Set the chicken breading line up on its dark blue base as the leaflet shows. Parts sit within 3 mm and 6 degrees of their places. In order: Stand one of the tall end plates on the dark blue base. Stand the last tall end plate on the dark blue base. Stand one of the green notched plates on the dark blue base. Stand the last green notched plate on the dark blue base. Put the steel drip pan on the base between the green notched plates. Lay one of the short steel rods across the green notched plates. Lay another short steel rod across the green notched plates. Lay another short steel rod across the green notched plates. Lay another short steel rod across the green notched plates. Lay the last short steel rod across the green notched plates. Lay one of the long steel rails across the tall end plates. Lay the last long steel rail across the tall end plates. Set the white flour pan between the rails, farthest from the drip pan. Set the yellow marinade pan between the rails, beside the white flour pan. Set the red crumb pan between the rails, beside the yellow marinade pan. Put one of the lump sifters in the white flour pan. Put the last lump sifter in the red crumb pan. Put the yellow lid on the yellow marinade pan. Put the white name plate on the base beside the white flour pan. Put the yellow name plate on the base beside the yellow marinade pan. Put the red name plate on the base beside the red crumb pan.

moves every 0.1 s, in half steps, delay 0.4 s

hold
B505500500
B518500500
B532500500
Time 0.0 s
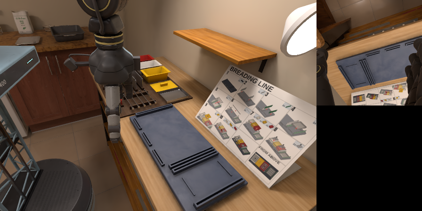C535 R475576352500600500488500599152t500408676i530590678m500590678r470590678e386435365

B537500500
B531500500
B516500500
hold
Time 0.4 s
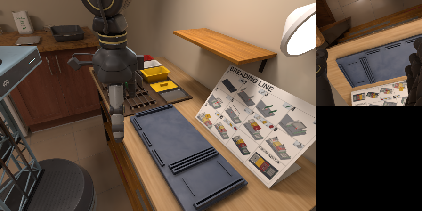C535 R479576352501600500488500599152t500408676i530590678m500590678r470590678e389435365

hold
hold
hold
R495506526500504500500t500503500i500497500m500497500r500497500
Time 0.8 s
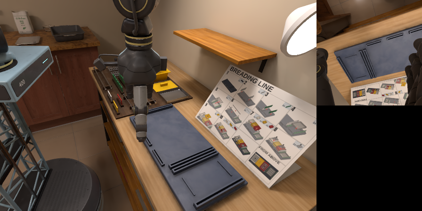C535 R491577353500600500488500599152t500408676i530590678m500590678r470590678e401435367

R487512558500508500500t500506500i500494500m500494500r500494500
R484520594502512500500t500509500i500491500m500491500r500491500
R481526613502518500500t500510500i500490500m500490500r500490500
R477528623502522500500t500510499i500490499m500490499r500490499
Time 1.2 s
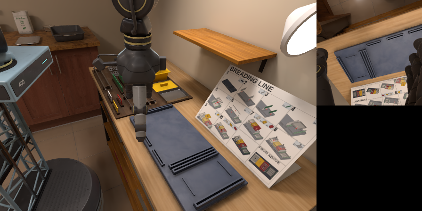C535 R490577353500600500489500599152t500408676i530590678m500590678r470590678e401435367

R475528625504524500500t500508499i500490499m500490499r500490499
R475528625504526500500t500507500i500490500m500490500r500490500
R475528623504530500500t500506500i500490500m500490500r500490500
R477528625504530500500t500507500i500489500m500489500r500489500
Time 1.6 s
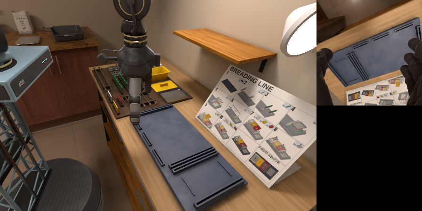C535 R486581374500600501500499600137t500418677i530578679m500578679r470578679e402434373

R477528625504530500500t500508500i500488500m500488500r500488500
R477528621506532498500t500508499i500488500m500488500r500488500
R479528617506532498500t500509499i500488500m500488500r500488500
R479526613504530498500t500509500i500489500m500489500r500489500
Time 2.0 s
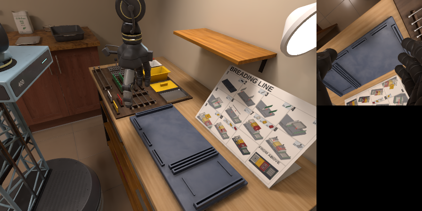C535 R481587400501600503521497598116t500427676i530566678m500566678r470566678e404432384

R479524611504530498500t500510500i500489500m500489500r500489500
R479524607504528498500t500510500i500488500m500488500r500488500e517508550
R479524601504528498500t500511500i500488500m500488500r500488500
R482522596504526498500t500510500i500488500m500488500r500488500
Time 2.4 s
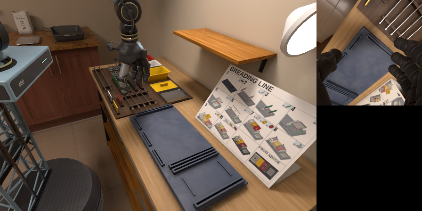C535 R476593425503600505543494590092t500436676i530551678m500551678r470551678e408433395

R482522596504524498500t500511500i500488500m500488500r500488500e515512554
R480522597504524498500t500511500i500488500m500488500r500488500e521516541
R480524599504526498500t500512500i500488500m500488500r500488500e525520539
R481524605502526498500t500512500i500494500m500494500r500494500e527524543
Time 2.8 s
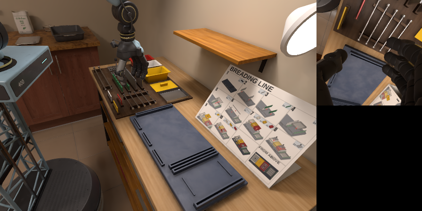C535 R472599447505600506561492579068t500447676i530538678m500538678r470538678e412435408

R477526613502524498500t500512500i500495500m500495500r500495500e529528549
R477526617502524498500t500512500i500496500m500496500r500496500e531532555
R477528617502524498500t500512500e533536557
R477532613504520498500t500502500i500499500m500499500r500499500e532538561
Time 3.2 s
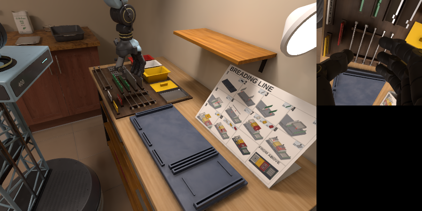C535 R468604471508600507576490565039t500461676i530523678m500523678r470523678e417439421

R481534605504516498500t500509497i500494498m500494498r500494498e520536572
R484536580502512498500t500502500i500499500m500499500r500499500e510532572
R487538554500508498500t500505500e505530560
R495526526i500502501m500502501r500502501
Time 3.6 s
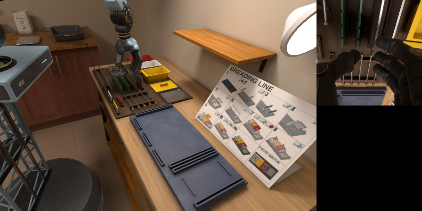C535 R463609493509599506584489553024t500473676i530520678m500520678r470519678e423445430

R500508508502500498500t500505498i500498499m500498499r500498499
Rt500502500i500501500m500501500r500501500
hold
hold
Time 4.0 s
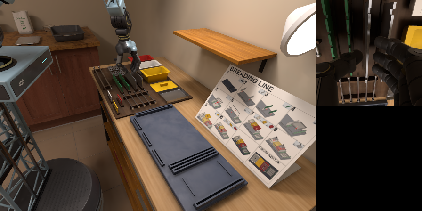C535 R460617508510599505588488546018t500476675i530518678m500518678r470518678e426452444

R500498494
R500496490
R500496490
hold
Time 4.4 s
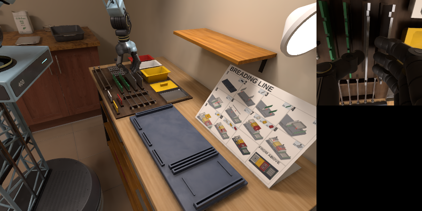C535 R460617508511599506588487546016t500479675i530518678m500518678r470518678e426453446

hold
R500500500
R500502500i500499500m500499500r500499500
R500516500t500504500i500496500m500496500r500496500
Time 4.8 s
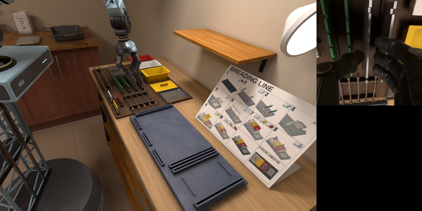C535 R460617507511599506588487546016t500479675i530519678m500519678r470519678e426452444

R502534500
R502534500t500504500i500495500m500495500r500495500
R500522500t500504500i500495500m500495500r500495500
R500508500t500504500i500495500m500495500r500495500
Rt500504500i500495500m500495500r500495500
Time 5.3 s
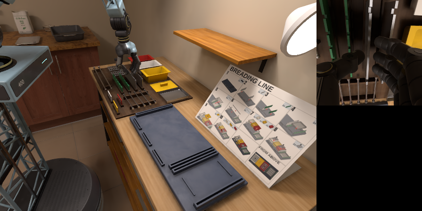C535 R460620507511599506588487546011t500481675i530516678m500516678r470516678e427454447

R500500500t500504500i500495500m500495500r500495500
Rt500504498i500498499m500498499r500498499
Rt500515492i500493496m500493496r500493496
Rt500526485i500487493m500487493r500487493
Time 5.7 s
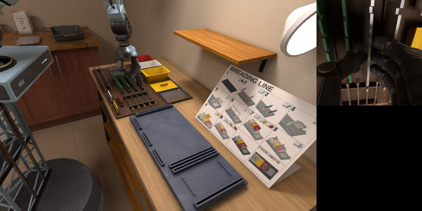C535 R461623507511599506588487546003t500485676i530511678m500511678r470511678e428456449

R500496500t500529484i500485493m500485493r500485493
R500486500
R500464498r500485493
R504440492t500527485i500485493m500485493
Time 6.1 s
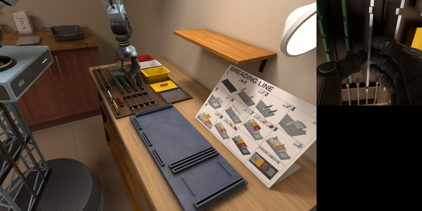C535 R461624507511599506588487546000t500486675i530510678m500510678r470510678e428456449

R519426464500496502500e476454439
R536424429500488502500e468450433
R550446405500480502500e474458435
R555472395500476502500e489474440
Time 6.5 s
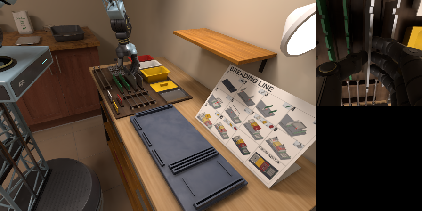C535 R461619507511599506588487546000t500487674i530509677m500509677r470509677e426454447

R557490395500474502500e503488446
R555496397500472500500e509492450
R553498399500470500500e511496452
R552498401500468500500e513500454
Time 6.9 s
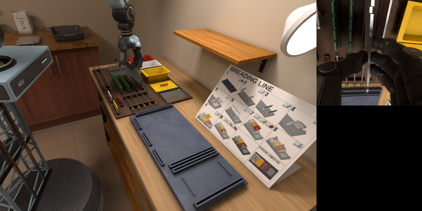C535 R468606492510599508583487555000t500487674i530509677m500509677r470509677e420444434

R552500403500466502500e515502456
R552498403500466500500e515504458
R550500405500466500500e515508462
R550498405500464500500e517510462
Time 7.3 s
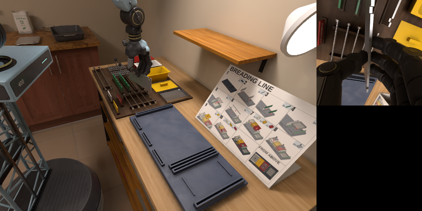C535 R481605468508599510567487573000t500487674i530509677m500509677r470509677e423443420

R552498405500462500500e525514447
R554500401500460502500e530518431
R557500393500458502500
R559498388500458500500
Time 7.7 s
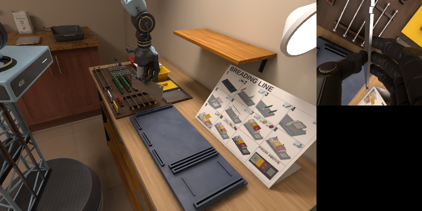C535 R492605448504599512547487587000t500487674i530509677m500509677r470509677e426444411

R559498386500458500500
R559500388500458500500
R561500388498458502500
R561500386498460502500
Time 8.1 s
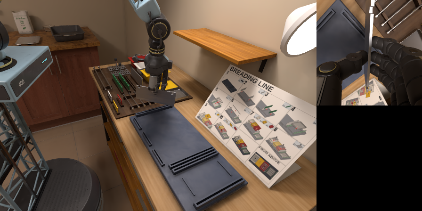C535 R503605429500599513523487597000t500487674i530509677m500509677r470509677e431447400

R561500386500462500500
R561500384500464500500
R561500384500466500500
R561506386498470500500
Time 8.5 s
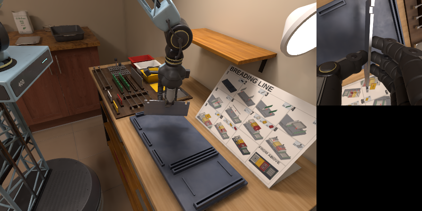C535 R517605402495599512488488599000t500487674i530509677m500509677r470509677e438457379

R559514386498474500500
R554526403498480500500
R536542435500488498500
R517544470
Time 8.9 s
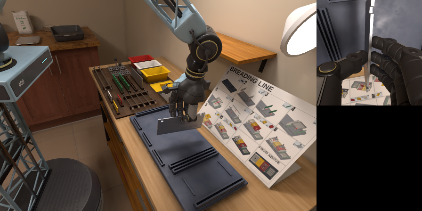C535 R528605380492599511467487593000t500487674i530509677m500509677r470509677e442465368

R504524490498500498500
hold
hold
R500498502
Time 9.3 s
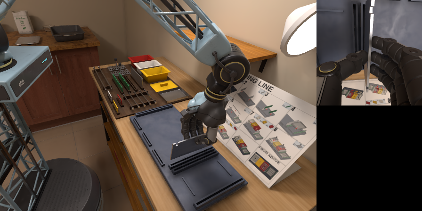C535 R538612363490599510455487588000t500487674i530509677m500509677r470509677e449478358

hold
hold
R498502500
R498506500502500500500
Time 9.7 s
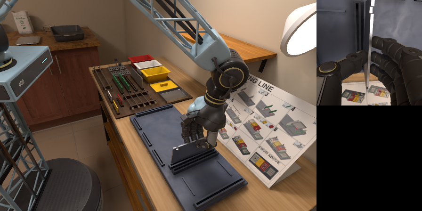C535 R538614362491599509455488589000t500487674i530509677m500509677r470509677e450480357

R498508502
R498506502502500500500
R496504504
R498502504
R500502504
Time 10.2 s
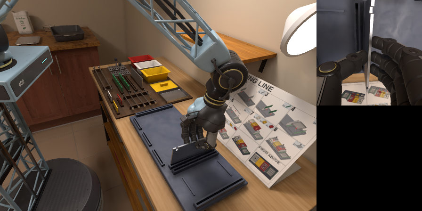C535 R538615362491599510455487588000t500487674i530509677m500509677r470509677e450480357

R504504502500500502500
R508504500
R508504500500500500500
R502506500
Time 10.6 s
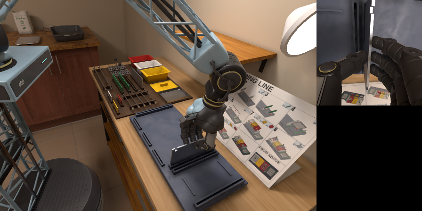C535 R538616363491599510455487588000t500487674i530509677m500509677r470509677e450481357

R498508500502500496500
R496510498
R496508498502500496500
R496508498502500494500
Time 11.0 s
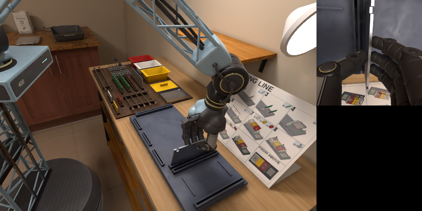C535 R539617363490599510455486588000t500487674i530509677m500509677r470509677e451482357

R496506498
hold
R500500500
hold
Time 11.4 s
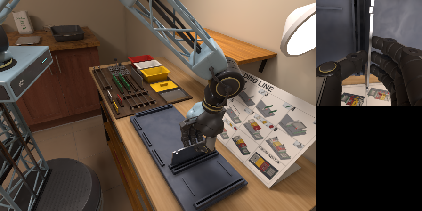C535 R538619363494599512455487588000t500487674i530509677m500509677r470509677e450482355

hold
R500502500t500514494i500492497m500492497r500492497
Rt500499500i500499500m500499500r500499500
R500502500i500501500m500501500r500501500
hold
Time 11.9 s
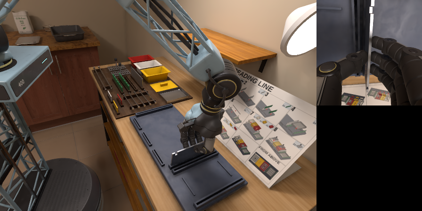C535 R538620362494599512455487588000t500487674i530509677m500509677r470509677e450482354

Rt500500499i500501500m500501500r500501500
R500498500i500501500m500501500r500501500
R498470504t500495500i500505500m500505500r500505500
R492444516500502500500t500493501i500508500m500508500r500508500
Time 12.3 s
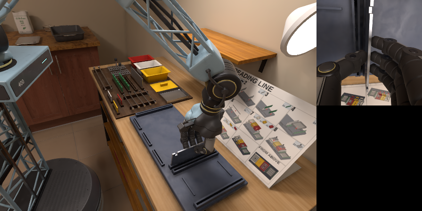C535 R538620362494599512455487588003t500485675i530511678m500511678r470511678e450482354

R473440557500510500500t500493501
R454460599500518500500t500497501m500504500r500504500
R445480625500526500500e478434571
R441490628500532502500e480442575
R441496625500536502500e482450574
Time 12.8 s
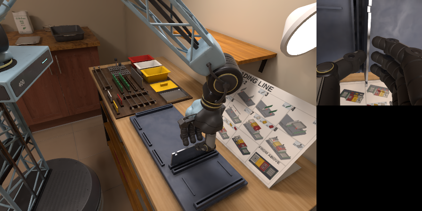C535 R537613365495599512456487589013t500481675i530516678m500516678r470516678e446475357

R443498623502538500500e482454576
R443498625502540500500
R443498623500542500500
R445500623500542502500
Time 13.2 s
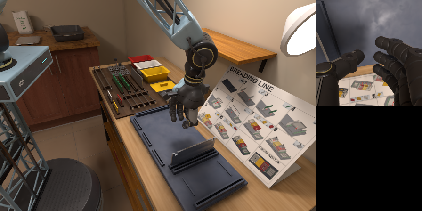C535 R527609387497599513472487595017t500478676i530519678m500519678r470519678e443465369

R445500621500544502500
R447500615500542500500
R449498609500540500500
R453498603500538500500
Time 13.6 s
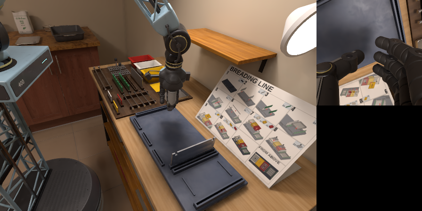C535 R515609413501599513501487599017t500479676i530519678m500519678r470519678e439455386

R456498597500538500500
R456500597500536500500e476490571
R456500599500534500500e479494557
R455500601500536502500e483496550
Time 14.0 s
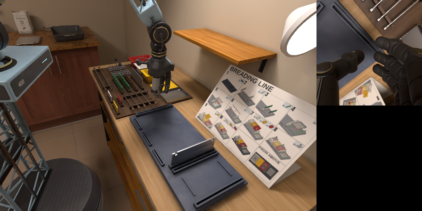C535 R503609438504599512531487594017t500479676i530519678m500519678r470519678e434450405

R453498603502536502500e483498550
R453500605502534500500e483500550
R451500605500532500500e485502550
R451500609500532500500e489506552
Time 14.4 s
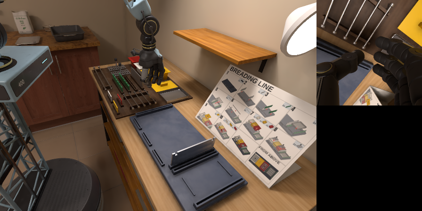C535 R493609461508599510558487581017t500479676i530519678m500519678r470519678e428447423

R449502615500532500500e491510554
R447510619500530500500e499520556
R447520615500524500500e505528556
R460536587502516500500e509532554
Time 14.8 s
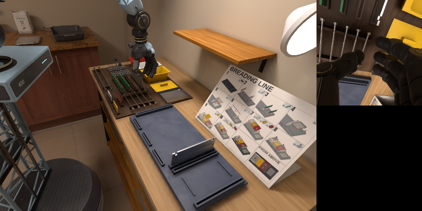C535 R484609480509599509574487566017t500479676i530519678m500519678r470519678e425447432

R475540553502508500500
R491528520
hold
hold
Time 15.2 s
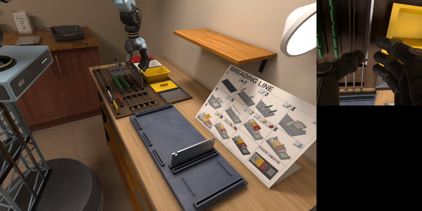C535 R473611505510599506586488549017t500479676i530519678m500519678r470519678e425451444

hold
R500518500t500502500i500499500m500499500r500499500
R500534500t500505500i500496500m500496500r500496500
R500534500
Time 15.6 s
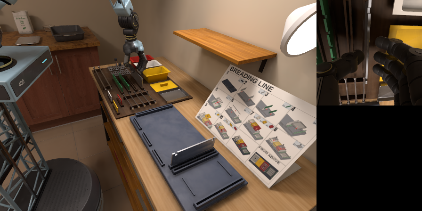C535 R470617512511599506588488546017t500479676i530519678m500519678r470519678e426455450

R500520498t500505500i500496500m500496500r500496500
R500508496t500505500i500496500m500496500r500496500
Rt500505500i500496500m500496500r500496500
Rt500505500i500496500m500496500r500496500
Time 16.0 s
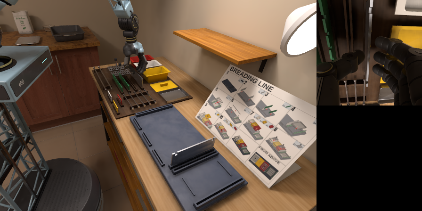C535 R470621512510599507588488546014t500480676i530518678m500518678r470518678e427457452

Rt500502500i500496500m500496500r500496500
Rt500501500i500499500m500499500r500501500
Rt500512495i500495498m500495498r500495498
R500496500t500523488i500489495m500489495r500489495
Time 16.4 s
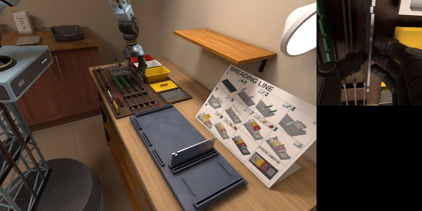C535 R470623512511599507588488546004t500486676i530513678m500513678r470513678e428459453

R500486500t500531482i500484493m500484493r500484493
R502462498t500529483i500484493m500484493
R504438490500498500500t500529483m500483492r500483492
R515426462500488500500i500484493r500483493e475454449
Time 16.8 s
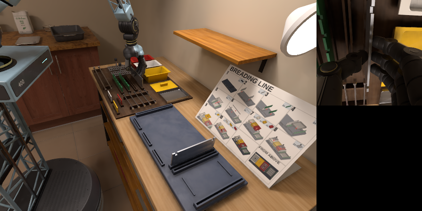C535 R470623512511599507588488546002t500487676i530512678m500512678r470512678e428459453

R526428433500476502500e470450439
R532450415500464502500e484462434
R532474413500456502500e502478434
R534488415500454502500e514488436
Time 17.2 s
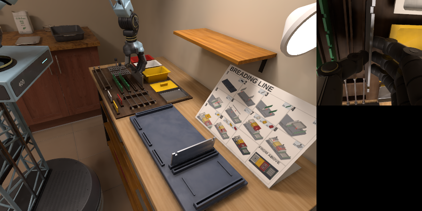C535 R470616511511599507588487546000t500489675i530511678m500511678r470511678e425455449

R532494419502450502500e518494438
R532496421502448502500e521498441
R530498423500448502500e521502443
R530500425500446500500e521504447
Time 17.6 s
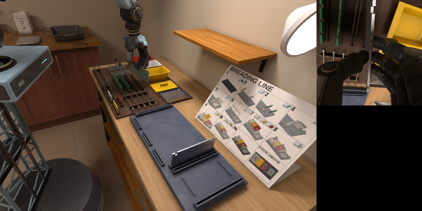C535 R476606495509599509574487566000t500489675i530511678m500511678r470511678e422446436

R528500425500446500500e523506443
R530500423500446502500e528512433
R532500421500444502500
R536500415500440502500
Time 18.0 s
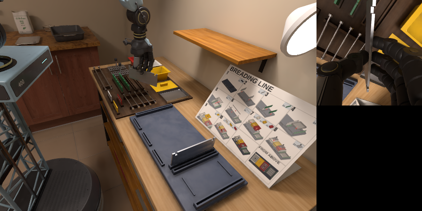C535 R483605479504599512545487588000t500489675i530511678m500511678r470511678e426446424

R538500405500438502500
R539506395500438502500
R541516391500444502500
R538528407498458502500
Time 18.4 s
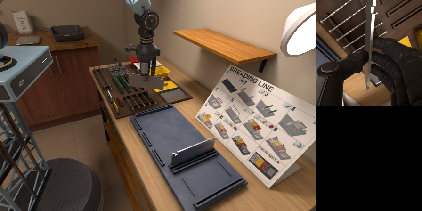C535 R489605463498599513507487599000t500489675i530511678m500511678r470511678e431448410

R524542439498478500500
R511540472498492500500
R502522492
hold
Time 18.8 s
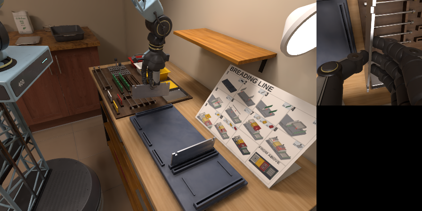C535 R497607442492599511464487592000t500489675i530511678m500511678r470511678e437453391

hold
R500498500
R502502498
R502506498502500500500
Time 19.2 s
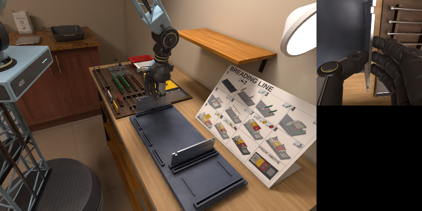C535 R501614433490599509455487588000t500489675i530511678m500511678r470511678e442459387

R502508500504498500500
R500506500
R498504504
hold
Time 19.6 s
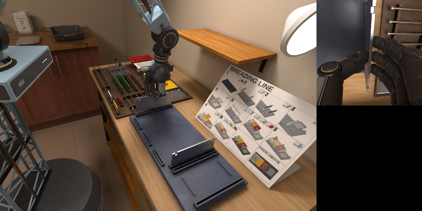C535 R501614433490599509455488588000t500489675i530511678m500511678r470511678e442459387

R500502504
R504502500
R506504500
R506504500
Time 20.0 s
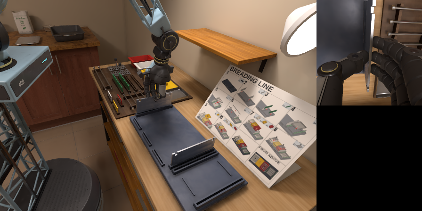C535 R501616433490599511454486588000t500489675i530511678m500511678r470511678e444460386

R504504500
R500506500500500498500
R498510498502500496500
R496510498502500496500
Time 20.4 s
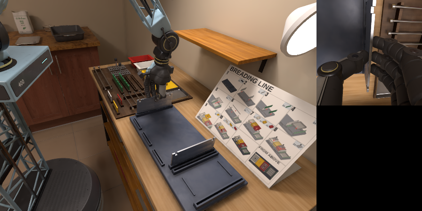C535 R501616434490599511454486588000t500489675i530511678m500511678r470511678e444461386

R496510498502500496500t500528484i500483492
R496510498502500496500
hold
hold
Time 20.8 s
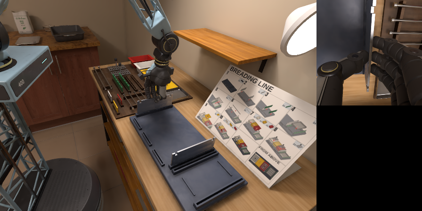C535 R502618433491599511454486588000t500489675i530511678m500511678r470511678e445462386

hold
R500500500t500525486i500485493m500485493r500485493
R500502500t500512494i500493497m500493497r500493497
R500502500t500499500i500500501m500500501r500500501
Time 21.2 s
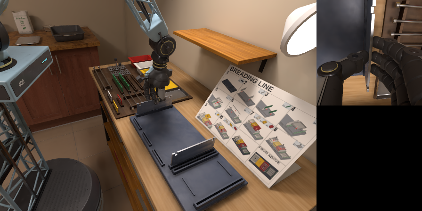C535 R501620433494599512454486587000t500489675i530511678m500511678r470511678e445462385

Ri500501500m500501500r500501500
hold
R498498500t500500499i500501499m500501499r500501499
R496474502t500499500i500502500m500502500r500502500
R490446510500502500500t500494500i500506500m500506500r500506500
R465440541500514500500t500492500i500506500m500506500r500506500
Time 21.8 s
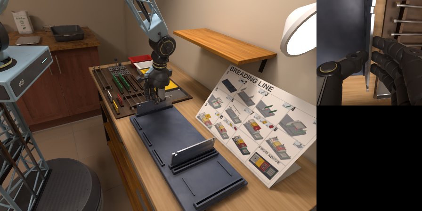C535 R501620433494599512454486588002t500487676i530513678m500512678r470512678e445462385

R438454574500528500500
R422476594500540500500t500496500i500502500
R420488594500548500500t500499500
R426496584500550502500
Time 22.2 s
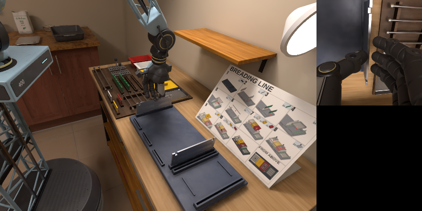C535 R500613435494599512455486588009t500484676i530516678m500516678r470516678e441458385

R436498576500548502500
R442500567500546500500
R446500563500544500500
R447498559500542500500
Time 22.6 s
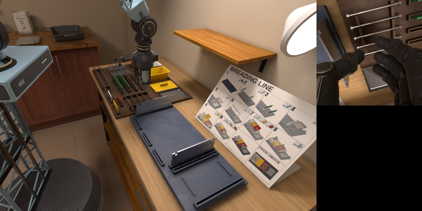C535 R482608455499599513488486598017t500479676i530519678m500519678r470519678e430446404

R449498559500542500500e464486563
R448498563500544500500e465490559
R444500565500546500500e465492559
R444500565500546500500e465494557
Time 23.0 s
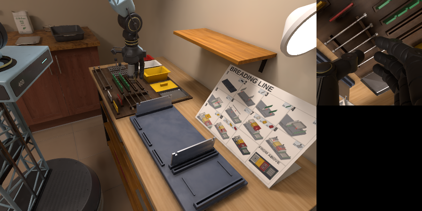C535 R470609469503599513521487597017t500479676i530519678m500519678r470519678e422442419

R446500565500544500500e465496555
R446500563500544502500e467498553
R444502565500542502500e469500553
R442506567500540500500e471504555
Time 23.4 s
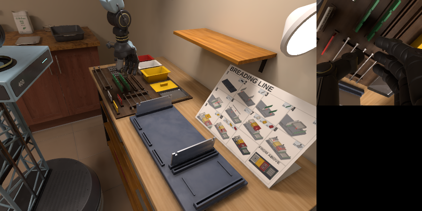C535 R459608482507599511552487585017t500479676i530519678m500519678r470519678e415440432

R442514569500538500500e477512559
R444532567500536500500e488524566
R446552565500532500500e498536574
R457564549500522500500e500542578
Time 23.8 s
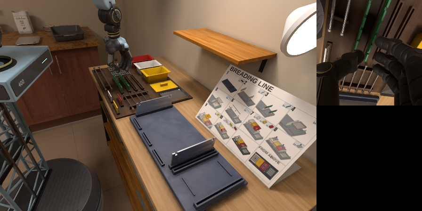C535 R448609494509599509573487568017t500479676i530519678m500519678r470519678e410440440

R477566529
R492548510
R500522500
hold
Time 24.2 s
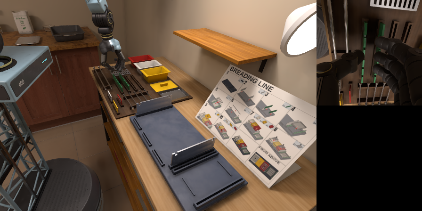C535 R436619509510599506588488547017t500479676i530519678m500519678r470519678e407447458

hold
R500502500
R500518500t500503500i500497500m500497500r500496500
R498532500t500504500i500495500m500495500r500495500
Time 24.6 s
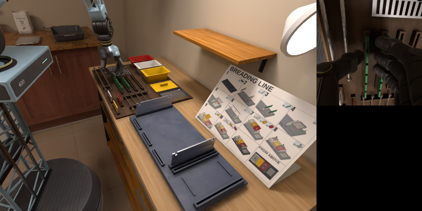C535 R435625510510599506588488546017t500479676i530519678m500519678r470519678e407451465

R498532502t500504500
R500520502t500504500i500495500m500495500r500495500
R500508498t500504500i500495500m500495500r500495500
R500502498t500504500i500495500m500495500r500495500
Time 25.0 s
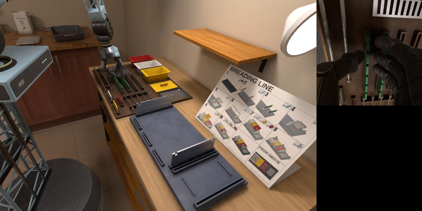C535 R435629510510599506588488546013t500481676i530517678m500517678r470516678e408453468

Rt500504500i500495500m500495500r500495500
Rt500499500i500498500m500498500r500499500
Rt500511495i500495497m500495497r500495497
Rt500522489i500489495m500490495r500489495
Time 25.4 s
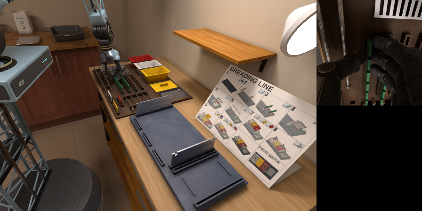C535 R435632511510599506588488546004t500484676i530512678m500512678r470512678e408455470

R500496500t500531483i500485493m500485493r500484493
R500486500t500529484r500485493
R500462498i500484493m500485493r500484493
R500434498
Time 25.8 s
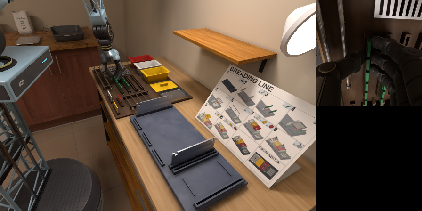C535 R435631511510599506588488546001t500485675i530509678m500509678r470509678e408455470

R504400494500496500500
R506378484502490502500
R515376466502484502500e471430383
R525390445500480502500e453438399
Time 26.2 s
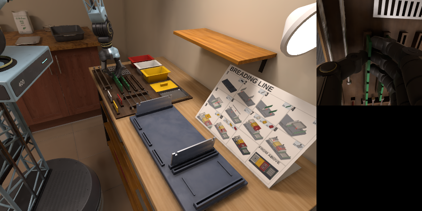C535 R435624511511599506588488546000t500487675i530509677m500509677r470509678e406450464

R532430425500478502500e462456423
R540468407500478502500e480474440
R547492397502478504500e497484452
R546498401502478504500e503490456
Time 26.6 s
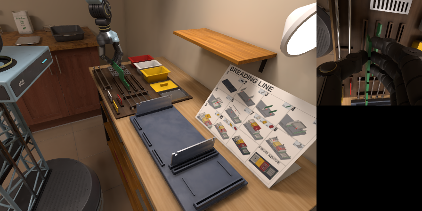C535 R437602506510599509584487553000t500487675i530509677m500509677r470509678e402439446

R544500403500478502500e507494460
R542500403500476500500e507494464
R544500403500476502500e507496468
R542500405500476502500e509498472
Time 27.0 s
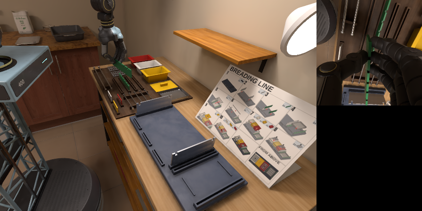C535 R445595487507599511574487566000t500487675i530509677m500509677r470509678e396432432

R542500407500474502500e511500476
R540498407500474502500e517502472
R542500407500474502500e523504461
R544500405500472502500e529508455
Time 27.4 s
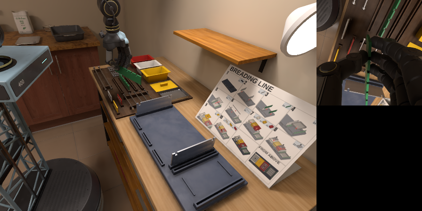C535 R455596464504599513561487579000t500487675i530509677m500509677r470509678e399430422

R546500401500470502500
R547500391500468502500
R551500383500466502500
R553500377500464504500
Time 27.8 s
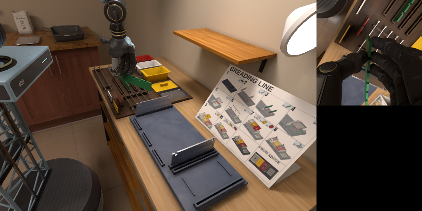C535 R463595447500599515547487588000t500487675i530509677m500509677r470509678e402431417

R555500379498464504500
R555502379498466504500
R555500379498466502500
R555500377498466502500e539528453
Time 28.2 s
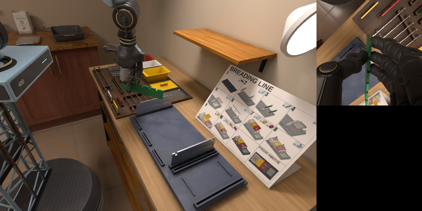C535 R473595424495599515524487596000t500487675i530509677m500509677r470509678e409433405

R555500379498468502500e541532455
R555500381498470504500e541534451
R555500377498470502500e539538449
R555500375498472502500
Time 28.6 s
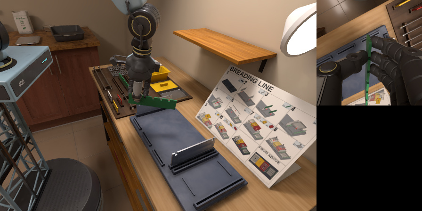C535 R486595395488598512496487599000t500487675i530509677m500509677r470509678e420440390

R555502379498474502500
R555508381498474502500
R551524385498478500500
R540562409498482500500
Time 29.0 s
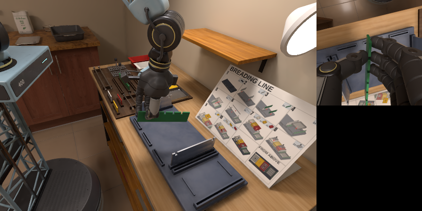C535 R497595372483598509477487596000t500487675i530509677m500509677r470509678e426446382

R526594439498486500500
R513598474498492500500
R504574492
R498538502
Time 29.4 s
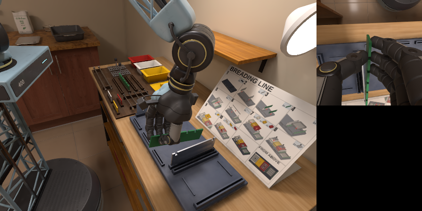C535 R508599347481598506461487591000t500487675i530509677m500509677r470509678e435456370

hold
R500500502498500498500
hold
R500500502500500498500
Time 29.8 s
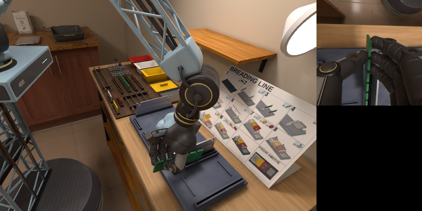C535 R510616341479598505456487589000t500487675i530509677m500509677r470509678e444469363

R498504502500500498500
R496508500500500496500e502498506
R496508502e502498508
R498504504e500498504
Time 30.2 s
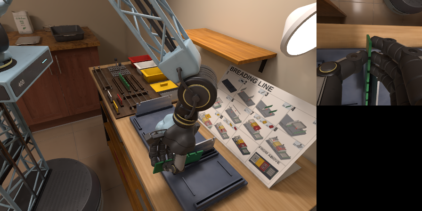C535 R510617341480598504456488589000t500487675i530509677m500509677r470509678e444469363

R498502504e500500502
R498502504
R500504502
R502506498
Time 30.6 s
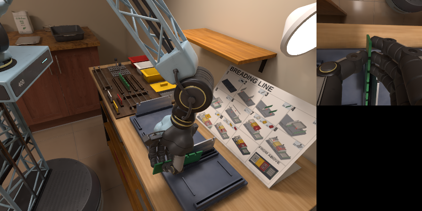C535 R510618342482598504456489589000t500487675i530509677m500509677r470509678e445469364

R500508496
R500510496
R500510498
R500512500500500498500i500485493r500483492
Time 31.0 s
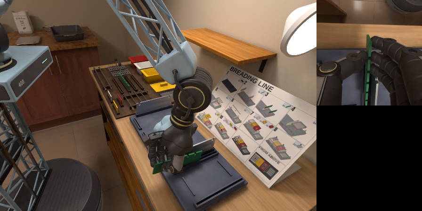C535 R510619342482598504456489589000t500487675i530509678m500509677r470509678e445469364

R498508500
hold
hold
hold
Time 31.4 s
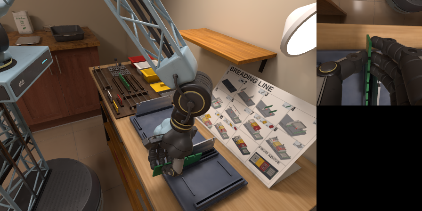C535 R510621342482598504456488589000t500487675i530509677m500509677r470509678e446471364

R500500500
hold
Rt500521489i500488495m500489495r500487494
R500502500t500507497i500496499m500496499r500496499
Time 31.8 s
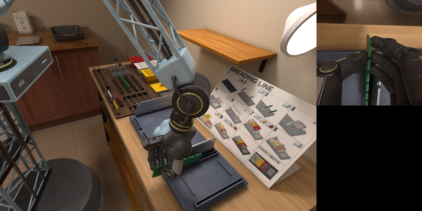C535 R510622342483598504456489589000t500487675i530509677m500509677r470509678e446471363

Rt500499500i500501500m500501500r500501500
hold
R500500500m500501500r500501500
Rt500500499i500501500m500501500
R496500498t500498500i500503500m500503500r500503500
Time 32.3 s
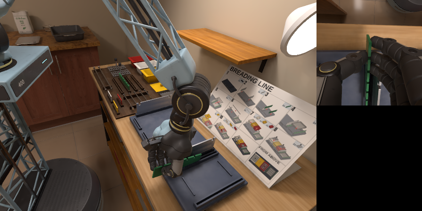C535 R510623342483598504456489589000t500486675i530509678m500510678r470510678e446471363

R480500489t500494500i500507500m500507500r500507500
R461498479t500493501m500506500r500507500
R447500471504500498500t500496500
R445502469510500494500t500499500r500502500
R449508467520500491500e456490435
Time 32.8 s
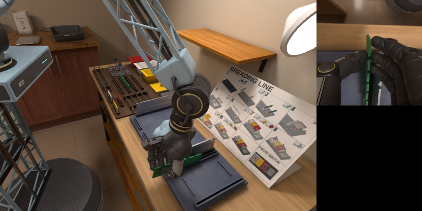C535 R510623341483598504456489589004t500484675i530512678m500512678r470512678e446471363

R455510465528500487500e456500425
R463516467532500485500e458510421
R469516471532500485500
R489516476526500487500
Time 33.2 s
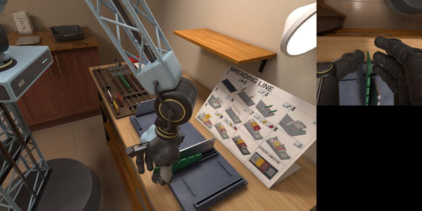C535 R499623335486599508455486588015t500479675i530518678m500518678r470518678e438467354

R516516484516500492500e474536429
R538514501508500496500e497536456
R550510517504500498500e518530488
R557506529
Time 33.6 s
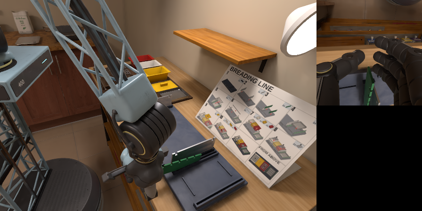C535 R492626330494596526453474585015t500479675i530518678m500518678r470518678e431469342

R559504533
R555504529
R551504527
R539504521
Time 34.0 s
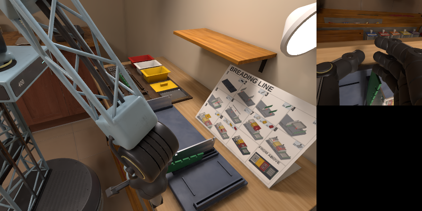C535 R500628330498594534452469582015t500479675i530518678m500518678r470518678e432477333

R526504513
R510506506
R504508504
R502510502
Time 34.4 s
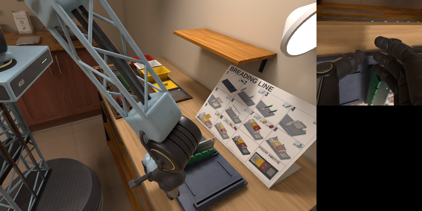C535 R511629336497594534452469582015t500479675i530518678m500518678r470518678e438481336

R502510502
R500508500
hold
hold
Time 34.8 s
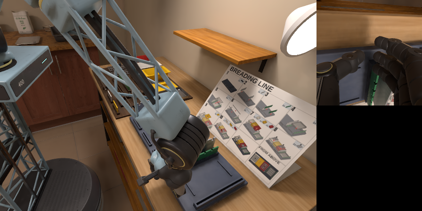C535 R513630337498594534452469582015t500479675i530518678m500518678r470518678e439482337

Rt500499500i500501500m500501500
R496494498t500499501r500501500
R492486496
R492462496
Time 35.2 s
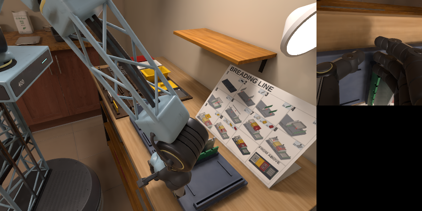C535 R513632337498594534452469582015t500480675i530518678m500518678r470518678e439483336

R494438504
R487416532500506500500e471430539
R476410567498512502500e463412557
R464430599496518502500e464412567
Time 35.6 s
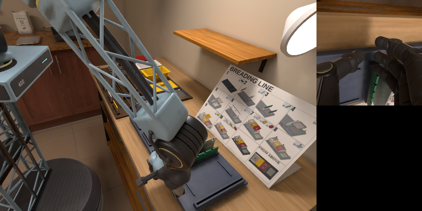C535 R512630337498594534452469582017t500479676i530519678m500519678r470519678e438482336

R457460617498524502500e470424571
R453486623498528502500
R453494625496530502500
R453498627496532502500
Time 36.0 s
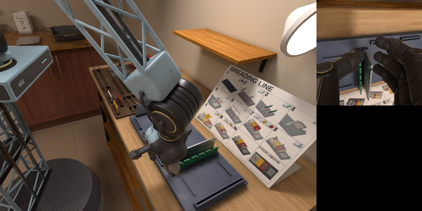C535 R509613346500595533457470585017t500479676i530519678m500519678r470519678e432468343

R453498625496536502500
R453498623496538504500
R455498623496538504500
R457500619496536504500
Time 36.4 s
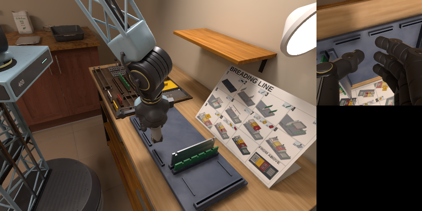C535 R498610375506596529480473594017t500479676i530519678m500519678r470519678e425451362

R459500611496536504500e488476578
R461498603496534504500e488482566
R464498599498534504500e490484562
R466500597498532504500e492488566
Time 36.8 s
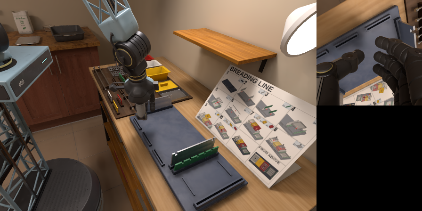C535 R489610398511597524504476597017t500479676i530519678m500519678r470519678e423445376

R468500591498530504500e492490568
R468500587498528504500e490492570
R470498583498528504500e488492570
R472498583498528504500e486494572
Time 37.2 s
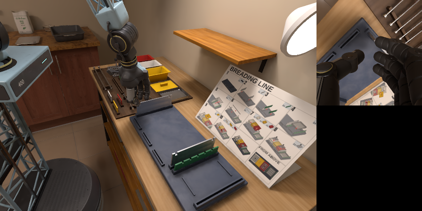C535 R481610419513597518529478593017t500479676i530519678m500519678r470519678e421440391

R470498583500526504500e486496572
R470500583500526504500e484498572
R468500585498526504500e482500570
R468500589498526504500e480502569
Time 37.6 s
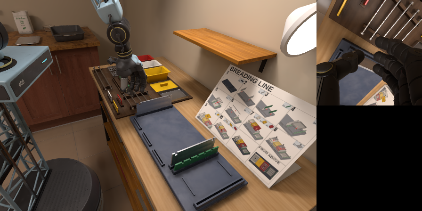C535 R475610438514598514549481585017t500479676i530519678m500519678r470519678e418439406

R466500593500528504500e480504569
R465500601500528504500e480506567
R463502607500528504500e482508564
R459504615500528504500e488514562
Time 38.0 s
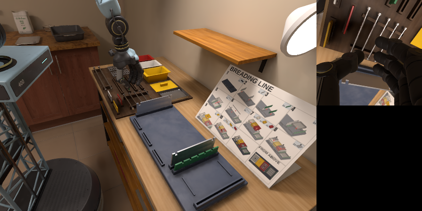C535 R468610455513599510565483575017t500479676i530519678m500519678r470519678e415438422

R459510617500526504500e494518562
R461528611500524504500e500530574
R465546601502520502500e502540586
R474560571502512502500e508544580
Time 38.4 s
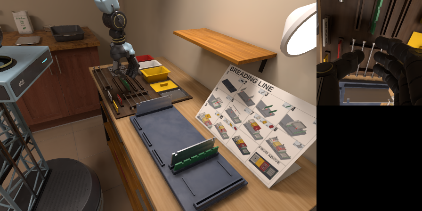C535 R460610477512599508579486560017t500479676i530519678m500519678r470519678e411439436

R487562536e516542562
R496544510e513528536
Re506510512
hold
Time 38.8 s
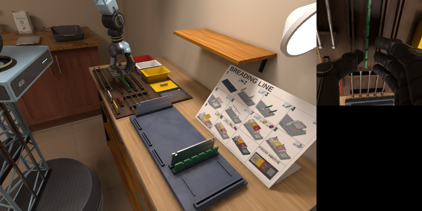C535 R452619501510599506588488546017t500479676i530519678m500519678r470519678e410448456

hold
R500518500t500502499i500499500m500499500r500499500
R498536500t500506499i500496500m500496500r500495500
R498534500t500506500i500495500m500495500
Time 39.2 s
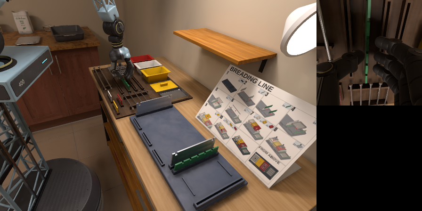C535 R451624502510599506588488546017t500479676i530519678m500519678r470519678e412451461

R500520498500500498500t500505500i500495500m500495500r500495500
R500508498t500505500i500495500m500495500r500495500
Rt500505500i500495500m500495500r500495500
Rt500505500i500495500m500495500r500495500
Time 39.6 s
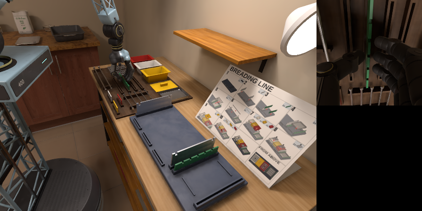C535 R451629502510599506588488546012t500481676i530517678m500517678r470517678e414454463

Rt500499500i500498500m500499500r500499500
Rt500511494i500494497m500494497r500494497
Rt500523487i500489494m500489494r500488494
R500496500t500531481i500484492m500484492r500484492
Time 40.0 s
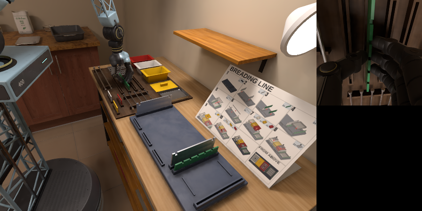C535 R451631502511599506588488546002t500486676i530511679m500511678r470512679e414456465

R500484500t500530483m500485493
R500460498
R502432494
R510402482500494500500t500528484
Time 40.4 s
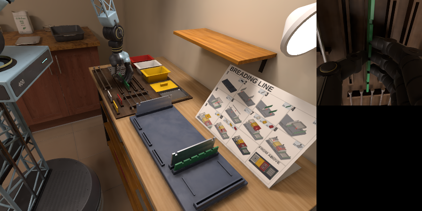C535 R451631502511599506588488546000t500487675i530510677m500510677r470510678e414456465

R521386463500490502500
R540400433500484502500e483442392
R554426409500480502500e486458410
R560460400500478502500e498476432
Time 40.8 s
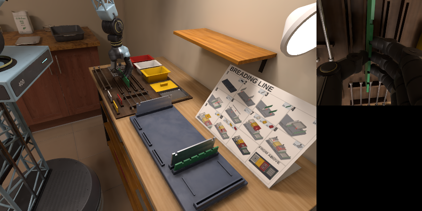C535 R451620501511599506588487546000t500488675i530510677m500510677r470510677e411450460

R563482398500478502500e511490450
R563496394500478502500e519498460
R563498394500476500500e521500463
R561498396500474500500e523502467
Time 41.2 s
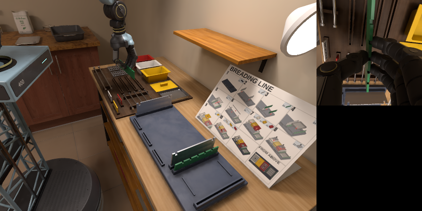C535 R462601484510599508580487558000t500488675i530510677m500510677r470510677e406437437

R560500400498474500500e523506471
R558500403498474500500e525508469
R556500405500474500500e531510457
R556500405500474500500e537512447
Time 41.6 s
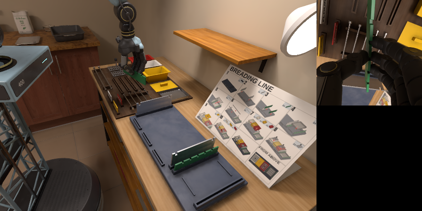C535 R475600462508599510569487571000t500488675i530510677m500510677r470510677e410437428

R560500402500472500500e539514439
R561500396500468500500e540518435
R565500390500466500500
R567500386500466500500
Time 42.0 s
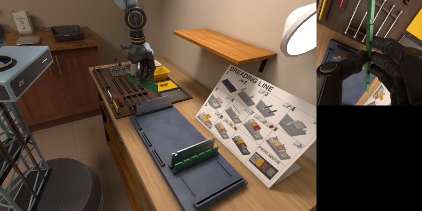C535 R485601445506599511556487582000t500488675i530510677m500510677r470510677e415438422

R569500384500466500500
R569500382500466500500
R571500382500464500500
R571500382500464500500
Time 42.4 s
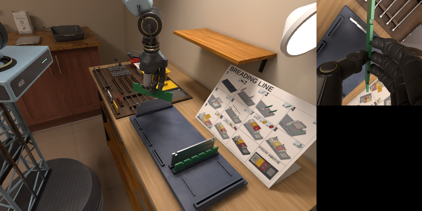C535 R499601423503599513535487593000t500488675i530510677m500510677r470510677e423442408

R569500382500466500500e542546439
R569500382498468500500
R571500384498468500500
R571502382498470500500
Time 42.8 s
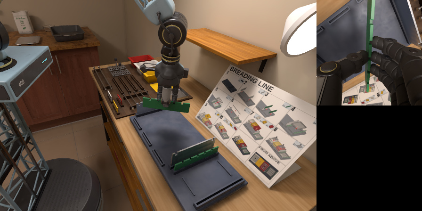C535 R514600398499599513510487599000t500488675i530510677m500510677r470510677e432449393

R571502382500472500500
R569500382500472500500
R571504382498474500500
R571514382498476498500
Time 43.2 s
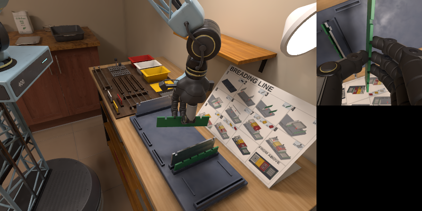C535 R531600370494599512483487598000t500488675i530510677m500510677r470510677e443463376

R567530390500478498500
R554556407500482498500
R542580429498486498500
R527586461
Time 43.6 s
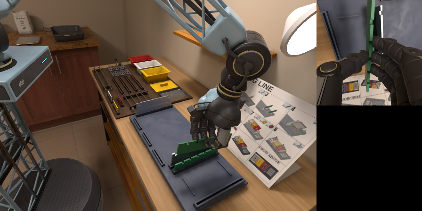C535 R546601345492599511465487593000t500488675i530510677m500510677r470510677e452480363

R512574486
R502542498
R500514502
hold
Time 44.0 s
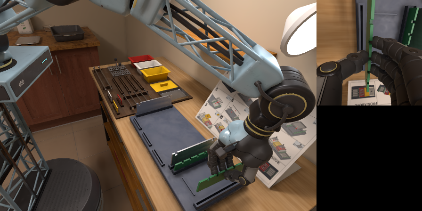C535 R555616329490599510455487588000t500488675i530510677m500510677r470510677e460502354

hold
hold
hold
R498502500
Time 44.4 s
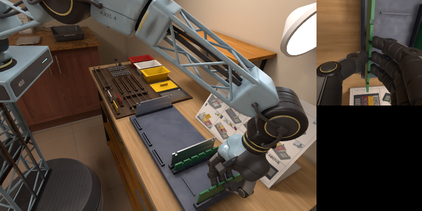C535 R555621328491599510455488589000t500488675i530510677m500510677r470510677e461505354

R498508500502498502500
R498510498504498502500
R500510500
R498504502
R498502506
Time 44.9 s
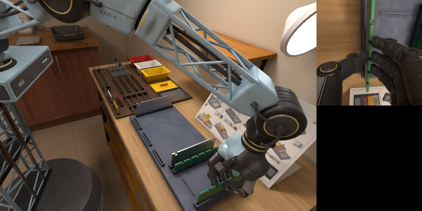C535 R555622329491599509455488589000t500488675i530510677m500510677r470510677e461505354

R500502504
R502504502
R504506502
R506506502
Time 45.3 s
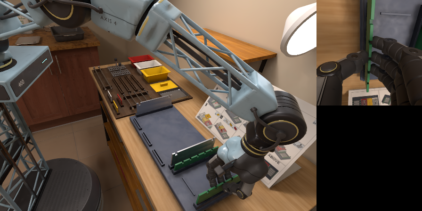C535 R555623329491599511455486588000t500488675i530510677m500510677r470510677e461507353

R506504502
R502506500502500500500
R500508500502500498500
R498510498502500496500
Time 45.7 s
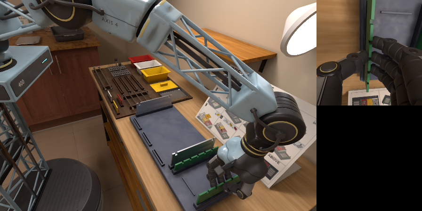C535 R555624329491599511455486588000t500488675i530510677m500510677r470510677e462507353

R498510500502500494500
R498512500502500496500
hold
R498502500
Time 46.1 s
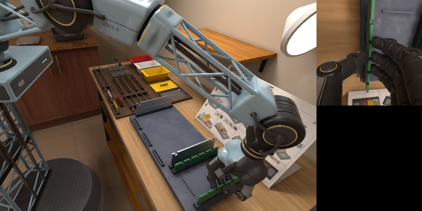C535 R556626329492599512454486588000t500488675i530510677m500510677r470510677e462509352

hold
hold
Rt500523489i500487495m500488495r500488495
R500502500t500509496i500495498m500495498r500495498
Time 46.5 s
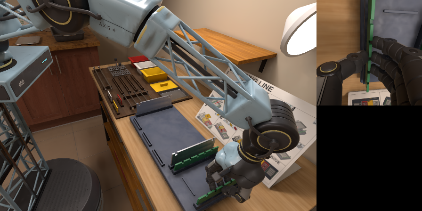C535 R555628329494599513454486588000t500488675i530510677m500510677r470510677e461508351

R500504500t500499500i500501500m500501500r500501500
hold
Rt500499500
R498498500i500501500m500501500r500501500
R498474500t500498500i500502500m500502500r500502500e496480508
R498444506500502500500t500493500i500508500m500507500r500508500
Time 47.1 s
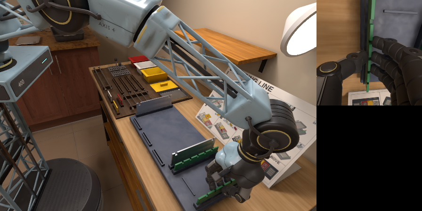C535 R555628329494599513454486588000t500487675i530511678m500511677r470511678e461508351

R491416532500506500500t500488500i500510500m500510500r500511500
R480410563500512500500t500487500i500512500m500513500r500512500
R470430595500520500500t500487500i500512500m500513500r500512500
R465460615498526500500t500488500i500512500m500512500r500512500
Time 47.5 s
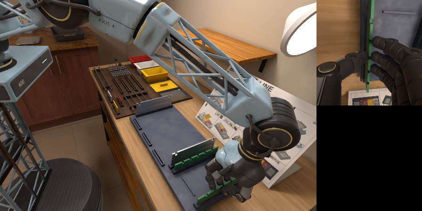C535 R555623329494599513455486588007t500484675i530514678m500514678r470514678e460504352

R465486625498530500500t500488500i500512500m500512500r500512500
R465494625498534500500t500487500i500512500m500512500r500512500
R465498623498538500500t500487500i500512500m500512500r500512500e486442580
R467498623498540500500t500487500i500512500m500512500r500512500
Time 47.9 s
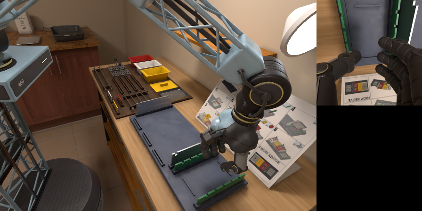C535 R550609344496599513464486592033t500471675i530527678m500527678r470527678e456489358

R469498625498540502500t500487500i500512500m500512500r500512500
R471498623498542502500t500488500i500512500m500512500r500512500
R473500623498544502500t500488500i500512500m500512500r500512500
R475500625498544500500t500488500i500512500m500512500r500512500
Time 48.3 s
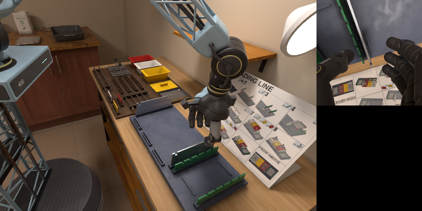C535 R542608374500599512493489599065t500455675i530543678m500543678r470543678e451471378

R475500625496544500500t500487500i500512500m500511500r500511500
R477498623496544502500t500487500i500512500m500511500r500511500e485484604
R479498625498544502500t500487500i500511500m500511500r500511500e485490604
R481498627498542502500t500486500i500511500m500512500r500512500
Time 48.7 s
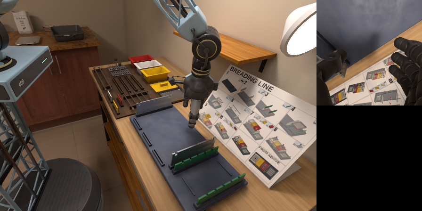C535 R537608396502599510521490597089t500443676i530555678m500556678r470555678e449465392

R483498624498542502500t500488500i500511500m500512500r500512500
R483500626498540502500t500488500i500511500m500512500r500512500
R485502628498538502500t500491501i500511500m500511500r500511500
R487504628498536502500t500490501i500511500m500511500r500511500
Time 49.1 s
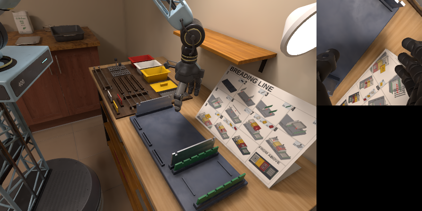C535 R532608426504600506555492583121t500426676i530571678m500571678r470571678e444461418

R489516626498534502500t500494501i500508500r500508500
R489536620498530502500t500494499m500504500r500504500e492540592
R493566600498526502500
R494590574500520500500
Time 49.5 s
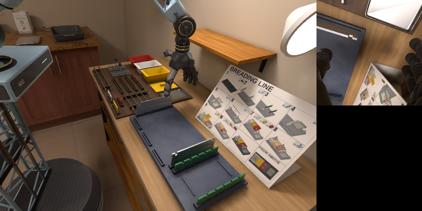C535 R529608453504600504577495564150t500413677i530586678m500587678r470587678e441463437

R497590540500512500500
R498572516
R500540502502500498500
hold
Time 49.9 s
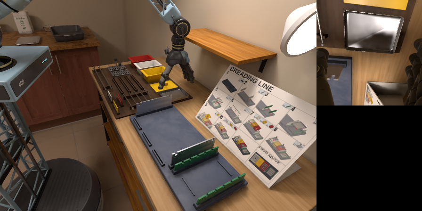C535 R527618472502600502587497549152t500409676i530590678m500591678r470591678e441470451

hold
hold
R500516500
R498530498
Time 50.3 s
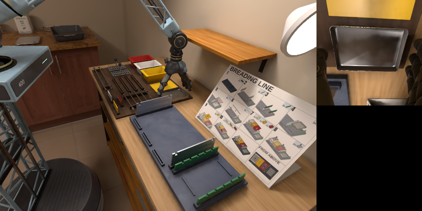C535 R527631476502600502589497546152t500408676i530590678m500591678r470591678e445480457

R498530498
R500518498
R500508498
hold
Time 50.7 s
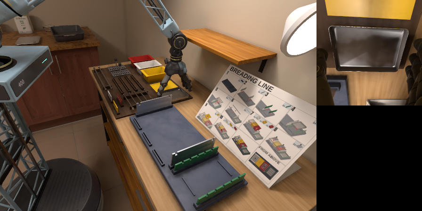C535 R527633476503600502589497546152t500408676i530590678m500591678r470591678e446481457

hold
hold
R500500500t500504500i500497500m500496500r500496500
R500502500t500507500i500493500m500493500r500493500
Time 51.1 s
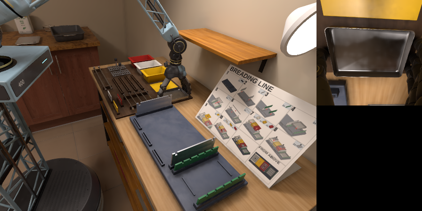C535 R527636476503600502589497546152t500408676i530590678m500591678r470591678e447483457

Rt500510500i500491500m500490500r500490500
Rt500504501i500500499m500501500r500501500
R500500500t500502502i500502501m500501501r500501501
Rt500507504i500499502m500498502r500498502
Rt500511504i500495502m500494502r500494502
hold
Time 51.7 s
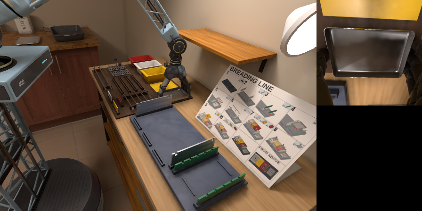C535 R526637476503600502589497546147t500413675i530583678m500583678r470583678e447484457

Ri500495501m500494501r500494501
R500500500t500511502
R500496500
R500486500t500511503
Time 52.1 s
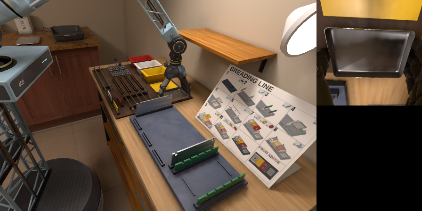C535 R526637476502600502589497546146t500415677i530584679m500584679r470584679e447484457

R500462500
R500434496
R500402484e466440485
R501382466e459428475
R503384440
R504404410
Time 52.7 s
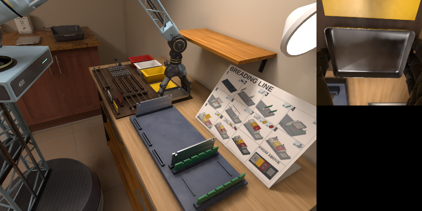C535 R527632476503600502589496546146t500415677i530585679m500584678r470584678e445479456

R505438386
R507468370
R509488364
R511496364
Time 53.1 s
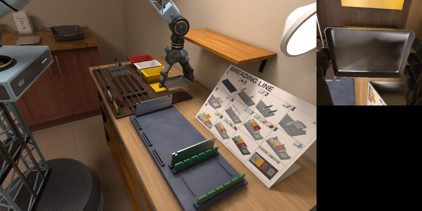C535 R527611469503600502589496546146t500415677i530585679m500584678r470585678e438467451

R513498364e517498440
R515500364
R517498364
R519498363
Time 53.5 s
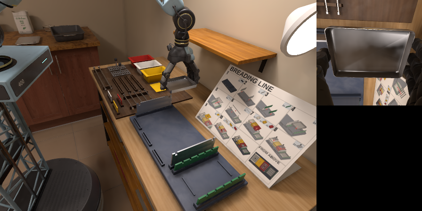C535 R529603440503600503589496546146t500415677i530585679m500584678r470585678e439459432

R521498365
R525498367
R527498367
R527500365e526526437
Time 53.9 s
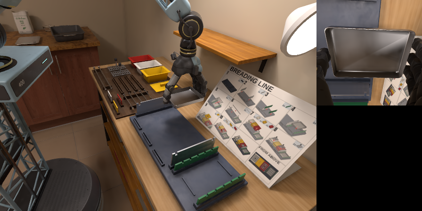C535 R531603415503600502589496546146t500415677i530585679m500584678r470585678e442459422

R529500365
R533504369
R535520373
R531542381
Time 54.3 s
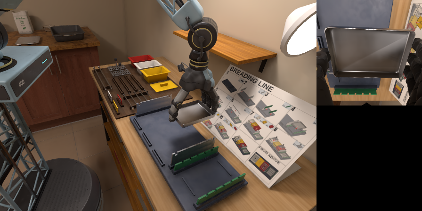C535 R537603387503600503589496546146t500415677i530585679m500584678r470585678e447462407

R526576405
R518598434
R511596468
R506572490498500498500e524546493
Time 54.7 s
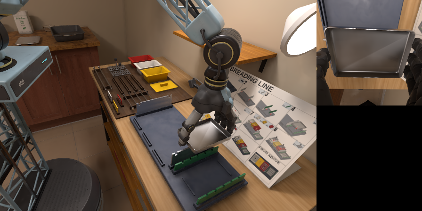C535 R544606356503600503589496546146t500415677i530585679m500584678r470585678e455474388

R500538502e514522506
Rt500509502m500493502r500493502
hold
R498498500
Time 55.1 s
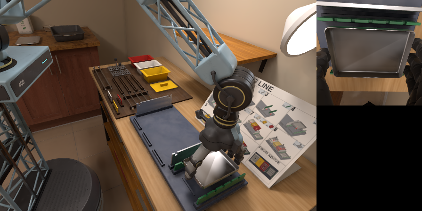C535 R548623343502600503589497546146t500415677i530585679m500584678r470585678e461486381

hold
R498504500
R498508500
R498512500
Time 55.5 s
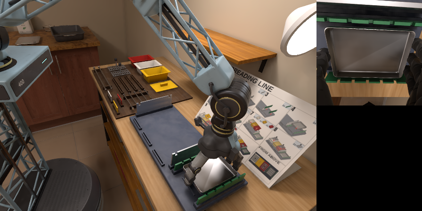C535 R548628343503600502589496546146t500415677i530584679m500584678r470584678e463489382

R498510500
R498508500
R498508500
R500508500
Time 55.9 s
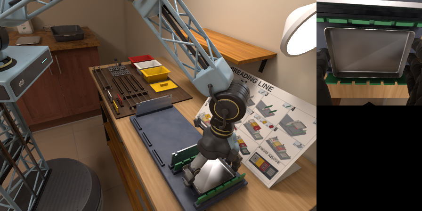C535 R548629343503600502589496546146t500415677i530584679m500584679r470584679e463489381

R500506500
R500502500
hold
hold
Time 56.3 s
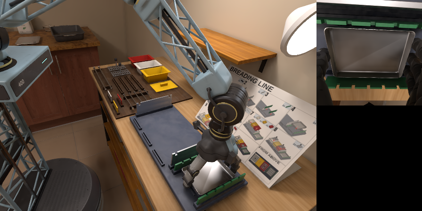C535 R547632343503600502589496546146t500415677i530584679m500584679r470584679e464491381

R500502502t500507502i500497501m500496501r500496501
Rt500502500i500499500m500499500r500499500
R502502502t500499500i500501500m500501500r500501500
hold
Ri500501500m500501500r500501500
R500496500t500500501i500501500m500501500r500501500
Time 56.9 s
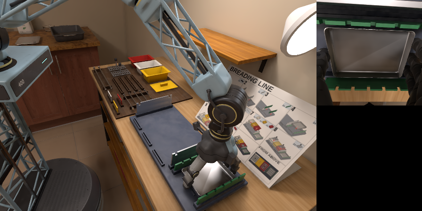C535 R547632343503600502589497546146t500414677i530584679m500584679r470584679e464491381

R500468500t500497500i500503500m500504500r500504500
R500440500t500496500
R498448500t500496500i500502500
Ri500501500m500501500r500501500
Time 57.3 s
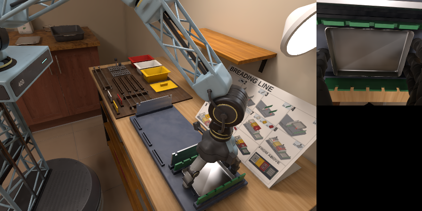C535 R548632343503600502589497546149t500413676i530586679m500585678r470585678e464492381

Rt500499500i500501500
Ri500501500m500501500
R500494500t500501500i500499500m500498500r500498500
R498472504t500505500i500495500m500494500r500495500
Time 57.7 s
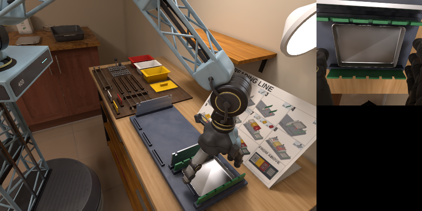C535 R547624344503600502589496546152t500408676i530589679m500590678r470590678e461486382

R494450514t500508500i500492500m500491500r500492500
R481432542500500502500t500510500i500490500m500490500r500490500
R470432573500500504500t500510499i500490499m500490499r500490499
R460450599498500504500t500508499i500490499m500490499r500490499e468440573
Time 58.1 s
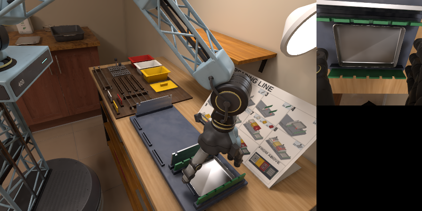C535 R548623344503600502589496546152t500408676i530589679m500589678r470589678e461485382

R455472611496500506500t500507499i500490499m500490499r500490499
R451488617496500508500t500506500i500490500m500490500r500489500
R451496617498500508500t500507500i500490500m500489501r500489501
R451500615498500508500t500508500i500489501m500489501r500489501
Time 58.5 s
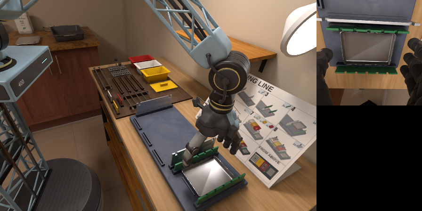C535 R544612352502600502589497546135t500419677i530578679m500577678r470577678e456476388

R451500617496500508500t500509499i500489500m500489500r500489500
R451500617496500510500t500509500i500488500m500489500r500489500
R451500617496500510500t500509500i500489500m500489500r500489500e476486577
R451500613496500508500t500509500i500489500m500488500r500489500e476488577
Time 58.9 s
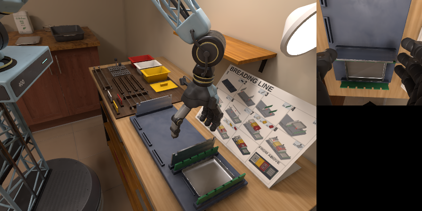C535 R534608375499600500589501546115t500427676i530565678m500565678r470565678e450466404

R451498617496500508500t500510500i500489500m500488500r500488500
R451498615496500508500t500510500i500488500m500488500r500488500
R453500615496500510500t500510500i500488500m500488500r500488500
R451502615496500510500t500510500i500488500m500488500r500488500
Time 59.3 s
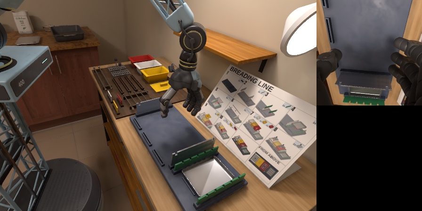C535 R522608403492600496589508546089t500437676i530550678m500550678r470550678e443461423

R451500615496500508500t500511500i500488500m500488500r500488500
R451502615496500506500t500512500i500488500m500488500r500488500
R453506615498500506500t500512500i500488500m500489500r500489500e476506563
R453522611498500508500t500512500i500494500m500494500r500494500e484518562
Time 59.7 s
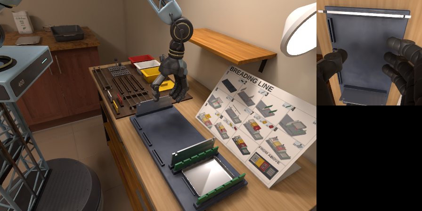C535 R513608424487599494588514546067t500447676i530538678m500537678r470538678e438459434

R457542603498500506500t500512500i500495500m500496500r500496500e494530560
R464570583498500504500t500512500r500498500
R476588561500500504500t500513500
R487586532t500503499i500498499m500498499r500497499
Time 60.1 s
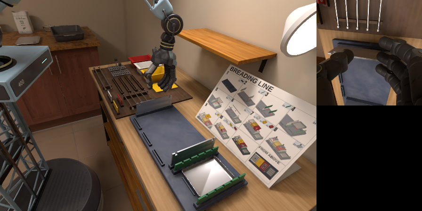C535 R501609451482598491587520545037t500461676i530522678m500522678r470522678e432460450

R494566510t500501500i500500499m500499500r500499500
R498534500t500502500
Rt500504499i500499500m500499500r500499500
R502500500t500508498i500497500m500497499r500497499
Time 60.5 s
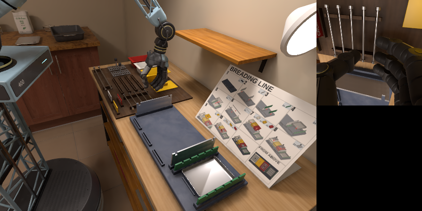C535 R494622467479597489586524545023t500473676i530519678m500519678r470520678e434468458

Rt500502500i500500501m500501500r500501500
R500502498i500500501m500499500r500499500
R500516498t500502501i500497500m500496500r500496500
R500530498t500504500i500495500
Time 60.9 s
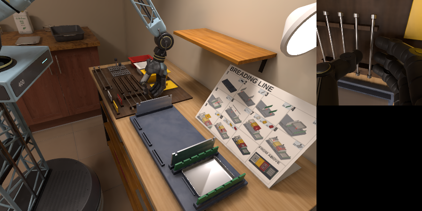C535 R493631468478597490586524545019t500476676i530519678m500518678r470519678e438474460

R500528500t500505500i500494500m500495500r500495500
R500518500t500505500i500495500m500496500r500496500
Rt500504500i500494500m500496500r500496500
R500502500t500505500i500494500m500495500r500495500
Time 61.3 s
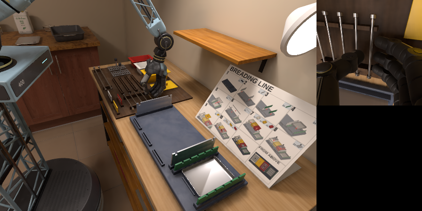C535 R494633468478597490586524545013t500480676i530516678m500516678r470516678e439476461

Rt500499500i500499500m500495500r500495500
R500500500t500503499i500499499m500500499r500500499
Rt500506497i500498498m500499499r500499499
Rt500509496i500496498m500498498r500498498
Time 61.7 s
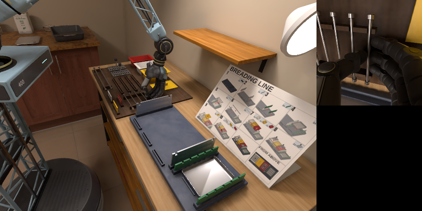C535 R494636468478597490586524545004t500484676i530511679m500511678r470511678e440477461

R500494500
R500486500
R500460498m500497499
R502430496r500497499
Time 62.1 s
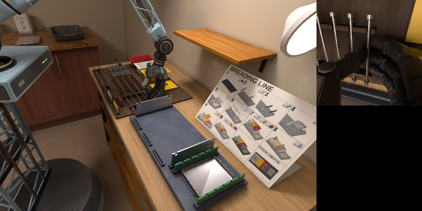C535 R494636468478597490586524545003t500484676i530510678m500510678r470510678e440477461

R506396484e459438479
R511380464
R520404425
R533442389498500502500
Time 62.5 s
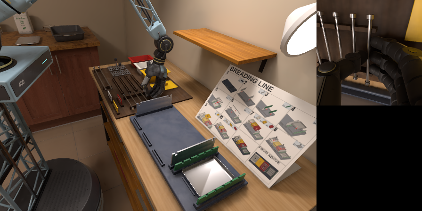C535 R494631468479597490586524545002t500485675i530510678m500510678r470511678e437472459

R541476367
R543492363
R540500361e535506443
R543500361e535510445
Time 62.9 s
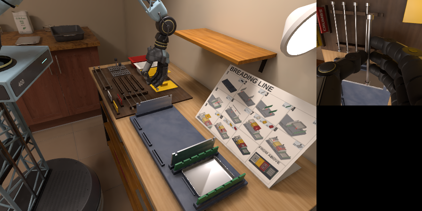C535 R496611460480597490586523545002t500485675i530510678m500510678r470511678e431461453

R543500361e535512441
R541500361e534514437
R541500361e534518435
R541500361e534520435
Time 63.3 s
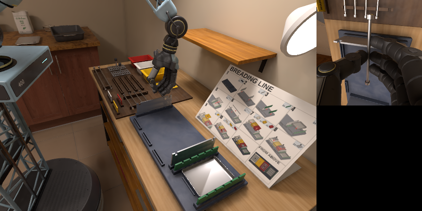C535 R505608432478597490586524545002t500485675i530510678m500510678r470511678e437460440

R543500361e534524433
R543498361e534528431
R541500361e534532429
R543500363e532536427
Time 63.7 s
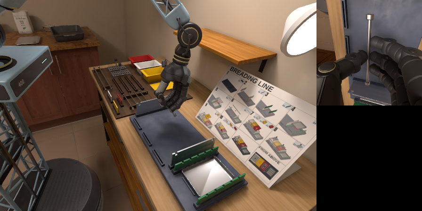C535 R514608403478597490586524545002t500485675i530510678m500510678r470511678e445463426

R543500363e532540425
R541504365e532546425
R537528375e534558427
R531558393e536570435
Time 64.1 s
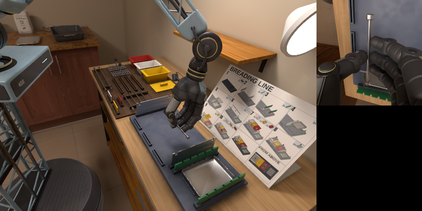C535 R524608370478597490586524545002t500485675i530510678m500510678r470511678e454472407

R520574433e533566457
R509570474
R502544500
R500516504
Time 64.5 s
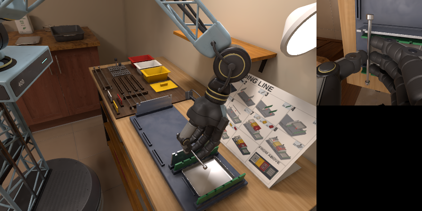C535 R532610345478597490586524545002t500485675i530510678m500510678r470511678e460480395

hold
hold
hold
hold
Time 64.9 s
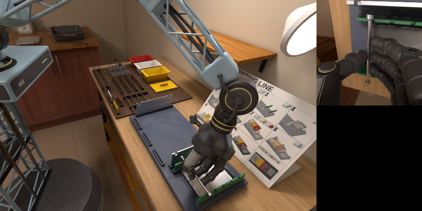C535 R534623336478597490586524545002t500485675i530510678m500510678r470511678e465491388

R500502502
R500506502
R498510502
R498512500
R500512500
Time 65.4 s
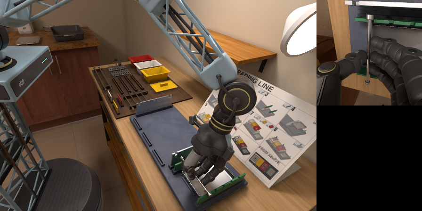C535 R534623336479597490586524545002t500485675i530510678m500510678r470511678e465491389

R500510500
R500508500
R500504500
hold
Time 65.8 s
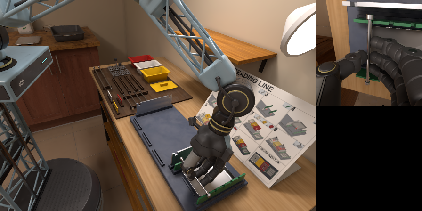C535 R534626336479597490586524545002t500485675i530510678m500510678r470511678e466492389

R500500500
hold
hold
R500500500t500503499i500498499m500498499r500498499
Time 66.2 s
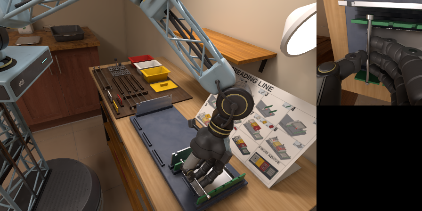C535 R534627337479597490586524545002t500485675i530510678m500510678r470511678e466493389

R500502500t500501500i500499500m500499500r500499500
Rt500499500i500501500m500501500r500501500
hold
R500498500t500499500i500501500m500502500r500502500
R500494502t500499500i500502500
R500468502t500495500i500505500m500505500r500505500
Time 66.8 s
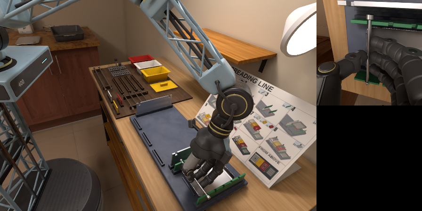C535 R534628337479597490586524545003t500484676i530510678m500511678r470511678e466493389

R496438510t500494500i500507500m500506500r500506500
R485418538t500496500i500506500m500506500
R472416575t500499500
R463438607
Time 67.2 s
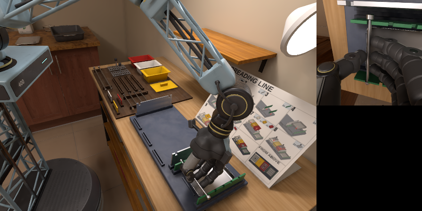C535 R534627337479597490586524545006t500483676i530512678m500513678r470513678e465492389

R455466623r500501500e460438581
R453490629
R453496633
R451498631
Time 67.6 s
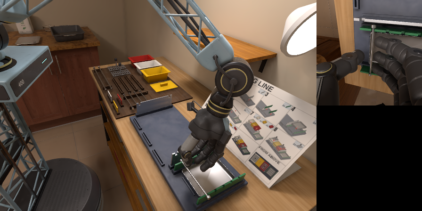C535 R531612344479597490586523545016t500479676i530518678m500518678r470518678e460480394

R451500631
R451500631
R451500631e462472569
R451500631
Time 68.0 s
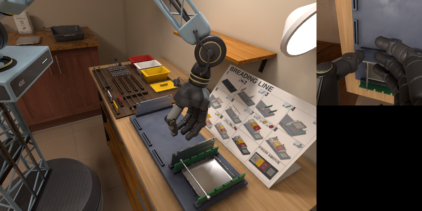C535 R522608371479597489586523545017t500479676i530519678m500519678r470519678e452469410

R451500631
R451500631
R451500629
R451500629
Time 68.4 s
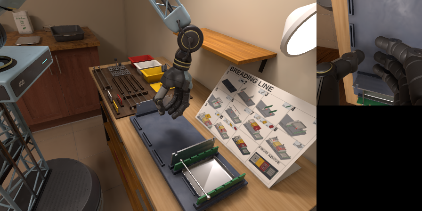C535 R511608399479597489586524545017t500479676i530519678m500519678r470519678e444462425

R451502629e462492561
R453514629
R455532623
R463566601
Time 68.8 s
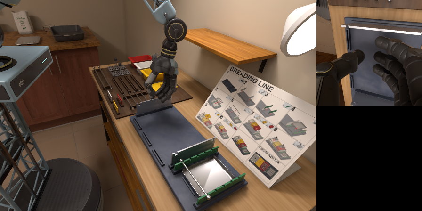C535 R501608426479597489586524545017t500479676i530519678m500519678r470519678e435458438

R472590577502500500500
R483594544
R492574518
R498542502
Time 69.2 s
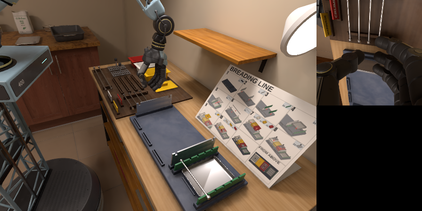C535 R491611453479597489586524545017t500479676i530519678m500519678r470519678e429458451

hold
hold
hold
hold
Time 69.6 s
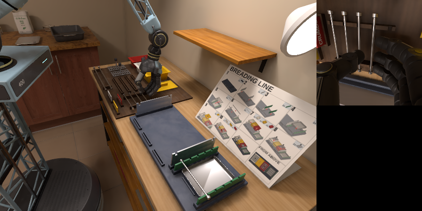C535 R486629464478597489586525545017t500479676i530519678m500519678r470519678e434469459

R500516500t500502500i500498500m500498500r500498500
R500530498t500505500i500494500m500495500r500495500
R500530498e512522512
R500518500t500505500i500494500m500495500r500495500
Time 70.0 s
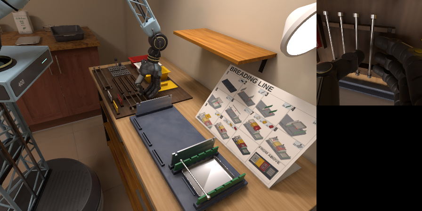C535 R486631464479597490586524545017t500479676i530519678m500519678r470519678e435470459

Rt500505500i500494500m500495500r500495500
Rt500505500i500494500m500495500r500495500
Rt500499500i500498499m500495500r500495500
Rt500501500i500498499m500498500r500499500
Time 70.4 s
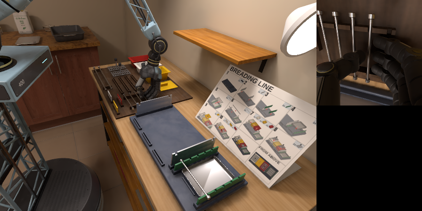C535 R487636464478597490586524545009t500483676i530514678m500515678r470515678e438473461

Rt500505498i500497498m500499499r500499499
Rt500509497i500496499m500499499r500498499
R500496500t500510496i500495498m500497498r500497498
R502486500r500496498
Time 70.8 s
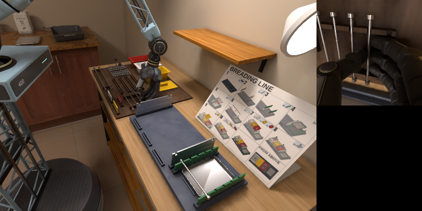C535 R486636464479597490586524545003t500484677i530510679m500511679r470511679e438473461

R502460498i500494498
R502430496
R506398484
R513382468
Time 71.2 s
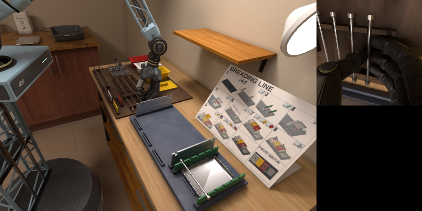C535 R486636464479597490586524545002t500486676i530510679m500511678r470511678e437473460

R528404431
R543440397e503476448
R555476377
R557492371
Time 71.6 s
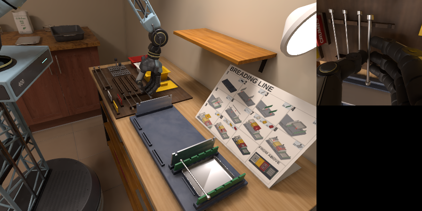C535 R487622463479597490586523545002t500486676i530510678m500511678r470511678e432464457

R557500367
R557500367
R557500369
R557500371e543524447
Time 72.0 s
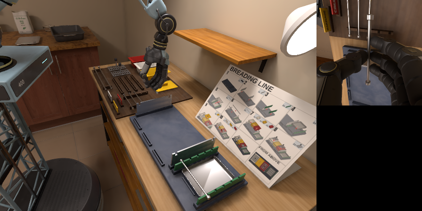C535 R497608441479597490586523545002t500486676i530510678m500511678r470511678e433458442

R557500369
R557500369
R557500369
R557500369
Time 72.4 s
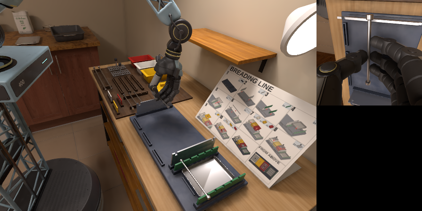C535 R508608417478597490586524545002t500486676i530510678m500511678r470511678e440460432

R557500371
R557500369e538546435
R557500369
R555504373
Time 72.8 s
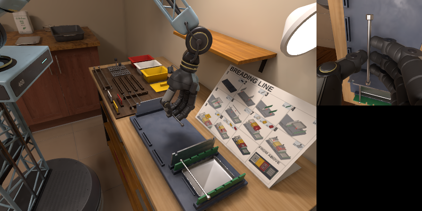C535 R521608385478597490586524545002t500486676i530510678m500511678r470511678e451469415

R551530383
R544558399
R527574439
R511570478
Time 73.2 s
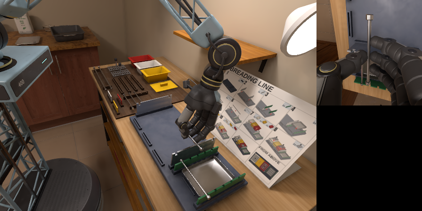C535 R532608361478597490586524545002t500486676i530510678m500511678r470511678e458477404

R502542500
R500514504
hold
R498500500
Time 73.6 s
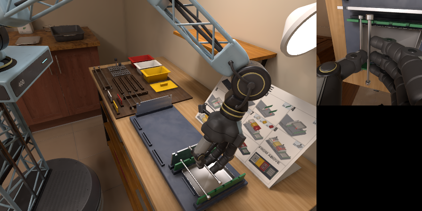C535 R541620340478597491586524545002t500486676i530510678m500511678r470511678e467495389

hold
R500506500
R498508500
R498512500
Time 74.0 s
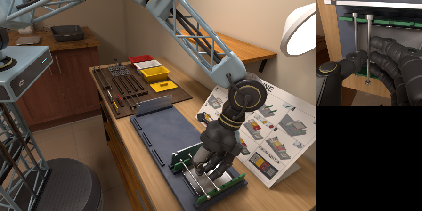C535 R541623340479597490586523545002t500486676i530510678m500511678r470511678e467495389

R498512500498502500500
R498510502
R500508502500500500500
Ri500496499r500494498
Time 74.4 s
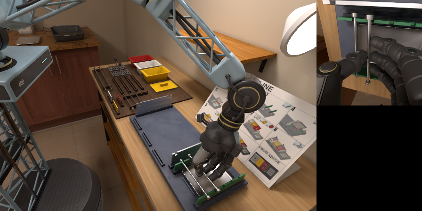C535 R541625340479597490586523545002t500486676i530510678m500511678r470511678e467496389

R500502498
R500500500
hold
hold
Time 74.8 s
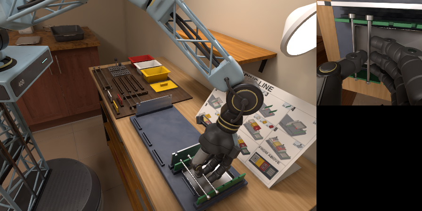C535 R541627340479597490587524544002t500486676i530509678m500511678r470512678e468497389

Ri500495498r500495498
R500500502t500504498i500498499m500498499r500498499
R500502502t500499500i500501500m500501500r500501500
hold
Rt500499500i500501500m500501500r500501500
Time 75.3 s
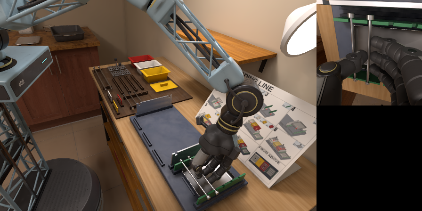C535 R541627340479597490587523544002t500486676i530510679m500511678r470511678e468497389

Rt500499500i500501500m500501500r500501500
R500494500t500498500i500502500m500502500r500502500
R500468502t500495500i500505500m500505500r500505500
R496438508t500494500i500508499m500506500r500506500e482460516
R481418536t500496500i500506499
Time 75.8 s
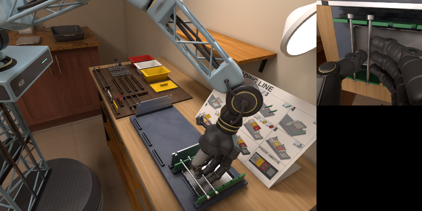C535 R541627340479597490587523544005t500484676i530512679m500512678r470512678e468498389

R464418569
R450438599
R443466615
R439488626
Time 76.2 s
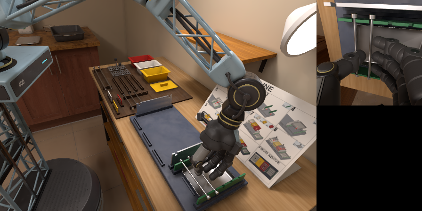C535 R541621341479597490587523544012t500481676i530516679m500516678r470517678e466493391

R437496626
R435500626e460454575
R437500624e460460573
R437500626e458464567
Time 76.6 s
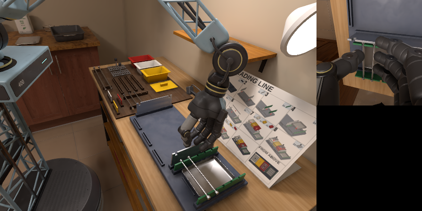C535 R531608359480597489587523544017t500479676i530519678m500519678r470519678e457476403

R437500624e456466561
R437500624e455470559
R437500624e457472557
R437500624e455474557
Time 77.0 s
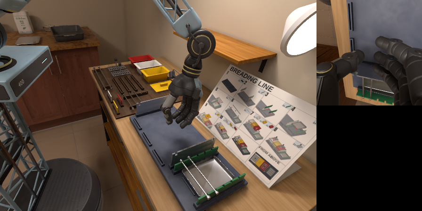C535 R517608389480597489587523544017t500479676i530519678m500519678r470519678e446464422

R437498622e455478555
R437500622e455482553
R439502624502498502500e459486551
R439514622
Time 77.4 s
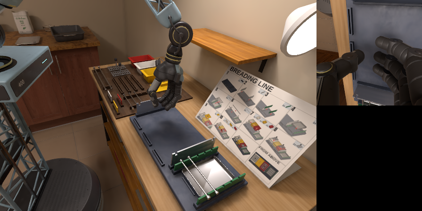C535 R505608412479597489587523544017t500479676i530519678m500519678r470519678e439459431

R441532616
R450566595
R464592573
R479592541
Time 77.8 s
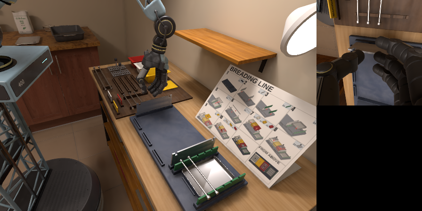C535 R491608438479597489586524545017t500479676i530519678m500519678r470519678e429455443

R492574516
R500540502
R502514500
hold
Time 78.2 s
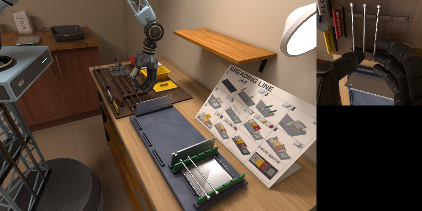C535 R480623460478597489586525545017t500479676i530519678m500519678r470519678e430463457

hold
R500500498
hold
hold
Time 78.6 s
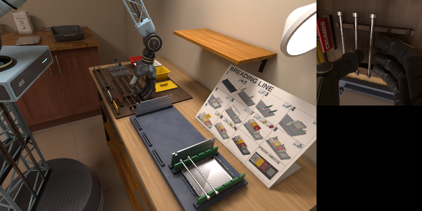C535 R480631461478597489586524545017t500479676i530519678m500519678r470519678e433466458

R500500498
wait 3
R500516498t500504500i500496500m500497500r500496500
R500530498t500506500i500494500m500495500r500494500
R500530500m500495500
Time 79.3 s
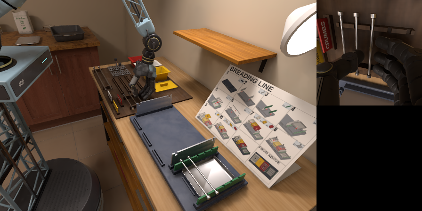C535 R479631461478597490586524545017t500479676i530519678m500519678r470519678e433466457

R500518500t500506500i500494500m500495500r500494500
Rt500506500i500494500m500495500r500494500
Rt500501500i500494500m500495500r500494500
Ri500499500m500495500r500499500
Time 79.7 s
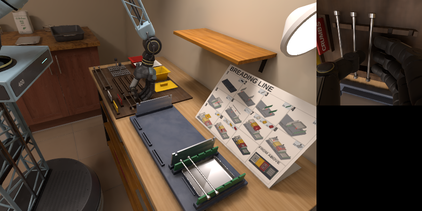C535 R480635460478597490586524545010t500482676i530516678m500516678r470515678e435468458

Rt500504499i500498499m500499500r500498499
Rt500508497i500497498m500499499r500497498
Rt500511496i500496498m500498498r500496498
R500496502i500495498m500497498r500495498e492498508
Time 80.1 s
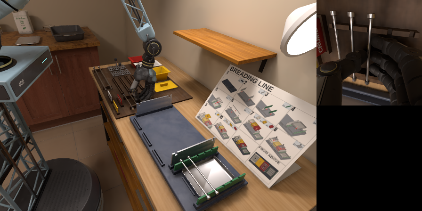C535 R479636460478597490586524545003t500484677i530511679m500511679r470510679e436470458

R500486500m500496498
R500460500
R502430496
R510398486
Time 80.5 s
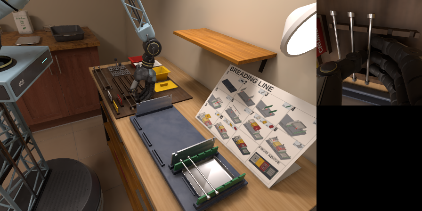C535 R479636460478597490586524545002t500486676i530511679m500511678r470511679e436470459

R517382470
R536404435
R556440403
R569474384
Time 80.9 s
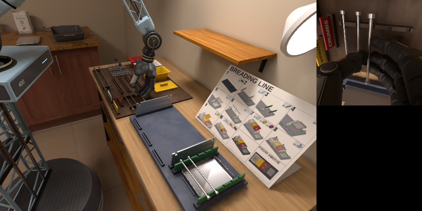C535 R480622459479597490586524545002t500486676i530511679m500511678r470511679e429461455

R573492378e545516453
R571500374e549524455
R571500376
R573500376
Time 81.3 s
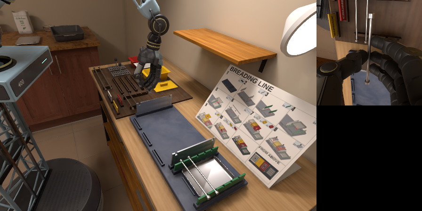C535 R491608442479597490586524545002t500486676i530511679m500511678r470511679e429454443

R573500376
R571500376
R571500376
R571500374
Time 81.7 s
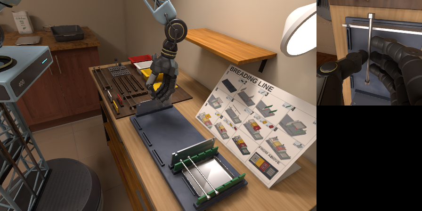C535 R504608419478597490586524545002t500486676i530511679m500511678r470511679e437458436

R573500376e547546443
R573500376
R571500378
R571500376
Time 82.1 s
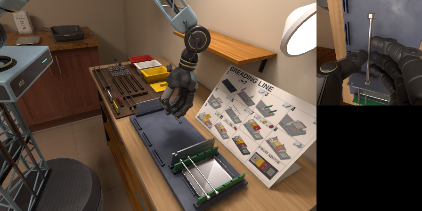C535 R519608393478597490586524545002t500486676i530511679m500511678r470511679e447465422

R571506378
R565530390
R554558409
R533574443
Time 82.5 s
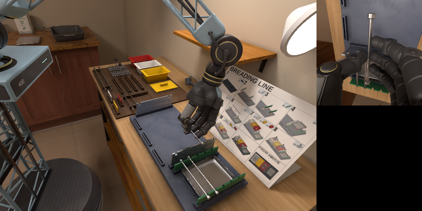C535 R535608367478597490586524545002t500486676i530511679m500511678r470511679e458476408

R513570478
R502542498
R500516504
hold
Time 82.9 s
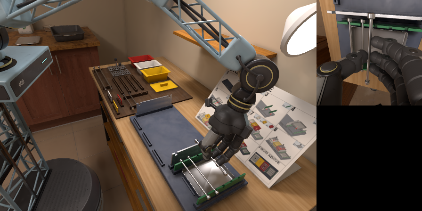C535 R548616345478597490586524545002t500486676i530511679m500511678r470511679e467494392

hold
hold
hold
R500498502
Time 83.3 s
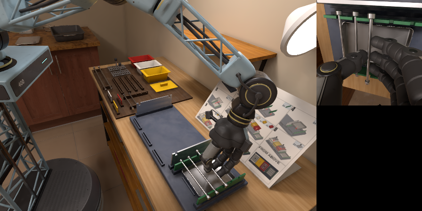C535 R548623343478597490586524545002t500486676i530511679m500511678r470511679e470501390

hold
hold
hold
R500500500
R500504500
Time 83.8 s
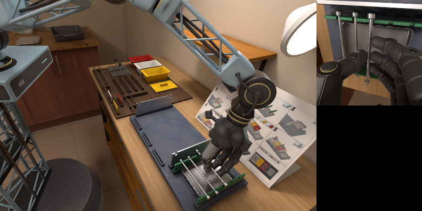C535 R548623344479597490586523545002t500486676i530511679m500511678r470511679e469501390

R500510500
R498512500
R498510500
R500508500
R500508500
R500508500
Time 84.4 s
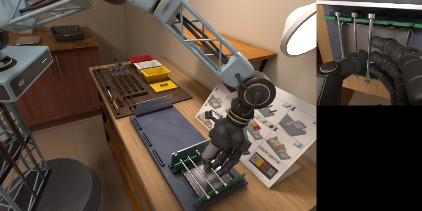C535 R548625344479597490586524545002t500486676i530511679m500511678r470511679e470502390

hold
hold
R500500500m500497499
R500502500t500504498i500498499m500498499r500498499
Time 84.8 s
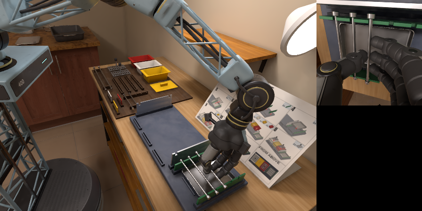C535 R548626344479597490586523545002t500486676i530511679m500511678r470511679e470503390

Rt500499500i500501500m500501500r500501500
hold
Rt500499500i500501500m500501500r500501500
Rt500499500i500501500m500501500r500501500
R500494502t500498500i500502500m500502500r500502500e500498510
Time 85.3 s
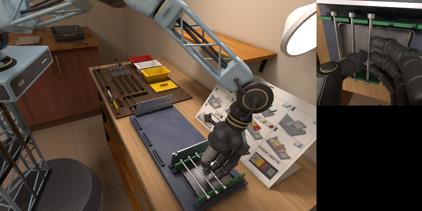C535 R548627344479597490586523545002t500486676i530511679m500511678r470511679e470503390

R500468504500498500500t500495500i500505500m500505500r500505500
R494440510t500494500i500507500m500506500r500507500
R477418533t500496499i500505499r500505499
R456416563
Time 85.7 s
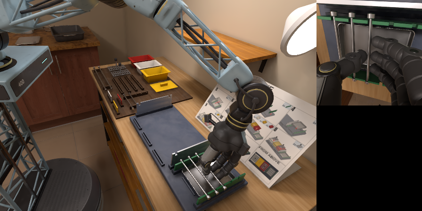C535 R548627344479597490586523545006t500484677i530513679m500513678r470513679e470503390

R438438596
R427466610
R423488616
R423496618500502500500
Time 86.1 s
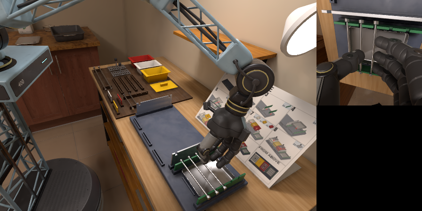C535 R544612351480597490586523546016t500479676i530519678m500519678r470519678e465489396

R421498618e452446573
R421498618
R423500618
R423500616
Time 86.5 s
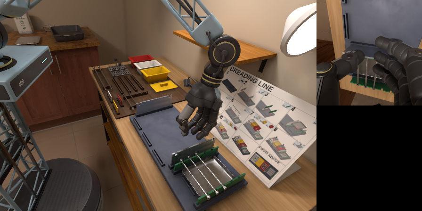C535 R528608374480597489586523546017t500479676i530519678m500519678r470519678e454472411

R423500616
R423500616
R423500616
R423498616e451474557
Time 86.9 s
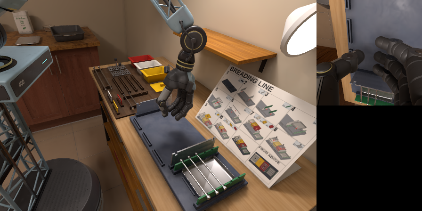C535 R514608396480597489586522545017t500479676i530519678m500519678r470519678e446464422

R423498616e451478557
R423502616500500502500e453482553
R425516612e461492551
R429532608e473504551
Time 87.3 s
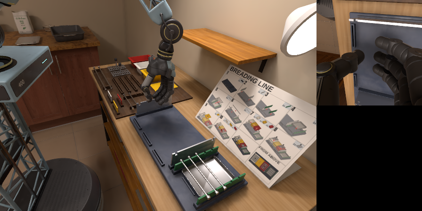C535 R497608420480597489586523545017t500479676i530519678m500519678r470519678e435456433

R438566592e499526552
R454590569e523546551
R475592539502502502500e537552539
R490574514
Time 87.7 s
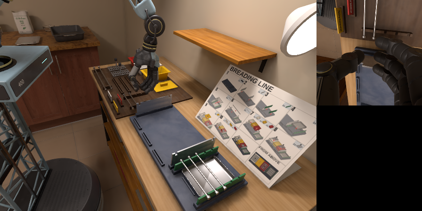C535 R481610444480597489586523545017t500479676i530519678m500519678r470519678e425452445

R498542502
hold
hold
hold
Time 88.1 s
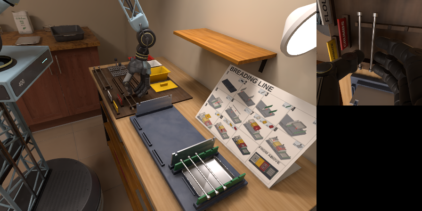C535 R473627457478597489586524545017t500479676i530519678m500519678r470519678e427460456

R500500498
hold
R500500498
R500500498
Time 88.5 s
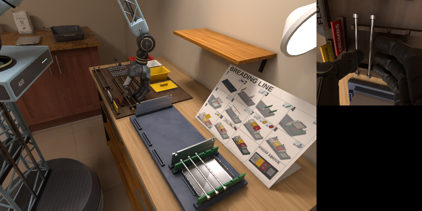C535 R472630457478597489586524545017t500479676i530519678m500519678r470519678e430463457

hold
hold
hold
R500516498t500503500i500497500m500496500r500497500
R500532498t500505500i500496500m500495500r500495500
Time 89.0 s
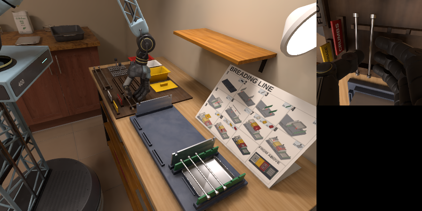C535 R472631457478597490586524545017t500479676i530519678m500519678r470519678e431463457

R500530500i500496500m500495500
R500516500t500505500i500496500m500494500r500495500
R500506500t500505500i500496500m500494500r500495500
Rt500505500i500496500m500494500r500495500
R500500500t500499500i500495500m500498499r500495500
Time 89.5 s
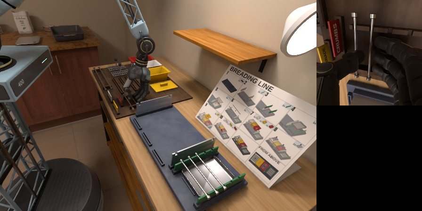C535 R472634457478597490586524545012t500481676i530517678m500516678r470517678e432465457

Ri500495500m500500499r500499500
Rt500500499i500495500m500500499
Rt500505498i500501499m500497499r500498499
R500496498t500508498i500500499m500495499r500497499
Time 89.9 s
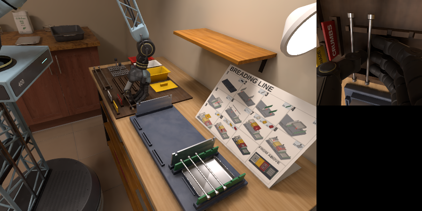C535 R472636457478597490586524545003t500485676i530513678m500511679r470511678e434467458

R500486498t500510496i500498498m500494498r500495498
R500458500t500509497
R502430498i500496498
R510398486
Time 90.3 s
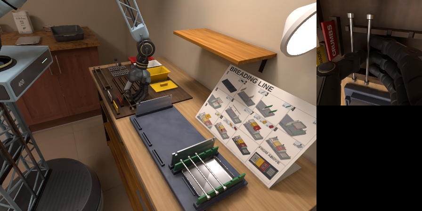C535 R472636457478597490586524545003t500484676i530510678m500510678r470511678e434467458

R523382469
R546404439
R568440410e509486454
R583476390e537510457
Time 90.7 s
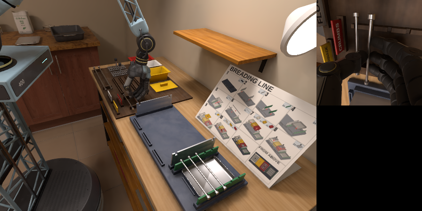C535 R472628457479597490586524545001t500485676i530511678m500510678r470510678e429461456

R587492386
R587500384
R587500382
R587500384
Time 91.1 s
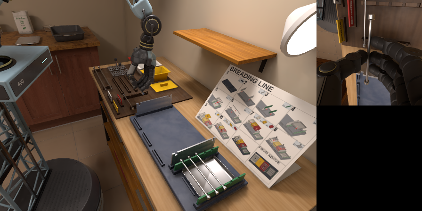C535 R484608442479597490586523545001t500485676i530511678m500510678r470510678e426452443

R587500384
R587500384
R587500384e553546449
R585500384
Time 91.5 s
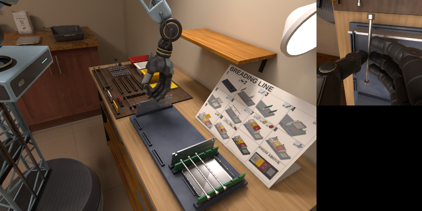C535 R500608421478597490586524545001t500485676i530511678m500510678r470510678e436457435

R585500386
R587500386
R587500384
R585502386
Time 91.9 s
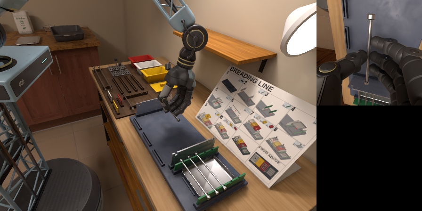C535 R518608396478597490586524545001t500485676i530511678m500510678r470510678e448466423

R583506388
R577528398
R566554412
R543572445e533590465
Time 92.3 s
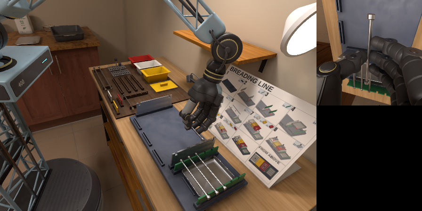C535 R537608372478597490586524545001t500485676i530511678m500510678r470510678e459479409

R519572478
R504548500
hold
hold
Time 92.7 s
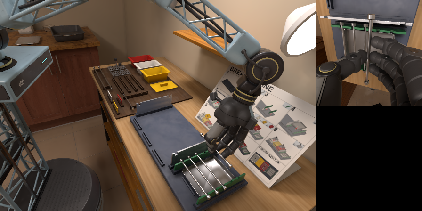C535 R554615348478597490586524544001t500485676i530511678m500510678r470510678e471504391

hold
Ri500497499m500493497
R500500500
R500502500
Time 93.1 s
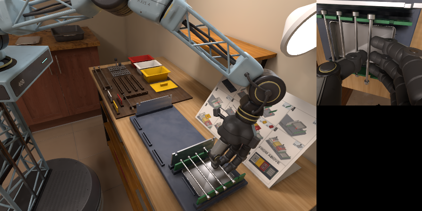C535 R556624347478597490586524545001t500485676i530511678m500510678r470510678e472508391

R500506500498498500500
R500510502
R500512502500496500500
R500510502
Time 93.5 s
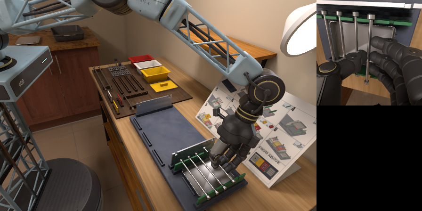C535 R555623347479597490586523544001t500485676i530511678m500510678r470510678e472508391

R500508500
R500506500
R500506500
hold
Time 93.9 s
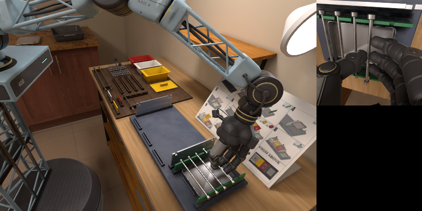C535 R555625347479597489586524546001t500485676i530511678m500510678r470510678e472509392

hold
hold
hold
R500500500t500506498i500497499m500495498r500497499
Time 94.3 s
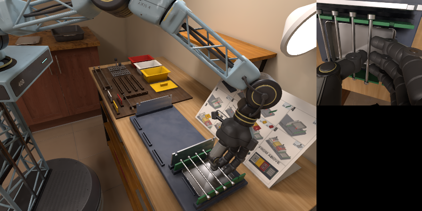C535 R556627347479597489585524546001t500485676i530511678m500510678r470510678e473510391

R500502502t500502500i500499500m500498500r500499500
Rt500499500i500501500m500501500r500501500
hold
R500498500i500501500m500501500r500501500
R500494500t500499500i500501500m500501500r500501500
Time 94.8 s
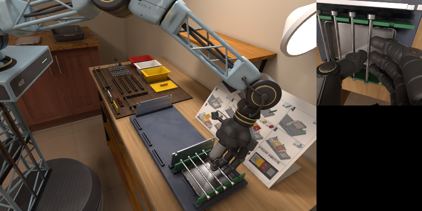C535 R556627347479597489585524546001t500485676i530511678m500510678r470510678e473510391

R500468502t500497500i500503500m500503500r500503500
R494438508t500493500i500506500m500507500r500508500
R475418531498500498500t500495500i500506500
R451420555t500498500r500505500
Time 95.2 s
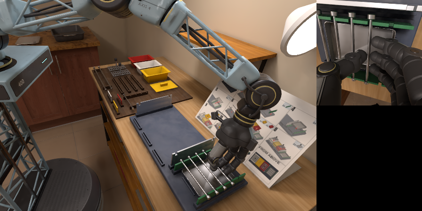C535 R556627347479597489585524546005t500484676i530512678m500511678r470511678e473510392

R432438582
R416464598
R409486606
R407496610e448428571
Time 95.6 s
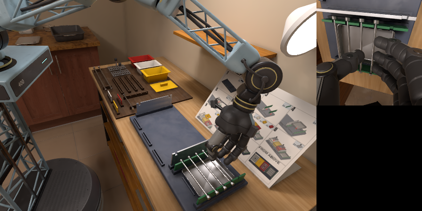C535 R552615352480597488586523546016t500479676i530518678m500517678r470518678e470500394

R407498610e450438569
R409500610e448442563
R409500610502502502500e447446559
R407500608
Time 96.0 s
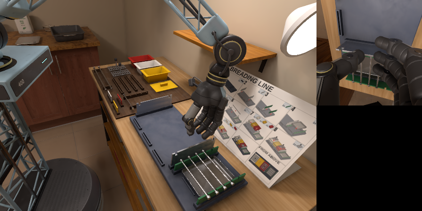C535 R535608372481597488586523546016t500479676i530519678m500518678r470519678e459478408

R407500608
R407500608
R409500608
R411498608
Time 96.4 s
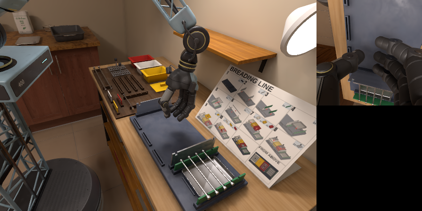C535 R515608395480597488586523546016t500479676i530519678m500518679r470519678e447465422

R409498606502502502500
R409502606e445474549
R409512604
R413526604
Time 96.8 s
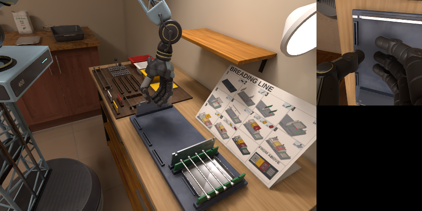C535 R496608418480597488586523546016t500479676i530519678m500519679r470519678e435455433

R426556588
R442586569
R465596543
R483582520
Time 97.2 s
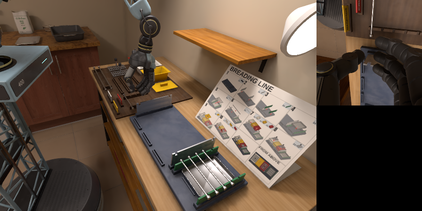C535 R474610443480597489586523545016t500479676i530519678m500519679r470519678e421449446

R494548502
R500518498
hold
hold
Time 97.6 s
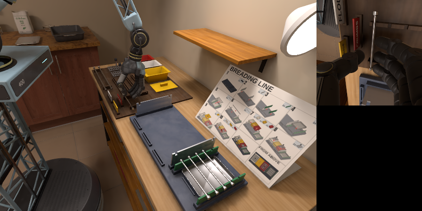C535 R465626453479597488586524545016t500479676i530519678m500519678r470519678e425456454

R500516500500500502500t500502500i500499500m500498500r500498500
R498530498t500506500i500496500m500494500r500495500
R500530500i500495500r500494500
R500518500t500506500i500495500m500494500r500494500
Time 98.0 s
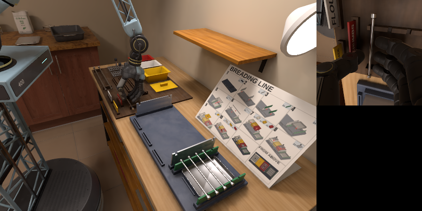C535 R465631453479597489586524545016t500479676i530519678m500519678r470519678e428460455

Rt500506500i500495500m500494500r500494500
Rt500506500i500495500m500494500r500494500
Rt500501499i500495500m500499499r500499499
Rt500503499i500499500m500497499r500498499
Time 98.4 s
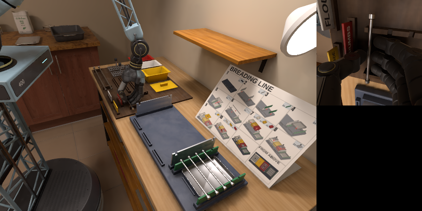C535 R465636453478597489586525545007t500484676i530515678m500514679r470514678e431464456

Rt500507497i500499499m500496498r500497498
Rt500510496i500498498m500494498r500495498
R502494500t500511495i500496498r500494498
R502486500m500493497
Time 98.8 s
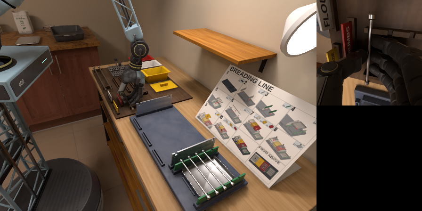C535 R465636453478597489586524545003t500485677i530511679m500511679r470511679e432464456

R502464500t500510496
R502436498
R508404490e443440477
R519386478
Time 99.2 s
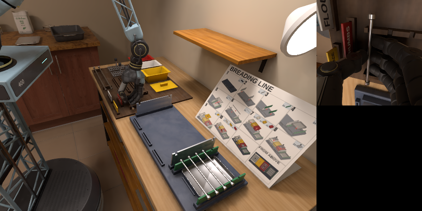C535 R465635453478597489586524545001t500486676i530512678m500511679r470511678e432464456

R543402453
R568434428
R586468410
R592490402
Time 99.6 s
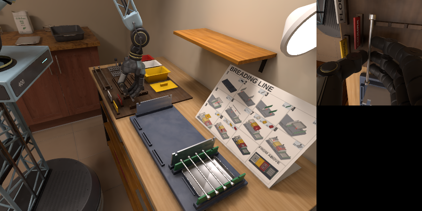C535 R467617451479597490586524546001t500487676i530512678m500511679r470511678e421452450

R591500400
R594500402e557532465
R594500402e555536465
R594500402e555538459
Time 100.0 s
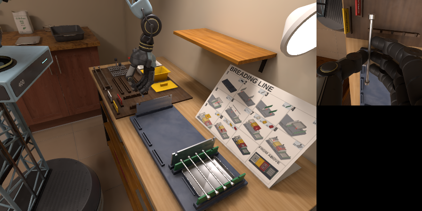C535 R481608436478597490586524545001t500487676i530512678m500511679r470511678e423450443

R594500400e557540455
R594500400e555542453
R592500402e555548451
R592500402
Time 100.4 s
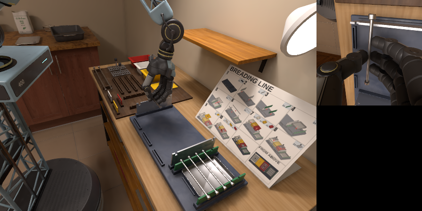C535 R501608416478597490586525545001t500487676i530512678m500511679r470511678e435457434

R594500402
R594502402
R594502402
R592500402
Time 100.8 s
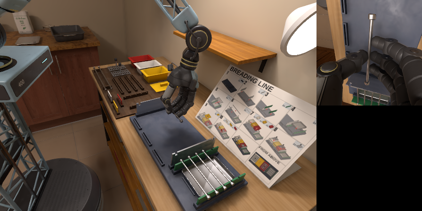C535 R521608395478597490586525545001t500487676i530512678m500511679r470511678e448466424

R590500404
R586504408
R578528418
R566556430
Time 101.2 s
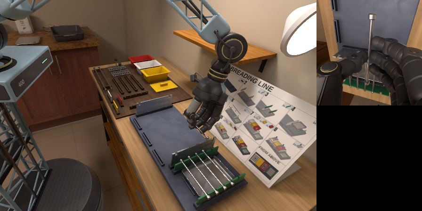C535 R541608374478597490586525545001t500487676i530512678m500511679r470511678e460480411

R545572453e527594445
R521572477
R506548494
hold
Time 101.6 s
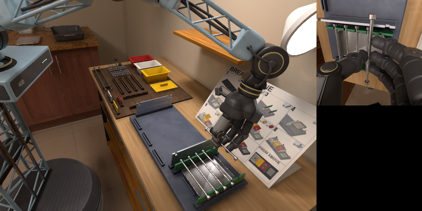C535 R560613353478597490586525545001t500487676i530512678m500511679r470511678e472506393

R500502504
hold
hold
hold
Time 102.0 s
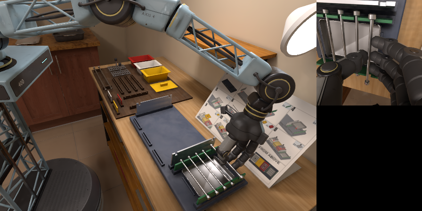C535 R563623350478597490586524545001t500487676i530512678m500511679r470511678e474516388

hold
R500498502
hold
hold
hold
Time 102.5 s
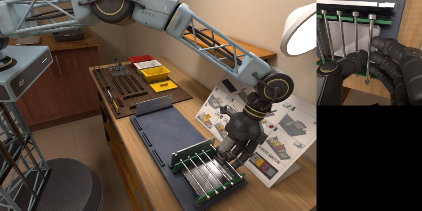C535 R562623351479597490586524545001t500487676i530512678m500511679r470511678e474515389

R500502500
R500506500
R500510500
R498510500
R498510500
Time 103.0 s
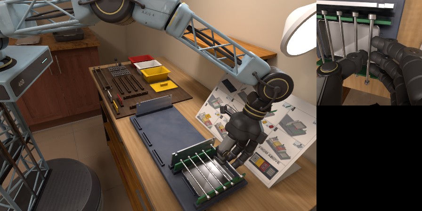C535 R563623351479597490586524545001t500487676i530512678m500511679r470511678e474515389

R498508500
R500508500
hold
R500502500
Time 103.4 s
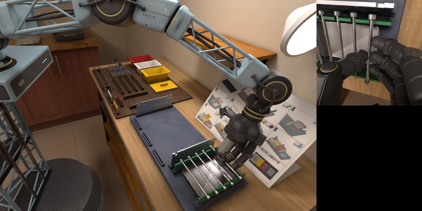C535 R562625351479597490586524545001t500487676i530512678m500511679r470511678e474516389

hold
Rt500509497i500495498m500494498
hold
hold
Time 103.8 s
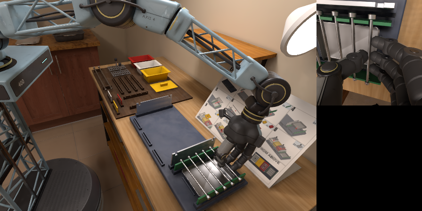C535 R562627351479597490586524545001t500487676i530512678m500511679r470511678e474517389

R500500502t500505498i500497499m500497499r500498499
R500502502t500500499i500500501m500499500r500499500
Rt500499500i500501500m500501500r500501500
hold
Rt500499500i500501500m500501500r500501500
R500494500i500502500m500501500r500502500
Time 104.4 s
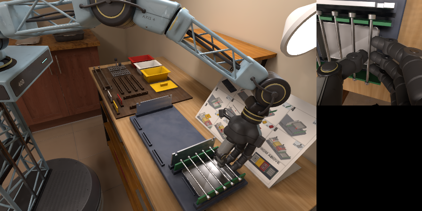C535 R562627351479597490586524545001t500486677i530512678m500511679r470511678e474517389

R498468502t500495500i500505500m500505500r500505500
R494440506t500493499i500508499m500508499r500508499
R477418529500498498500i500506500e479416539
R455418553i500503500r500504500
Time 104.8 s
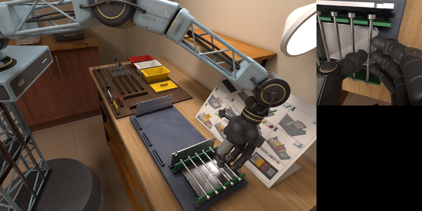C535 R562627351479597490586524545005t500484677i530513678m500512679r470512679e474517389

R436434580
R420462592
R412484600
R411494606500502500500
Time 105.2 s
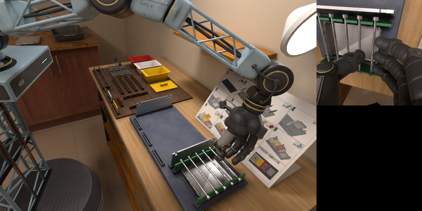C535 R561617353479597490586523546016t500479676i530519678m500519678r470519678e472507392

R409498608
R409500608502500500500e448432565
R409500606
R409500606t500501500
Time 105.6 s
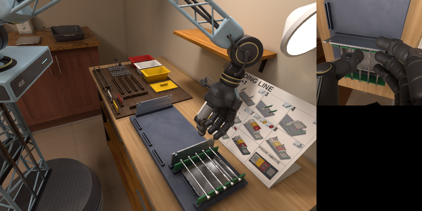C535 R543607375480597489586522546020t500477676i530520678m500520678r470520678e459479410

R409500608
R411498608502500500500
R411498606
R411498604
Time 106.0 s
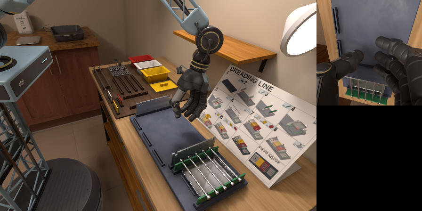C535 R526608394482598490586521546020t500477676i530520678m500520678r470520678e450468420

R411500606502500500500e443466551
R409500608
R409500608
R411500606502502500500
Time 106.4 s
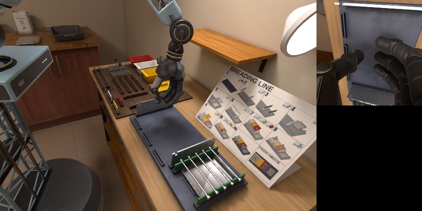C535 R504607420482598490586520546019t500478676i530520678m500520678r470520678e435456433

R411500606
R411498606502500498500
R409498606
R411500606
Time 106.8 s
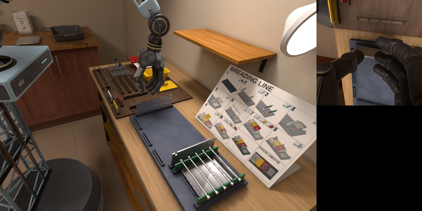C535 R487607440483598491587519546019t500478676i530520678m500520678r470520678e426451441

R411500604502500500500
R411500606e445492541
R409500606
R409500606502500500500
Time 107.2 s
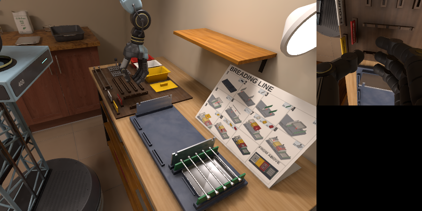C535 R468607462484598492587518546019t500478676i530520678m500520678r470520678e414446449

R411500606
R411500604
R411510604502502500500
R413524602
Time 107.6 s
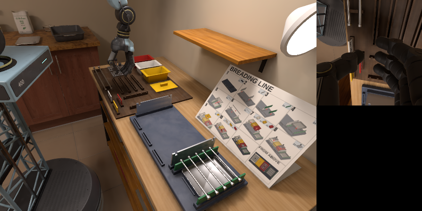C535 R447607487485599492587517546019t500478676i530520678m500520678r470520678e399444460

R424554588
R442586571e492556578
R465596545502500500500e506562572
R485584520e519552550
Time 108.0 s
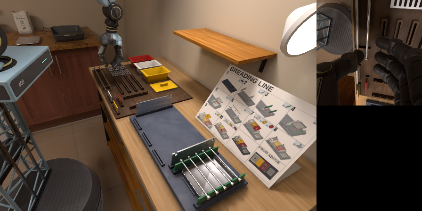C535 R430608507485599492587516546019t500478676i530520678m500520678r470520678e392445467

R496550502e521530523
R502520496e512510508
Re506500498
hold
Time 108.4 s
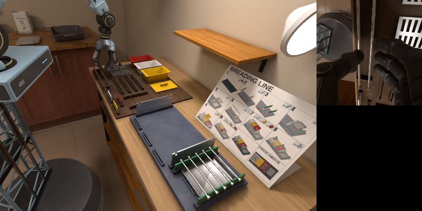C535 R417623522485599492588517545019t500478676i530520678m500520678r470520678e389456482

Rt500501500m500499500r500499500
R500512500t500504500i500496500m500495500r500495500
R498528500t500505500i500495500r500494500
R500530498t500505500i500495500m500494500r500494500
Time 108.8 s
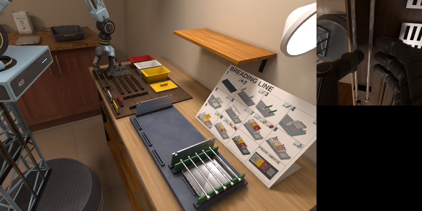C535 R416630523485599493588516545019t500478676i530520678m500520678r470520678e392460486

R502520498t500505500i500495500m500494500r500494500
R500508498t500505500i500495500m500494500r500494500
R500504500t500500499i500495500m500494500r500494500
Rt500499500i500495500m500499500r500499500
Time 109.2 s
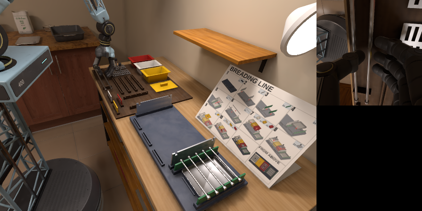C535 R416634523485599493588516545012t500482676i530516678m500516678r470516678e393463488

Rt500503499i500499500m500498499r500498499
Rt500509497i500499499m500497498r500497498
Rt500513496i500497498m500495498r500494498
R500496500t500514494i500495497m500494497r500493497
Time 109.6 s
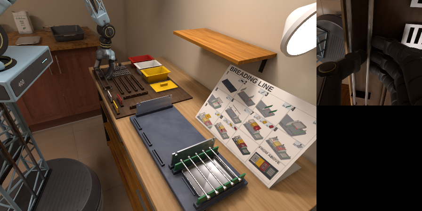C535 R416635523485599493588516545005t500484676i530512678m500512679r470512679e394463488

R500490500t500513495
R502470498t500512495
R504442496
R518412482500500498500
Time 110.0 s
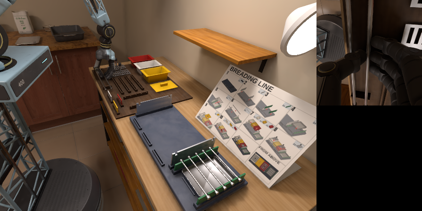C535 R416636523485599493588516545003t500485676i530511678m500511678r470511679e394463488

R539394461
R566408436500500498500
R588440416500500498500
R600472405500500498500
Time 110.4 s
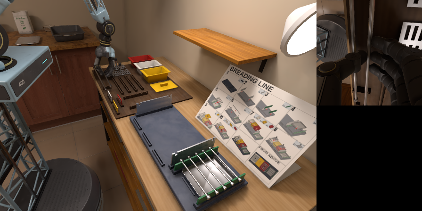C535 R417629522485599493588516545003t500485676i530512678m500511678r470511678e392459485

R604488403500500498500
R604496399500500496500
R604498401500500496500
R602500401500500496500e547504465
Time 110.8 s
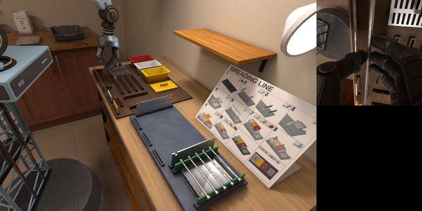C535 R432611508488599494588513546003t500485676i530512678m500511678r470511678e394446467

R604500401500500494500e547506465
R604498401500500494500e551506461
R602498401502500494500e553508457
R602500401502500494500
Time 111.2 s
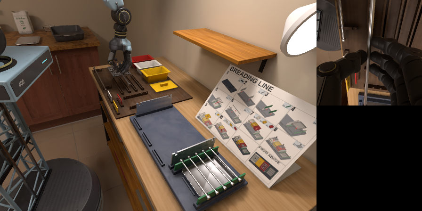C535 R454610487490599495588511546003t500485676i530512678m500511678r470511678e406446458

R602500401500500494500
R604498401500500494500
R604498401502500494500
R602498399
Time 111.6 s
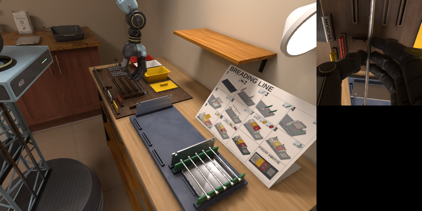C535 R476611467493600496589507546003t500485676i530512678m500511678r470511678e417448449

R602498399502500494500
R602500401
R604500403500500494500
R602502403e553540457
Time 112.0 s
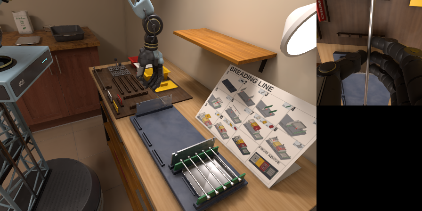C535 R498610446497600497589504546003t500485676i530512678m500511678r470511678e429452438

R600504403500500496500e555544455
R582514420e549542459
R557526445e539538471
R527524475500500496500e524524485
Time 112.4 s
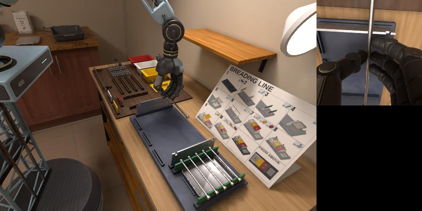C535 R517610428499600498589502546003t500485676i530512678m500511678r470511678e438457429

R510510494e506508496
R500498500e498498502
hold
hold
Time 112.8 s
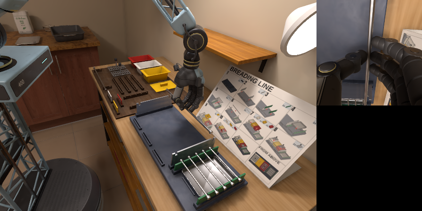C535 R534614411500600498589501546003t500485676i530512678m500511678r470511678e449467421

hold
R498498500
hold
R498498500
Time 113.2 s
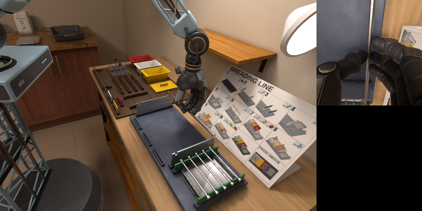C535 R536615410502600498589499546003t500485676i530512678m500511678r470511678e450468420

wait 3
R500502500
R500508500498498500500
R500510500
R502508496498498500500
R504504492
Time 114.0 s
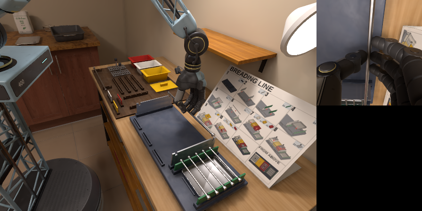C535 R535615410502600498589499546003t500485676i530512678m500511678r470511678e450468420

R506504490
R504506494502500500500
R500508498504500500500
R500508500504500502500
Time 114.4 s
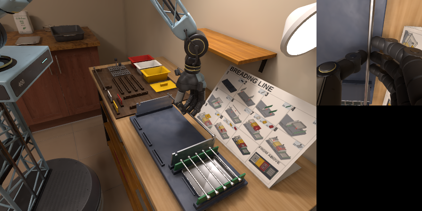C535 R536617409502600497588500547003t500485676i530512678m500511678r470511678e451469421

R500508500504500502500
R500508500
hold
hold
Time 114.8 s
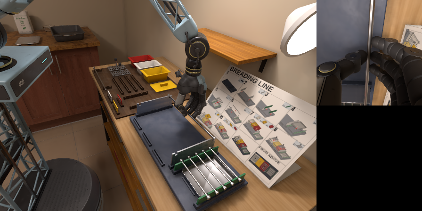C535 R536619409501600499588500547003t500485676i530512678m500511678r470511678e452470419

hold
hold
R500502500t500508497i500496499m500496499r500495498
Rt500502500i500499500m500499500r500499500
Rt500499500i500501500m500501500r500501500
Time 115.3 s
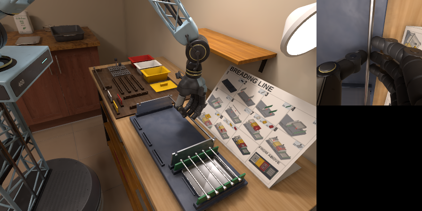C535 R536620409501600500588499547003t500485676i530512678m500511678r470511678e453471418

hold
Rt500499500i500501500m500501500r500501500
R498496502i500501500m500501500r500501500
R494474506t500496500i500504500m500504500r500504500
R484452514t500492499i500507500m500508500r500509500
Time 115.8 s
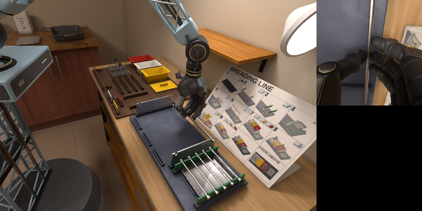C535 R536620409501600500588499547006t500483676i530513678m500512678r470512679e453471418

R451450541t500494500
R418466568t500497500r500505500
R402484584
R398492587r500500499
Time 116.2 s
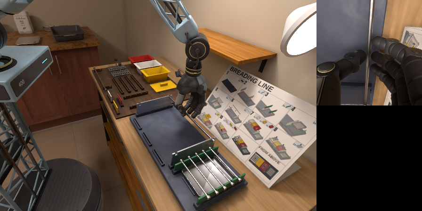C535 R536617410501600500588499547010t500481676i530515678m500515678r470514679e452470418

R398498587
R398500589e443466549
R398500589e443470549
R398500587e443470547
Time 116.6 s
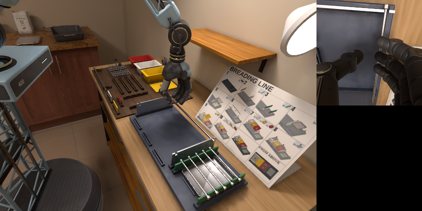C535 R516610426501600500588499547020t500477676i530520678m500521678r470520678e437456426

R398498585
R398500587
R398500589
R396500587500502502500
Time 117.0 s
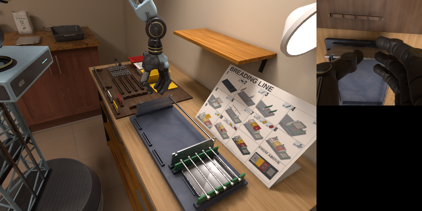C535 R494610445501600500588499547021t500477676i530520678m500521678r470520678e425449437

R398500587
R398500587
R398500587502500502500
R398500587
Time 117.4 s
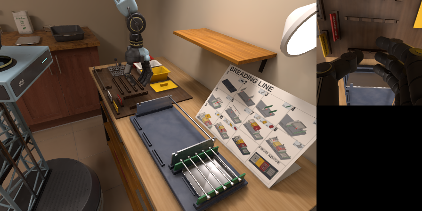C535 R475610461501600500588499547021t500477676i530520678m500521678r470520678e416445443

R396500587
R398498589
R398500587
R400502587e433502544
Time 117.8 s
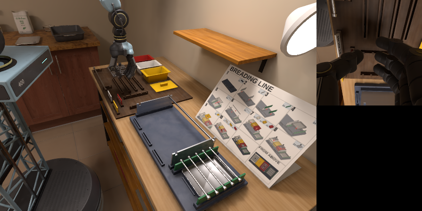C535 R453610479501600500589499546021t500477676i530520678m500521678r470520678e403441452

R400510586
R402524584
R416554570
R431578556
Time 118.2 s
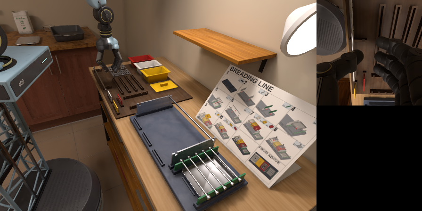C535 R432611497500600500589500546021t500477676i530520678m500521678r470520678e390440461

R459582535
R482568514
R498538500
R502514496
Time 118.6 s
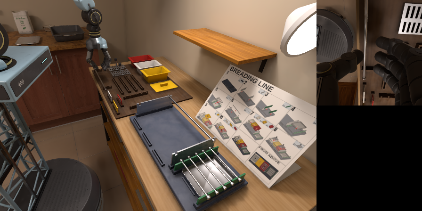C535 R412618513500600500589500546020t500477676i530520678m500521678r470520678e378445473

R500500498
hold
hold
hold
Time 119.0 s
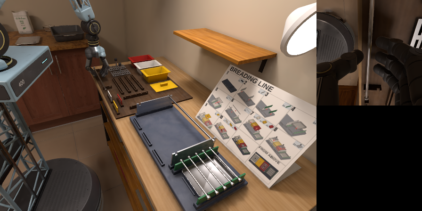C535 R409630517500600500589500546020t500477676i530520678m500521678r470520678e381454484

R502500498
R504500498
hold
hold
hold
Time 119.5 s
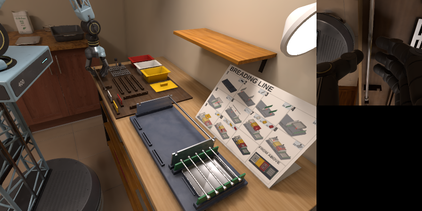C535 R409630516500600500589500547020t500477676i530520678m500521678r470520678e382454483

R498516500t500504500i500496500m500496500r500497500
R498530500t500506500i500495500m500494500r500496500
R500530500i500495500r500496500
R500518500t500506500i500495500m500494500r500496500
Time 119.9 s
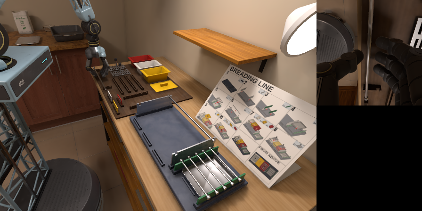C535 R409630516500600500589500546020t500477676i530520678m500521678r470520678e382454483

Rt500506500i500495500m500494500r500496500
Rt500506500i500495500m500494500r500496501
Rt500501500i500498500m500499500r500496501
Ri500500499r500495500
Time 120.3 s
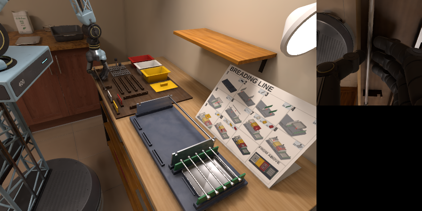C535 R409635516500600500589500546010t500482676i530516678m500516678r470517678e384457486

Rt500503499i500498499m500497499r500498499
Rt500508497i500496498m500494498r500498498
R500496500t500512495i500494498m500492497r500496498
R500486500t500515494i500493498m500491497r500494498
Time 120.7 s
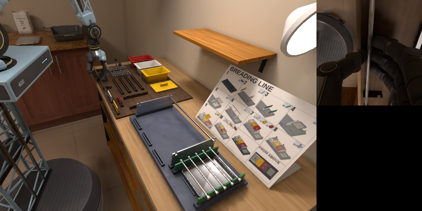C535 R409635516500600500589500546005t500484677i530513679m500513679r470513679e384458486

R502462498i500493498r500493498
R504436492t500513495
R517408474r500493497
R535398451m500491496
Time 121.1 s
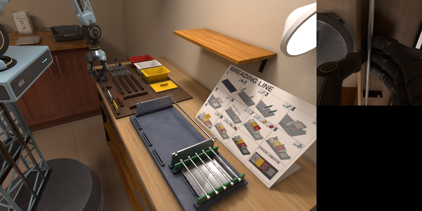C535 R409635516500600500589500546003t500486676i530512678m500512679r470512678e384457486

R556416425
R570446402
R579474392
R581490390498502500500e545486451
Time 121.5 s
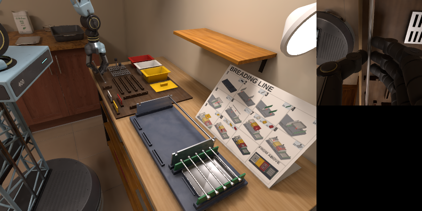C535 R411620513500600501588500547003t500486676i530512678m500512679r470512678e380449478

R581498388
R579500388
R579500388
R579500390498500498500
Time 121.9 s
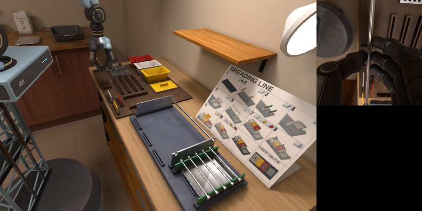C535 R426610493500600501589500546003t500486676i530512678m500512679r470512678e385439460

R577500392
R579498390
R581498388498500500500
R581500388
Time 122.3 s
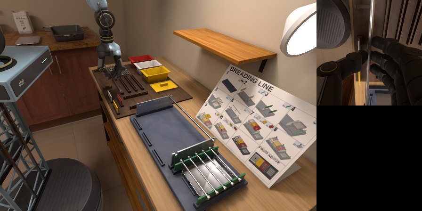C535 R445610467500600501589500546003t500486676i530512678m500512679r470512678e399437446

R579500388
R579498388498500498500
R579498386e543516455
R579500388e545518455
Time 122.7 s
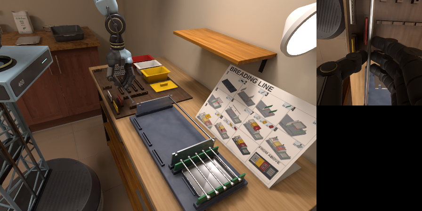C535 R460610446500600500589500546003t500486676i530512678m500512679r470512678e408438437

R581500390498500498500
R581498388
R579500388
R575506394
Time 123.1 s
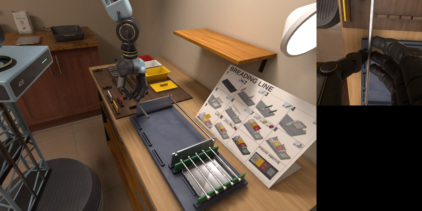C535 R479610420500600500589500546003t500486676i530512678m500512679r470512678e421442423

R558518419
R539526447
R517520476
R506508492
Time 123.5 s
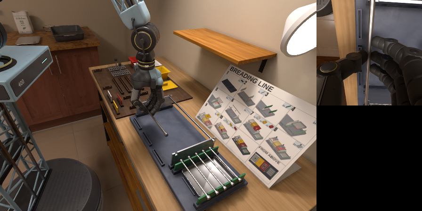C535 R496611397501600499589500546003t500486676i530512678m500512679r470512678e431447410

hold
hold
hold
hold
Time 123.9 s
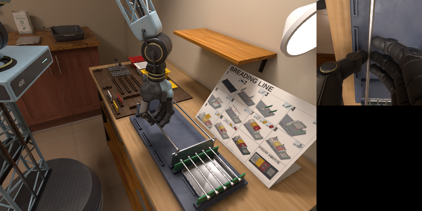C535 R501615389501600499589500546003t500486676i530512678m500512679r470512678e436452406

R498498502
hold
hold
hold
R500502500
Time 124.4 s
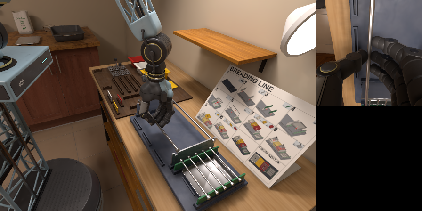C535 R501615389501600499589499546003t500486676i530512678m500512679r470512678e436451406

R500506500
R500510500
R500508498
R502506494
R502504494
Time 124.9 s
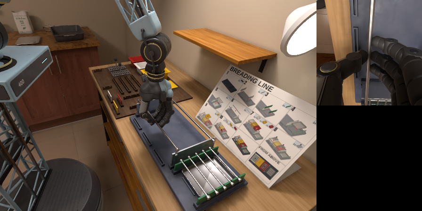C535 R501615390501600499589499546003t500486676i530512678m500512679r470512678e436451406

R502508496502500500500
R500510500504500502500
R500510500
R498508502502500502500
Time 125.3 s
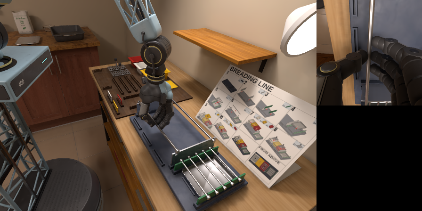C535 R502617389501600499589499546003t500486676i530512678m500512679r470512678e438453406

R498504502
R500502500502500500500
hold
R500500500
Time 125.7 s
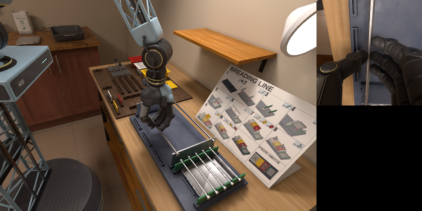C535 R502619389500600501589499546003t500486676i530512678m500512679r470512678e439454404

hold
hold
hold
R500500500t500508497i500495498m500495498r500497499
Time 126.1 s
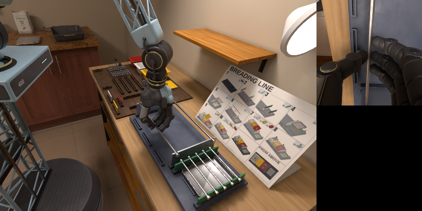C535 R502620389500600502589499546003t500486676i530512678m500512679r470512678e440455403

R500502500t500501500i500499500m500499500r500499500
Rt500499500i500501500m500501500r500501500
hold
Rt500499500i500501500m500501500r500501500
R500496502i500502500m500501500r500501500
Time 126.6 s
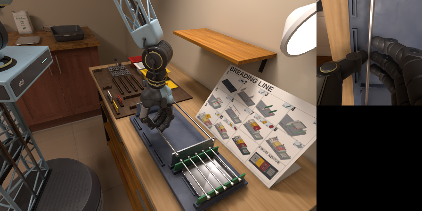C535 R502620389500600502589499546003t500486676i530512678m500512679r470512678e440455403

R498472506t500496500i500504500m500504500r500504500
R494448518t500492499i500507500m500507500r500507500
R485444558500500498500t500490499i500509500m500510499r500510500
R474458601502500496500t500490499i500511500m500511499r500511500
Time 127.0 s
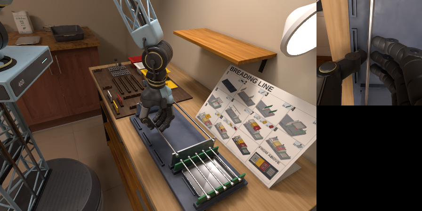C535 R502620389500600502589499546006t500484677i530513679m500513679r470513678e440455403

R471476627504500494500i500508499
R467490631504500492500e461478559
R467498631506500490500e465482559
R467500633506500488500
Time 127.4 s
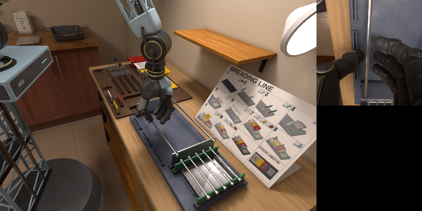C535 R500612394501600502589498546018t500478676i530520679m500519679r470519678e433449406

R465500631508500488500
R465500631508500488500
R467500629508500488500
R467500631508500488500
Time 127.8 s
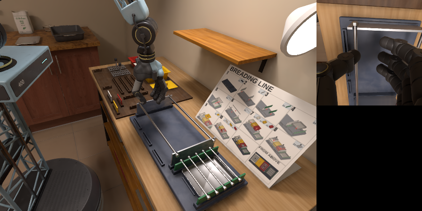C535 R493609425508600505588491546033t500471676i530527678m500527678r470527678e423443422

R467500631508500486500
R465500631508500486500
R467500625508500486500
R471500617508500488500
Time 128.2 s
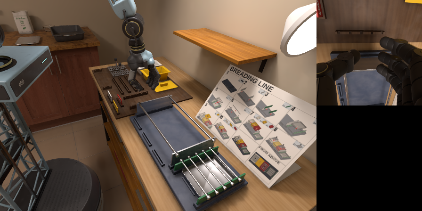C535 R487609449516598509587482545033t500471676i530527678m500527678r470527678e418442430

R473500609508500488500
R473500603506500488500
R473500601506498490500
R474500599506500490500
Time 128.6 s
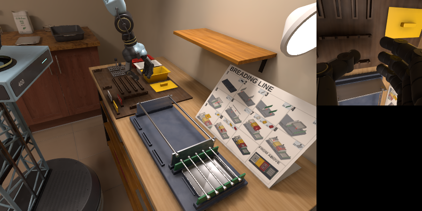C535 R480609476525596514585471544033t500471676i530527678m500527678r470527678e411442444

R478500593506500490500
R476500595504500492500
R474502597504500492500
R474504601504500492500
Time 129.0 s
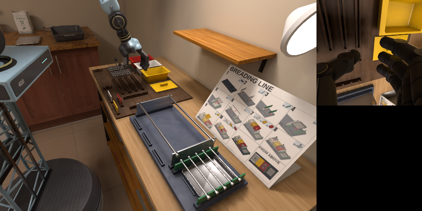C535 R474609499533593518583463543033t500471676i530527678m500527678r470527678e402444458

R473512607504500492500
R471526615504500492500
R476544593
R487554554502500496500
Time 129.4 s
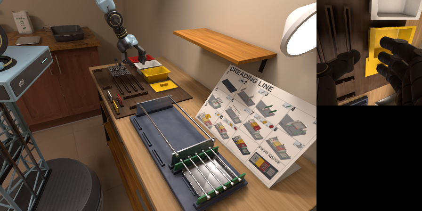C535 R469609522538590521580456541033t500471676i530527678m500527678r470527678e388450477

R497540520
R498518504
R498502500
hold
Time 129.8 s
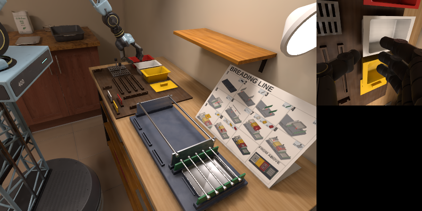C535 R464615541542588522579453540033t500471676i530527678m500527678r470527678e379459490

hold
hold
R518534508t500503500i500498501m500497500r500497500
R534566515t500505500i500496501m500495500r500494500
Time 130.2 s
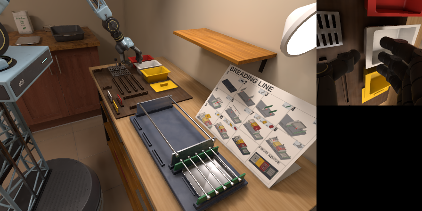C535 R463620544543588522578452540033t500471676i530527678m500527678r470527678e380463493

R532562513t500505500i500495500m500495500
R514528508t500505500i500494500m500495500r500494500
R500504502t500505500i500494500m500495500r500494500
Rt500505500i500494500m500495500r500494500
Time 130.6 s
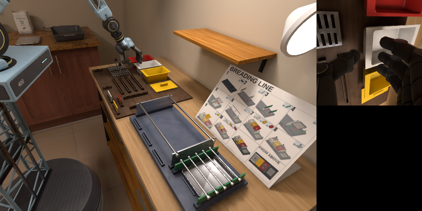C535 R465624545543588522578452540031t500472676i530527678m500526678r470526678e385469496

R502502500500498500500t500505500i500494500m500495500r500494500
Rt500505500i500494500m500495500r500494500
Rt500505500i500494500m500495500r500494500
Rt500505500i500494500m500495500r500494500
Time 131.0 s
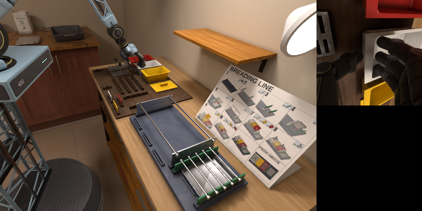C535 R468630546543588522578452540021t500477676i530521678m500521678r470520678e388472498

Rt500505500i500494500m500495500r500494500
Rt500505500i500494500m500495500
Rt500500499m500495500r500499499
Rt500511495i500494497m500495498r500492497
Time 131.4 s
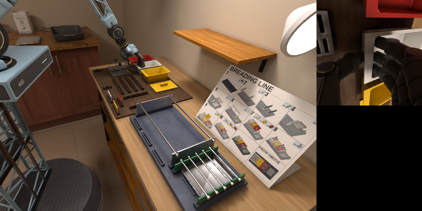C535 R469631546542588523578452540008t500483676i530513679m500514678r470512679e389471497

R500496498t500522489i500488494m500490495r500486494
R500486498t500531482i500484491m500486492r500482491
R500460500t500530483
R500430500i500484492m500486493
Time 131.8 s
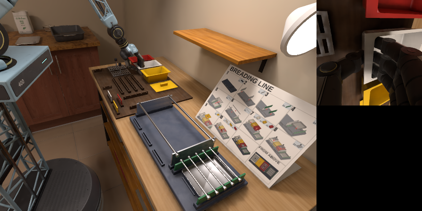C535 R469630546542588523578452540001t500485676i530509679m500510679r470509679e389471497

R502394494r500483492
R502372486
R507366468498502502500
R511378444496502504500
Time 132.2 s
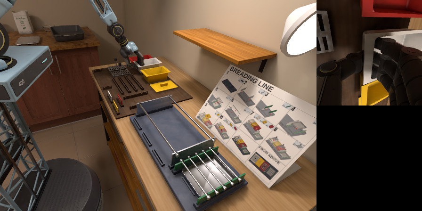C535 R469623546542588523578452540000t500488675i530508678m500508677r470507678e385467495

R518418408496500504500
R521460379498500504500
R525488365498500506500e544454419
R525496363496500506500e538464429
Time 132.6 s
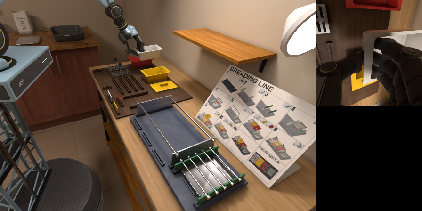C535 R470597540541589522579454541000t500488675i530508678m500508677r470507678e375451482

R523498363496500506500e534470433
R523500361496502506500e530476437
R525498359496502506500e527480443
R523498361496500506500e521484453
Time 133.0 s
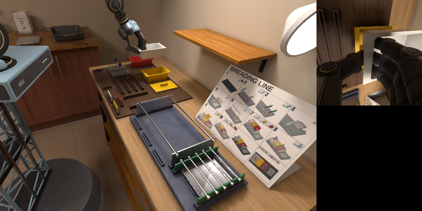C535 R474592513538590521580457542000t500488675i530508678m500508677r470507678e382440465

R523498363496500506500e521488457
R525500365496500506500e527490451
R525500365496500506500e531490445
R523500361496500506500e531492445
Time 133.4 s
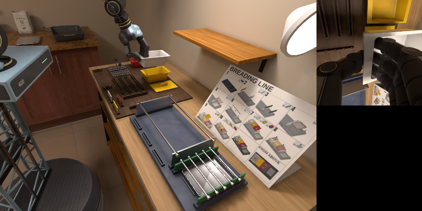C535 R479591488535592519582461542000t500488675i530508678m500508677r470507678e387436454

R523498359496500504500e531494447
R525500359496500504500
R525500361496500504500
R523504361496500504500
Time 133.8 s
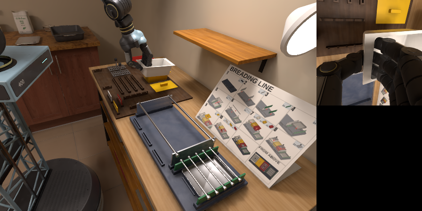C535 R484591456530594517583466543000t500488675i530508678m500508677r470507678e395433440

R519528381498502504500e554522485
R516560408498502502500e576542516
R513578444e582548516
R505576472498500500500
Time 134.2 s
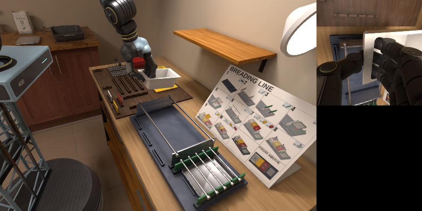C535 R489592427527595515584469545000t500488675i530508678m500508677r470507678e402433429

R500556488
R498526498
hold
hold
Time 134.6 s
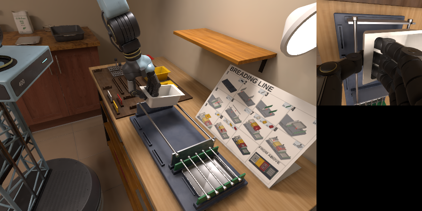C535 R492606413525596514585471544000t500488675i530508678m500508677r470507678e419442430

hold
R502502502498500502500
R502506502496498506500
R502510502494498508500
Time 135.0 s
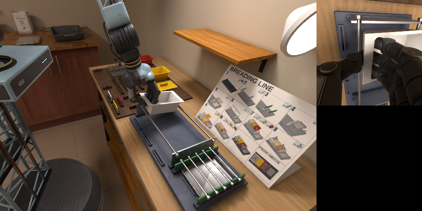C535 R491609412526596514585471544000t500488675i530508678m500508677r470507678e421444429

R502510500494500508500
R500510500496500504500
R498510498
R498510498
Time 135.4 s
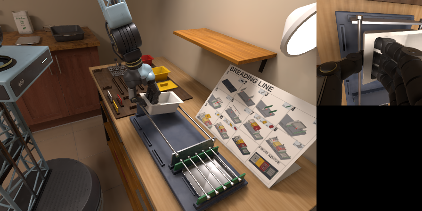C535 R492611413522597512586475546000t500488675i530508678m500508677r470507678e423445433

R500508500500500500500
R500508500
R500506502498500502500
R498502502
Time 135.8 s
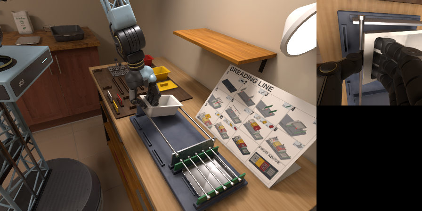C535 R491613412520598510586478546000t500488675i530508678m500508677r470507678e424447435

R498498504
hold
hold
hold
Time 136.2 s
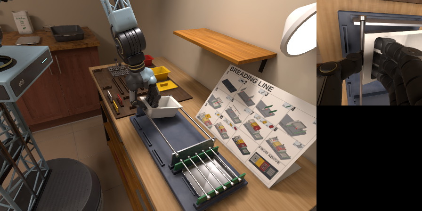C535 R491614413519598509586479546000t500488675i530508678m500508677r470507678e425448436

hold
R500498500t500515493i500491496m500493497r500491496
R500496500t500499500i500499500m500499500r500499500
Ri500501500m500501500r500501500
R500498500
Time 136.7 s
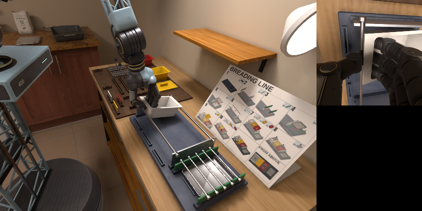C535 R491614413519598509586479546000t500488675i530508678m500508677r470507678e425448437

Rt500500499i500501499m500501499r500501499
Rm500501499
R496500498504498494500t500495500i500505500m500505500r500505500
R490504496506498490500t500493501i500509500m500508501r500510500
R488510492502500498500t500493501m500506501r500508500
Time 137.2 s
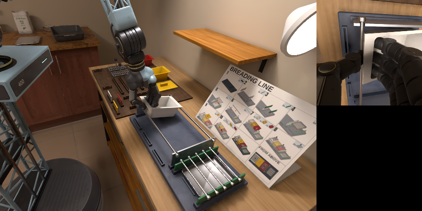C535 R491614413519598509586479546001t500485675i530510678m500510678r470509679e425448437

R492516494496500506500t500494501i500504500
R496522502r500501500
R500522500t500499500
R500518494t500505498i500498499m500498499r500498499
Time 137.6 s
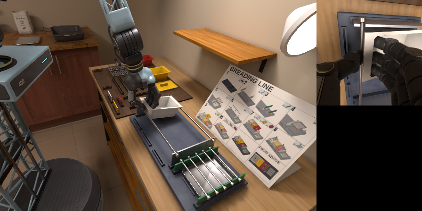C535 R490614413522597511585475546009t500482675i530514678m500514677r470514678e425447431

R500514500t500510497i500496499m500496499r500496499
Rt500513496i500494498m500494498r500494498
hold
Rt500508497
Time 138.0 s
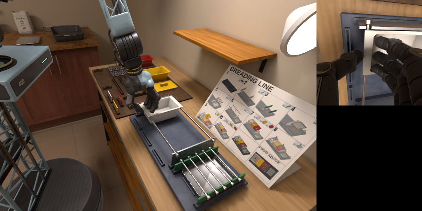C535 R489618412519598509586478547018t500476676i530519678m500517678r470518678e428449433

Rt500507498i500496499r500497499
Rt500504498i500497499m500496499r500498499
R498502498500500502500t500502500i500499500m500499500r500499500
Rt500500499i500501500m500501500r500501500
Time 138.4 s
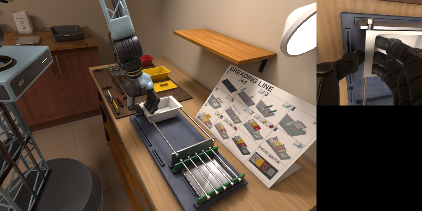C535 R489620412520598510586478547012t500481675i530517677m500516678r470516677e429450432

Rt500499500
R498498500i500501500m500501500r500501500
R498474506t500499500i500501500m500501500r500501500
R498448520t500497500i500503500m500503500r500503500
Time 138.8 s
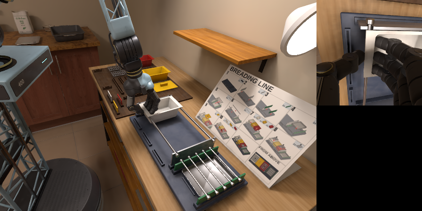C535 R489620412519598510586479547013t500480675i530517677m500517678r470516677e429450432

R494442564502500496500t500492500i500507500m500508500r500508500e435466540
R489458606502502494500t500490500i500507500m500508500r500508500e431472548
R485478634504502492500e441480545
R483490638506500492500t500497500
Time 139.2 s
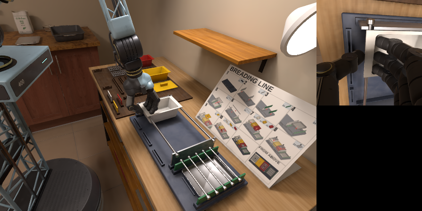C535 R489617413519598510586479547016t500479675i530519678m500518678r470518677e425447434

R483498636506500490500
R485500634506500488500t500501500
R485500618506500490500r500501500e482494510
R488498596506500492500e488498510
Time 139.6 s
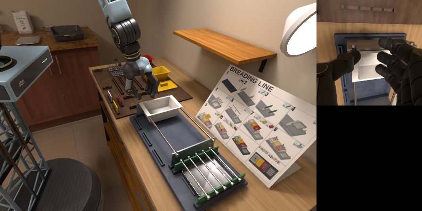C535 R487609432523597511585475546032t500470675i530526678m500526678r470525677e414443441

R492498586508500492500e488502518
R492498582506500492500e481504534
R490498582506500492500e473508551
R492496580506498492500e464512563
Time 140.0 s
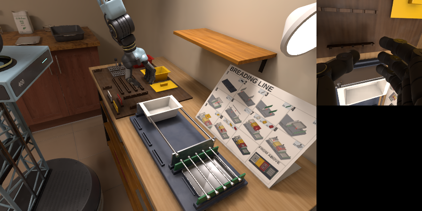C535 R484609459530594514583467544033t500470675i530526678m500527678r470526678e409442446

R492498582506500492500e456518573
R490500594504500492500e450522579
R489502604504500492500
R487512614504500492500
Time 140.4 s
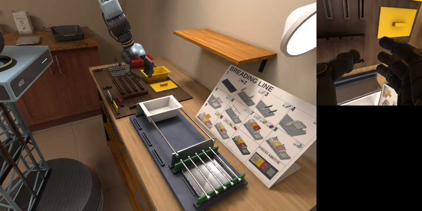C535 R482609477535592518582461543033t500470675i530526678m500527678r470527678e405443453

R487524620506500492500
R490540598504500494500
R494552560502500496500e470562583
R499542524e483546556
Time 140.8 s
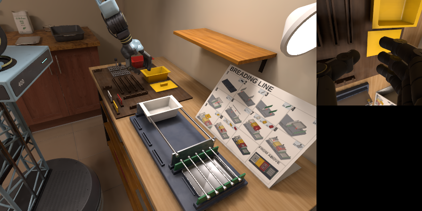C535 R479609499540589521579455541033t500470675i530526678m500527678r470527678e394449472

R500518506e489524528
Re492506508
hold
hold
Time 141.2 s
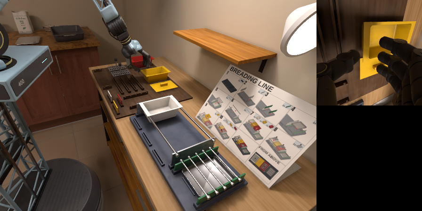C535 R477617516542588522578452540033t500470675i530526678m500527678r470527678e389458485

hold
hold
hold
hold
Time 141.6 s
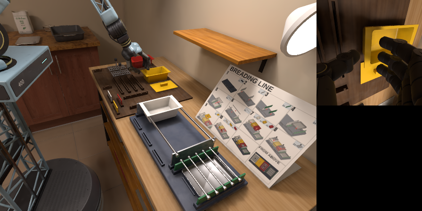C535 R477619517543587523578452540033t500470675i530526678m500527678r470527678e387461489

R518538506t500501500i500498500m500498500r500499500
R532570513t500504500i500496500m500495500r500496500e533566547
R530566513e531558537
R514530508i500496500m500495500r500496500e514530518
Rt500504500i500496500m500495500r500496500e500510508
R500500500i500496500m500495500r500496500
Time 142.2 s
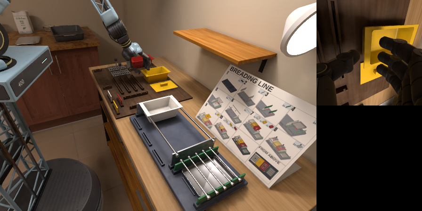C535 R478622517543587523578451540033t500470675i530526678m500527678r470527678e388464491

Rt500503500i500496500m500495500r500496500
Rt500503500i500496500m500495500r500496500
Rt500503500i500496500m500495500r500496500
Rt500503500i500496500m500495500r500496500
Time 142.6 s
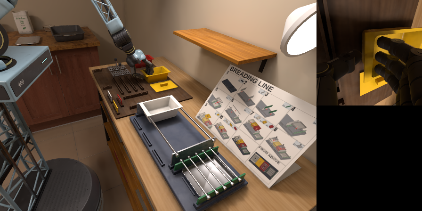C535 R482630519543588523578452540022t500475675i530521678m500520678r470522678e393472496

Rt500503501i500496501m500495500r500496501
Rt500503501i500496501m500495500r500496501
Rt500504500i500495500m500495500r500495500
R500498500t500505500i500494500m500499500r500494500
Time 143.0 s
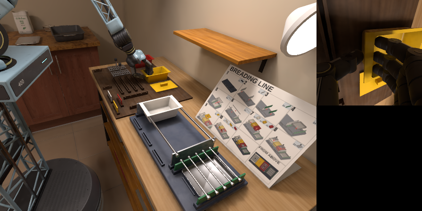C535 R483631519543587523578452540014t500478675i530517678m500515678r470518678e393472496

R500494500t500505500i500494500r500494500
R500486500t500505500i500496500
R498464500502500498500t500505497i500497498m500495498r500498498
R498438498504500494500t500517492i500491495m500489496r500492496
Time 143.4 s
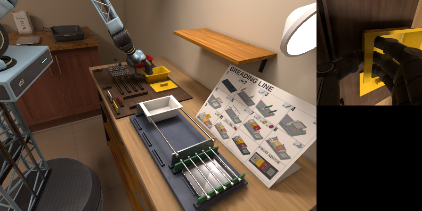C535 R483631519543587523578452540005t500481676i530512679m500510678r470513678e393472496

R498406492504500492500t500527485i500485492m500483493r500486492
R500386486504500494500t500529484i500484492m500483492r500483492
R507382468502500494500i500484492m500483492
R509390450502500496500i500485493m500484493
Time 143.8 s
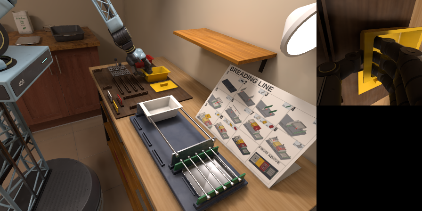C535 R483625519544587524577450540002t500484676i530509679m500509678r470509678e389467493

R512422422502500496500
R517460390e497466454
R521488373e507486474
R523496367e519492477
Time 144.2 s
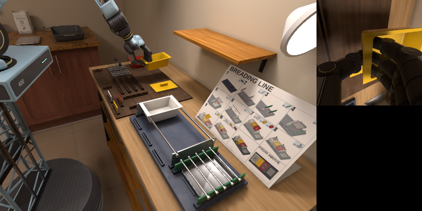C535 R483605516547584525575446539000t500486675i530506677m500507677r470507677e385453482

R521498365e529492473
R521498365e537492467
R523500367e543494463
R523500365e547496459
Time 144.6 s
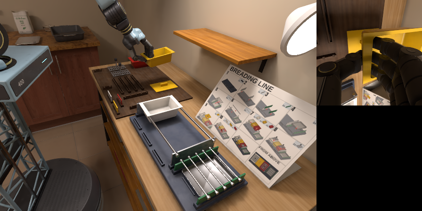C535 R486595495549583526574445538000t500486675i530506677m500506677r470507677e384444470

R521498365498500502500
R521498367498500504500
R523498365498502504500
R523500365496502504500
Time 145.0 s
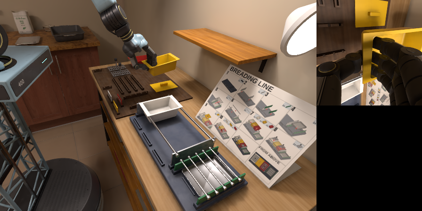C535 R491595468549583527574444538000t500486675i530506677m500506677r470507677e392442463

R521498367496500506500
R521498367496500506500e557512459
R523498365494500510500e559518465
R523500367492500512500e561524468
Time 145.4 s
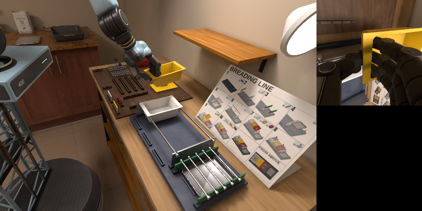C535 R496594436547584525575447539000t500486675i530506677m500506677r470507677e406442450

R523520379490502516500e571540476
R519550395490502518500e586560490
R514568432488500518500e582570506
R509568470488500518500e563566522
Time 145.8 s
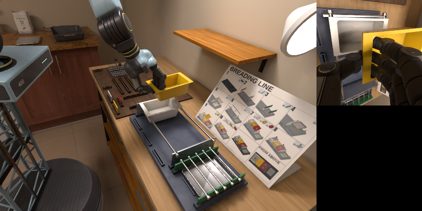C535 R500594411543587523577451541000t500486675i530506677m500506677r470507677e415445444

R502546494492500512500e535544523
Re512518514
hold
hold
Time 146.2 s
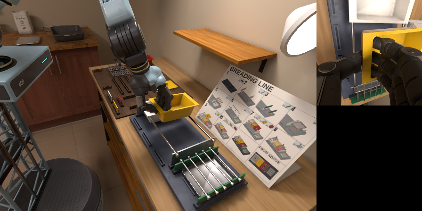C535 R504603390531593517583464543000t500486675i530506677m500506677r470507677e432456441

hold
hold
hold
R500498502
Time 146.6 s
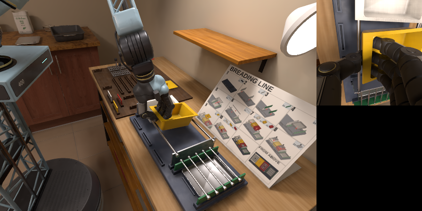C535 R504609389526596514585471544000t500486675i530506677m500506677r470507677e437462444

hold
hold
hold
R500500500
R502504500498502502500t500528484i500486494m500484492r500486494
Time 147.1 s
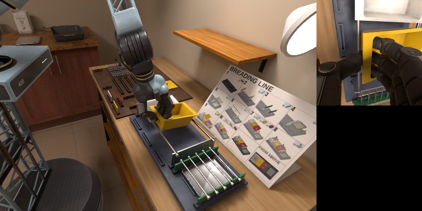C535 R504609389526596514585471544000t500486675i530506677m500506677r470507677e436461444

R502508500496502506500
R504512500496502506500
R502512500
R500512500498500502500
R498510500
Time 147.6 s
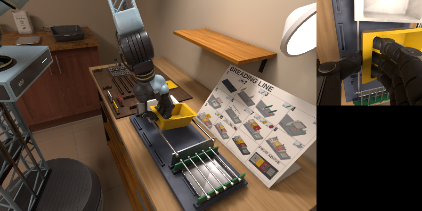C535 R504610389525596513585472544000t500486675i530506677m500506677r470507677e436462445

R498510500
R500508500
R500504500500500500500
R498502504
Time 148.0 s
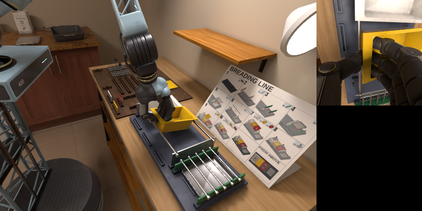C535 R504613389522597511586476544000t500486675i530506677m500506677r470507677e438465447

R496500506500500502500
hold
R500498502500500500500
hold
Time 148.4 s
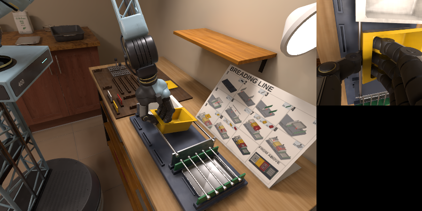C535 R504614389521597511586476544000t500486675i530506677m500506677r470507677e439466447

hold
R500498500t500518492i500492497m500490496r500492497
R502496500t500503499i500498500m500498500r500498500
R502494500t500499500i500501500m500501500r500501500
hold
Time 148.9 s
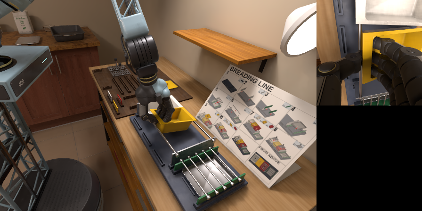C535 R504614390521597511587477544000t500486675i530506677m500506677r470507677e439466448

Rt500500499i500501499m500501499r500501499
Rt500500499
R492502496500500496500t500497499i500504499m500504499r500504499
R486504492t500494500i500509500m500509500r500509500
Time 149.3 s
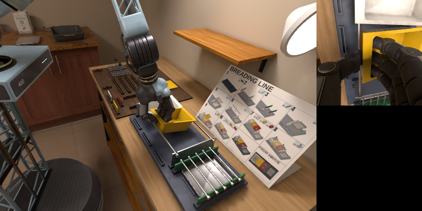C535 R504613390521597511587477544002t500484675i530508678m500508678r470509678e439466448

R486510492500500500500t500493500i500510500m500510500
R492518496496500506500t500494501i500506501m500506501r500505501
R498522500496500508500t500495501
R500522500t500503500i500498500m500498500r500499500
R498518498t500510497i500495498m500494498r500495498
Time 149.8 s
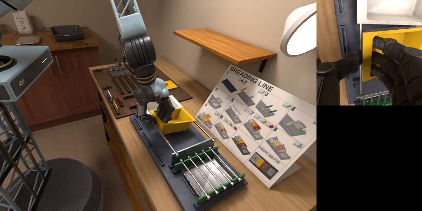C535 R503614389522597511586475544008t500481675i530512677m500512677r470513677e438465447

R498514498t500501500i500501500m500499500r500500501
R500508500t500501500i500499500m500499500r500500501
Rt500505498i500496499m500497499r500497499
Rt500511496i500493498m500493498r500493497
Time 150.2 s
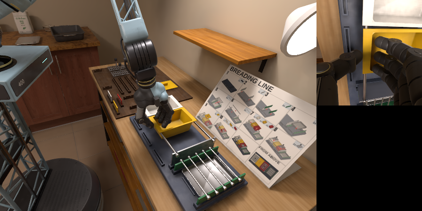C535 R502618389519598509587479545019t500476676i530518678m500518678r470518678e441468448

Rm500494498r500494498
Rt500507498i500497499m500496499r500497499
R498502498t500502500i500499500m500499500r500499500
R496504498t500499500i500501500m500501500r500501500e502506504
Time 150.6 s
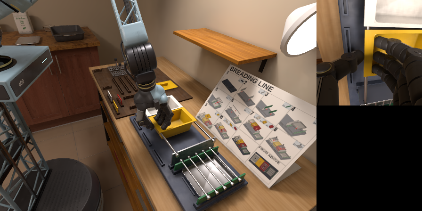C535 R502620389519598509587479545014t500479675i530516678m500516678r470517678e442469447

Rt500499500i500501500m500501500r500501500
R498500500t500498500i500501500m500501500r500501500
R500488500i500502500m500502500r500502500
R500472500t500496500i500503500m500504500r500504500
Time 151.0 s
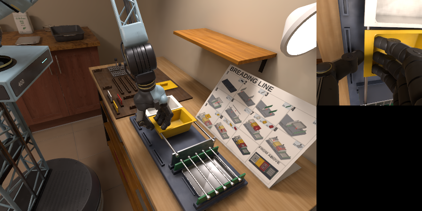C535 R501620388519598509587479544014t500479675i530516678m500516678r470516678e442469447

R502448500498500502500t500494500i500507500m500507500r500507500
R502436502498500508500i500507500m500507500r500507500e469478521
R504470504494500516500t500497500
R508512506491500522500
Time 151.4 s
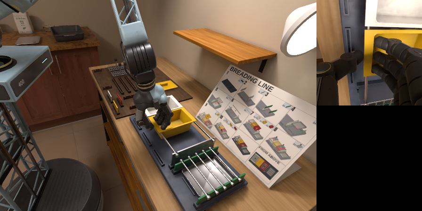C535 R501619388519598509587479545017t500477675i530518678m500518678r470518678e441469448

R508526504492498516500
hold
hold
hold
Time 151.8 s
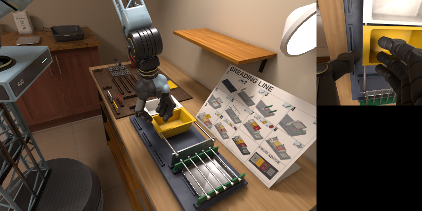C535 R502612389509599505589489545030t500472675i530525678m500525678r470525678e438469454

hold
hold
R498518500t500502500i500497500m500497500r500497500
R498536500500502502500t500504500i500496500m500496500r500495500
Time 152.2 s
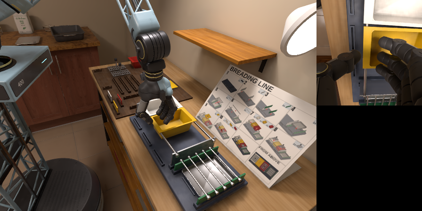C535 R502613389507600504588492546030t500472675i530525678m500525678r470525678e439471455

R498534498m500496500e518522502
R500518500500500500500t500503500i500496500m500496500r500495500e510514502
Rt500503500i500496500m500496500r500495500e502504502
Rt500503500i500496500m500496500r500495500
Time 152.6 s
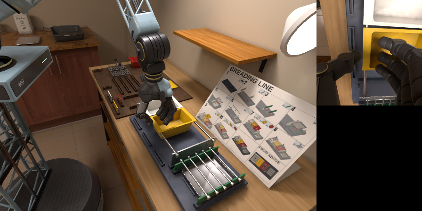C535 R502616389506600504588492546028t500473675i530524678m500524678r470524678e440472455

Rt500503500i500496500m500496500r500495500
Rt500503500i500496500m500496500r500495500
Rt500498500i500496500m500496500r500499500
Ri500496500m500495500
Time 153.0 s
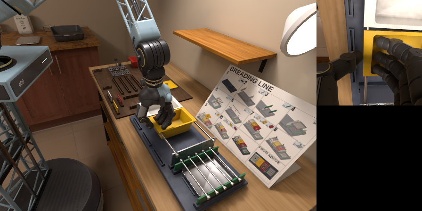C535 R502619389506600504589493546020t500477675i530519678m500519678r470518678e443475455

Rt500501500i500501500m500501500r500499499
Rt500505499i500500499m500500499r500497499
Rt500509498i500499499m500499499r500496499
R500500498t500509498i500496499m500496499r500495499
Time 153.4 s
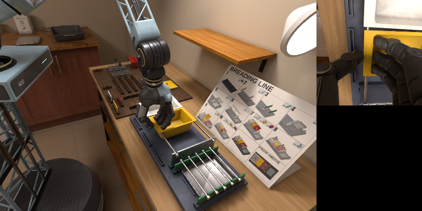C535 R502619389506600504589493546015t500476675i530515678m500515678r470515678e442475455

Rm500496499
Rr500494498
Rt500507497m500496498
hold
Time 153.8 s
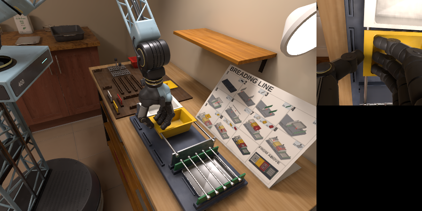C535 R502619389506600504589493546014t500479675i530516678m500515678r470515678e443475455

hold
R498498500500498498500
R496496502
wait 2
R502500500
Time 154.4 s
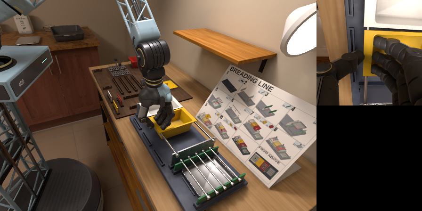C535 R502619389506600504588493546013t500479675i530515678m500515678r470514678e442475455

hold
Rt500506498m500497499r500496499
Rt500502500i500499500m500499500r500499500
R500500500t500499500i500501500m500501500r500501500
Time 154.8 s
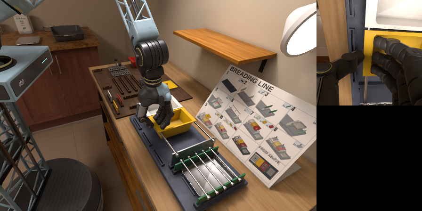C535 R501619389507600504588492546013t500479675i530515678m500515678r470514678e442474455

hold
R500498500t500499500i500501500m500501500r500501500
R500486500i500501500m500501500r500501500
R500474500t500497500i500503500m500503500r500503500
R500458500t500493500i500508500m500508500r500508500
R496450508t500494500i500508500m500508500r500509500e472476513
R481460540t500497500e457476531
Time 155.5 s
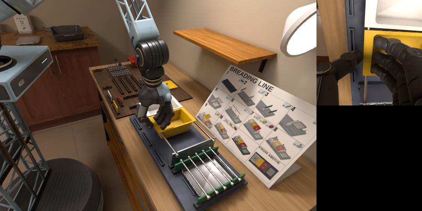C535 R502618389507600504588492547016t500477676i530517678m500516678r470516678e441473455

R462480577502502502500t500501500m500503500e443474545
R450496595502504504500t500501500e439478550
R452506593502504504500e445482545
R466520569502502502500m500501500e469496533
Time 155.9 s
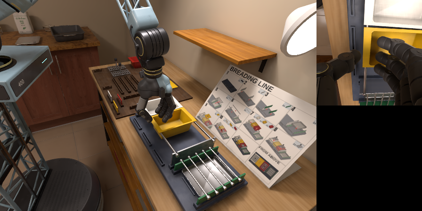C535 R501610390507600504588492547028t500472676i530524678m500523678r470523678e438469455

R479528541e490508520
R492522516
hold
hold
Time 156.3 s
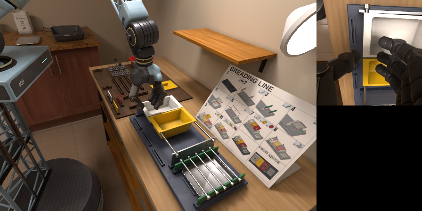C535 R491609409505600505589493544030t500472676i530525678m500525678r470525678e426465465

hold
R498518498502500502500t500502500i500498500m500499500r500497500
R498534498504500502500t500505500i500495500m500496500r500494500
R500532498i500495500
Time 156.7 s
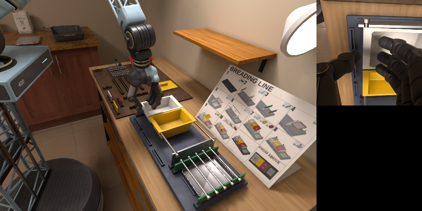C535 R490613413505600506589493544030t500472676i530525678m500526678r470525678e424466468

R500518500t500505500i500495500m500496500r500494500
Rt500505500i500495500m500496500r500494500
Rt500505500i500495500m500496500r500494500
Rt500499500i500494500m500496500r500494500
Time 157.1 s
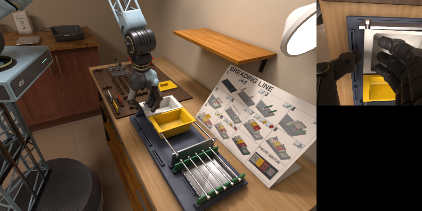C535 R490617412504600507589493544026t500475676i530522678m500524678r470522678e427467467

Rt500499500i500494500m500496500r500499499
Ri500499499m500496500
Ri500501499m500496500
R500500500m500495500
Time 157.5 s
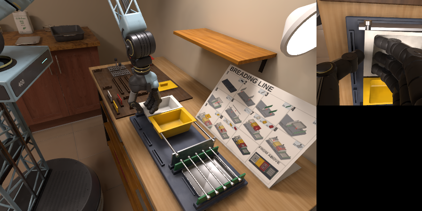C535 R489619413504600507589493544017t500479676i530517678m500519678r470516679e429468466

Rm500499500
R500500498498500498500t500505499i500498500r500499500
R500502496496498498500t500508497i500496499m500498498r500497499
R500504496494496498500t500510496i500495498m500496498r500496498
R500504496m500495498r500495498
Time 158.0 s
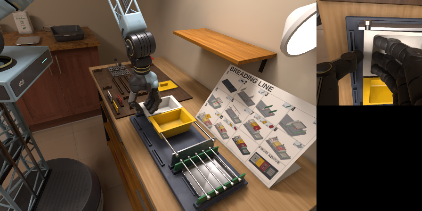C535 R489619413504600507589493544015t500477676i530516678m500515678r470515678e429468466

R498502498498498498500t500508497
Ri500495499e496502508
hold
hold
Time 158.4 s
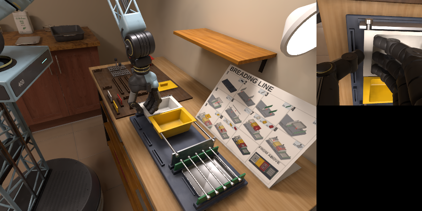C535 R489619412506600504589493546013t500479676i530515678m500515678r470515677e428469467

hold
R500502498t500506498i500497499m500496499r500497499
Rt500502500i500499500m500499500r500499500
Rt500499500i500501500m500501500r500501500
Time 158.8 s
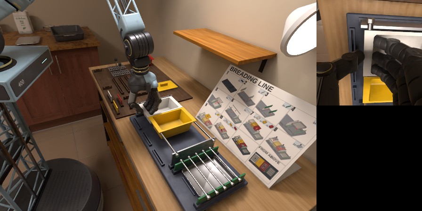C535 R489619412506600504588492546013t500479675i530515678m500515678r470515677e428469468

hold
R500490500t500499500i500501500m500501500r500501500
R500476500t500499500i500501500m500501500r500501500
R498456504t500497500i500503500m500503500r500503500
R494448518t500493500i500509500m500509500r500509500
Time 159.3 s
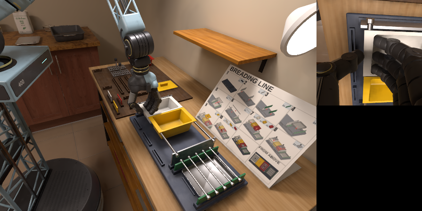C535 R489619412506600504588492546015t500478676i530516678m500516678r470516678e428469468

R486466562500502498500t500493500i500510500m500510500r500510500e441476531
R475490607502502496500t500496500e429484548
R467504631504500494500e421486552
R465504633504498492500e419484544
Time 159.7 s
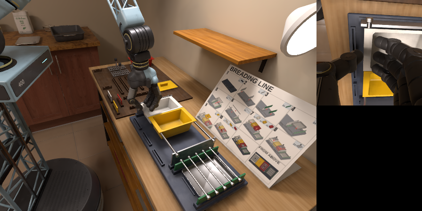C535 R489613412506600504588492546019t500476676i530518678m500518678r470518678e425466468

R465504631504500492500e421484538
R465504633506500490500e423486534
R465506633506500490500e425488530
R465504631506500490500e427492528
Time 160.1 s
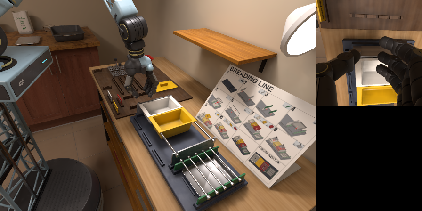C535 R484611434510599506588489546033t500471676i530527678m500527678r470527678e411461475

R465504631508500490500e429494526
R465504631508500488500e431498524
R465504631508500488500e433502524
R465502631508498488500e435506526
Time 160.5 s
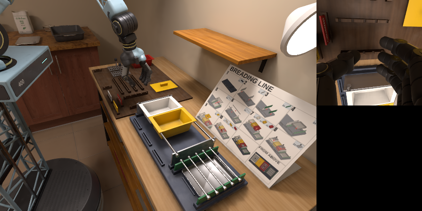C535 R477612462517598508587481545033t500471676i530527678m500527678r470527678e394459483

R465504633508498488500e437510528
R465504631508500488500e439516528
R465506631508500490500e439522530
R465504631506500490500e437528532
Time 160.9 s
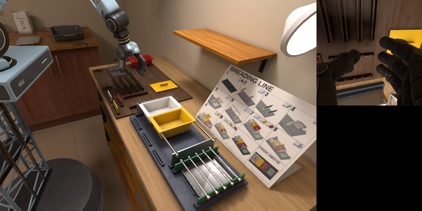C535 R469612490525596513585472544033t500471676i530527678m500527678r470527678e379459489

R467504633506500490500e435534534
R465504631506500488500e433542536
R465504631506498490500e429552540
R467504631506498490500e427562542
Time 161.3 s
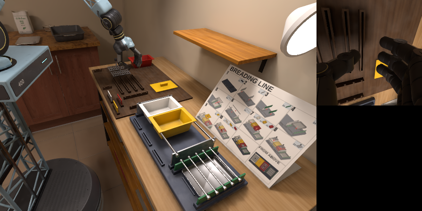C535 R462614518532593517583464543033t500471676i530527678m500527678r470527678e365462496

R467508631506500492500e429572542
R467514625506500492500e435578540
R474522597e457568533
R486528562e481550522
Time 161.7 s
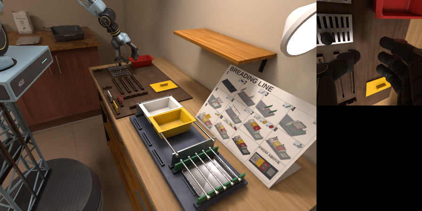C535 R456614545538590520580457541033t500471676i530527678m500527678r470527678e350472504

R495520528e496524510
Re502502502
hold
hold
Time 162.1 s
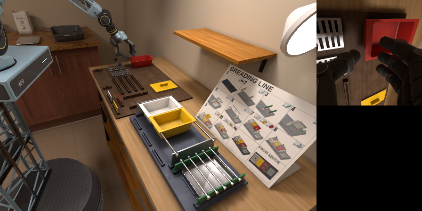C535 R450618568542588521578453540033t500471676i530527678m500527678r470527678e336489513

hold
hold
R518536508t500504500i500496500m500497500r500497500
R534568515t500505500i500495500m500495500r500496500e547548527
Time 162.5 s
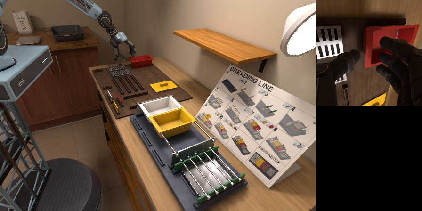C535 R449620570542588522578452540033t500471676i530527678m500527678r470527678e335492515

R534564513t500505500i500495500e541544523
R516528508t500505500i500495500m500495500r500496500e520520509
R502502500t500505500i500495500m500495500r500496500e508502502
R500500500t500505500i500495500m500495500r500496500e504498500
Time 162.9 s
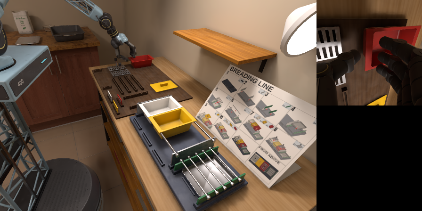C535 R453627572542588522578453540028t500473676i530524678m500525678r470525678e340497517

Rt500505500i500495500m500495500r500496500e502498500
Rt500505500i500495500m500495500r500496500
Rt500505500i500495500m500495500r500496500
Rt500505500i500494500m500495500r500496500
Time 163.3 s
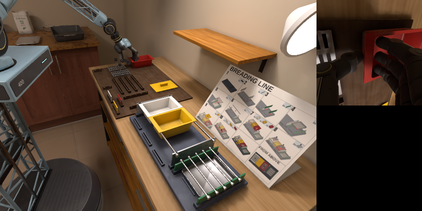C535 R455631573542588522578452540018t500478676i530519678m500520678r470521678e342500519

Rt500505500i500494500m500495500r500496500
Rt500505500i500494500m500495500r500496500
Rt500501500i500499500m500495500r500496501
R500498500m500500499r500496500
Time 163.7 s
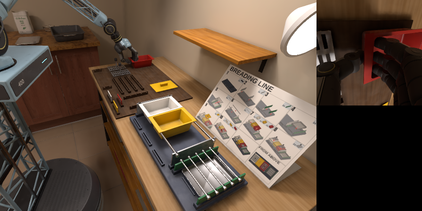C535 R455631573542588522578452540007t500483676i530514678m500514678r470516678e343499519

R500494500t500500499m500500499r500495500
R500486500t500507497i500495498m500495498r500497498
R500460498t500519491i500489495m500489496r500492496
R500430498t500529485i500483493m500483494r500487494e478466483
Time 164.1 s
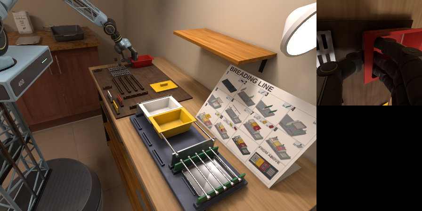C535 R455631573542588522578452540001t500486677i530510679m500510679r470512678e343499519

R500386494t500532482i500482492m500482492r500485493e467448473
R504358484e463434463
R511344460500500502500i500485493r500485493e473418453
R522358431498500502500t500530483
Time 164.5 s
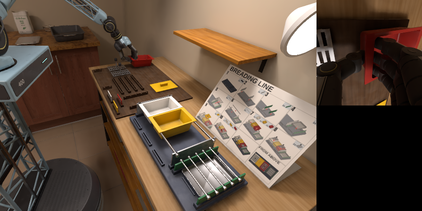C535 R455625573542588522578452540000t500487676i530509678m500509678r470510678e342497518

R535410389498500502500
R544462353498500502500e549410441
R550494335496502504500e565418442
R550498335496502504500e576422438
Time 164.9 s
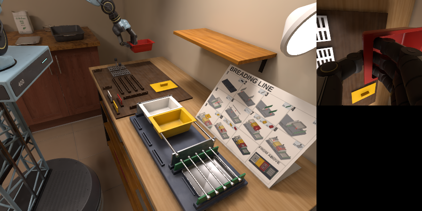C535 R456597568541588523578453540000t500488675i530507678m500508678r470510677e335483510

R548498335496500504500e582428434
R550498333496500504500e584436432
R548498335496500504500e584444432
R548500337496502506500e584454434
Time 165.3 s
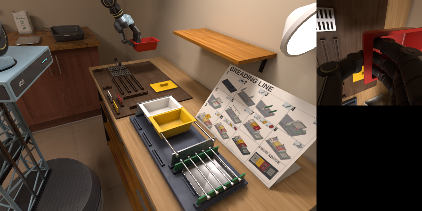C535 R466589534539589521580455541000t500488675i530507678m500508678r470510677e349459493

R548500335e580464438
R550498335496500504500e577474442
R548498339496500504500e575482448
R546498343496500506500e573490454
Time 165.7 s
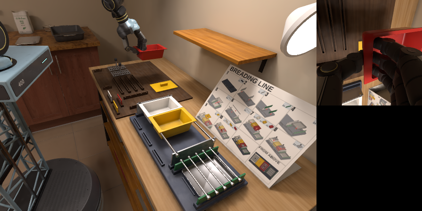C535 R475588504537591520580458542000t500488675i530507678m500508678r470510677e362449482

R544500347e569502468
R544498351496502504500e569510478
R542498355496502504500e573514476
R542498357496500504500e577514468
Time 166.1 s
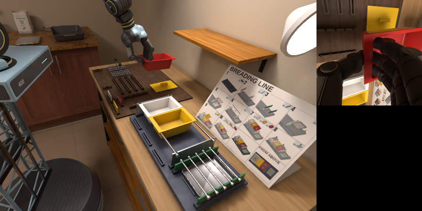C535 R486588465533593518582462543000t500488675i530507678m500508678r470510677e383442466

R542500355e579518464
R542498357498502502500e581520460
R542498359498502502500e583524456
R540498359496500502500e583528454
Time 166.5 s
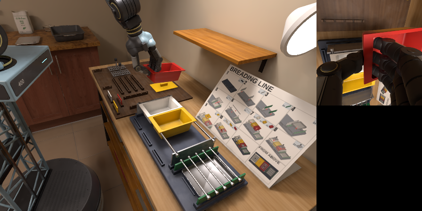C535 R494588438531594517583465543000t500488675i530507678m500508678r470510677e395443462

R540500357496500502500e583530446
R541500359498502502500e585534442
R540502357498502502500e584538436
R537528371e588550436
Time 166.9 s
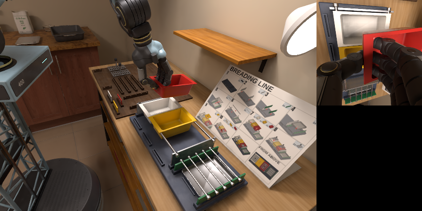C535 R503588408529595516584467544000t500488675i530507678m500508678r470510677e412447454

R531574397498500500500e595566440
R520600435e583570454
R509594470
R500560494
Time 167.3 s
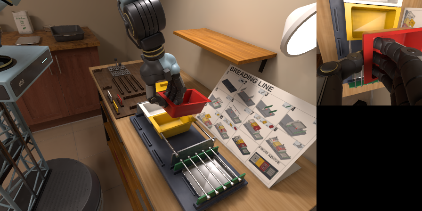C535 R512589378526595514585470544000t500488675i530507678m500508678r470510677e430454442

R498524502
hold
hold
R498500502500500500500
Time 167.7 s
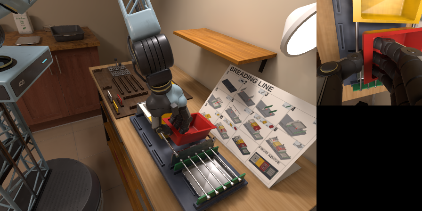C535 R516607366526596514585471544000t500488675i530507678m500508678r470510677e447468432

R498504502500502502500
R500508502498504504500
R500510502498504506500
R500510502498504506500
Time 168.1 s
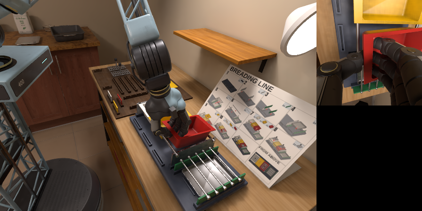C535 R516609366526595514585470544000t500488675i530507678m500508678r470510677e448469431

R498510502
R498510500
R498512500
R500510498
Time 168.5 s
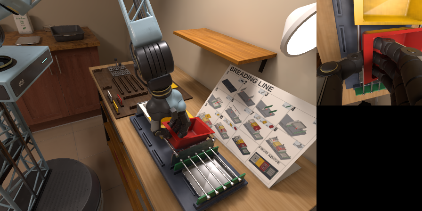C535 R515611367523597512587475542000t500488675i530507678m500508678r470510677e450472434

R500506500
R500502502498500502500
R500500502
hold
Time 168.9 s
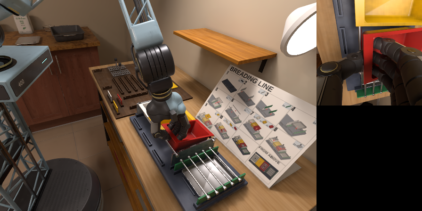C535 R515613367522597511587475542000t500488675i530507678m500508678r470510677e450473434

hold
R500498498
hold
Rt500519491i500490496m500490496r500491496
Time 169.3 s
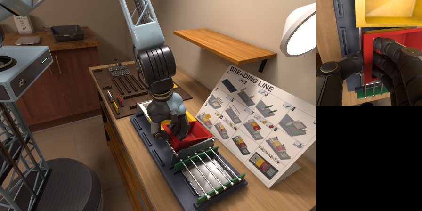C535 R515614367521597510588476542000t500488675i530507678m500508678r470510677e451474434

R500496500t500503499i500498500m500498500r500498500e500504506
R502494502500498500500t500499500i500501500m500501500r500501500
hold
Rt500500499i500501499m500501499r500501499
R500498498t500500499
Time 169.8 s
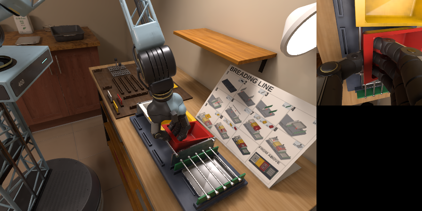C535 R515614367521597511588476542000t500487676i530508678m500509678r470510678e451474434

R498498498500500498500t500496499i500503499m500504499r500504499
R492502496502500496500t500493500i500509500m500508500r500507500
R488508494t500493500i500508500r500507500
R490514494498500504500m500504501r500503501
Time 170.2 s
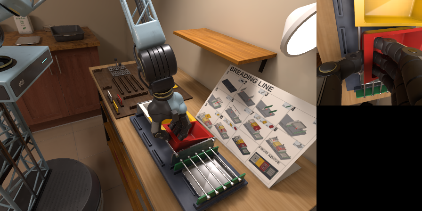C535 R516613367521597511587476543002t500485676i530510678m500511678r470512678e451474435

R494520498496500508500t500497500i500501500m500501500
R498522500496500506500
R498522498
R498518498t500502500
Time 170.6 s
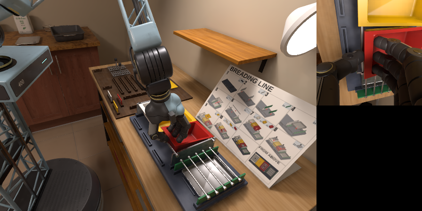C535 R514614366523597511587475542016t500479676i530517678m500518678r470518677e451473433

R500512500
R500506502t500503500
Rt500500501i500501500
Rt500503499i500499500m500498500r500498500
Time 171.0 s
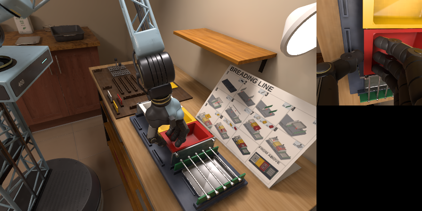C535 R513619366519598509588479543018t500477676i530518678m500518678r470518678e453477435

Rt500506498i500497499m500497499r500496499
Ri500497499r500497499
R498502498t500500499i500502500m500502500r500502500
Rt500494500i500508500m500508500r500508500
Rt500490500i500511500m500510500r500510500
R500496500i500509501
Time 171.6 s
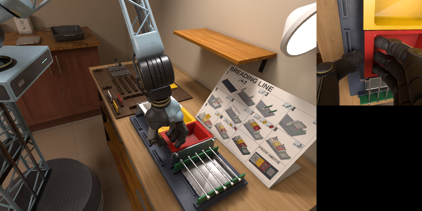C535 R513620366519598509588479543014t500480676i530517677m500517678r470517678e453477434

R500484500
R500468502e488486508
R498448504e478474515
R489444526e465464525
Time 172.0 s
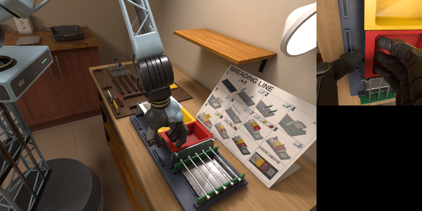C535 R513620366519598509588479543030t500472676i530526678m500526678r470526678e453477434

R470460569e447458547
R455482607500500502500e436460570
R449494625e432464576
R447498625e428468576
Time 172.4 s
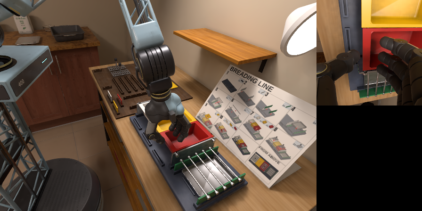C535 R513612367519598509588479543034t500470676i530528678m500527678r470527678e451474436

R447500625498500504500e426470572
R447500627e424474568
R447500627500498504500e424478566
R447500625500498504500e422482562
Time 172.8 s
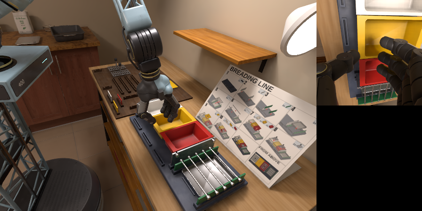C535 R502609392519598509588479543034t500470676i530528678m500527678r470527678e434464452

R447500625e419486560
R447500625500500504500e417488558
R447500625e417492556
R447500623498498504500e415496552
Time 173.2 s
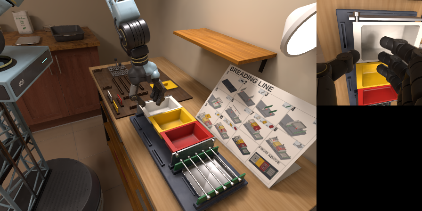C535 R492609415517598508588481544034t500470676i530528678m500527678r470527678e422459463

R447500625498498504500e415500550
R449500627e415504548
R447500625500500504500e417508546
R447500625500498504500e417512544
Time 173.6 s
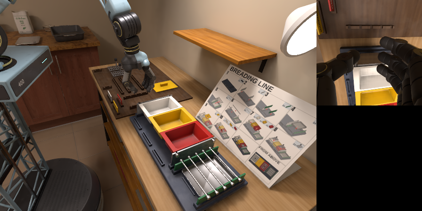C535 R481609442515599507588484544034t500470676i530528678m500527678r470527678e404457475

R447500625500498504500e417516542
R447500625e419518538
R447500625500500502500e421522536
R447500625500498502500e425524534
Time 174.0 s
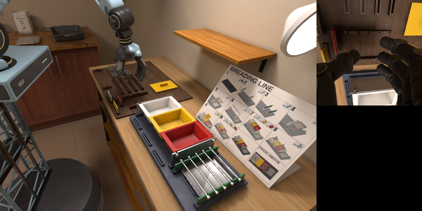C535 R468609471512599506588487545034t500470676i530528678m500527678r470527678e381458488

R447500625500498504500e429528532
R447500625e433530530
R447500625500500502500e437532528
R447504625500500502500e443536527
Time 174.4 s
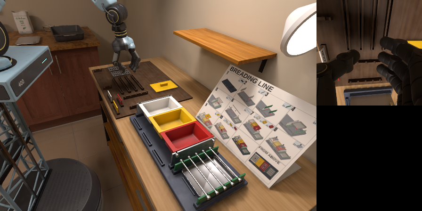C535 R457609498510599505588489545034t500470676i530528678m500527678r470527678e363463496

R449512621500498502500e451542529
R455524607e465544527
R468536575e483540524
R483538540e497530520
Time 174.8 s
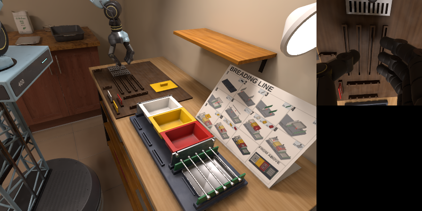C535 R447609521509600504589491545034t500470676i530528678m500527678r470527678e352468501

R494522514e504512510
Re506500500
hold
hold
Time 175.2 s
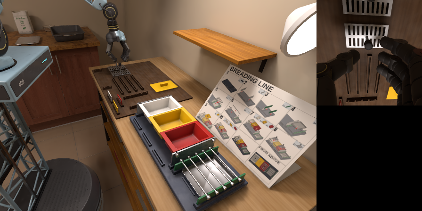C535 R438615541508600503588492546034t500470676i530528678m500527678r470527678e344479509

R500500500
R500502500i500498500r500499500
R500516498t500504500i500495500m500496500r500495500
R500534496500500502500t500507500i500491500m500493500r500492500
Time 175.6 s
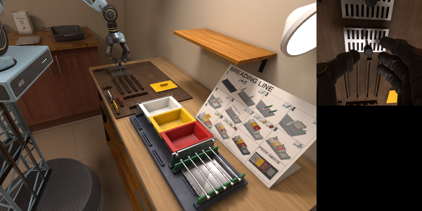C535 R438616541508600504588491546034t500470676i530528678m500527678r470527678e344479509

R502534498t500510500i500489499m500490500r500490500
R502522500t500510500i500494499m500495500r500495500e502516510
Rt500504500i500495500m500496500r500495500e496510506
Ri500499500m500499500r500499500
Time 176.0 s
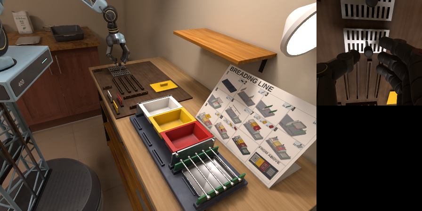C535 R438619541508600504588491546031t500471675i530525678m500525678r470525678e344480509

Rt500510496i500494498m500492498r500493498
Rt500520490i500490495m500487495r500489495
R500498500t500521490i500490496m500487495
Rt500518492i500492498m500485495r500492498
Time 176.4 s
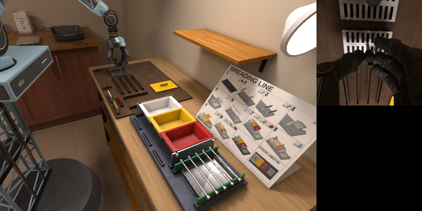C535 R438623541507600504588492546017t500480676i530516678m500520678r470517678e346483511

Rt500515494i500497500m500483495r500497500
Rt500513495m500482494
R500496500t500511496m500483495
R500490500t500510497i500501501m500485496r500501501
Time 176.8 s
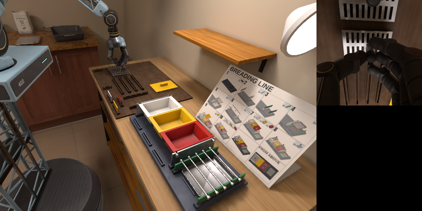C535 R438622541507600504588492546013t500485673i530507674m500521678r470507674e346483511

R502468498t500508497i500502501m500486496r500502501
R502440496t500506498i500503501m500487496r500503501
R510408484t500503499i500503502m500488497r500504502e483450466
R519388466t500502500i500503502m500489497e485440458
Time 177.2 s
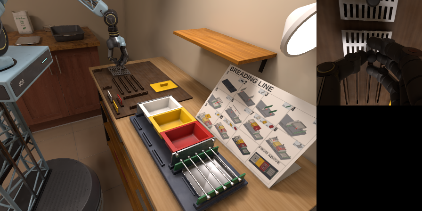C535 R438622541507600504588492546014t500485674i530505674m500522679r470506674e346482511

R534394439t500501499i500503501r500503501e503436454
R550416413t500501499m500491497r500503500e523440455
R561450390t500501500i500503501m500492498r500503501e543452463
R567476382t500502499m500491497e557464473
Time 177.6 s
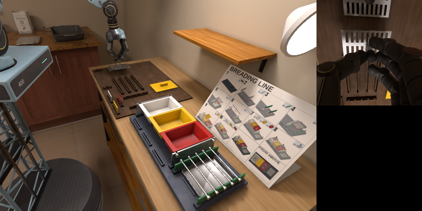C535 R440604538507600505588491546015t500483675i530509676m500521679r470509676e343472504

R569492378t500505498i500501500r500500501e567474476
R571498378r500499500e571480478
R569500378496500502500e575484478
R569500378i500499500e577488478
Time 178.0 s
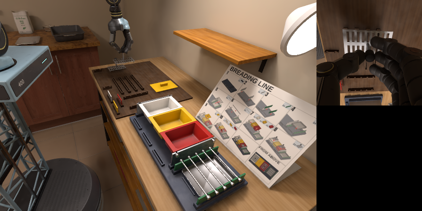C535 R452592517507600505588491546015t500480676i530511677m500519679r470512677e351461496

R569498378m500491497e577490476
R569498378e579492476
R567498378e583496474
R567500378e585500472
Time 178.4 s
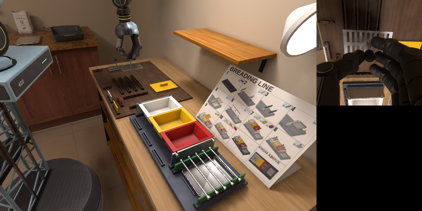C535 R465592495506600504588493547015t500481676i530511677m500519679r470512677e363458492

R567500378498502500500e585504468
R567500378e587508466
R569500378498500500500e589512464
R569498380t500505499e589514460
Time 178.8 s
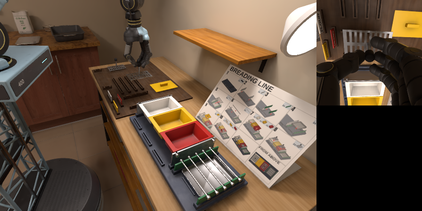C535 R479592470506600504588493547015t500481676i530511677m500519679r470512677e381456486

R567504380e589518458
R565508384498500500500e589522456
R550522409t500504498i500501500m500493497e577526464
R531534443t500504499e555526479
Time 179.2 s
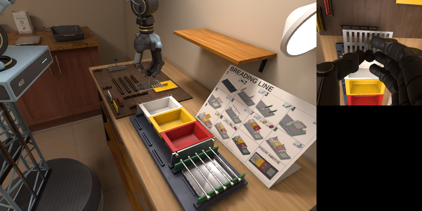C535 R494592444505600503588494546015t500481676i530511677m500519679r470512677e399457479

R513528474t500503499m500494498r500501500e530518491
Rt500504499m500493498e510508498
hold
hold
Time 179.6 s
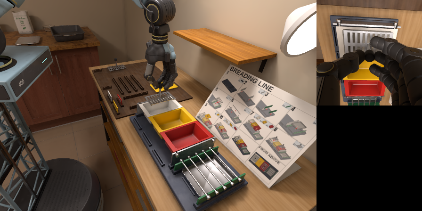C535 R506597422504600503588495546015t500480676i530511677m500519679r470512677e421463469

R498510502500498502500m500492497
R498524502
R498536502500498502500
R498542500
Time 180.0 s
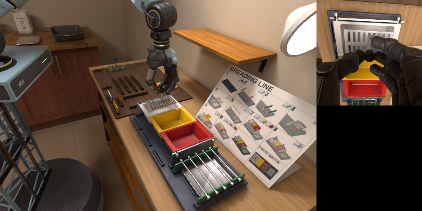C535 R507598421505600503588495546015t500480676i530511677m500519679r470512677e422464469

R500544500e520524507
R502538500
R500530502
R500520500
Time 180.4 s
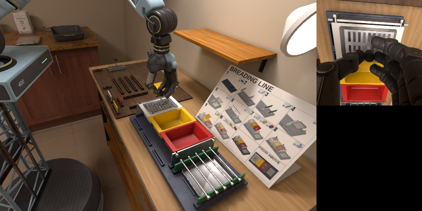C535 R506605421503600503588496548015t500480676i530511677m500518679r470513677e425467468

R500510498
R500506500
hold
hold
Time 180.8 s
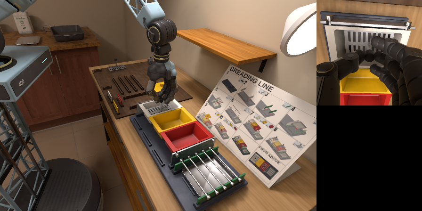C535 R507611421503600503588496548015t500480676i530511677m500518679r470513677e428471469

hold
R498498496t500502499m500496499
Rt500501500m500499500
R498498496t500499500i500501500m500501500r500501500
R500500500t500499500
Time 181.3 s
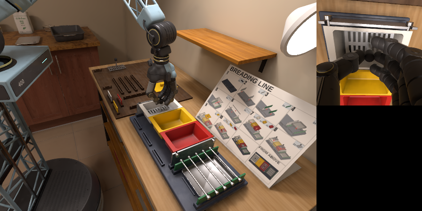C535 R507613421503600503588496547015t500480676i530511677m500518679r470513677e429471469

Rt500499500i500502500m500501500r500502500
R500496502500498498500t500498500i500502500r500502500
R494478510t500495499i500506500m500505499r500506500
R485460526t500492499i500511500m500508499r500511500e460478517
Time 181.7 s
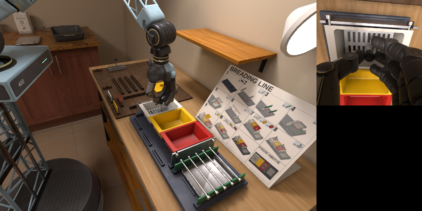C535 R506613421503600503588496547017t500480677i530512677m500520679r470513677e429471469

R466462563t500492500i500513501m500508500r500512501e439476536
R446480597t500495500m500504500e421476548
R435492618e413478550
R433498620r500502500e411484550
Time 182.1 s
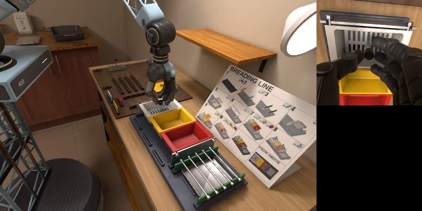C535 R506611422504600503587495548020t500477677i530514677m500521679r470515677e427469469

R433500620500502500500e413486546
R433500618e413490544
R433500618502500500500e415494540
R433502620502500500500e415498538
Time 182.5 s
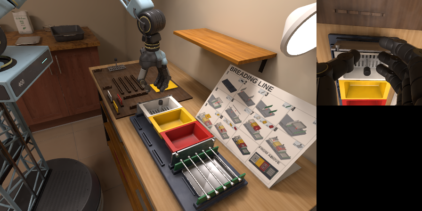C535 R496606439504600503587495548034t500470676i530526678m500528678r470527678e412464477

R435500620e415500534
R435500620e417502532
R435500618502500500500e419506530
R433500618e419508528
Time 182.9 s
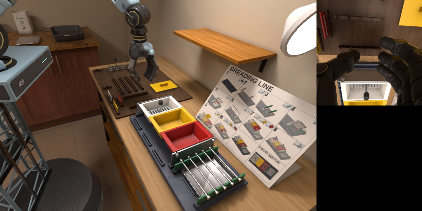C535 R480606467505600503588494547034t500470676i530527678m500527678r470527678e389462489

R433500618502500498500e421512524
R433500620e423514524
R435498620e427518522
R435500618502500500500e431522522
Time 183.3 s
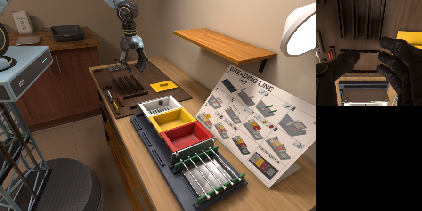C535 R468606489505600503588494547034t500470676i530527678m500527678r470528678e375463494

R435500618e432526520
R433500620e436528520
R433502618502500500500e440532519
R435504618e447536521
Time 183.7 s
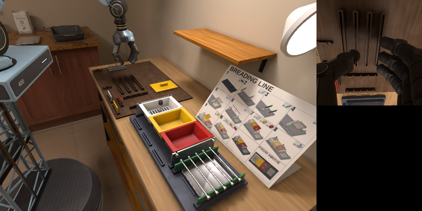C535 R454605515506600503588493547034t500470676i530527678m500527678r470528678e358466500

R437518614e455544525
R443532605502500500500e465548527
R460548573e481546524
R477552539
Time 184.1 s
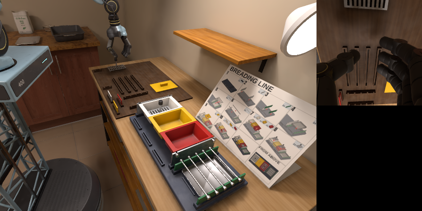C535 R440606540507600504588492546034t500470676i530527678m500527678r470528678e344473504

R492534512
R500512502
hold
hold
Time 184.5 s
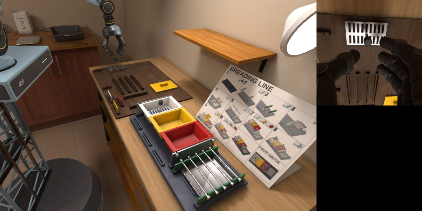C535 R428612561507600503588492546034t500470676i530527678m500527678r470528678e336483510

hold
hold
hold
hold
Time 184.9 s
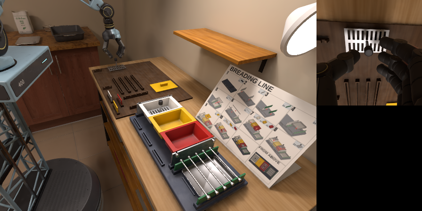C535 R427616563507600504588492546034t500470676i530527678m500527678r470528678e337486512

R500498498
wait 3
R502520498500502500500t500504500i500497500m500496500r500496500
R502538496t500508500i500494500m500493500r500493500
R502536498t500511500i500490500m500490500r500490500
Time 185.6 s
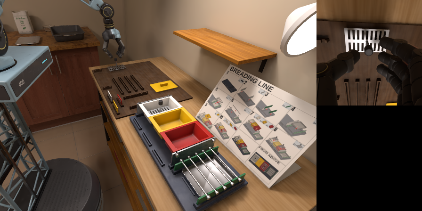C535 R427616562507600504588492546034t500470676i530527678m500527678r470528678e337485511

R500518500t500501500i500500501m500499500r500499500
R498504500t500509497i500496499m500495499r500495499
Rt500519492i500490496m500489496r500490496
Rt500529486i500483494m500483494r500483494
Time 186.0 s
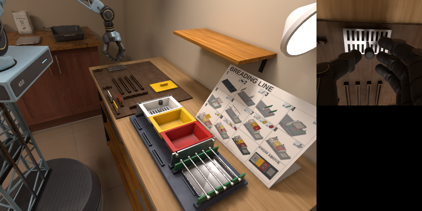C535 R428621562507600504589492546025t500475676i530523678m500523678r470523678e338487513

Rt500527486i500485494m500482493r500485494
Rt500523489i500492497m500479493r500491497
R500500500t500518492i500498500r500497500
Rt500514494i500501502m500477493r500501502
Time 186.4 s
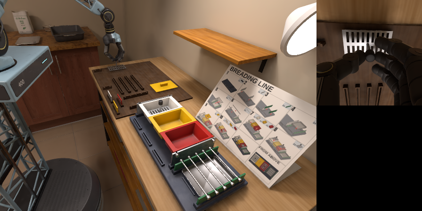C535 R427623562507600504589492545013t500485674i530512675m500521678r470511675e339488513

R500500500t500512495i500502502m500480494r500502502
R500496500t500510496i500502502m500481495r500503502e494504502
R500486500t500508497i500503501m500483495r500504501
R500460498t500506498i500504502m500484496r500504502
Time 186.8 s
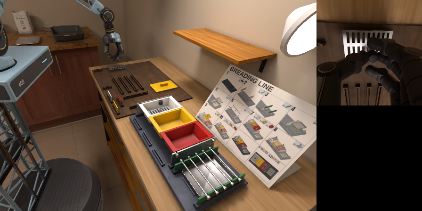C535 R427622562507600505589491545013t500488673i530505672m500524679r470503673e338488513

R502430494t500503499i500504502m500486496r500504502
R510394484t500502499i500504501m500487496r500504501e487442464
R517372468t500501499i500504501m500488496r500504501e487432456
R534374439t500501500m500489497e501424448
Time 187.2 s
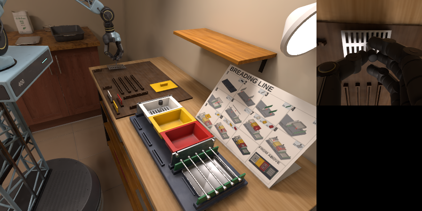C535 R427619562507600504589492546014t500486674i530508675m500523679r470508675e337487512

R552394409t500503499m500488496e517424448
R565434384t500506498i500499500m500488496r500499500e533436455
R573470370t500508497i500499500e547448463
R577494362r500499500e557460471
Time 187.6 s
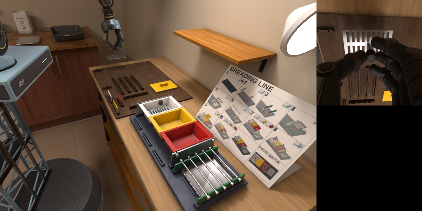C535 R430598558507600505589491546015t500483675i530512676m500521679r470511676e335477506

R576498360e563464472
R575498360t500506498e567470474
R575500362496500500500r500501500e571474474
R577500362i500501500m500489496e575478474
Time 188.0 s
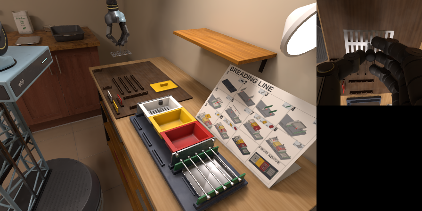C535 R443586533507600505589491546014t500483676i530512676m500520679r470511676e342462496

R577500362e579482472
R575498362t500505498e581486472
R575498364498500500500t500506498e583492472
R573498366e587496470
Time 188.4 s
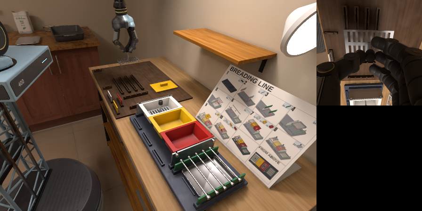C535 R459586504507600504588492546014t500483676i530512676m500520679r470512676e356455490

R571500368498500502500t500507498i500499500r500499500e589498468
R571500368e589502466
R573500368e589508466
R571498370t500506498m500490497e587510464
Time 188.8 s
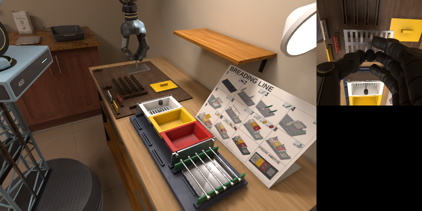C535 R477586472506600504588493546014t500482676i530513676m500520679r470512676e379451481

R569498374t500505498i500501500r500501500e587512460
R567498376e587516458
R569500376t500504499m500491497e587520456
R569500374498500500500i500501501m500490497r500501501e589524450
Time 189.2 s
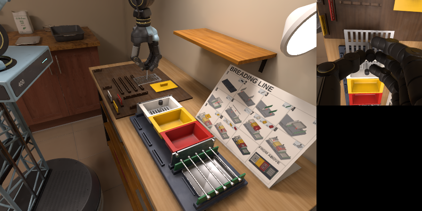C535 R491586448505600504588494546014t500483676i530512676m500520679r470511676e393452476

R569498370e589528444
R571500370e589532440
R571500370t500504498m500491497e588536434
R571506370t500503499i500501500m500493498r500501500e586540430
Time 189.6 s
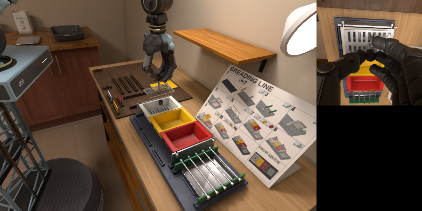C535 R505586422505600504588494546015t500482676i530513676m500520679r470512677e412455467

R569522372e588550426
R561540388t500503499
R538556429m500492497
R517554470t500504498
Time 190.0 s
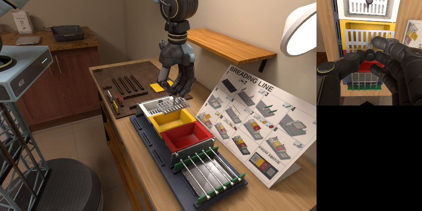C535 R520586394504600503588495546015t500482676i530514677m500520679r470513677e432462454

R504532494
R500510502t500505498m500492497
Rt500506498i500499500m500491497r500499500
Rt500507497i500498499r500498499
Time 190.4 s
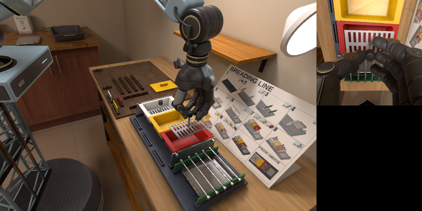C535 R531597374504600504588494546015t500481676i530515677m500520679r470514677e450474438

Rt500508497
hold
Rm500490497
R500500502i500499500r500499500
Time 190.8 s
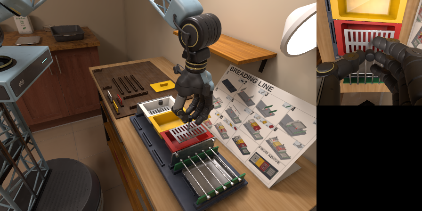C535 R531598374505600503588494546015t500482676i530514677m500519679r470513677e450475438

Rm500489496
hold
hold
R496510500500502500500
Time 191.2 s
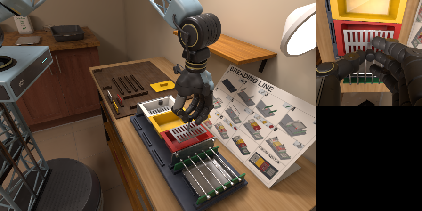C535 R531598374505600503588494546014t500482676i530513677m500520679r470512677e450474439

R494524498502504500500t500506498i500501500m500490496r500501500e508512504
R496538498
R498544500
R500542500500500498500
R500538500t500507498i500499500r500499500
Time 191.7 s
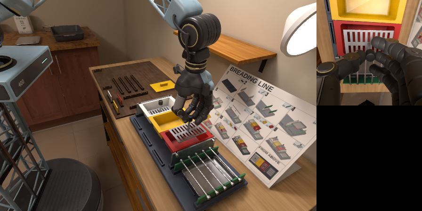C535 R531599375505600503589494546014t500482676i530512677m500520679r470511677e450475439

R500530500m500489497
R500520500
R500510500m500489496
R500504500t500505498i500501500m500490496r500501500
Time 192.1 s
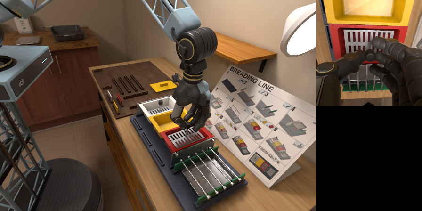C535 R530608375506600504589493545014t500482676i530513677m500520679r470512677e453479438

R500502500t500504498e502508506
Rt500504499m500491497e500506508
Rr500501500
Rt500506498m500490497
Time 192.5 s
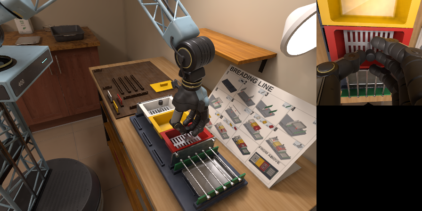C535 R530613375506600504589493544014t500482676i530512677m500520679r470511677e455481438

R500498500
R500484502
R500468502
R500460502
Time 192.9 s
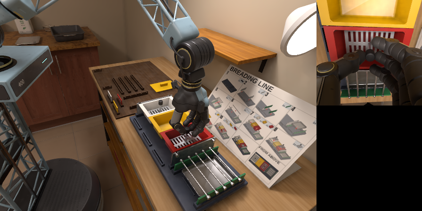C535 R530613375506600504589493545015t500482676i530513677m500520679r470512677e455482439

R502462500
R502464500
R500462500
R498462498e488486506
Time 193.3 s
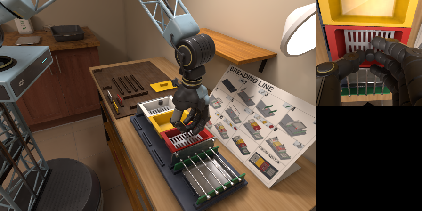C535 R530610375506600504589493544015t500482676i530513677m500520679r470513677e454480439

R498468496
R500482498
hold
hold
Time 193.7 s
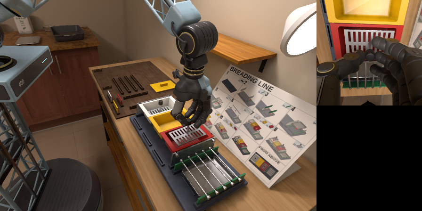C535 R531601375506600504589492545015t500482676i530513677m500520679r470513677e450475439

hold
R500514500498500504500
R500528500498500508500
R500542500
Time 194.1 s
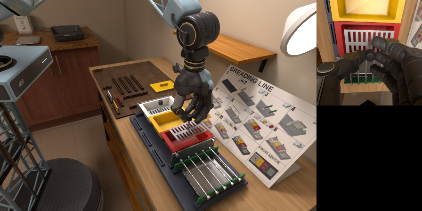C535 R531597375506600504589493545015t500482676i530513677m500520679r470513677e449474439

R502544500
R500542500e514524502
R500538500
R500530500
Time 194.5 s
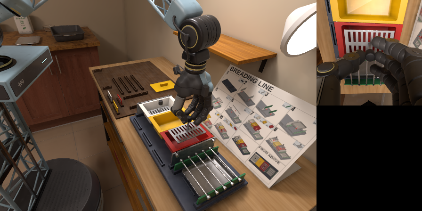C535 R530600375503600503589496545015t500482676i530513677m500520679r470513677e451477439

R500520498
R500512500
R500506502
R498502502
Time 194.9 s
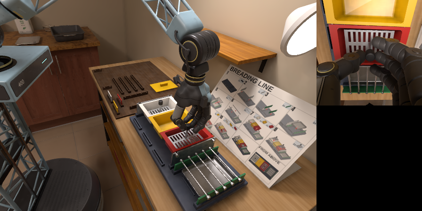C535 R531609375502600503589496545015t500482676i530513677m500520679r470513677e454482439

R498500500
hold
hold
R500498498t500503499m500495498
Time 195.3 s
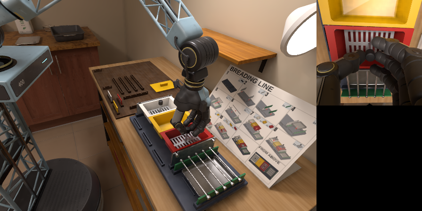C535 R531613375503600503589496545015t500482676i530513677m500520679r470513677e456483439

R502498496t500500499m500499500
Rt500499500i500501500m500501500r500501500
Rt500499500
Rt500499500i500502500m500501500r500502500
R500496504t500498500i500502500m500501500r500502500
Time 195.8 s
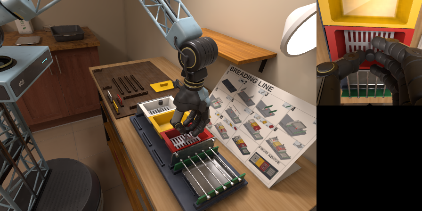C535 R531613375503600503589496545015t500482676i530513677m500520679r470513677e455483439

R498478514t500495500i500506500m500505499r500506500
R495460532t500492500i500510501m500507499r500510501e475476527
R488462574t500490500i500513501m500509499r500513501e461472553
R485480614498498498500t500488500i500514501m500509500r500514501e452474573
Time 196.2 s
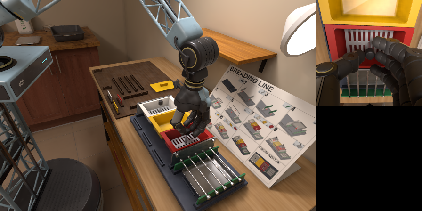C535 R531613374503600503589496545018t500480676i530514677m500521679r470514677e456483438

R481494637t500488500i500513501m500510500r500513501e446480581
R479498639500500500500t500488500i500513501m500511500r500513501e446486579
R479498637t500489499i500511500m500510499r500511500e446490573
R479500637e446492571
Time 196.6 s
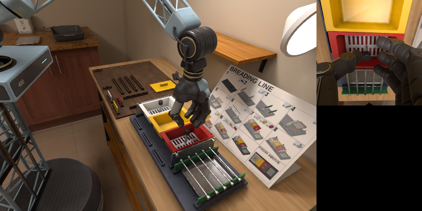C535 R530606382503600503589496545031t500473676i530523677m500528678r470523677e451479444

R479500639t500495500m500503500e446496569
R480500639r500502500e446498565
R479500637502498500500e446502561
R481500639502498498500e445506559
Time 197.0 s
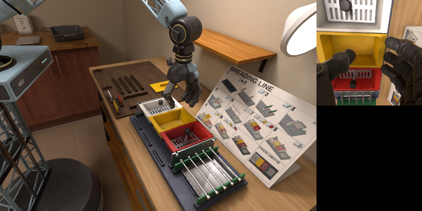C535 R525606414504600503589495545059t500459676i530540678m500541678r470540678e436475464

R481500639e445508557
R479500639e447510555
R479500637e451514551
R479502637e453518549
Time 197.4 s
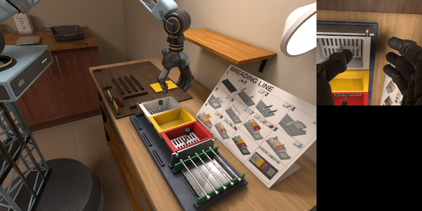C535 R521605443504600503589495545064t500455676i530542678m500543678r470542678e425475478

R481514635e459528549
R481532629e469540549
R485566608502500498500e485552544
R488592582e501560536
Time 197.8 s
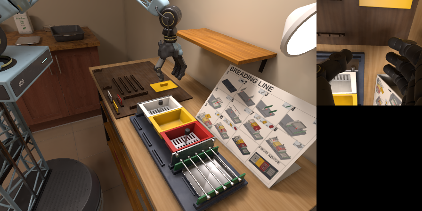C535 R517606469504600503589495546064t500455676i530542678m500543678r470542678e416477487

R493594546e513554524
R498576518e516542514
R500540502e512520504
Re506506500
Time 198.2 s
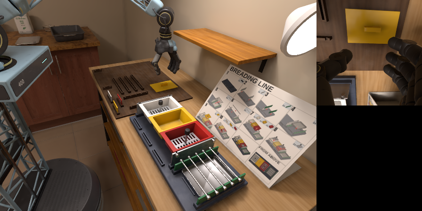C535 R513615498505600503589495546064t500455676i530542678m500543678r470542678e410489499

R500498496
hold
hold
hold
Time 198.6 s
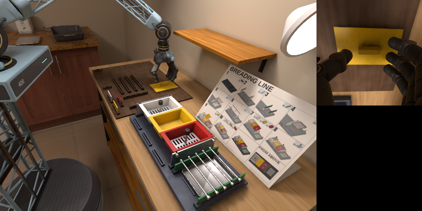C535 R512628502505600503589494546064t500455676i530542678m500543678r470542678e412495501

hold
R502500498
hold
hold
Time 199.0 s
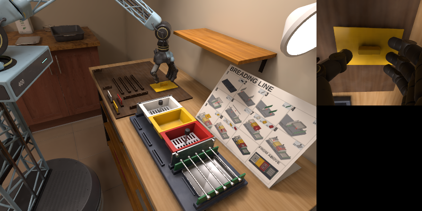C535 R512628502505600503589494545064t500455676i530542678m500543678r470542678e412495501

hold
R500516498t500504500i500497500m500496500r500496500
R500532496500500502500t500507500i500493500m500493500r500493500
R500532498t500510500i500490500m500490500r500490500
R500518500t500511500i500489500m500489500r500489500
R498506502t500508498i500496499m500496499r500496499
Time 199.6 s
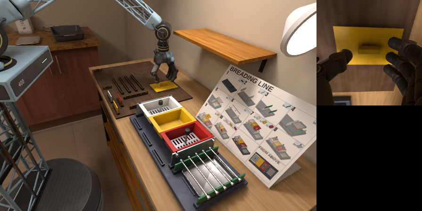C535 R512628502505600503589494545064t500455676i530542678m500543678r470542678e412495501

Rt500517495i500494498m500492498r500493498
Rt500527490i500490497m500486496r500489497
R500498500i500490497m500484496r500490497
Rt500524492i500489498m500477495r500489498
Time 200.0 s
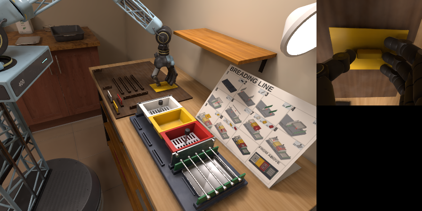C535 R512634501504600503589495545047t500464676i530532678m500534679r470532678e415498501

R500500500500498500500t500518494i500494499m500473494r500494499
Rt500514496i500497500m500477496r500498500
R500500500t500510497i500502501m500479496r500502501
R500494500t500507499i500505502m500481497r500505502
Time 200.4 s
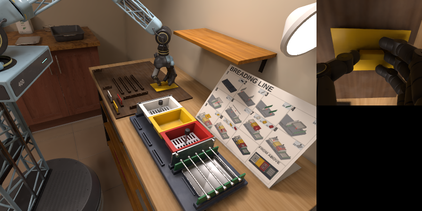C535 R512634501505600504589494545044t500472674i530524675m500539678r470523675e414498501

R500486500t500505499i500506502m500483498r500506502
R500462498t500503500i500505502m500485498e486484500
R500434494t500503499i500504501m500486498r500504501e480468496
R500402482t500503499i500503501m500488498r500503501e476444485
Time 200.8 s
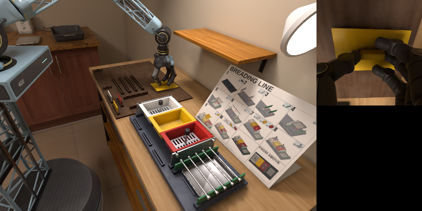C535 R512634502505600504589494546044t500472674i530519675m500540679r470519675e414498501

R503382464t500503499i500503501r500503501e475428473
R504388436i500502500e483426464
R506408408t500505499i500501500m500487497r500501500e495434458
R507442384t500507499i500499500e511446454
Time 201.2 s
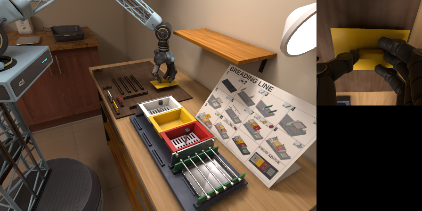C535 R512626501505600504588494546045t500469676i530525677m500538679r470524677e412494501

R509470370t500508498i500499500m500487497r500499500e525460451
R509488362t500509498e535468449
R509496362i500499500m500487497r500498500e539476449
R507500362e541480449
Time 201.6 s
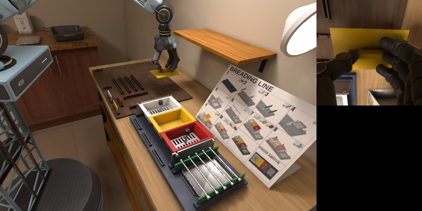C535 R513603486505600504588493546045t500467676i530527677m500536679r470526678e409476491

R507500362t500508498m500489498e545484447
R509498362t500507498r500501500e545484445
R509498362i500501500e547488443
R509500362t500506499e549494441
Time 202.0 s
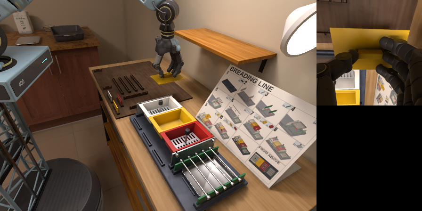C535 R515600461505600504588494546045t500467676i530526677m500536679r470525677e415471482

R507504364m500490498e548498439
R507510366m500489498e550504437
R507520374m500488497e552510439
R506536410e547518455
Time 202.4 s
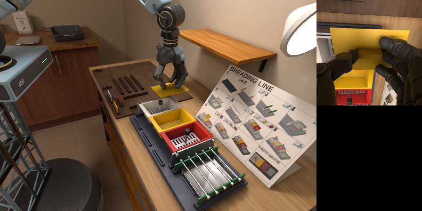C535 R517600428505600504588494546045t500468676i530526677m500536679r470525677e428468467

R503546450e535524477
R500532484498500498500m500490498e518516494
R500510496
hold
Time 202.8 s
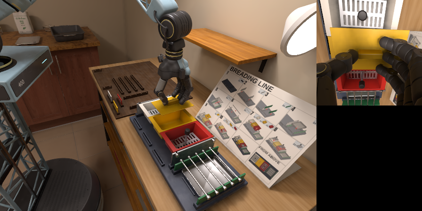C535 R518603404505600504588494546045t500467676i530527677m500536679r470526677e436469456

hold
hold
hold
R500502500
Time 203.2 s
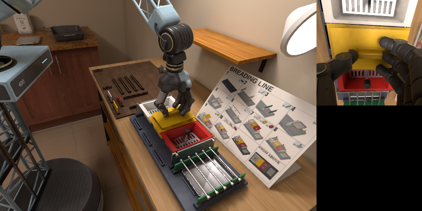C535 R518609397505600504588493546045t500467677i530527677m500535679r470526677e441472453

R500506502498500500500
R500510502
R500510502496502502500
R502510500
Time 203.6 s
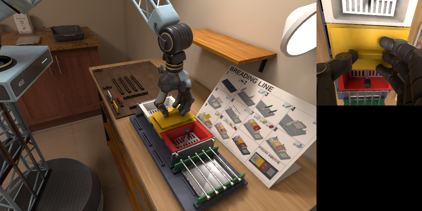C535 R518609397506600503588493546045t500467677i530527677m500535679r470526677e441472453

R502508502
R500506500
R500504500
R500504500
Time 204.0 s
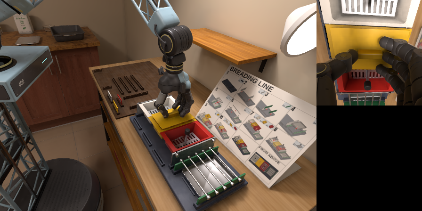C535 R519611398505600501589495546045t500467677i530527677m500535679r470526677e442475455

hold
hold
hold
R500500502500498500500t500504499m500494499
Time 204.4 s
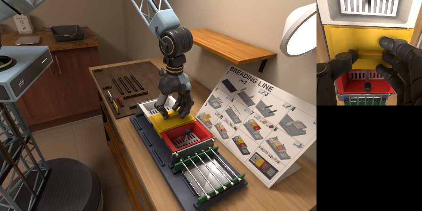C535 R519613398505600501589495546045t500467677i530527677m500535679r470526677e443475455

Rt500501500m500499500
Rt500499500m500501500
R500498502i500501500r500501500
Rt500499500i500502500m500501500r500502500
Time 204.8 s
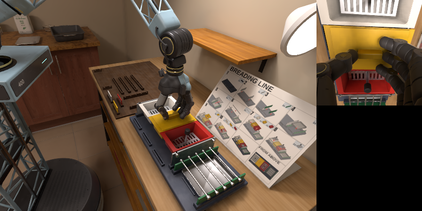C535 R519613398505600501589495546045t500467677i530527677m500535679r470526677e443475455

R500494502t500499500m500501500r500503500
R490472506500498498500t500496500i500505500m500504500r500505500
R476452517500494498500t500492499i500510500m500506499r500511500e460460509
R441454541500478500500t500490499i500513500m500509499r500513500e440444515
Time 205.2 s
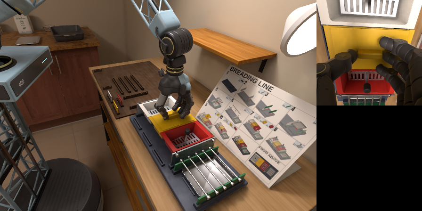C535 R519613398505600501588495546048t500465677i530527677m500537679r470526677e443475455

R412474564500460502500t500490499i500513500m500510499r500514500e424434516
R398490575500446502500t500490500i500513501m500511500r500513501e420430508
R396496573500438502500t500492500m500507500e424434500
R400500572500434502500t500495500m500503500e428440492
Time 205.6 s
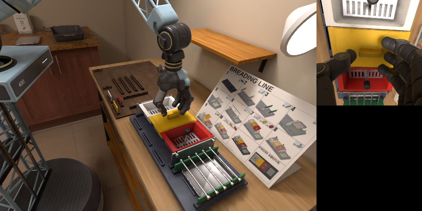C535 R515606401506600501587494550058t500460676i530534678m500541679r470534678e435467456

R402500570498430502500i500502500m500499500r500502500e432444486
R404500570498428504500m500498500e436450484
R404500568500426504500e440454482
R406502568500426502500m500498500e442458481
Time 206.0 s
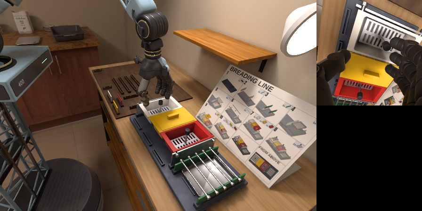C535 R497604414505600503565494576078t500451676i530547678m500552678r470547678e422456457

R406500568500426502500e442462481
R404500570498428502500
R404504570498430502500
R402514572500434502500
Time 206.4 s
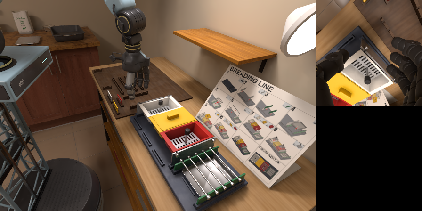C535 R476604429502600504517495598079t500449676i530549678m500551678r470549679e408445453

R404530570500438502500
R417562560500446502500e517516524
R435588548500456502500e557538535
R463594527500474502500
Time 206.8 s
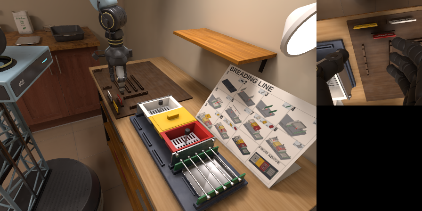C535 R453605446500600503458497591078t500449676i530549678m500550678r470549679e393436449

R484578510
R494544500
hold
hold
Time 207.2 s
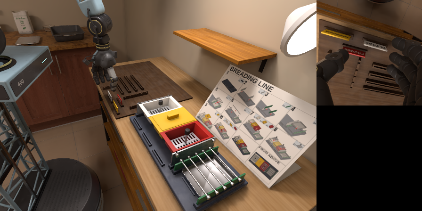C535 R437619458498600502428497570078t500449676i530549678m500550678r470549679e402442455

hold
R506470498t500502500i500498500m500498500r500498500
R512438492500504500500t500505500i500495500m500495500r500495500
R529412477500520500500e416456488
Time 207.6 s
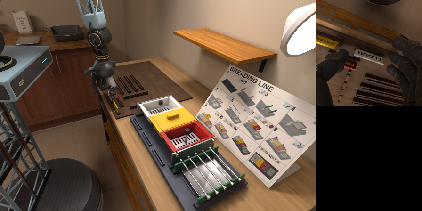C535 R436627458498600502427497569078t500449676i530549678m500550678r470549679e409446455

R553410461500536502500t500505500i500495500m500495500r500495500e430462482
R577430446500550502500i500498499m500498499r500498499e468480485
R590456434500558500500t500510498i500495499m500494499r500495499e508500496
R596480430500564500500t500501500i500499500m500499500r500499500e536518507
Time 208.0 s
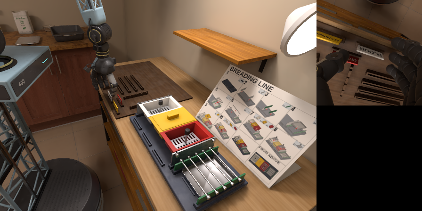C535 R437621458498600503428496569075t500450676i530548678m500548678r470548679e402442453

R598492429500568502500m500499500
R594498430500570500500
R594500430500572500500e556538519
R592500432500572498500e557542523
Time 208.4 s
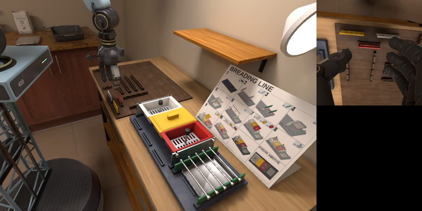C535 R451606447498600505454495589064t500455676i530543678m500543678r470543678e395437450

R592500434500570498500e559544521
R590500432500570498500e560546516
R592500430500570498500e562550514
R594498430500566498500e564554508
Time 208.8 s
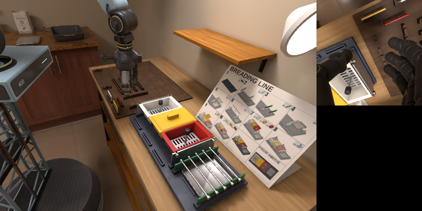C535 R471605433499600506504494600063t500455676i530543678m500542678r470543678e407444452

R596500430500562498500e568556504
R598502428500558498500e570560496
R596504430500550498500e570560490
R579510442500536498500e560552487
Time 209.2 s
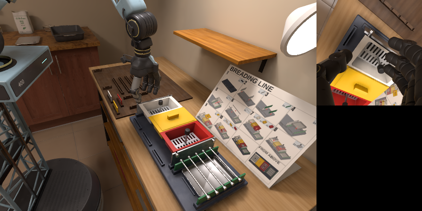C535 R491605418502600505554494584064t500455676i530543678m500542678r470543678e420454456

R555516461500520498500e544538485
R528512481500508496500e522520491
R508504494
R498500500500500498500
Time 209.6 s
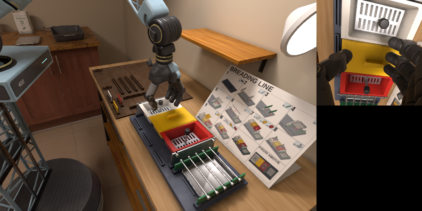C535 R511606403504600504584495554064t500455676i530543678m500542678r470543678e435467456

hold
R500504500t500502500i500498500m500499500r500498500
R498516500t500505500i500495500m500495500r500494500
R498530500t500509500i500491500m500492500r500491500
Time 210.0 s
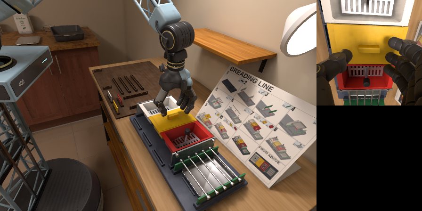C535 R519608398505600503589494546064t500455676i530543678m500542678r470543678e441472454

R500528500t500511500i500489500m500489500r500489500
R502516502t500503499i500498499m500499500r500498499
Rt500507498i500497499m500497499r500497499
Rt500507498r500498499
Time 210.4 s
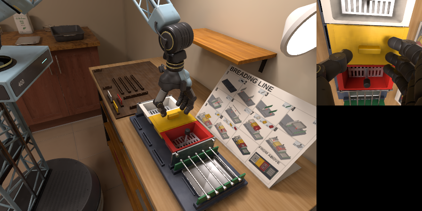C535 R519610398505600503589494546059t500458676i530540678m500540678r470539678e442474454

Rt500510498i500495499m500494499r500495499
Rm500493499r500495499
Rt500508498i500496499m500492499
Rt500509498i500497500m500491499r500497500
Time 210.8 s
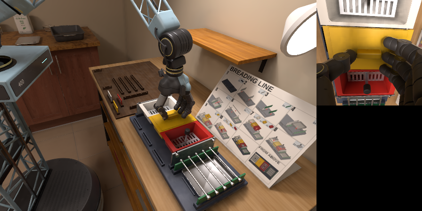C535 R519613398505600503589494546048t500464676i530534678m500535678r470533678e443475454

Rt500510498i500497500m500490499r500497500
Rt500511498i500497500r500497500
R500500500t500512497i500497500m500488498r500497500
R498500500t500513497i500497500m500487498r500497500
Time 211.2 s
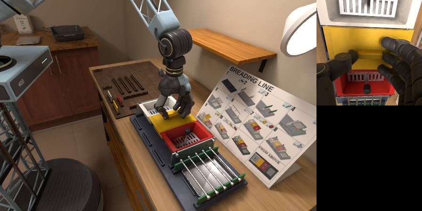C535 R519613398506600504589493546045t500467675i530529677m500535678r470528677e443475454

R498500498t500514496i500497499m500486497r500497499
R496500498t500515496i500497499m500485497r500497499
Rt500515496i500497500m500483497
Rt500515496i500497500r500497500
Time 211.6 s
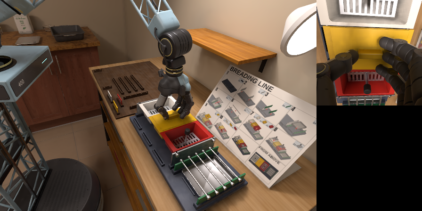C535 R519613398506600504589493546045t500468675i530526677m500536678r470525677e443474454

Rt500513496i500499500m500485497r500499500
Rt500510497i500501500m500486497r500501500
Rt500507499i500503501m500487498r500503501
Rt500505499i500504501m500488498r500504501
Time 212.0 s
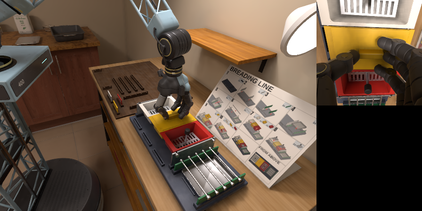C535 R518613398506600504589493546044t500470675i530522676m500537679r470522676e443474453

Rt500504499
R498502500
Rt500504499r500502501
Rm500488498r500501500
Rt500506498m500487497
hold
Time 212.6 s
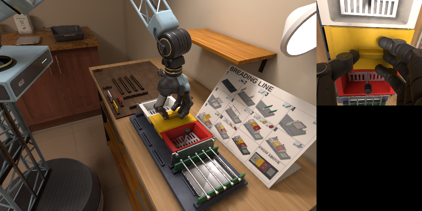C535 R518613398506600504589493546045t500469676i530525677m500537679r470524677e443474453

Rt500507498m500487498r500499500
R498498500t500508498i500499500m500486498
Rt500510498r500498500
hold
Rt500509498
Rt500508498m500488498r500501500
Rt500506498i500501500m500489498
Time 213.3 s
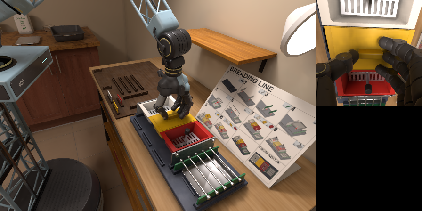C535 R518613398506600504589493546045t500468676i530525677m500536679r470525677e442474453

Rt500503499m500494499r500501500
R500500500500498500500t500501500i500499500m500499500r500499500
Rt500499500i500501500m500501500r500499500
R500498500r500501500
R494484506t500499500i500502500m500501500e490494510
R484462512500498500500t500499500i500502500m500501500r500502500e472476515
R459454531500486500500t500496499i500506500m500504499r500507500e450454515
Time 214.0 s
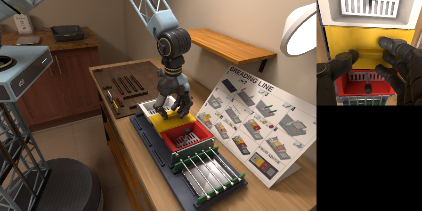C535 R518613398506600504588493547046t500467676i530525677m500537679r470524677e442474453

R427466554498468500500t500492500i500512501m500507500r500513501e430438516
R404482570498452502500t500490500i500514501m500509499r500515501e420432512
R398492575498442502500t500488500i500515501m500510500r500515501e422436506
R400498573500436502500t500488500i500513500m500511499r500514500e428440498
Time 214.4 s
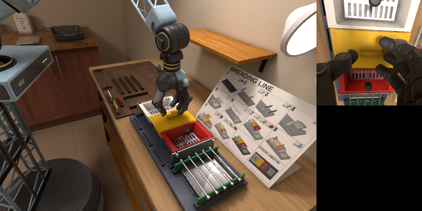C535 R515608400506600504587493548049t500466676i530527677m500538679r470525677e440471455

R404500572500432502500i500509500m500507500e432446492
R404500570498428502500m500503500e436450488
R406500568498426502500m500499500r500502500e438454486
R406500570498426502500m500498500e440458486
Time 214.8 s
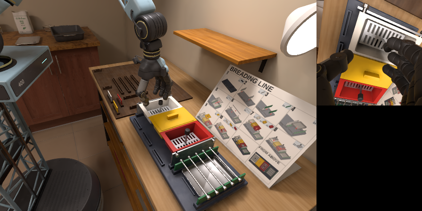C535 R496604414505600505565493576070t500456676i530542678m500548678r470542678e424457456

R406502570498426502500m500497500e442462485
R406502570498426502500m500497500e444466485
R406502570498428502500e444470487
R404508570498432502500e450476491
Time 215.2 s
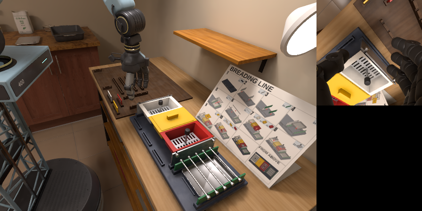C535 R476604429502600505517494598080t500449676i530549678m500553678r470549678e410446454

R404520572500436502500e462486499
R412546566500442502500e494504512
R427578556500450500500e539526525
R449592537500464500500e573542524
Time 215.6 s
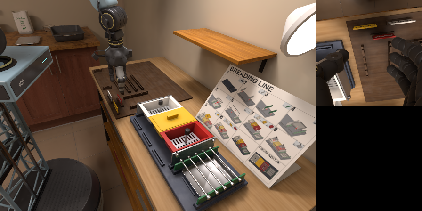C535 R455605444499600504464496593078t500449676i530549678m500550678r470549678e397438451

R474586519502484502500e588546512
R490560504
R498528500
hold
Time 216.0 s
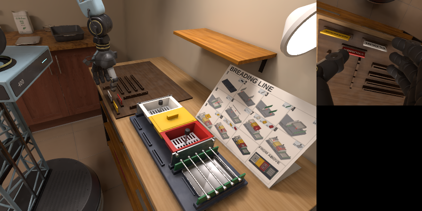C535 R438617457498600502430497571078t500449676i530549678m500550678r470549678e395439454

hold
R502500498
R502510498t500503500i500496500m500497500r500496500
R500526498t500507500i500493500m500493500r500493500e542516481
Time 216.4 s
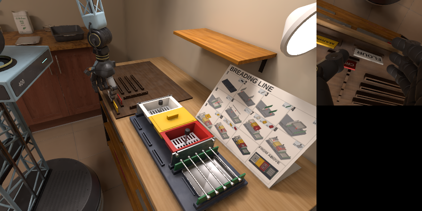C535 R435627458497600503427496568078t500449676i530549678m500550678r470549678e409446455

R500530500t500510500i500495500m500490500r500490500e551520475
R502522500t500505500i500495500m500495500r500495500
R500510500t500505500i500495500m500495500r500495500
Rt500504499i500498500m500498500r500498500
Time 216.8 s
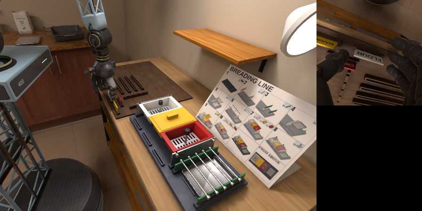C535 R435629458497600503427496569073t500451676i530546678m500547678r470546678e413448454

R502502500t500514497i500494499m500493499r500493499
Rt500522495i500491498m500490498r500489498
Rt500519495r500488498
Rt500515497i500494499m500493499
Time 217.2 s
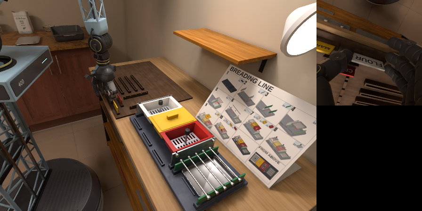C535 R436633458497600503427496569061t500457676i530541678m500541678r470542678e418450451

Rt500509499i500499501m500499501r500487499
Rt500505500i500502501m500502501r500489499
R498498500t500503500i500504501m500504501r500490499
R498492500t500502500i500504501m500504501r500492500
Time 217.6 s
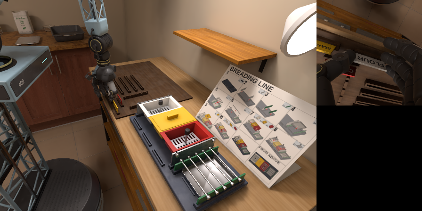C535 R436633458497600503427496569046t500463675i530533676m500532677r470545678e418450451

R500476500t500502500i500504501m500504501
R502452498t500501500m500503500r500493499
R515434480i500502500
R539428449502500502500i500502500m500502500r500494499
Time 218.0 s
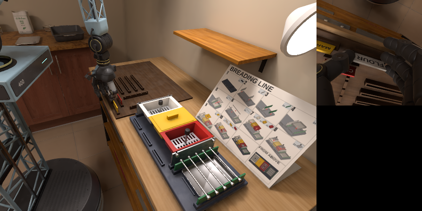C535 R436632458497600503427496569049t500461676i530534677m500533677r470544678e418450451

R560440422t500502500
R572464406502500504500
R574484404502500506500t500503500
R577496400504500506500t500504499i500499500m500499500r500493499e555514451
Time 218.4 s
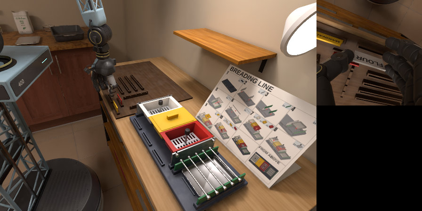C535 R438622456497600504427496568054t500459676i530538678m500536678r470543678e408443451

R579500396504500504500t500505499
R581502396504500504500
R583504394504500504500r500494500
R581516396502500504500t500503500e569538456
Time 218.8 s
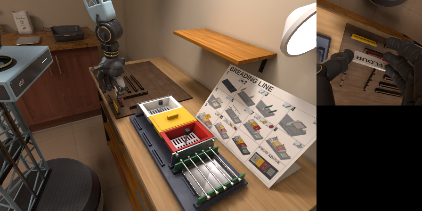C535 R453615437494600506427491568056t500458676i530539678m500537678r470543678e410439438

R570528408m500501500r500495500e569544460
R547542441500500502500i500501500r500495499e563540450
R523546469t500503499e547530449
R508528490500502498500
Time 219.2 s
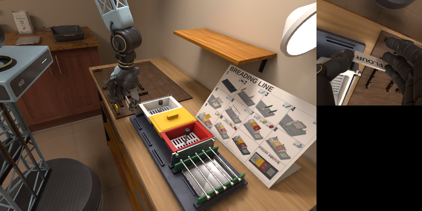C535 R470615415491599510428486568054t500459676i530538678m500536678r470543678e423444426

R500508500
Rt500504499r500494499
Rt500505499i500499499m500499499r500493499
R500502500t500506499
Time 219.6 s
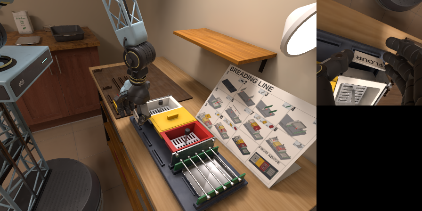C535 R479624404489599511428484568056t500458676i530538678m500537678r470542678e437453415

R498506502502498498500i500499500m500499500
R500510502e505502478
R502508500502498498500e505502474
R504504502e504502480
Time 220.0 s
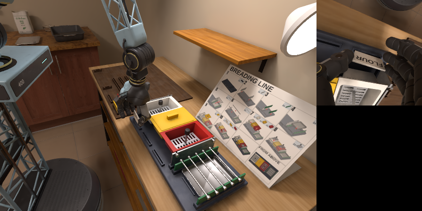C535 R479624404489599510428485568055t500458676i530538678m500537678r470542678e437453415

R502502504502500500500t500505499r500494499e504502484
R502502502t500504500e504502486
R502502498e502502484
R500504496t500503500e502502482
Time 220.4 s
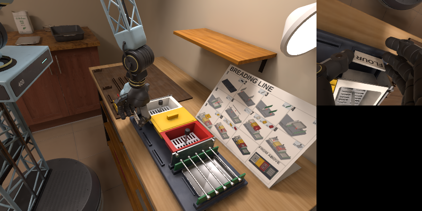C535 R479626404491599511427485567054t500459676i530537678m500536678r470542678e438453411

R498504496i500501500m500501500e502502484
R500504494498500498500e502500490
R500506498494500496500r500495499e500500502
R498508504490500496500e498500516
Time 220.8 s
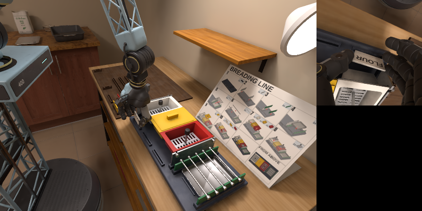C535 R479626404490599512427485567054t500458676i530537678m500536678r470542678e438454408

R496508506488500494500r500494499e497500524
R496506506490500494500t500504499r500493499e497498524
R498504504492500496500i500499500m500499500
hold
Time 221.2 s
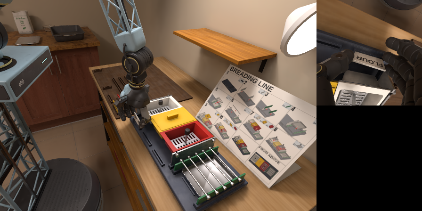C535 R479627404492599509427488567055t500459676i530538678m500537678r470543678e438454407

R500502502
hold
hold
R500502500t500502500r500497500e500500488
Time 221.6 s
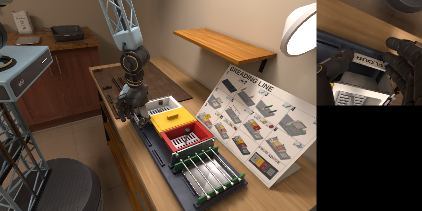C535 R479629405495600503427494568055t500459676i530538678m500536678r470543678e438454412

Rt500501500r500499500e502500484
Rt500499500i500501500m500501500r500501500
R500500500
Rt500498500i500502500m500502500r500501500e502500490
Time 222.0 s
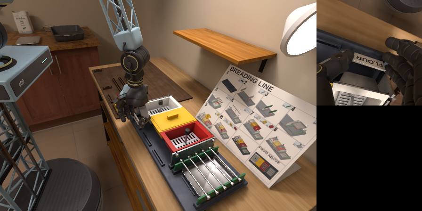C535 R479629405495600503427495568054t500458676i530537678m500536678r470542678e438454412

Ri500502500m500502500r500501500
Rt500495500i500505500m500505500r500504500
R500496500t500492500i500509500m500511500r500508500
R498472502t500492500i500509500m500511500
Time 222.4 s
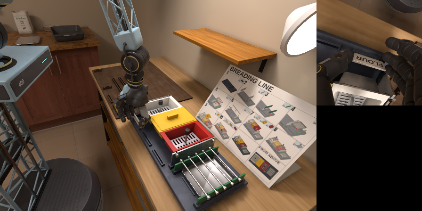C535 R479629405495600503427495568056t500457676i530538678m500537678r470544678e438454410

R490446508i500507500r500504500
R463438535r500501500
R434448566500500498500t500499500r500499500
R414470586r500498500e433458550
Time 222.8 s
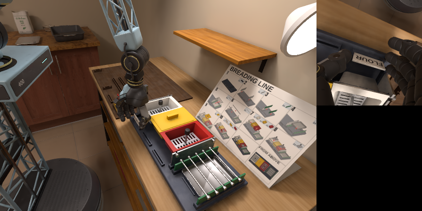C535 R479629405495600503427494568069t500452676i530544678m500544678r470549678e438453409

R406492592500502498500e447472555
R408516590e469490553
R416532582e493504546
R441546555502500500500e523522533
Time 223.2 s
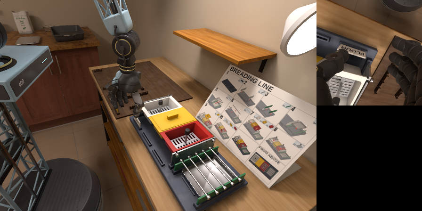C535 R467617416497600503427496568077t500449676i530549678m500549678r470551678e423442416

R471552529e542530517
R490536510e536524501
R498512502e514510494
Re502500492
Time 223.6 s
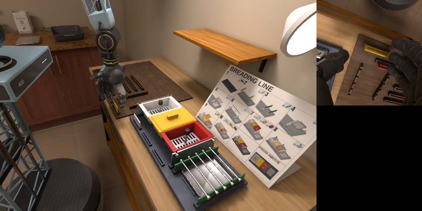C535 R451621432497600502427496569077t500449676i530549678m500549678r470550678e419441425

hold
hold
hold
hold
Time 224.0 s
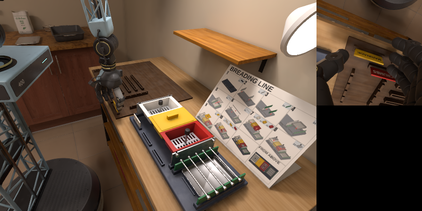C535 R448627434497600503427496569077t500449676i530549678m500549678r470550678e425446427

R502500500
hold
hold
hold
R500516500t500503500i500496500m500496500r500497500
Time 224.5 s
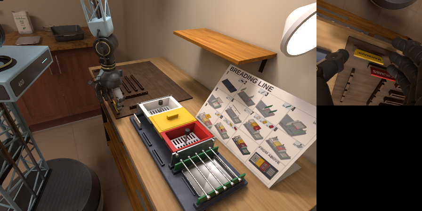C535 R449627434497600503427496569077t500449676i530549678m500549678r470550678e425445427

R500530500t500507500i500493500m500493500r500493500
R500530500t500510500i500490500m500490500r500490500
R500518500t500505500i500495500m500495500r500495500
Rt500505500i500495500m500495500r500495500
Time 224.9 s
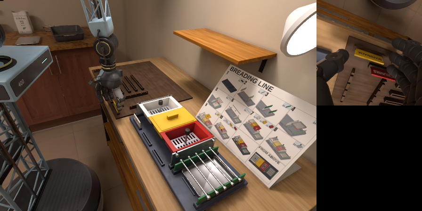C535 R449628434497600503427496569077t500449676i530549678m500549678r470549678e426446427

Rt500502499i500499500m500499500r500499499
Rt500510498i500496499m500496499r500494499
Rt500517496i500492499m500493499r500491498
Rt500518496m500492498r500489498
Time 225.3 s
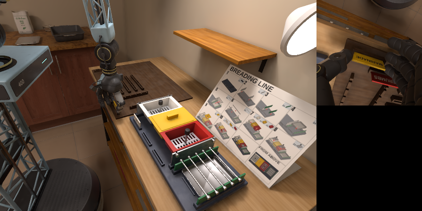C535 R449632434497600503427496569062t500456676i530541678m500541678r470543678e431450426

Ri500493499m500492499r500486498
Rt500510499i500497500m500497500r500487499
Rt500505500i500501500m500501501r500489499
R498496500t500503500i500503501m500504501r500490499
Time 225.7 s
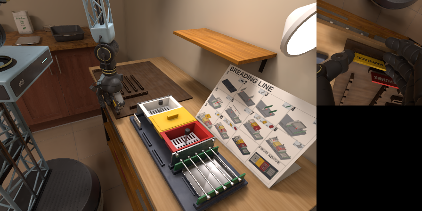C535 R449632434497600503427496569052t500461675i530535677m500536677r470544678e431450426

R500486500t500502500i500504501m500504501r500491499
R500464500t500501500r500492500
R504440494i500503501m500503501
R523424469t500501499i500502500r500494499
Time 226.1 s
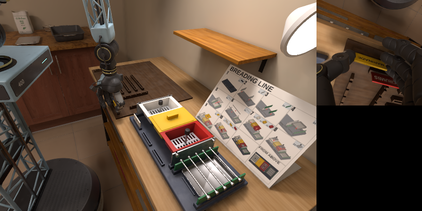C535 R449632434497600503427496568048t500461675i530532677m500532677r470544678e431450426

R547422441502500502500t500501500i500502500
R566450416502500504500m500501500r500495499e485482450
R578480402502500506500t500503500e523508447
R583498396504500506500t500505500i500499500r500494500e545522441
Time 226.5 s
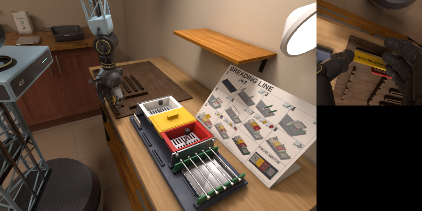C535 R449623433497600503427496568054t500459676i530536678m500536678r470543679e423444426

R585502392504500506500t500506499m500499499
R583502390504500506500t500505499r500493499
R583502392504500504500t500503499r500494499
R581510396504500504500m500501500e551540441
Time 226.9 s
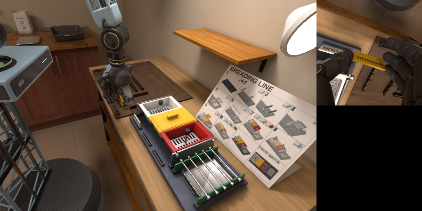C535 R466614413494600506427492568056t500458676i530537678m500537678r470542678e421441412

R576520402504500502500t500502500i500501500r500495499e555548447
R554540433e549548447
R527552465t500504500e537540445
R506538490t500505499i500499500m500500501r500494499e521524463
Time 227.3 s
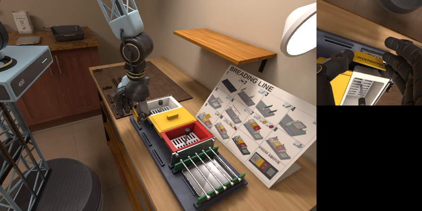C535 R481615393491599509428487568054t500458676i530536678m500536677r470542679e429446402

R502514500t500506499m500499500e506508486
Rt500505499e500500498
Rt500504499
R500500500500500500500t500503499i500501500m500501500r500495499
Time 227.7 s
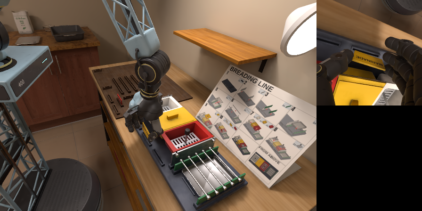C535 R491624381489599511428485567056t500458676i530537678m500537678r470542678e440457388

R500504500500500502500
R502508502500498504500t500502500e508510492
R502510504t500504500r500494500e508510486
R502508502500498502500t500506499i500499499m500499500r500493499e504508486
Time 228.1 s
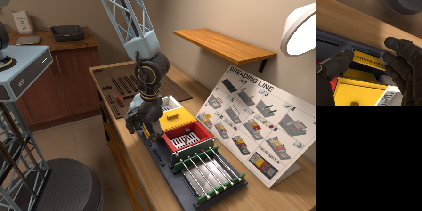C535 R491624381490599511428485568054t500458676i530536678m500536677r470542678e440456388

R504502502e502504490
R504502502i500499500
R504502500t500504499r500494499
R500504496
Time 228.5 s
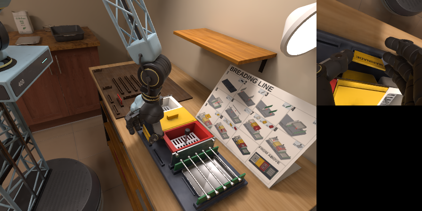C535 R491625381488599511427484567055t500458676i530537678m500537678r470542678e442458387

R498504494i500501500
R498504496498500498500t500503500m500501500
R500504498496500496500
R498506504492500496500
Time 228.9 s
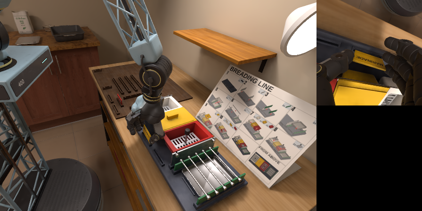C535 R492626382487599510427484566054t500459676i530536678m500536678r470543678e442459385

R498508506490500494500t500504499r500493499
R498508506488500494500i500499500m500499500r500494499
R496506504490500496500r500493499
Rt500505499
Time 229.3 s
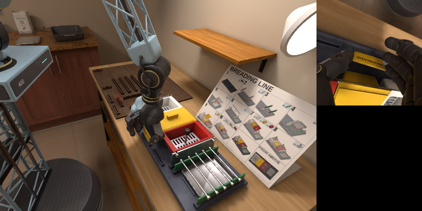C535 R492627381489599508427487567055t500459676i530537678m500537678r470543678e442459387

hold
hold
Rt500504500r500494500
Rt500503500r500496500
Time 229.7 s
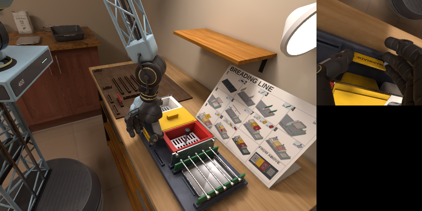C535 R491629382492600502427493567054t500458676i530536678m500536678r470542678e443458393

R500502500t500501500r500499500
Rt500499500i500501500m500501500r500500499
R500502500r500501500
Rt500499500i500502500m500502500r500501500
Rt500499500i500502500m500502500r500501500
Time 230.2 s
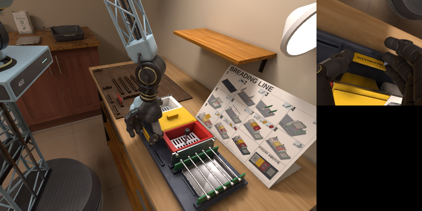C535 R491629382492600501427493567054t500458676i530536678m500536678r470543679e443459393

Rt500496500i500504500m500504500r500503500
Rt500491500i500510500m500510500r500507500
R500492500i500511500m500511500r500507500
R500466502
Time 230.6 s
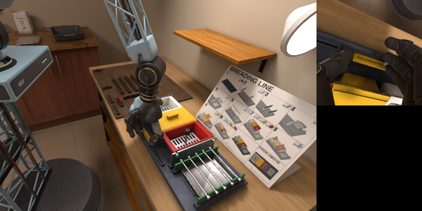C535 R491629382492600501427493567056t500457676i530537678m500537678r470544678e443459393

R492442512500500498500r500501500
R473430545r500499500
R456438577502500498500
R442460601502500496500e441452553
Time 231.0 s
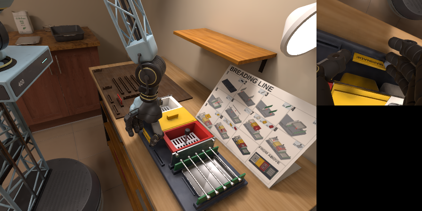C535 R491629382492600501427493567071t500451676i530545678m500545678r470550678e443458393

R435482610502500494500m500501501e451462557
R431494614504500494500e457470553
R431498614504500494500
R433500614504502494500
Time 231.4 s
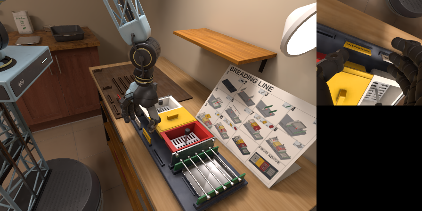C535 R485615393494600502426494568077t500448676i530549678m500549677r470550678e429445401

R433502614504502494500
R433504614504500494500
R435514610504500496500
R439532604504500496500
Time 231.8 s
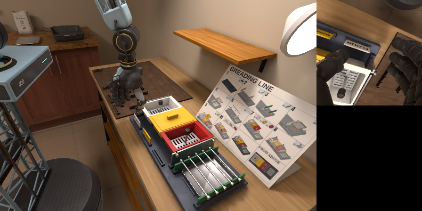C535 R471613417500600504426497568078t500448676i530549678m500550678r470550678e420440413

R448552587
R467560555
R485554524502500500500
R496532504
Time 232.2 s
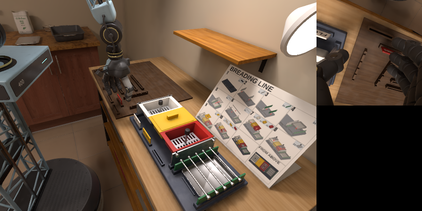C535 R457616440504600505427499568078t500448676i530549678m500550678r470550678e416439426

hold
hold
R500498500
R500504500t500503500i500497501m500498500r500498500
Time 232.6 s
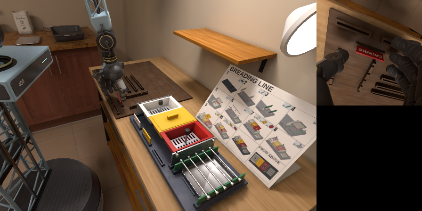C535 R451626450505600506427500569078t500448676i530549678m500550678r470550678e422445433

R500518500t500506500i500494501m500494500r500494500
R500530500502500500500t500509500i500491500m500491500r500491500
R500526500t500505500i500495500m500495500r500495500
R500514500t500505500i500495500m500495500r500495500
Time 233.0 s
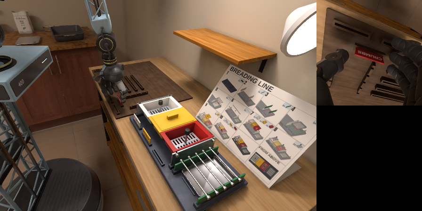C535 R451627450505600507427499568078t500448676i530549678m500550678r470550678e424446432

R500506500t500501500i500499500m500499500r500499500
Rt500509499i500495499m500495499r500495499
Rt500517496i500492498m500491498r500491498
Rt500520495i500490498m500490498r500489498
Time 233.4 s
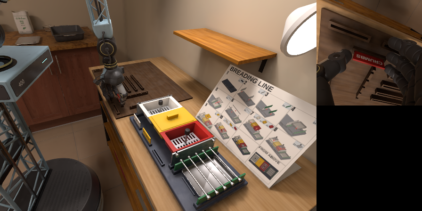C535 R451632451505600507427498568064t500455676i530541678m500543678r470543678e429450432

Rt500515497i500494499m500494499
Rt500510498i500496500m500496500
Rt500506500i500501501m500500501r500489499
R498498500t500503500i500503501m500502501r500490499
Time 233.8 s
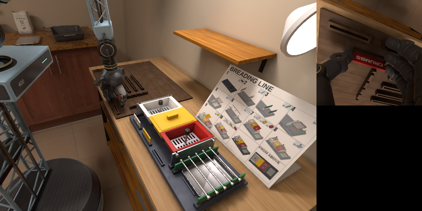C535 R451633451505600507427498568052t500461675i530535677m500536677r470544678e430451432

R498494500t500502500i500504501m500504501r500491499
R500482500t500501500r500492500
R500460498t500501500i500503500m500503500r500493499
R506438488t500501500i500502500
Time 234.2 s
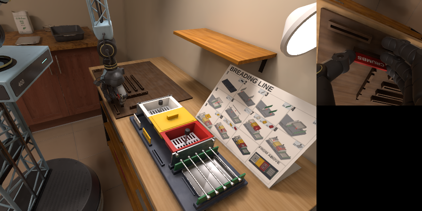C535 R451633450505600507427499568047t500462675i530531677m500532677r470545678e429450432

R519418464m500502500r500494499e431444460
R536418435500500502500r500495500e437448446
R546444417e468470437
R552470407502500504500e498490432
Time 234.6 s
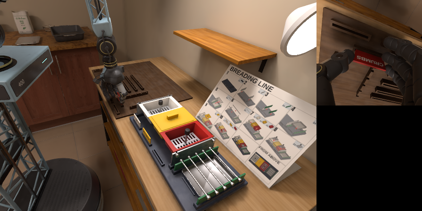C535 R451629451505600507427499568053t500459676i530534678m500535678r470543678e426447431

R556488405r500494499
R556494403502500502500
R556500399502500502500
R559502392502500504500
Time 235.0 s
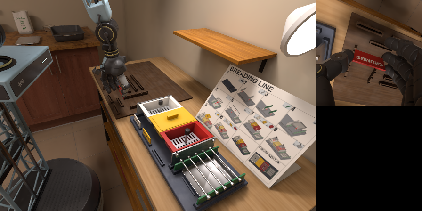C535 R458613436504600508427498568055t500458676i530536677m500537678r470543679e414437416

R563500386502502504500e530520433
R565500382502502502500e528522435
R565500382502500502500t500504499e530526435
R565500384502500502500e530530435
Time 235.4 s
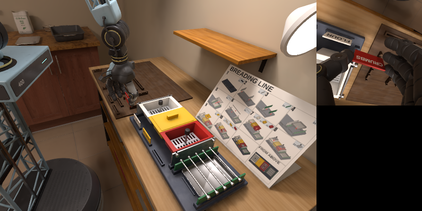C535 R469612419503599510427495568055t500458676i530536677m500537678r470542678e418438405

R565502384502500502500e530532437
R563504384502500502500e532538439
R563514386502500502500e537544441
R559530392m500499500e545554441
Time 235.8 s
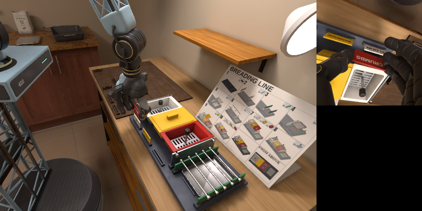C535 R482612394500599512427492568056t500458676i530536677m500537678r470542678e425443391

R548548415500500500500e542558439
R527558449e530552439
R512550482e517538452
R502524498e505516476
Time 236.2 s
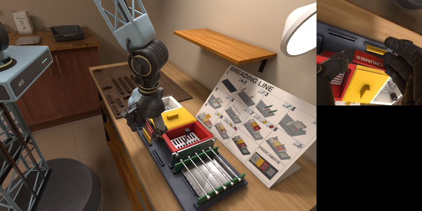C535 R498614367497599514427488568055t500458676i530536677m500537678r470542678e434454374

R500504502e500502496
Re500498502
hold
R500502500
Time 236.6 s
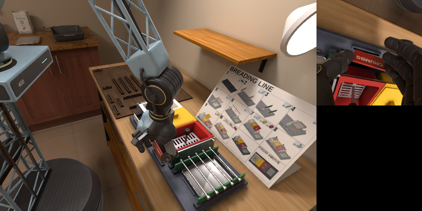C535 R503624358497599515427488568054t500458676i530536677m500536678r470542678e439463364

R500506502500500498500m500501500
R500510502e496506484
R500508502e496506480
R502504500502502500500e496506482
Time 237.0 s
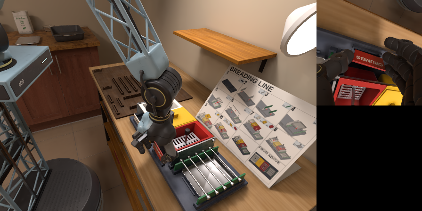C535 R503624358497599514427488568054t500458676i530536677m500536678r470542678e439462364

R504502504e498504486
R502504502m500499500r500494499e498504486
R500502496e496504484
R498504494e496504484
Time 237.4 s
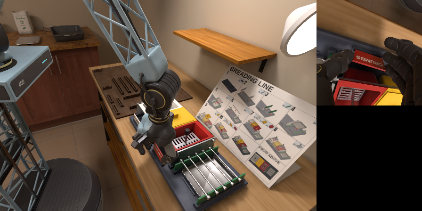C535 R503626358498599514427489568055t500458676i530536677m500537678r470542678e439463362

R500504496498500498500e498502492
R500504498496500496500
R498506502492500496500
R496508504490500494500
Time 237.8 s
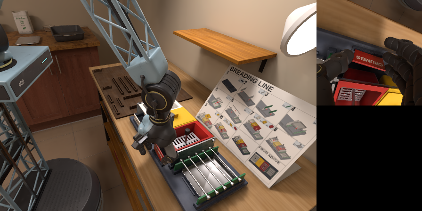C535 R503626358498599515428489568055t500458676i530536677m500536678r470542678e438465358

R498508506488500494500
R498506504490500496500
R498504504
R498502500498500498500
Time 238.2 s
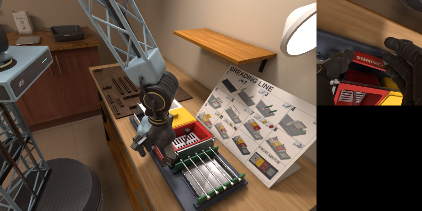C535 R503628358501599511427493568054t500459676i530536677m500536678r470543678e438464361

hold
hold
hold
hold
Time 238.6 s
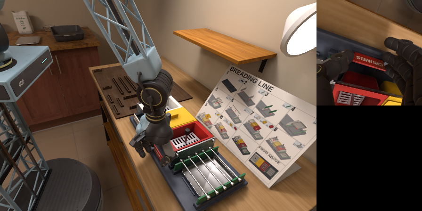C535 R503629359503600506427498569054t500459676i530536677m500536678r470543678e439463365

hold
R498502502
hold
R500500500
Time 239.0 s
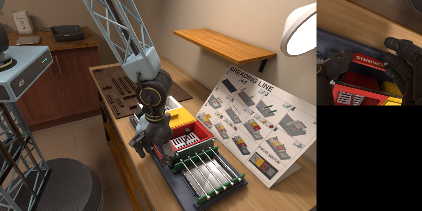C535 R503629358504600506427499569054t500459676i530536677m500536678r470543678e439462365

hold
Rt500504500
Rt500502500r500497500
R500502500t500500499r500500501
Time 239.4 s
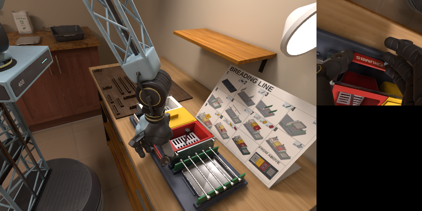C535 R503629359504600506427499569054t500458676i530536677m500536678r470542678e439463365

Rt500499500i500501500m500501500r500501500
R500502500
Rt500499500i500502500m500502500r500501499
Rt500498500i500502500m500502500
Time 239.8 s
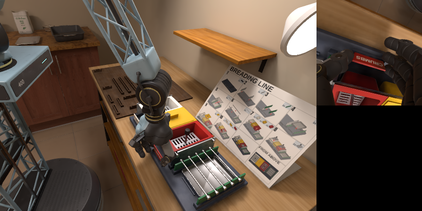C535 R503629359504600506427499569055t500458676i530536677m500536678r470543678e439463365

Rt500494500i500506500m500506500r500505500
Rt500492500i500511500m500511500r500508500
R498484500i500511500m500511500
R498454500r500503500
R494420498
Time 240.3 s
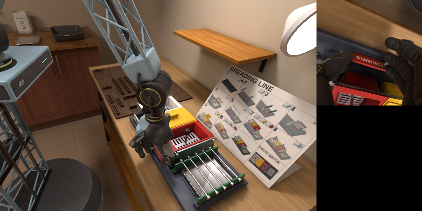C535 R503629359504600506427499569058t500456676i530538677m500538678r470545678e439463365

R486396494r500498500
R482392488500500502500e432436520
R480400487e436444520
R484428492e452460513
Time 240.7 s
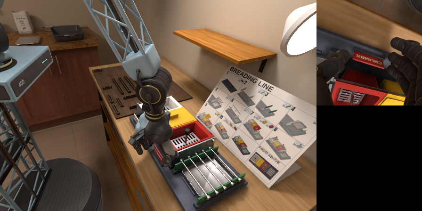C535 R503623359504600506427499569076t500449676i530548677m500549678r470551678e434457366

R492464496
hold
hold
hold
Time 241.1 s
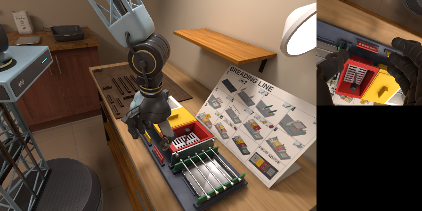C535 R499604357504600505427499569077t500449676i530549677m500549678r470550678e423447369

hold
hold
hold
hold
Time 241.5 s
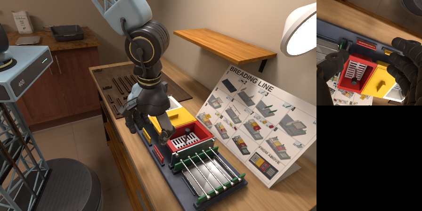C535 R498600356503600505427499568077t500449676i530549677m500549678r470550678e421445370

hold
hold
hold
hold
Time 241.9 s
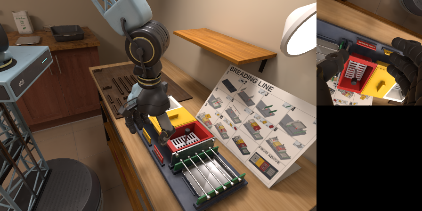C535 R498600356503600505427499569077t500449676i530549677m500549678r470550678e421445370

hold
hold
hold
hold
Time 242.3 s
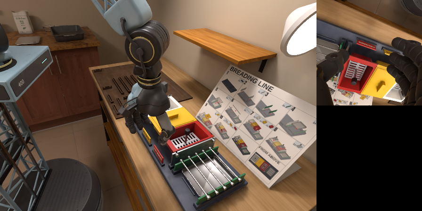C535 R498600356503600505427499569077t500449676i530549677m500549678r470550678e421445370

done
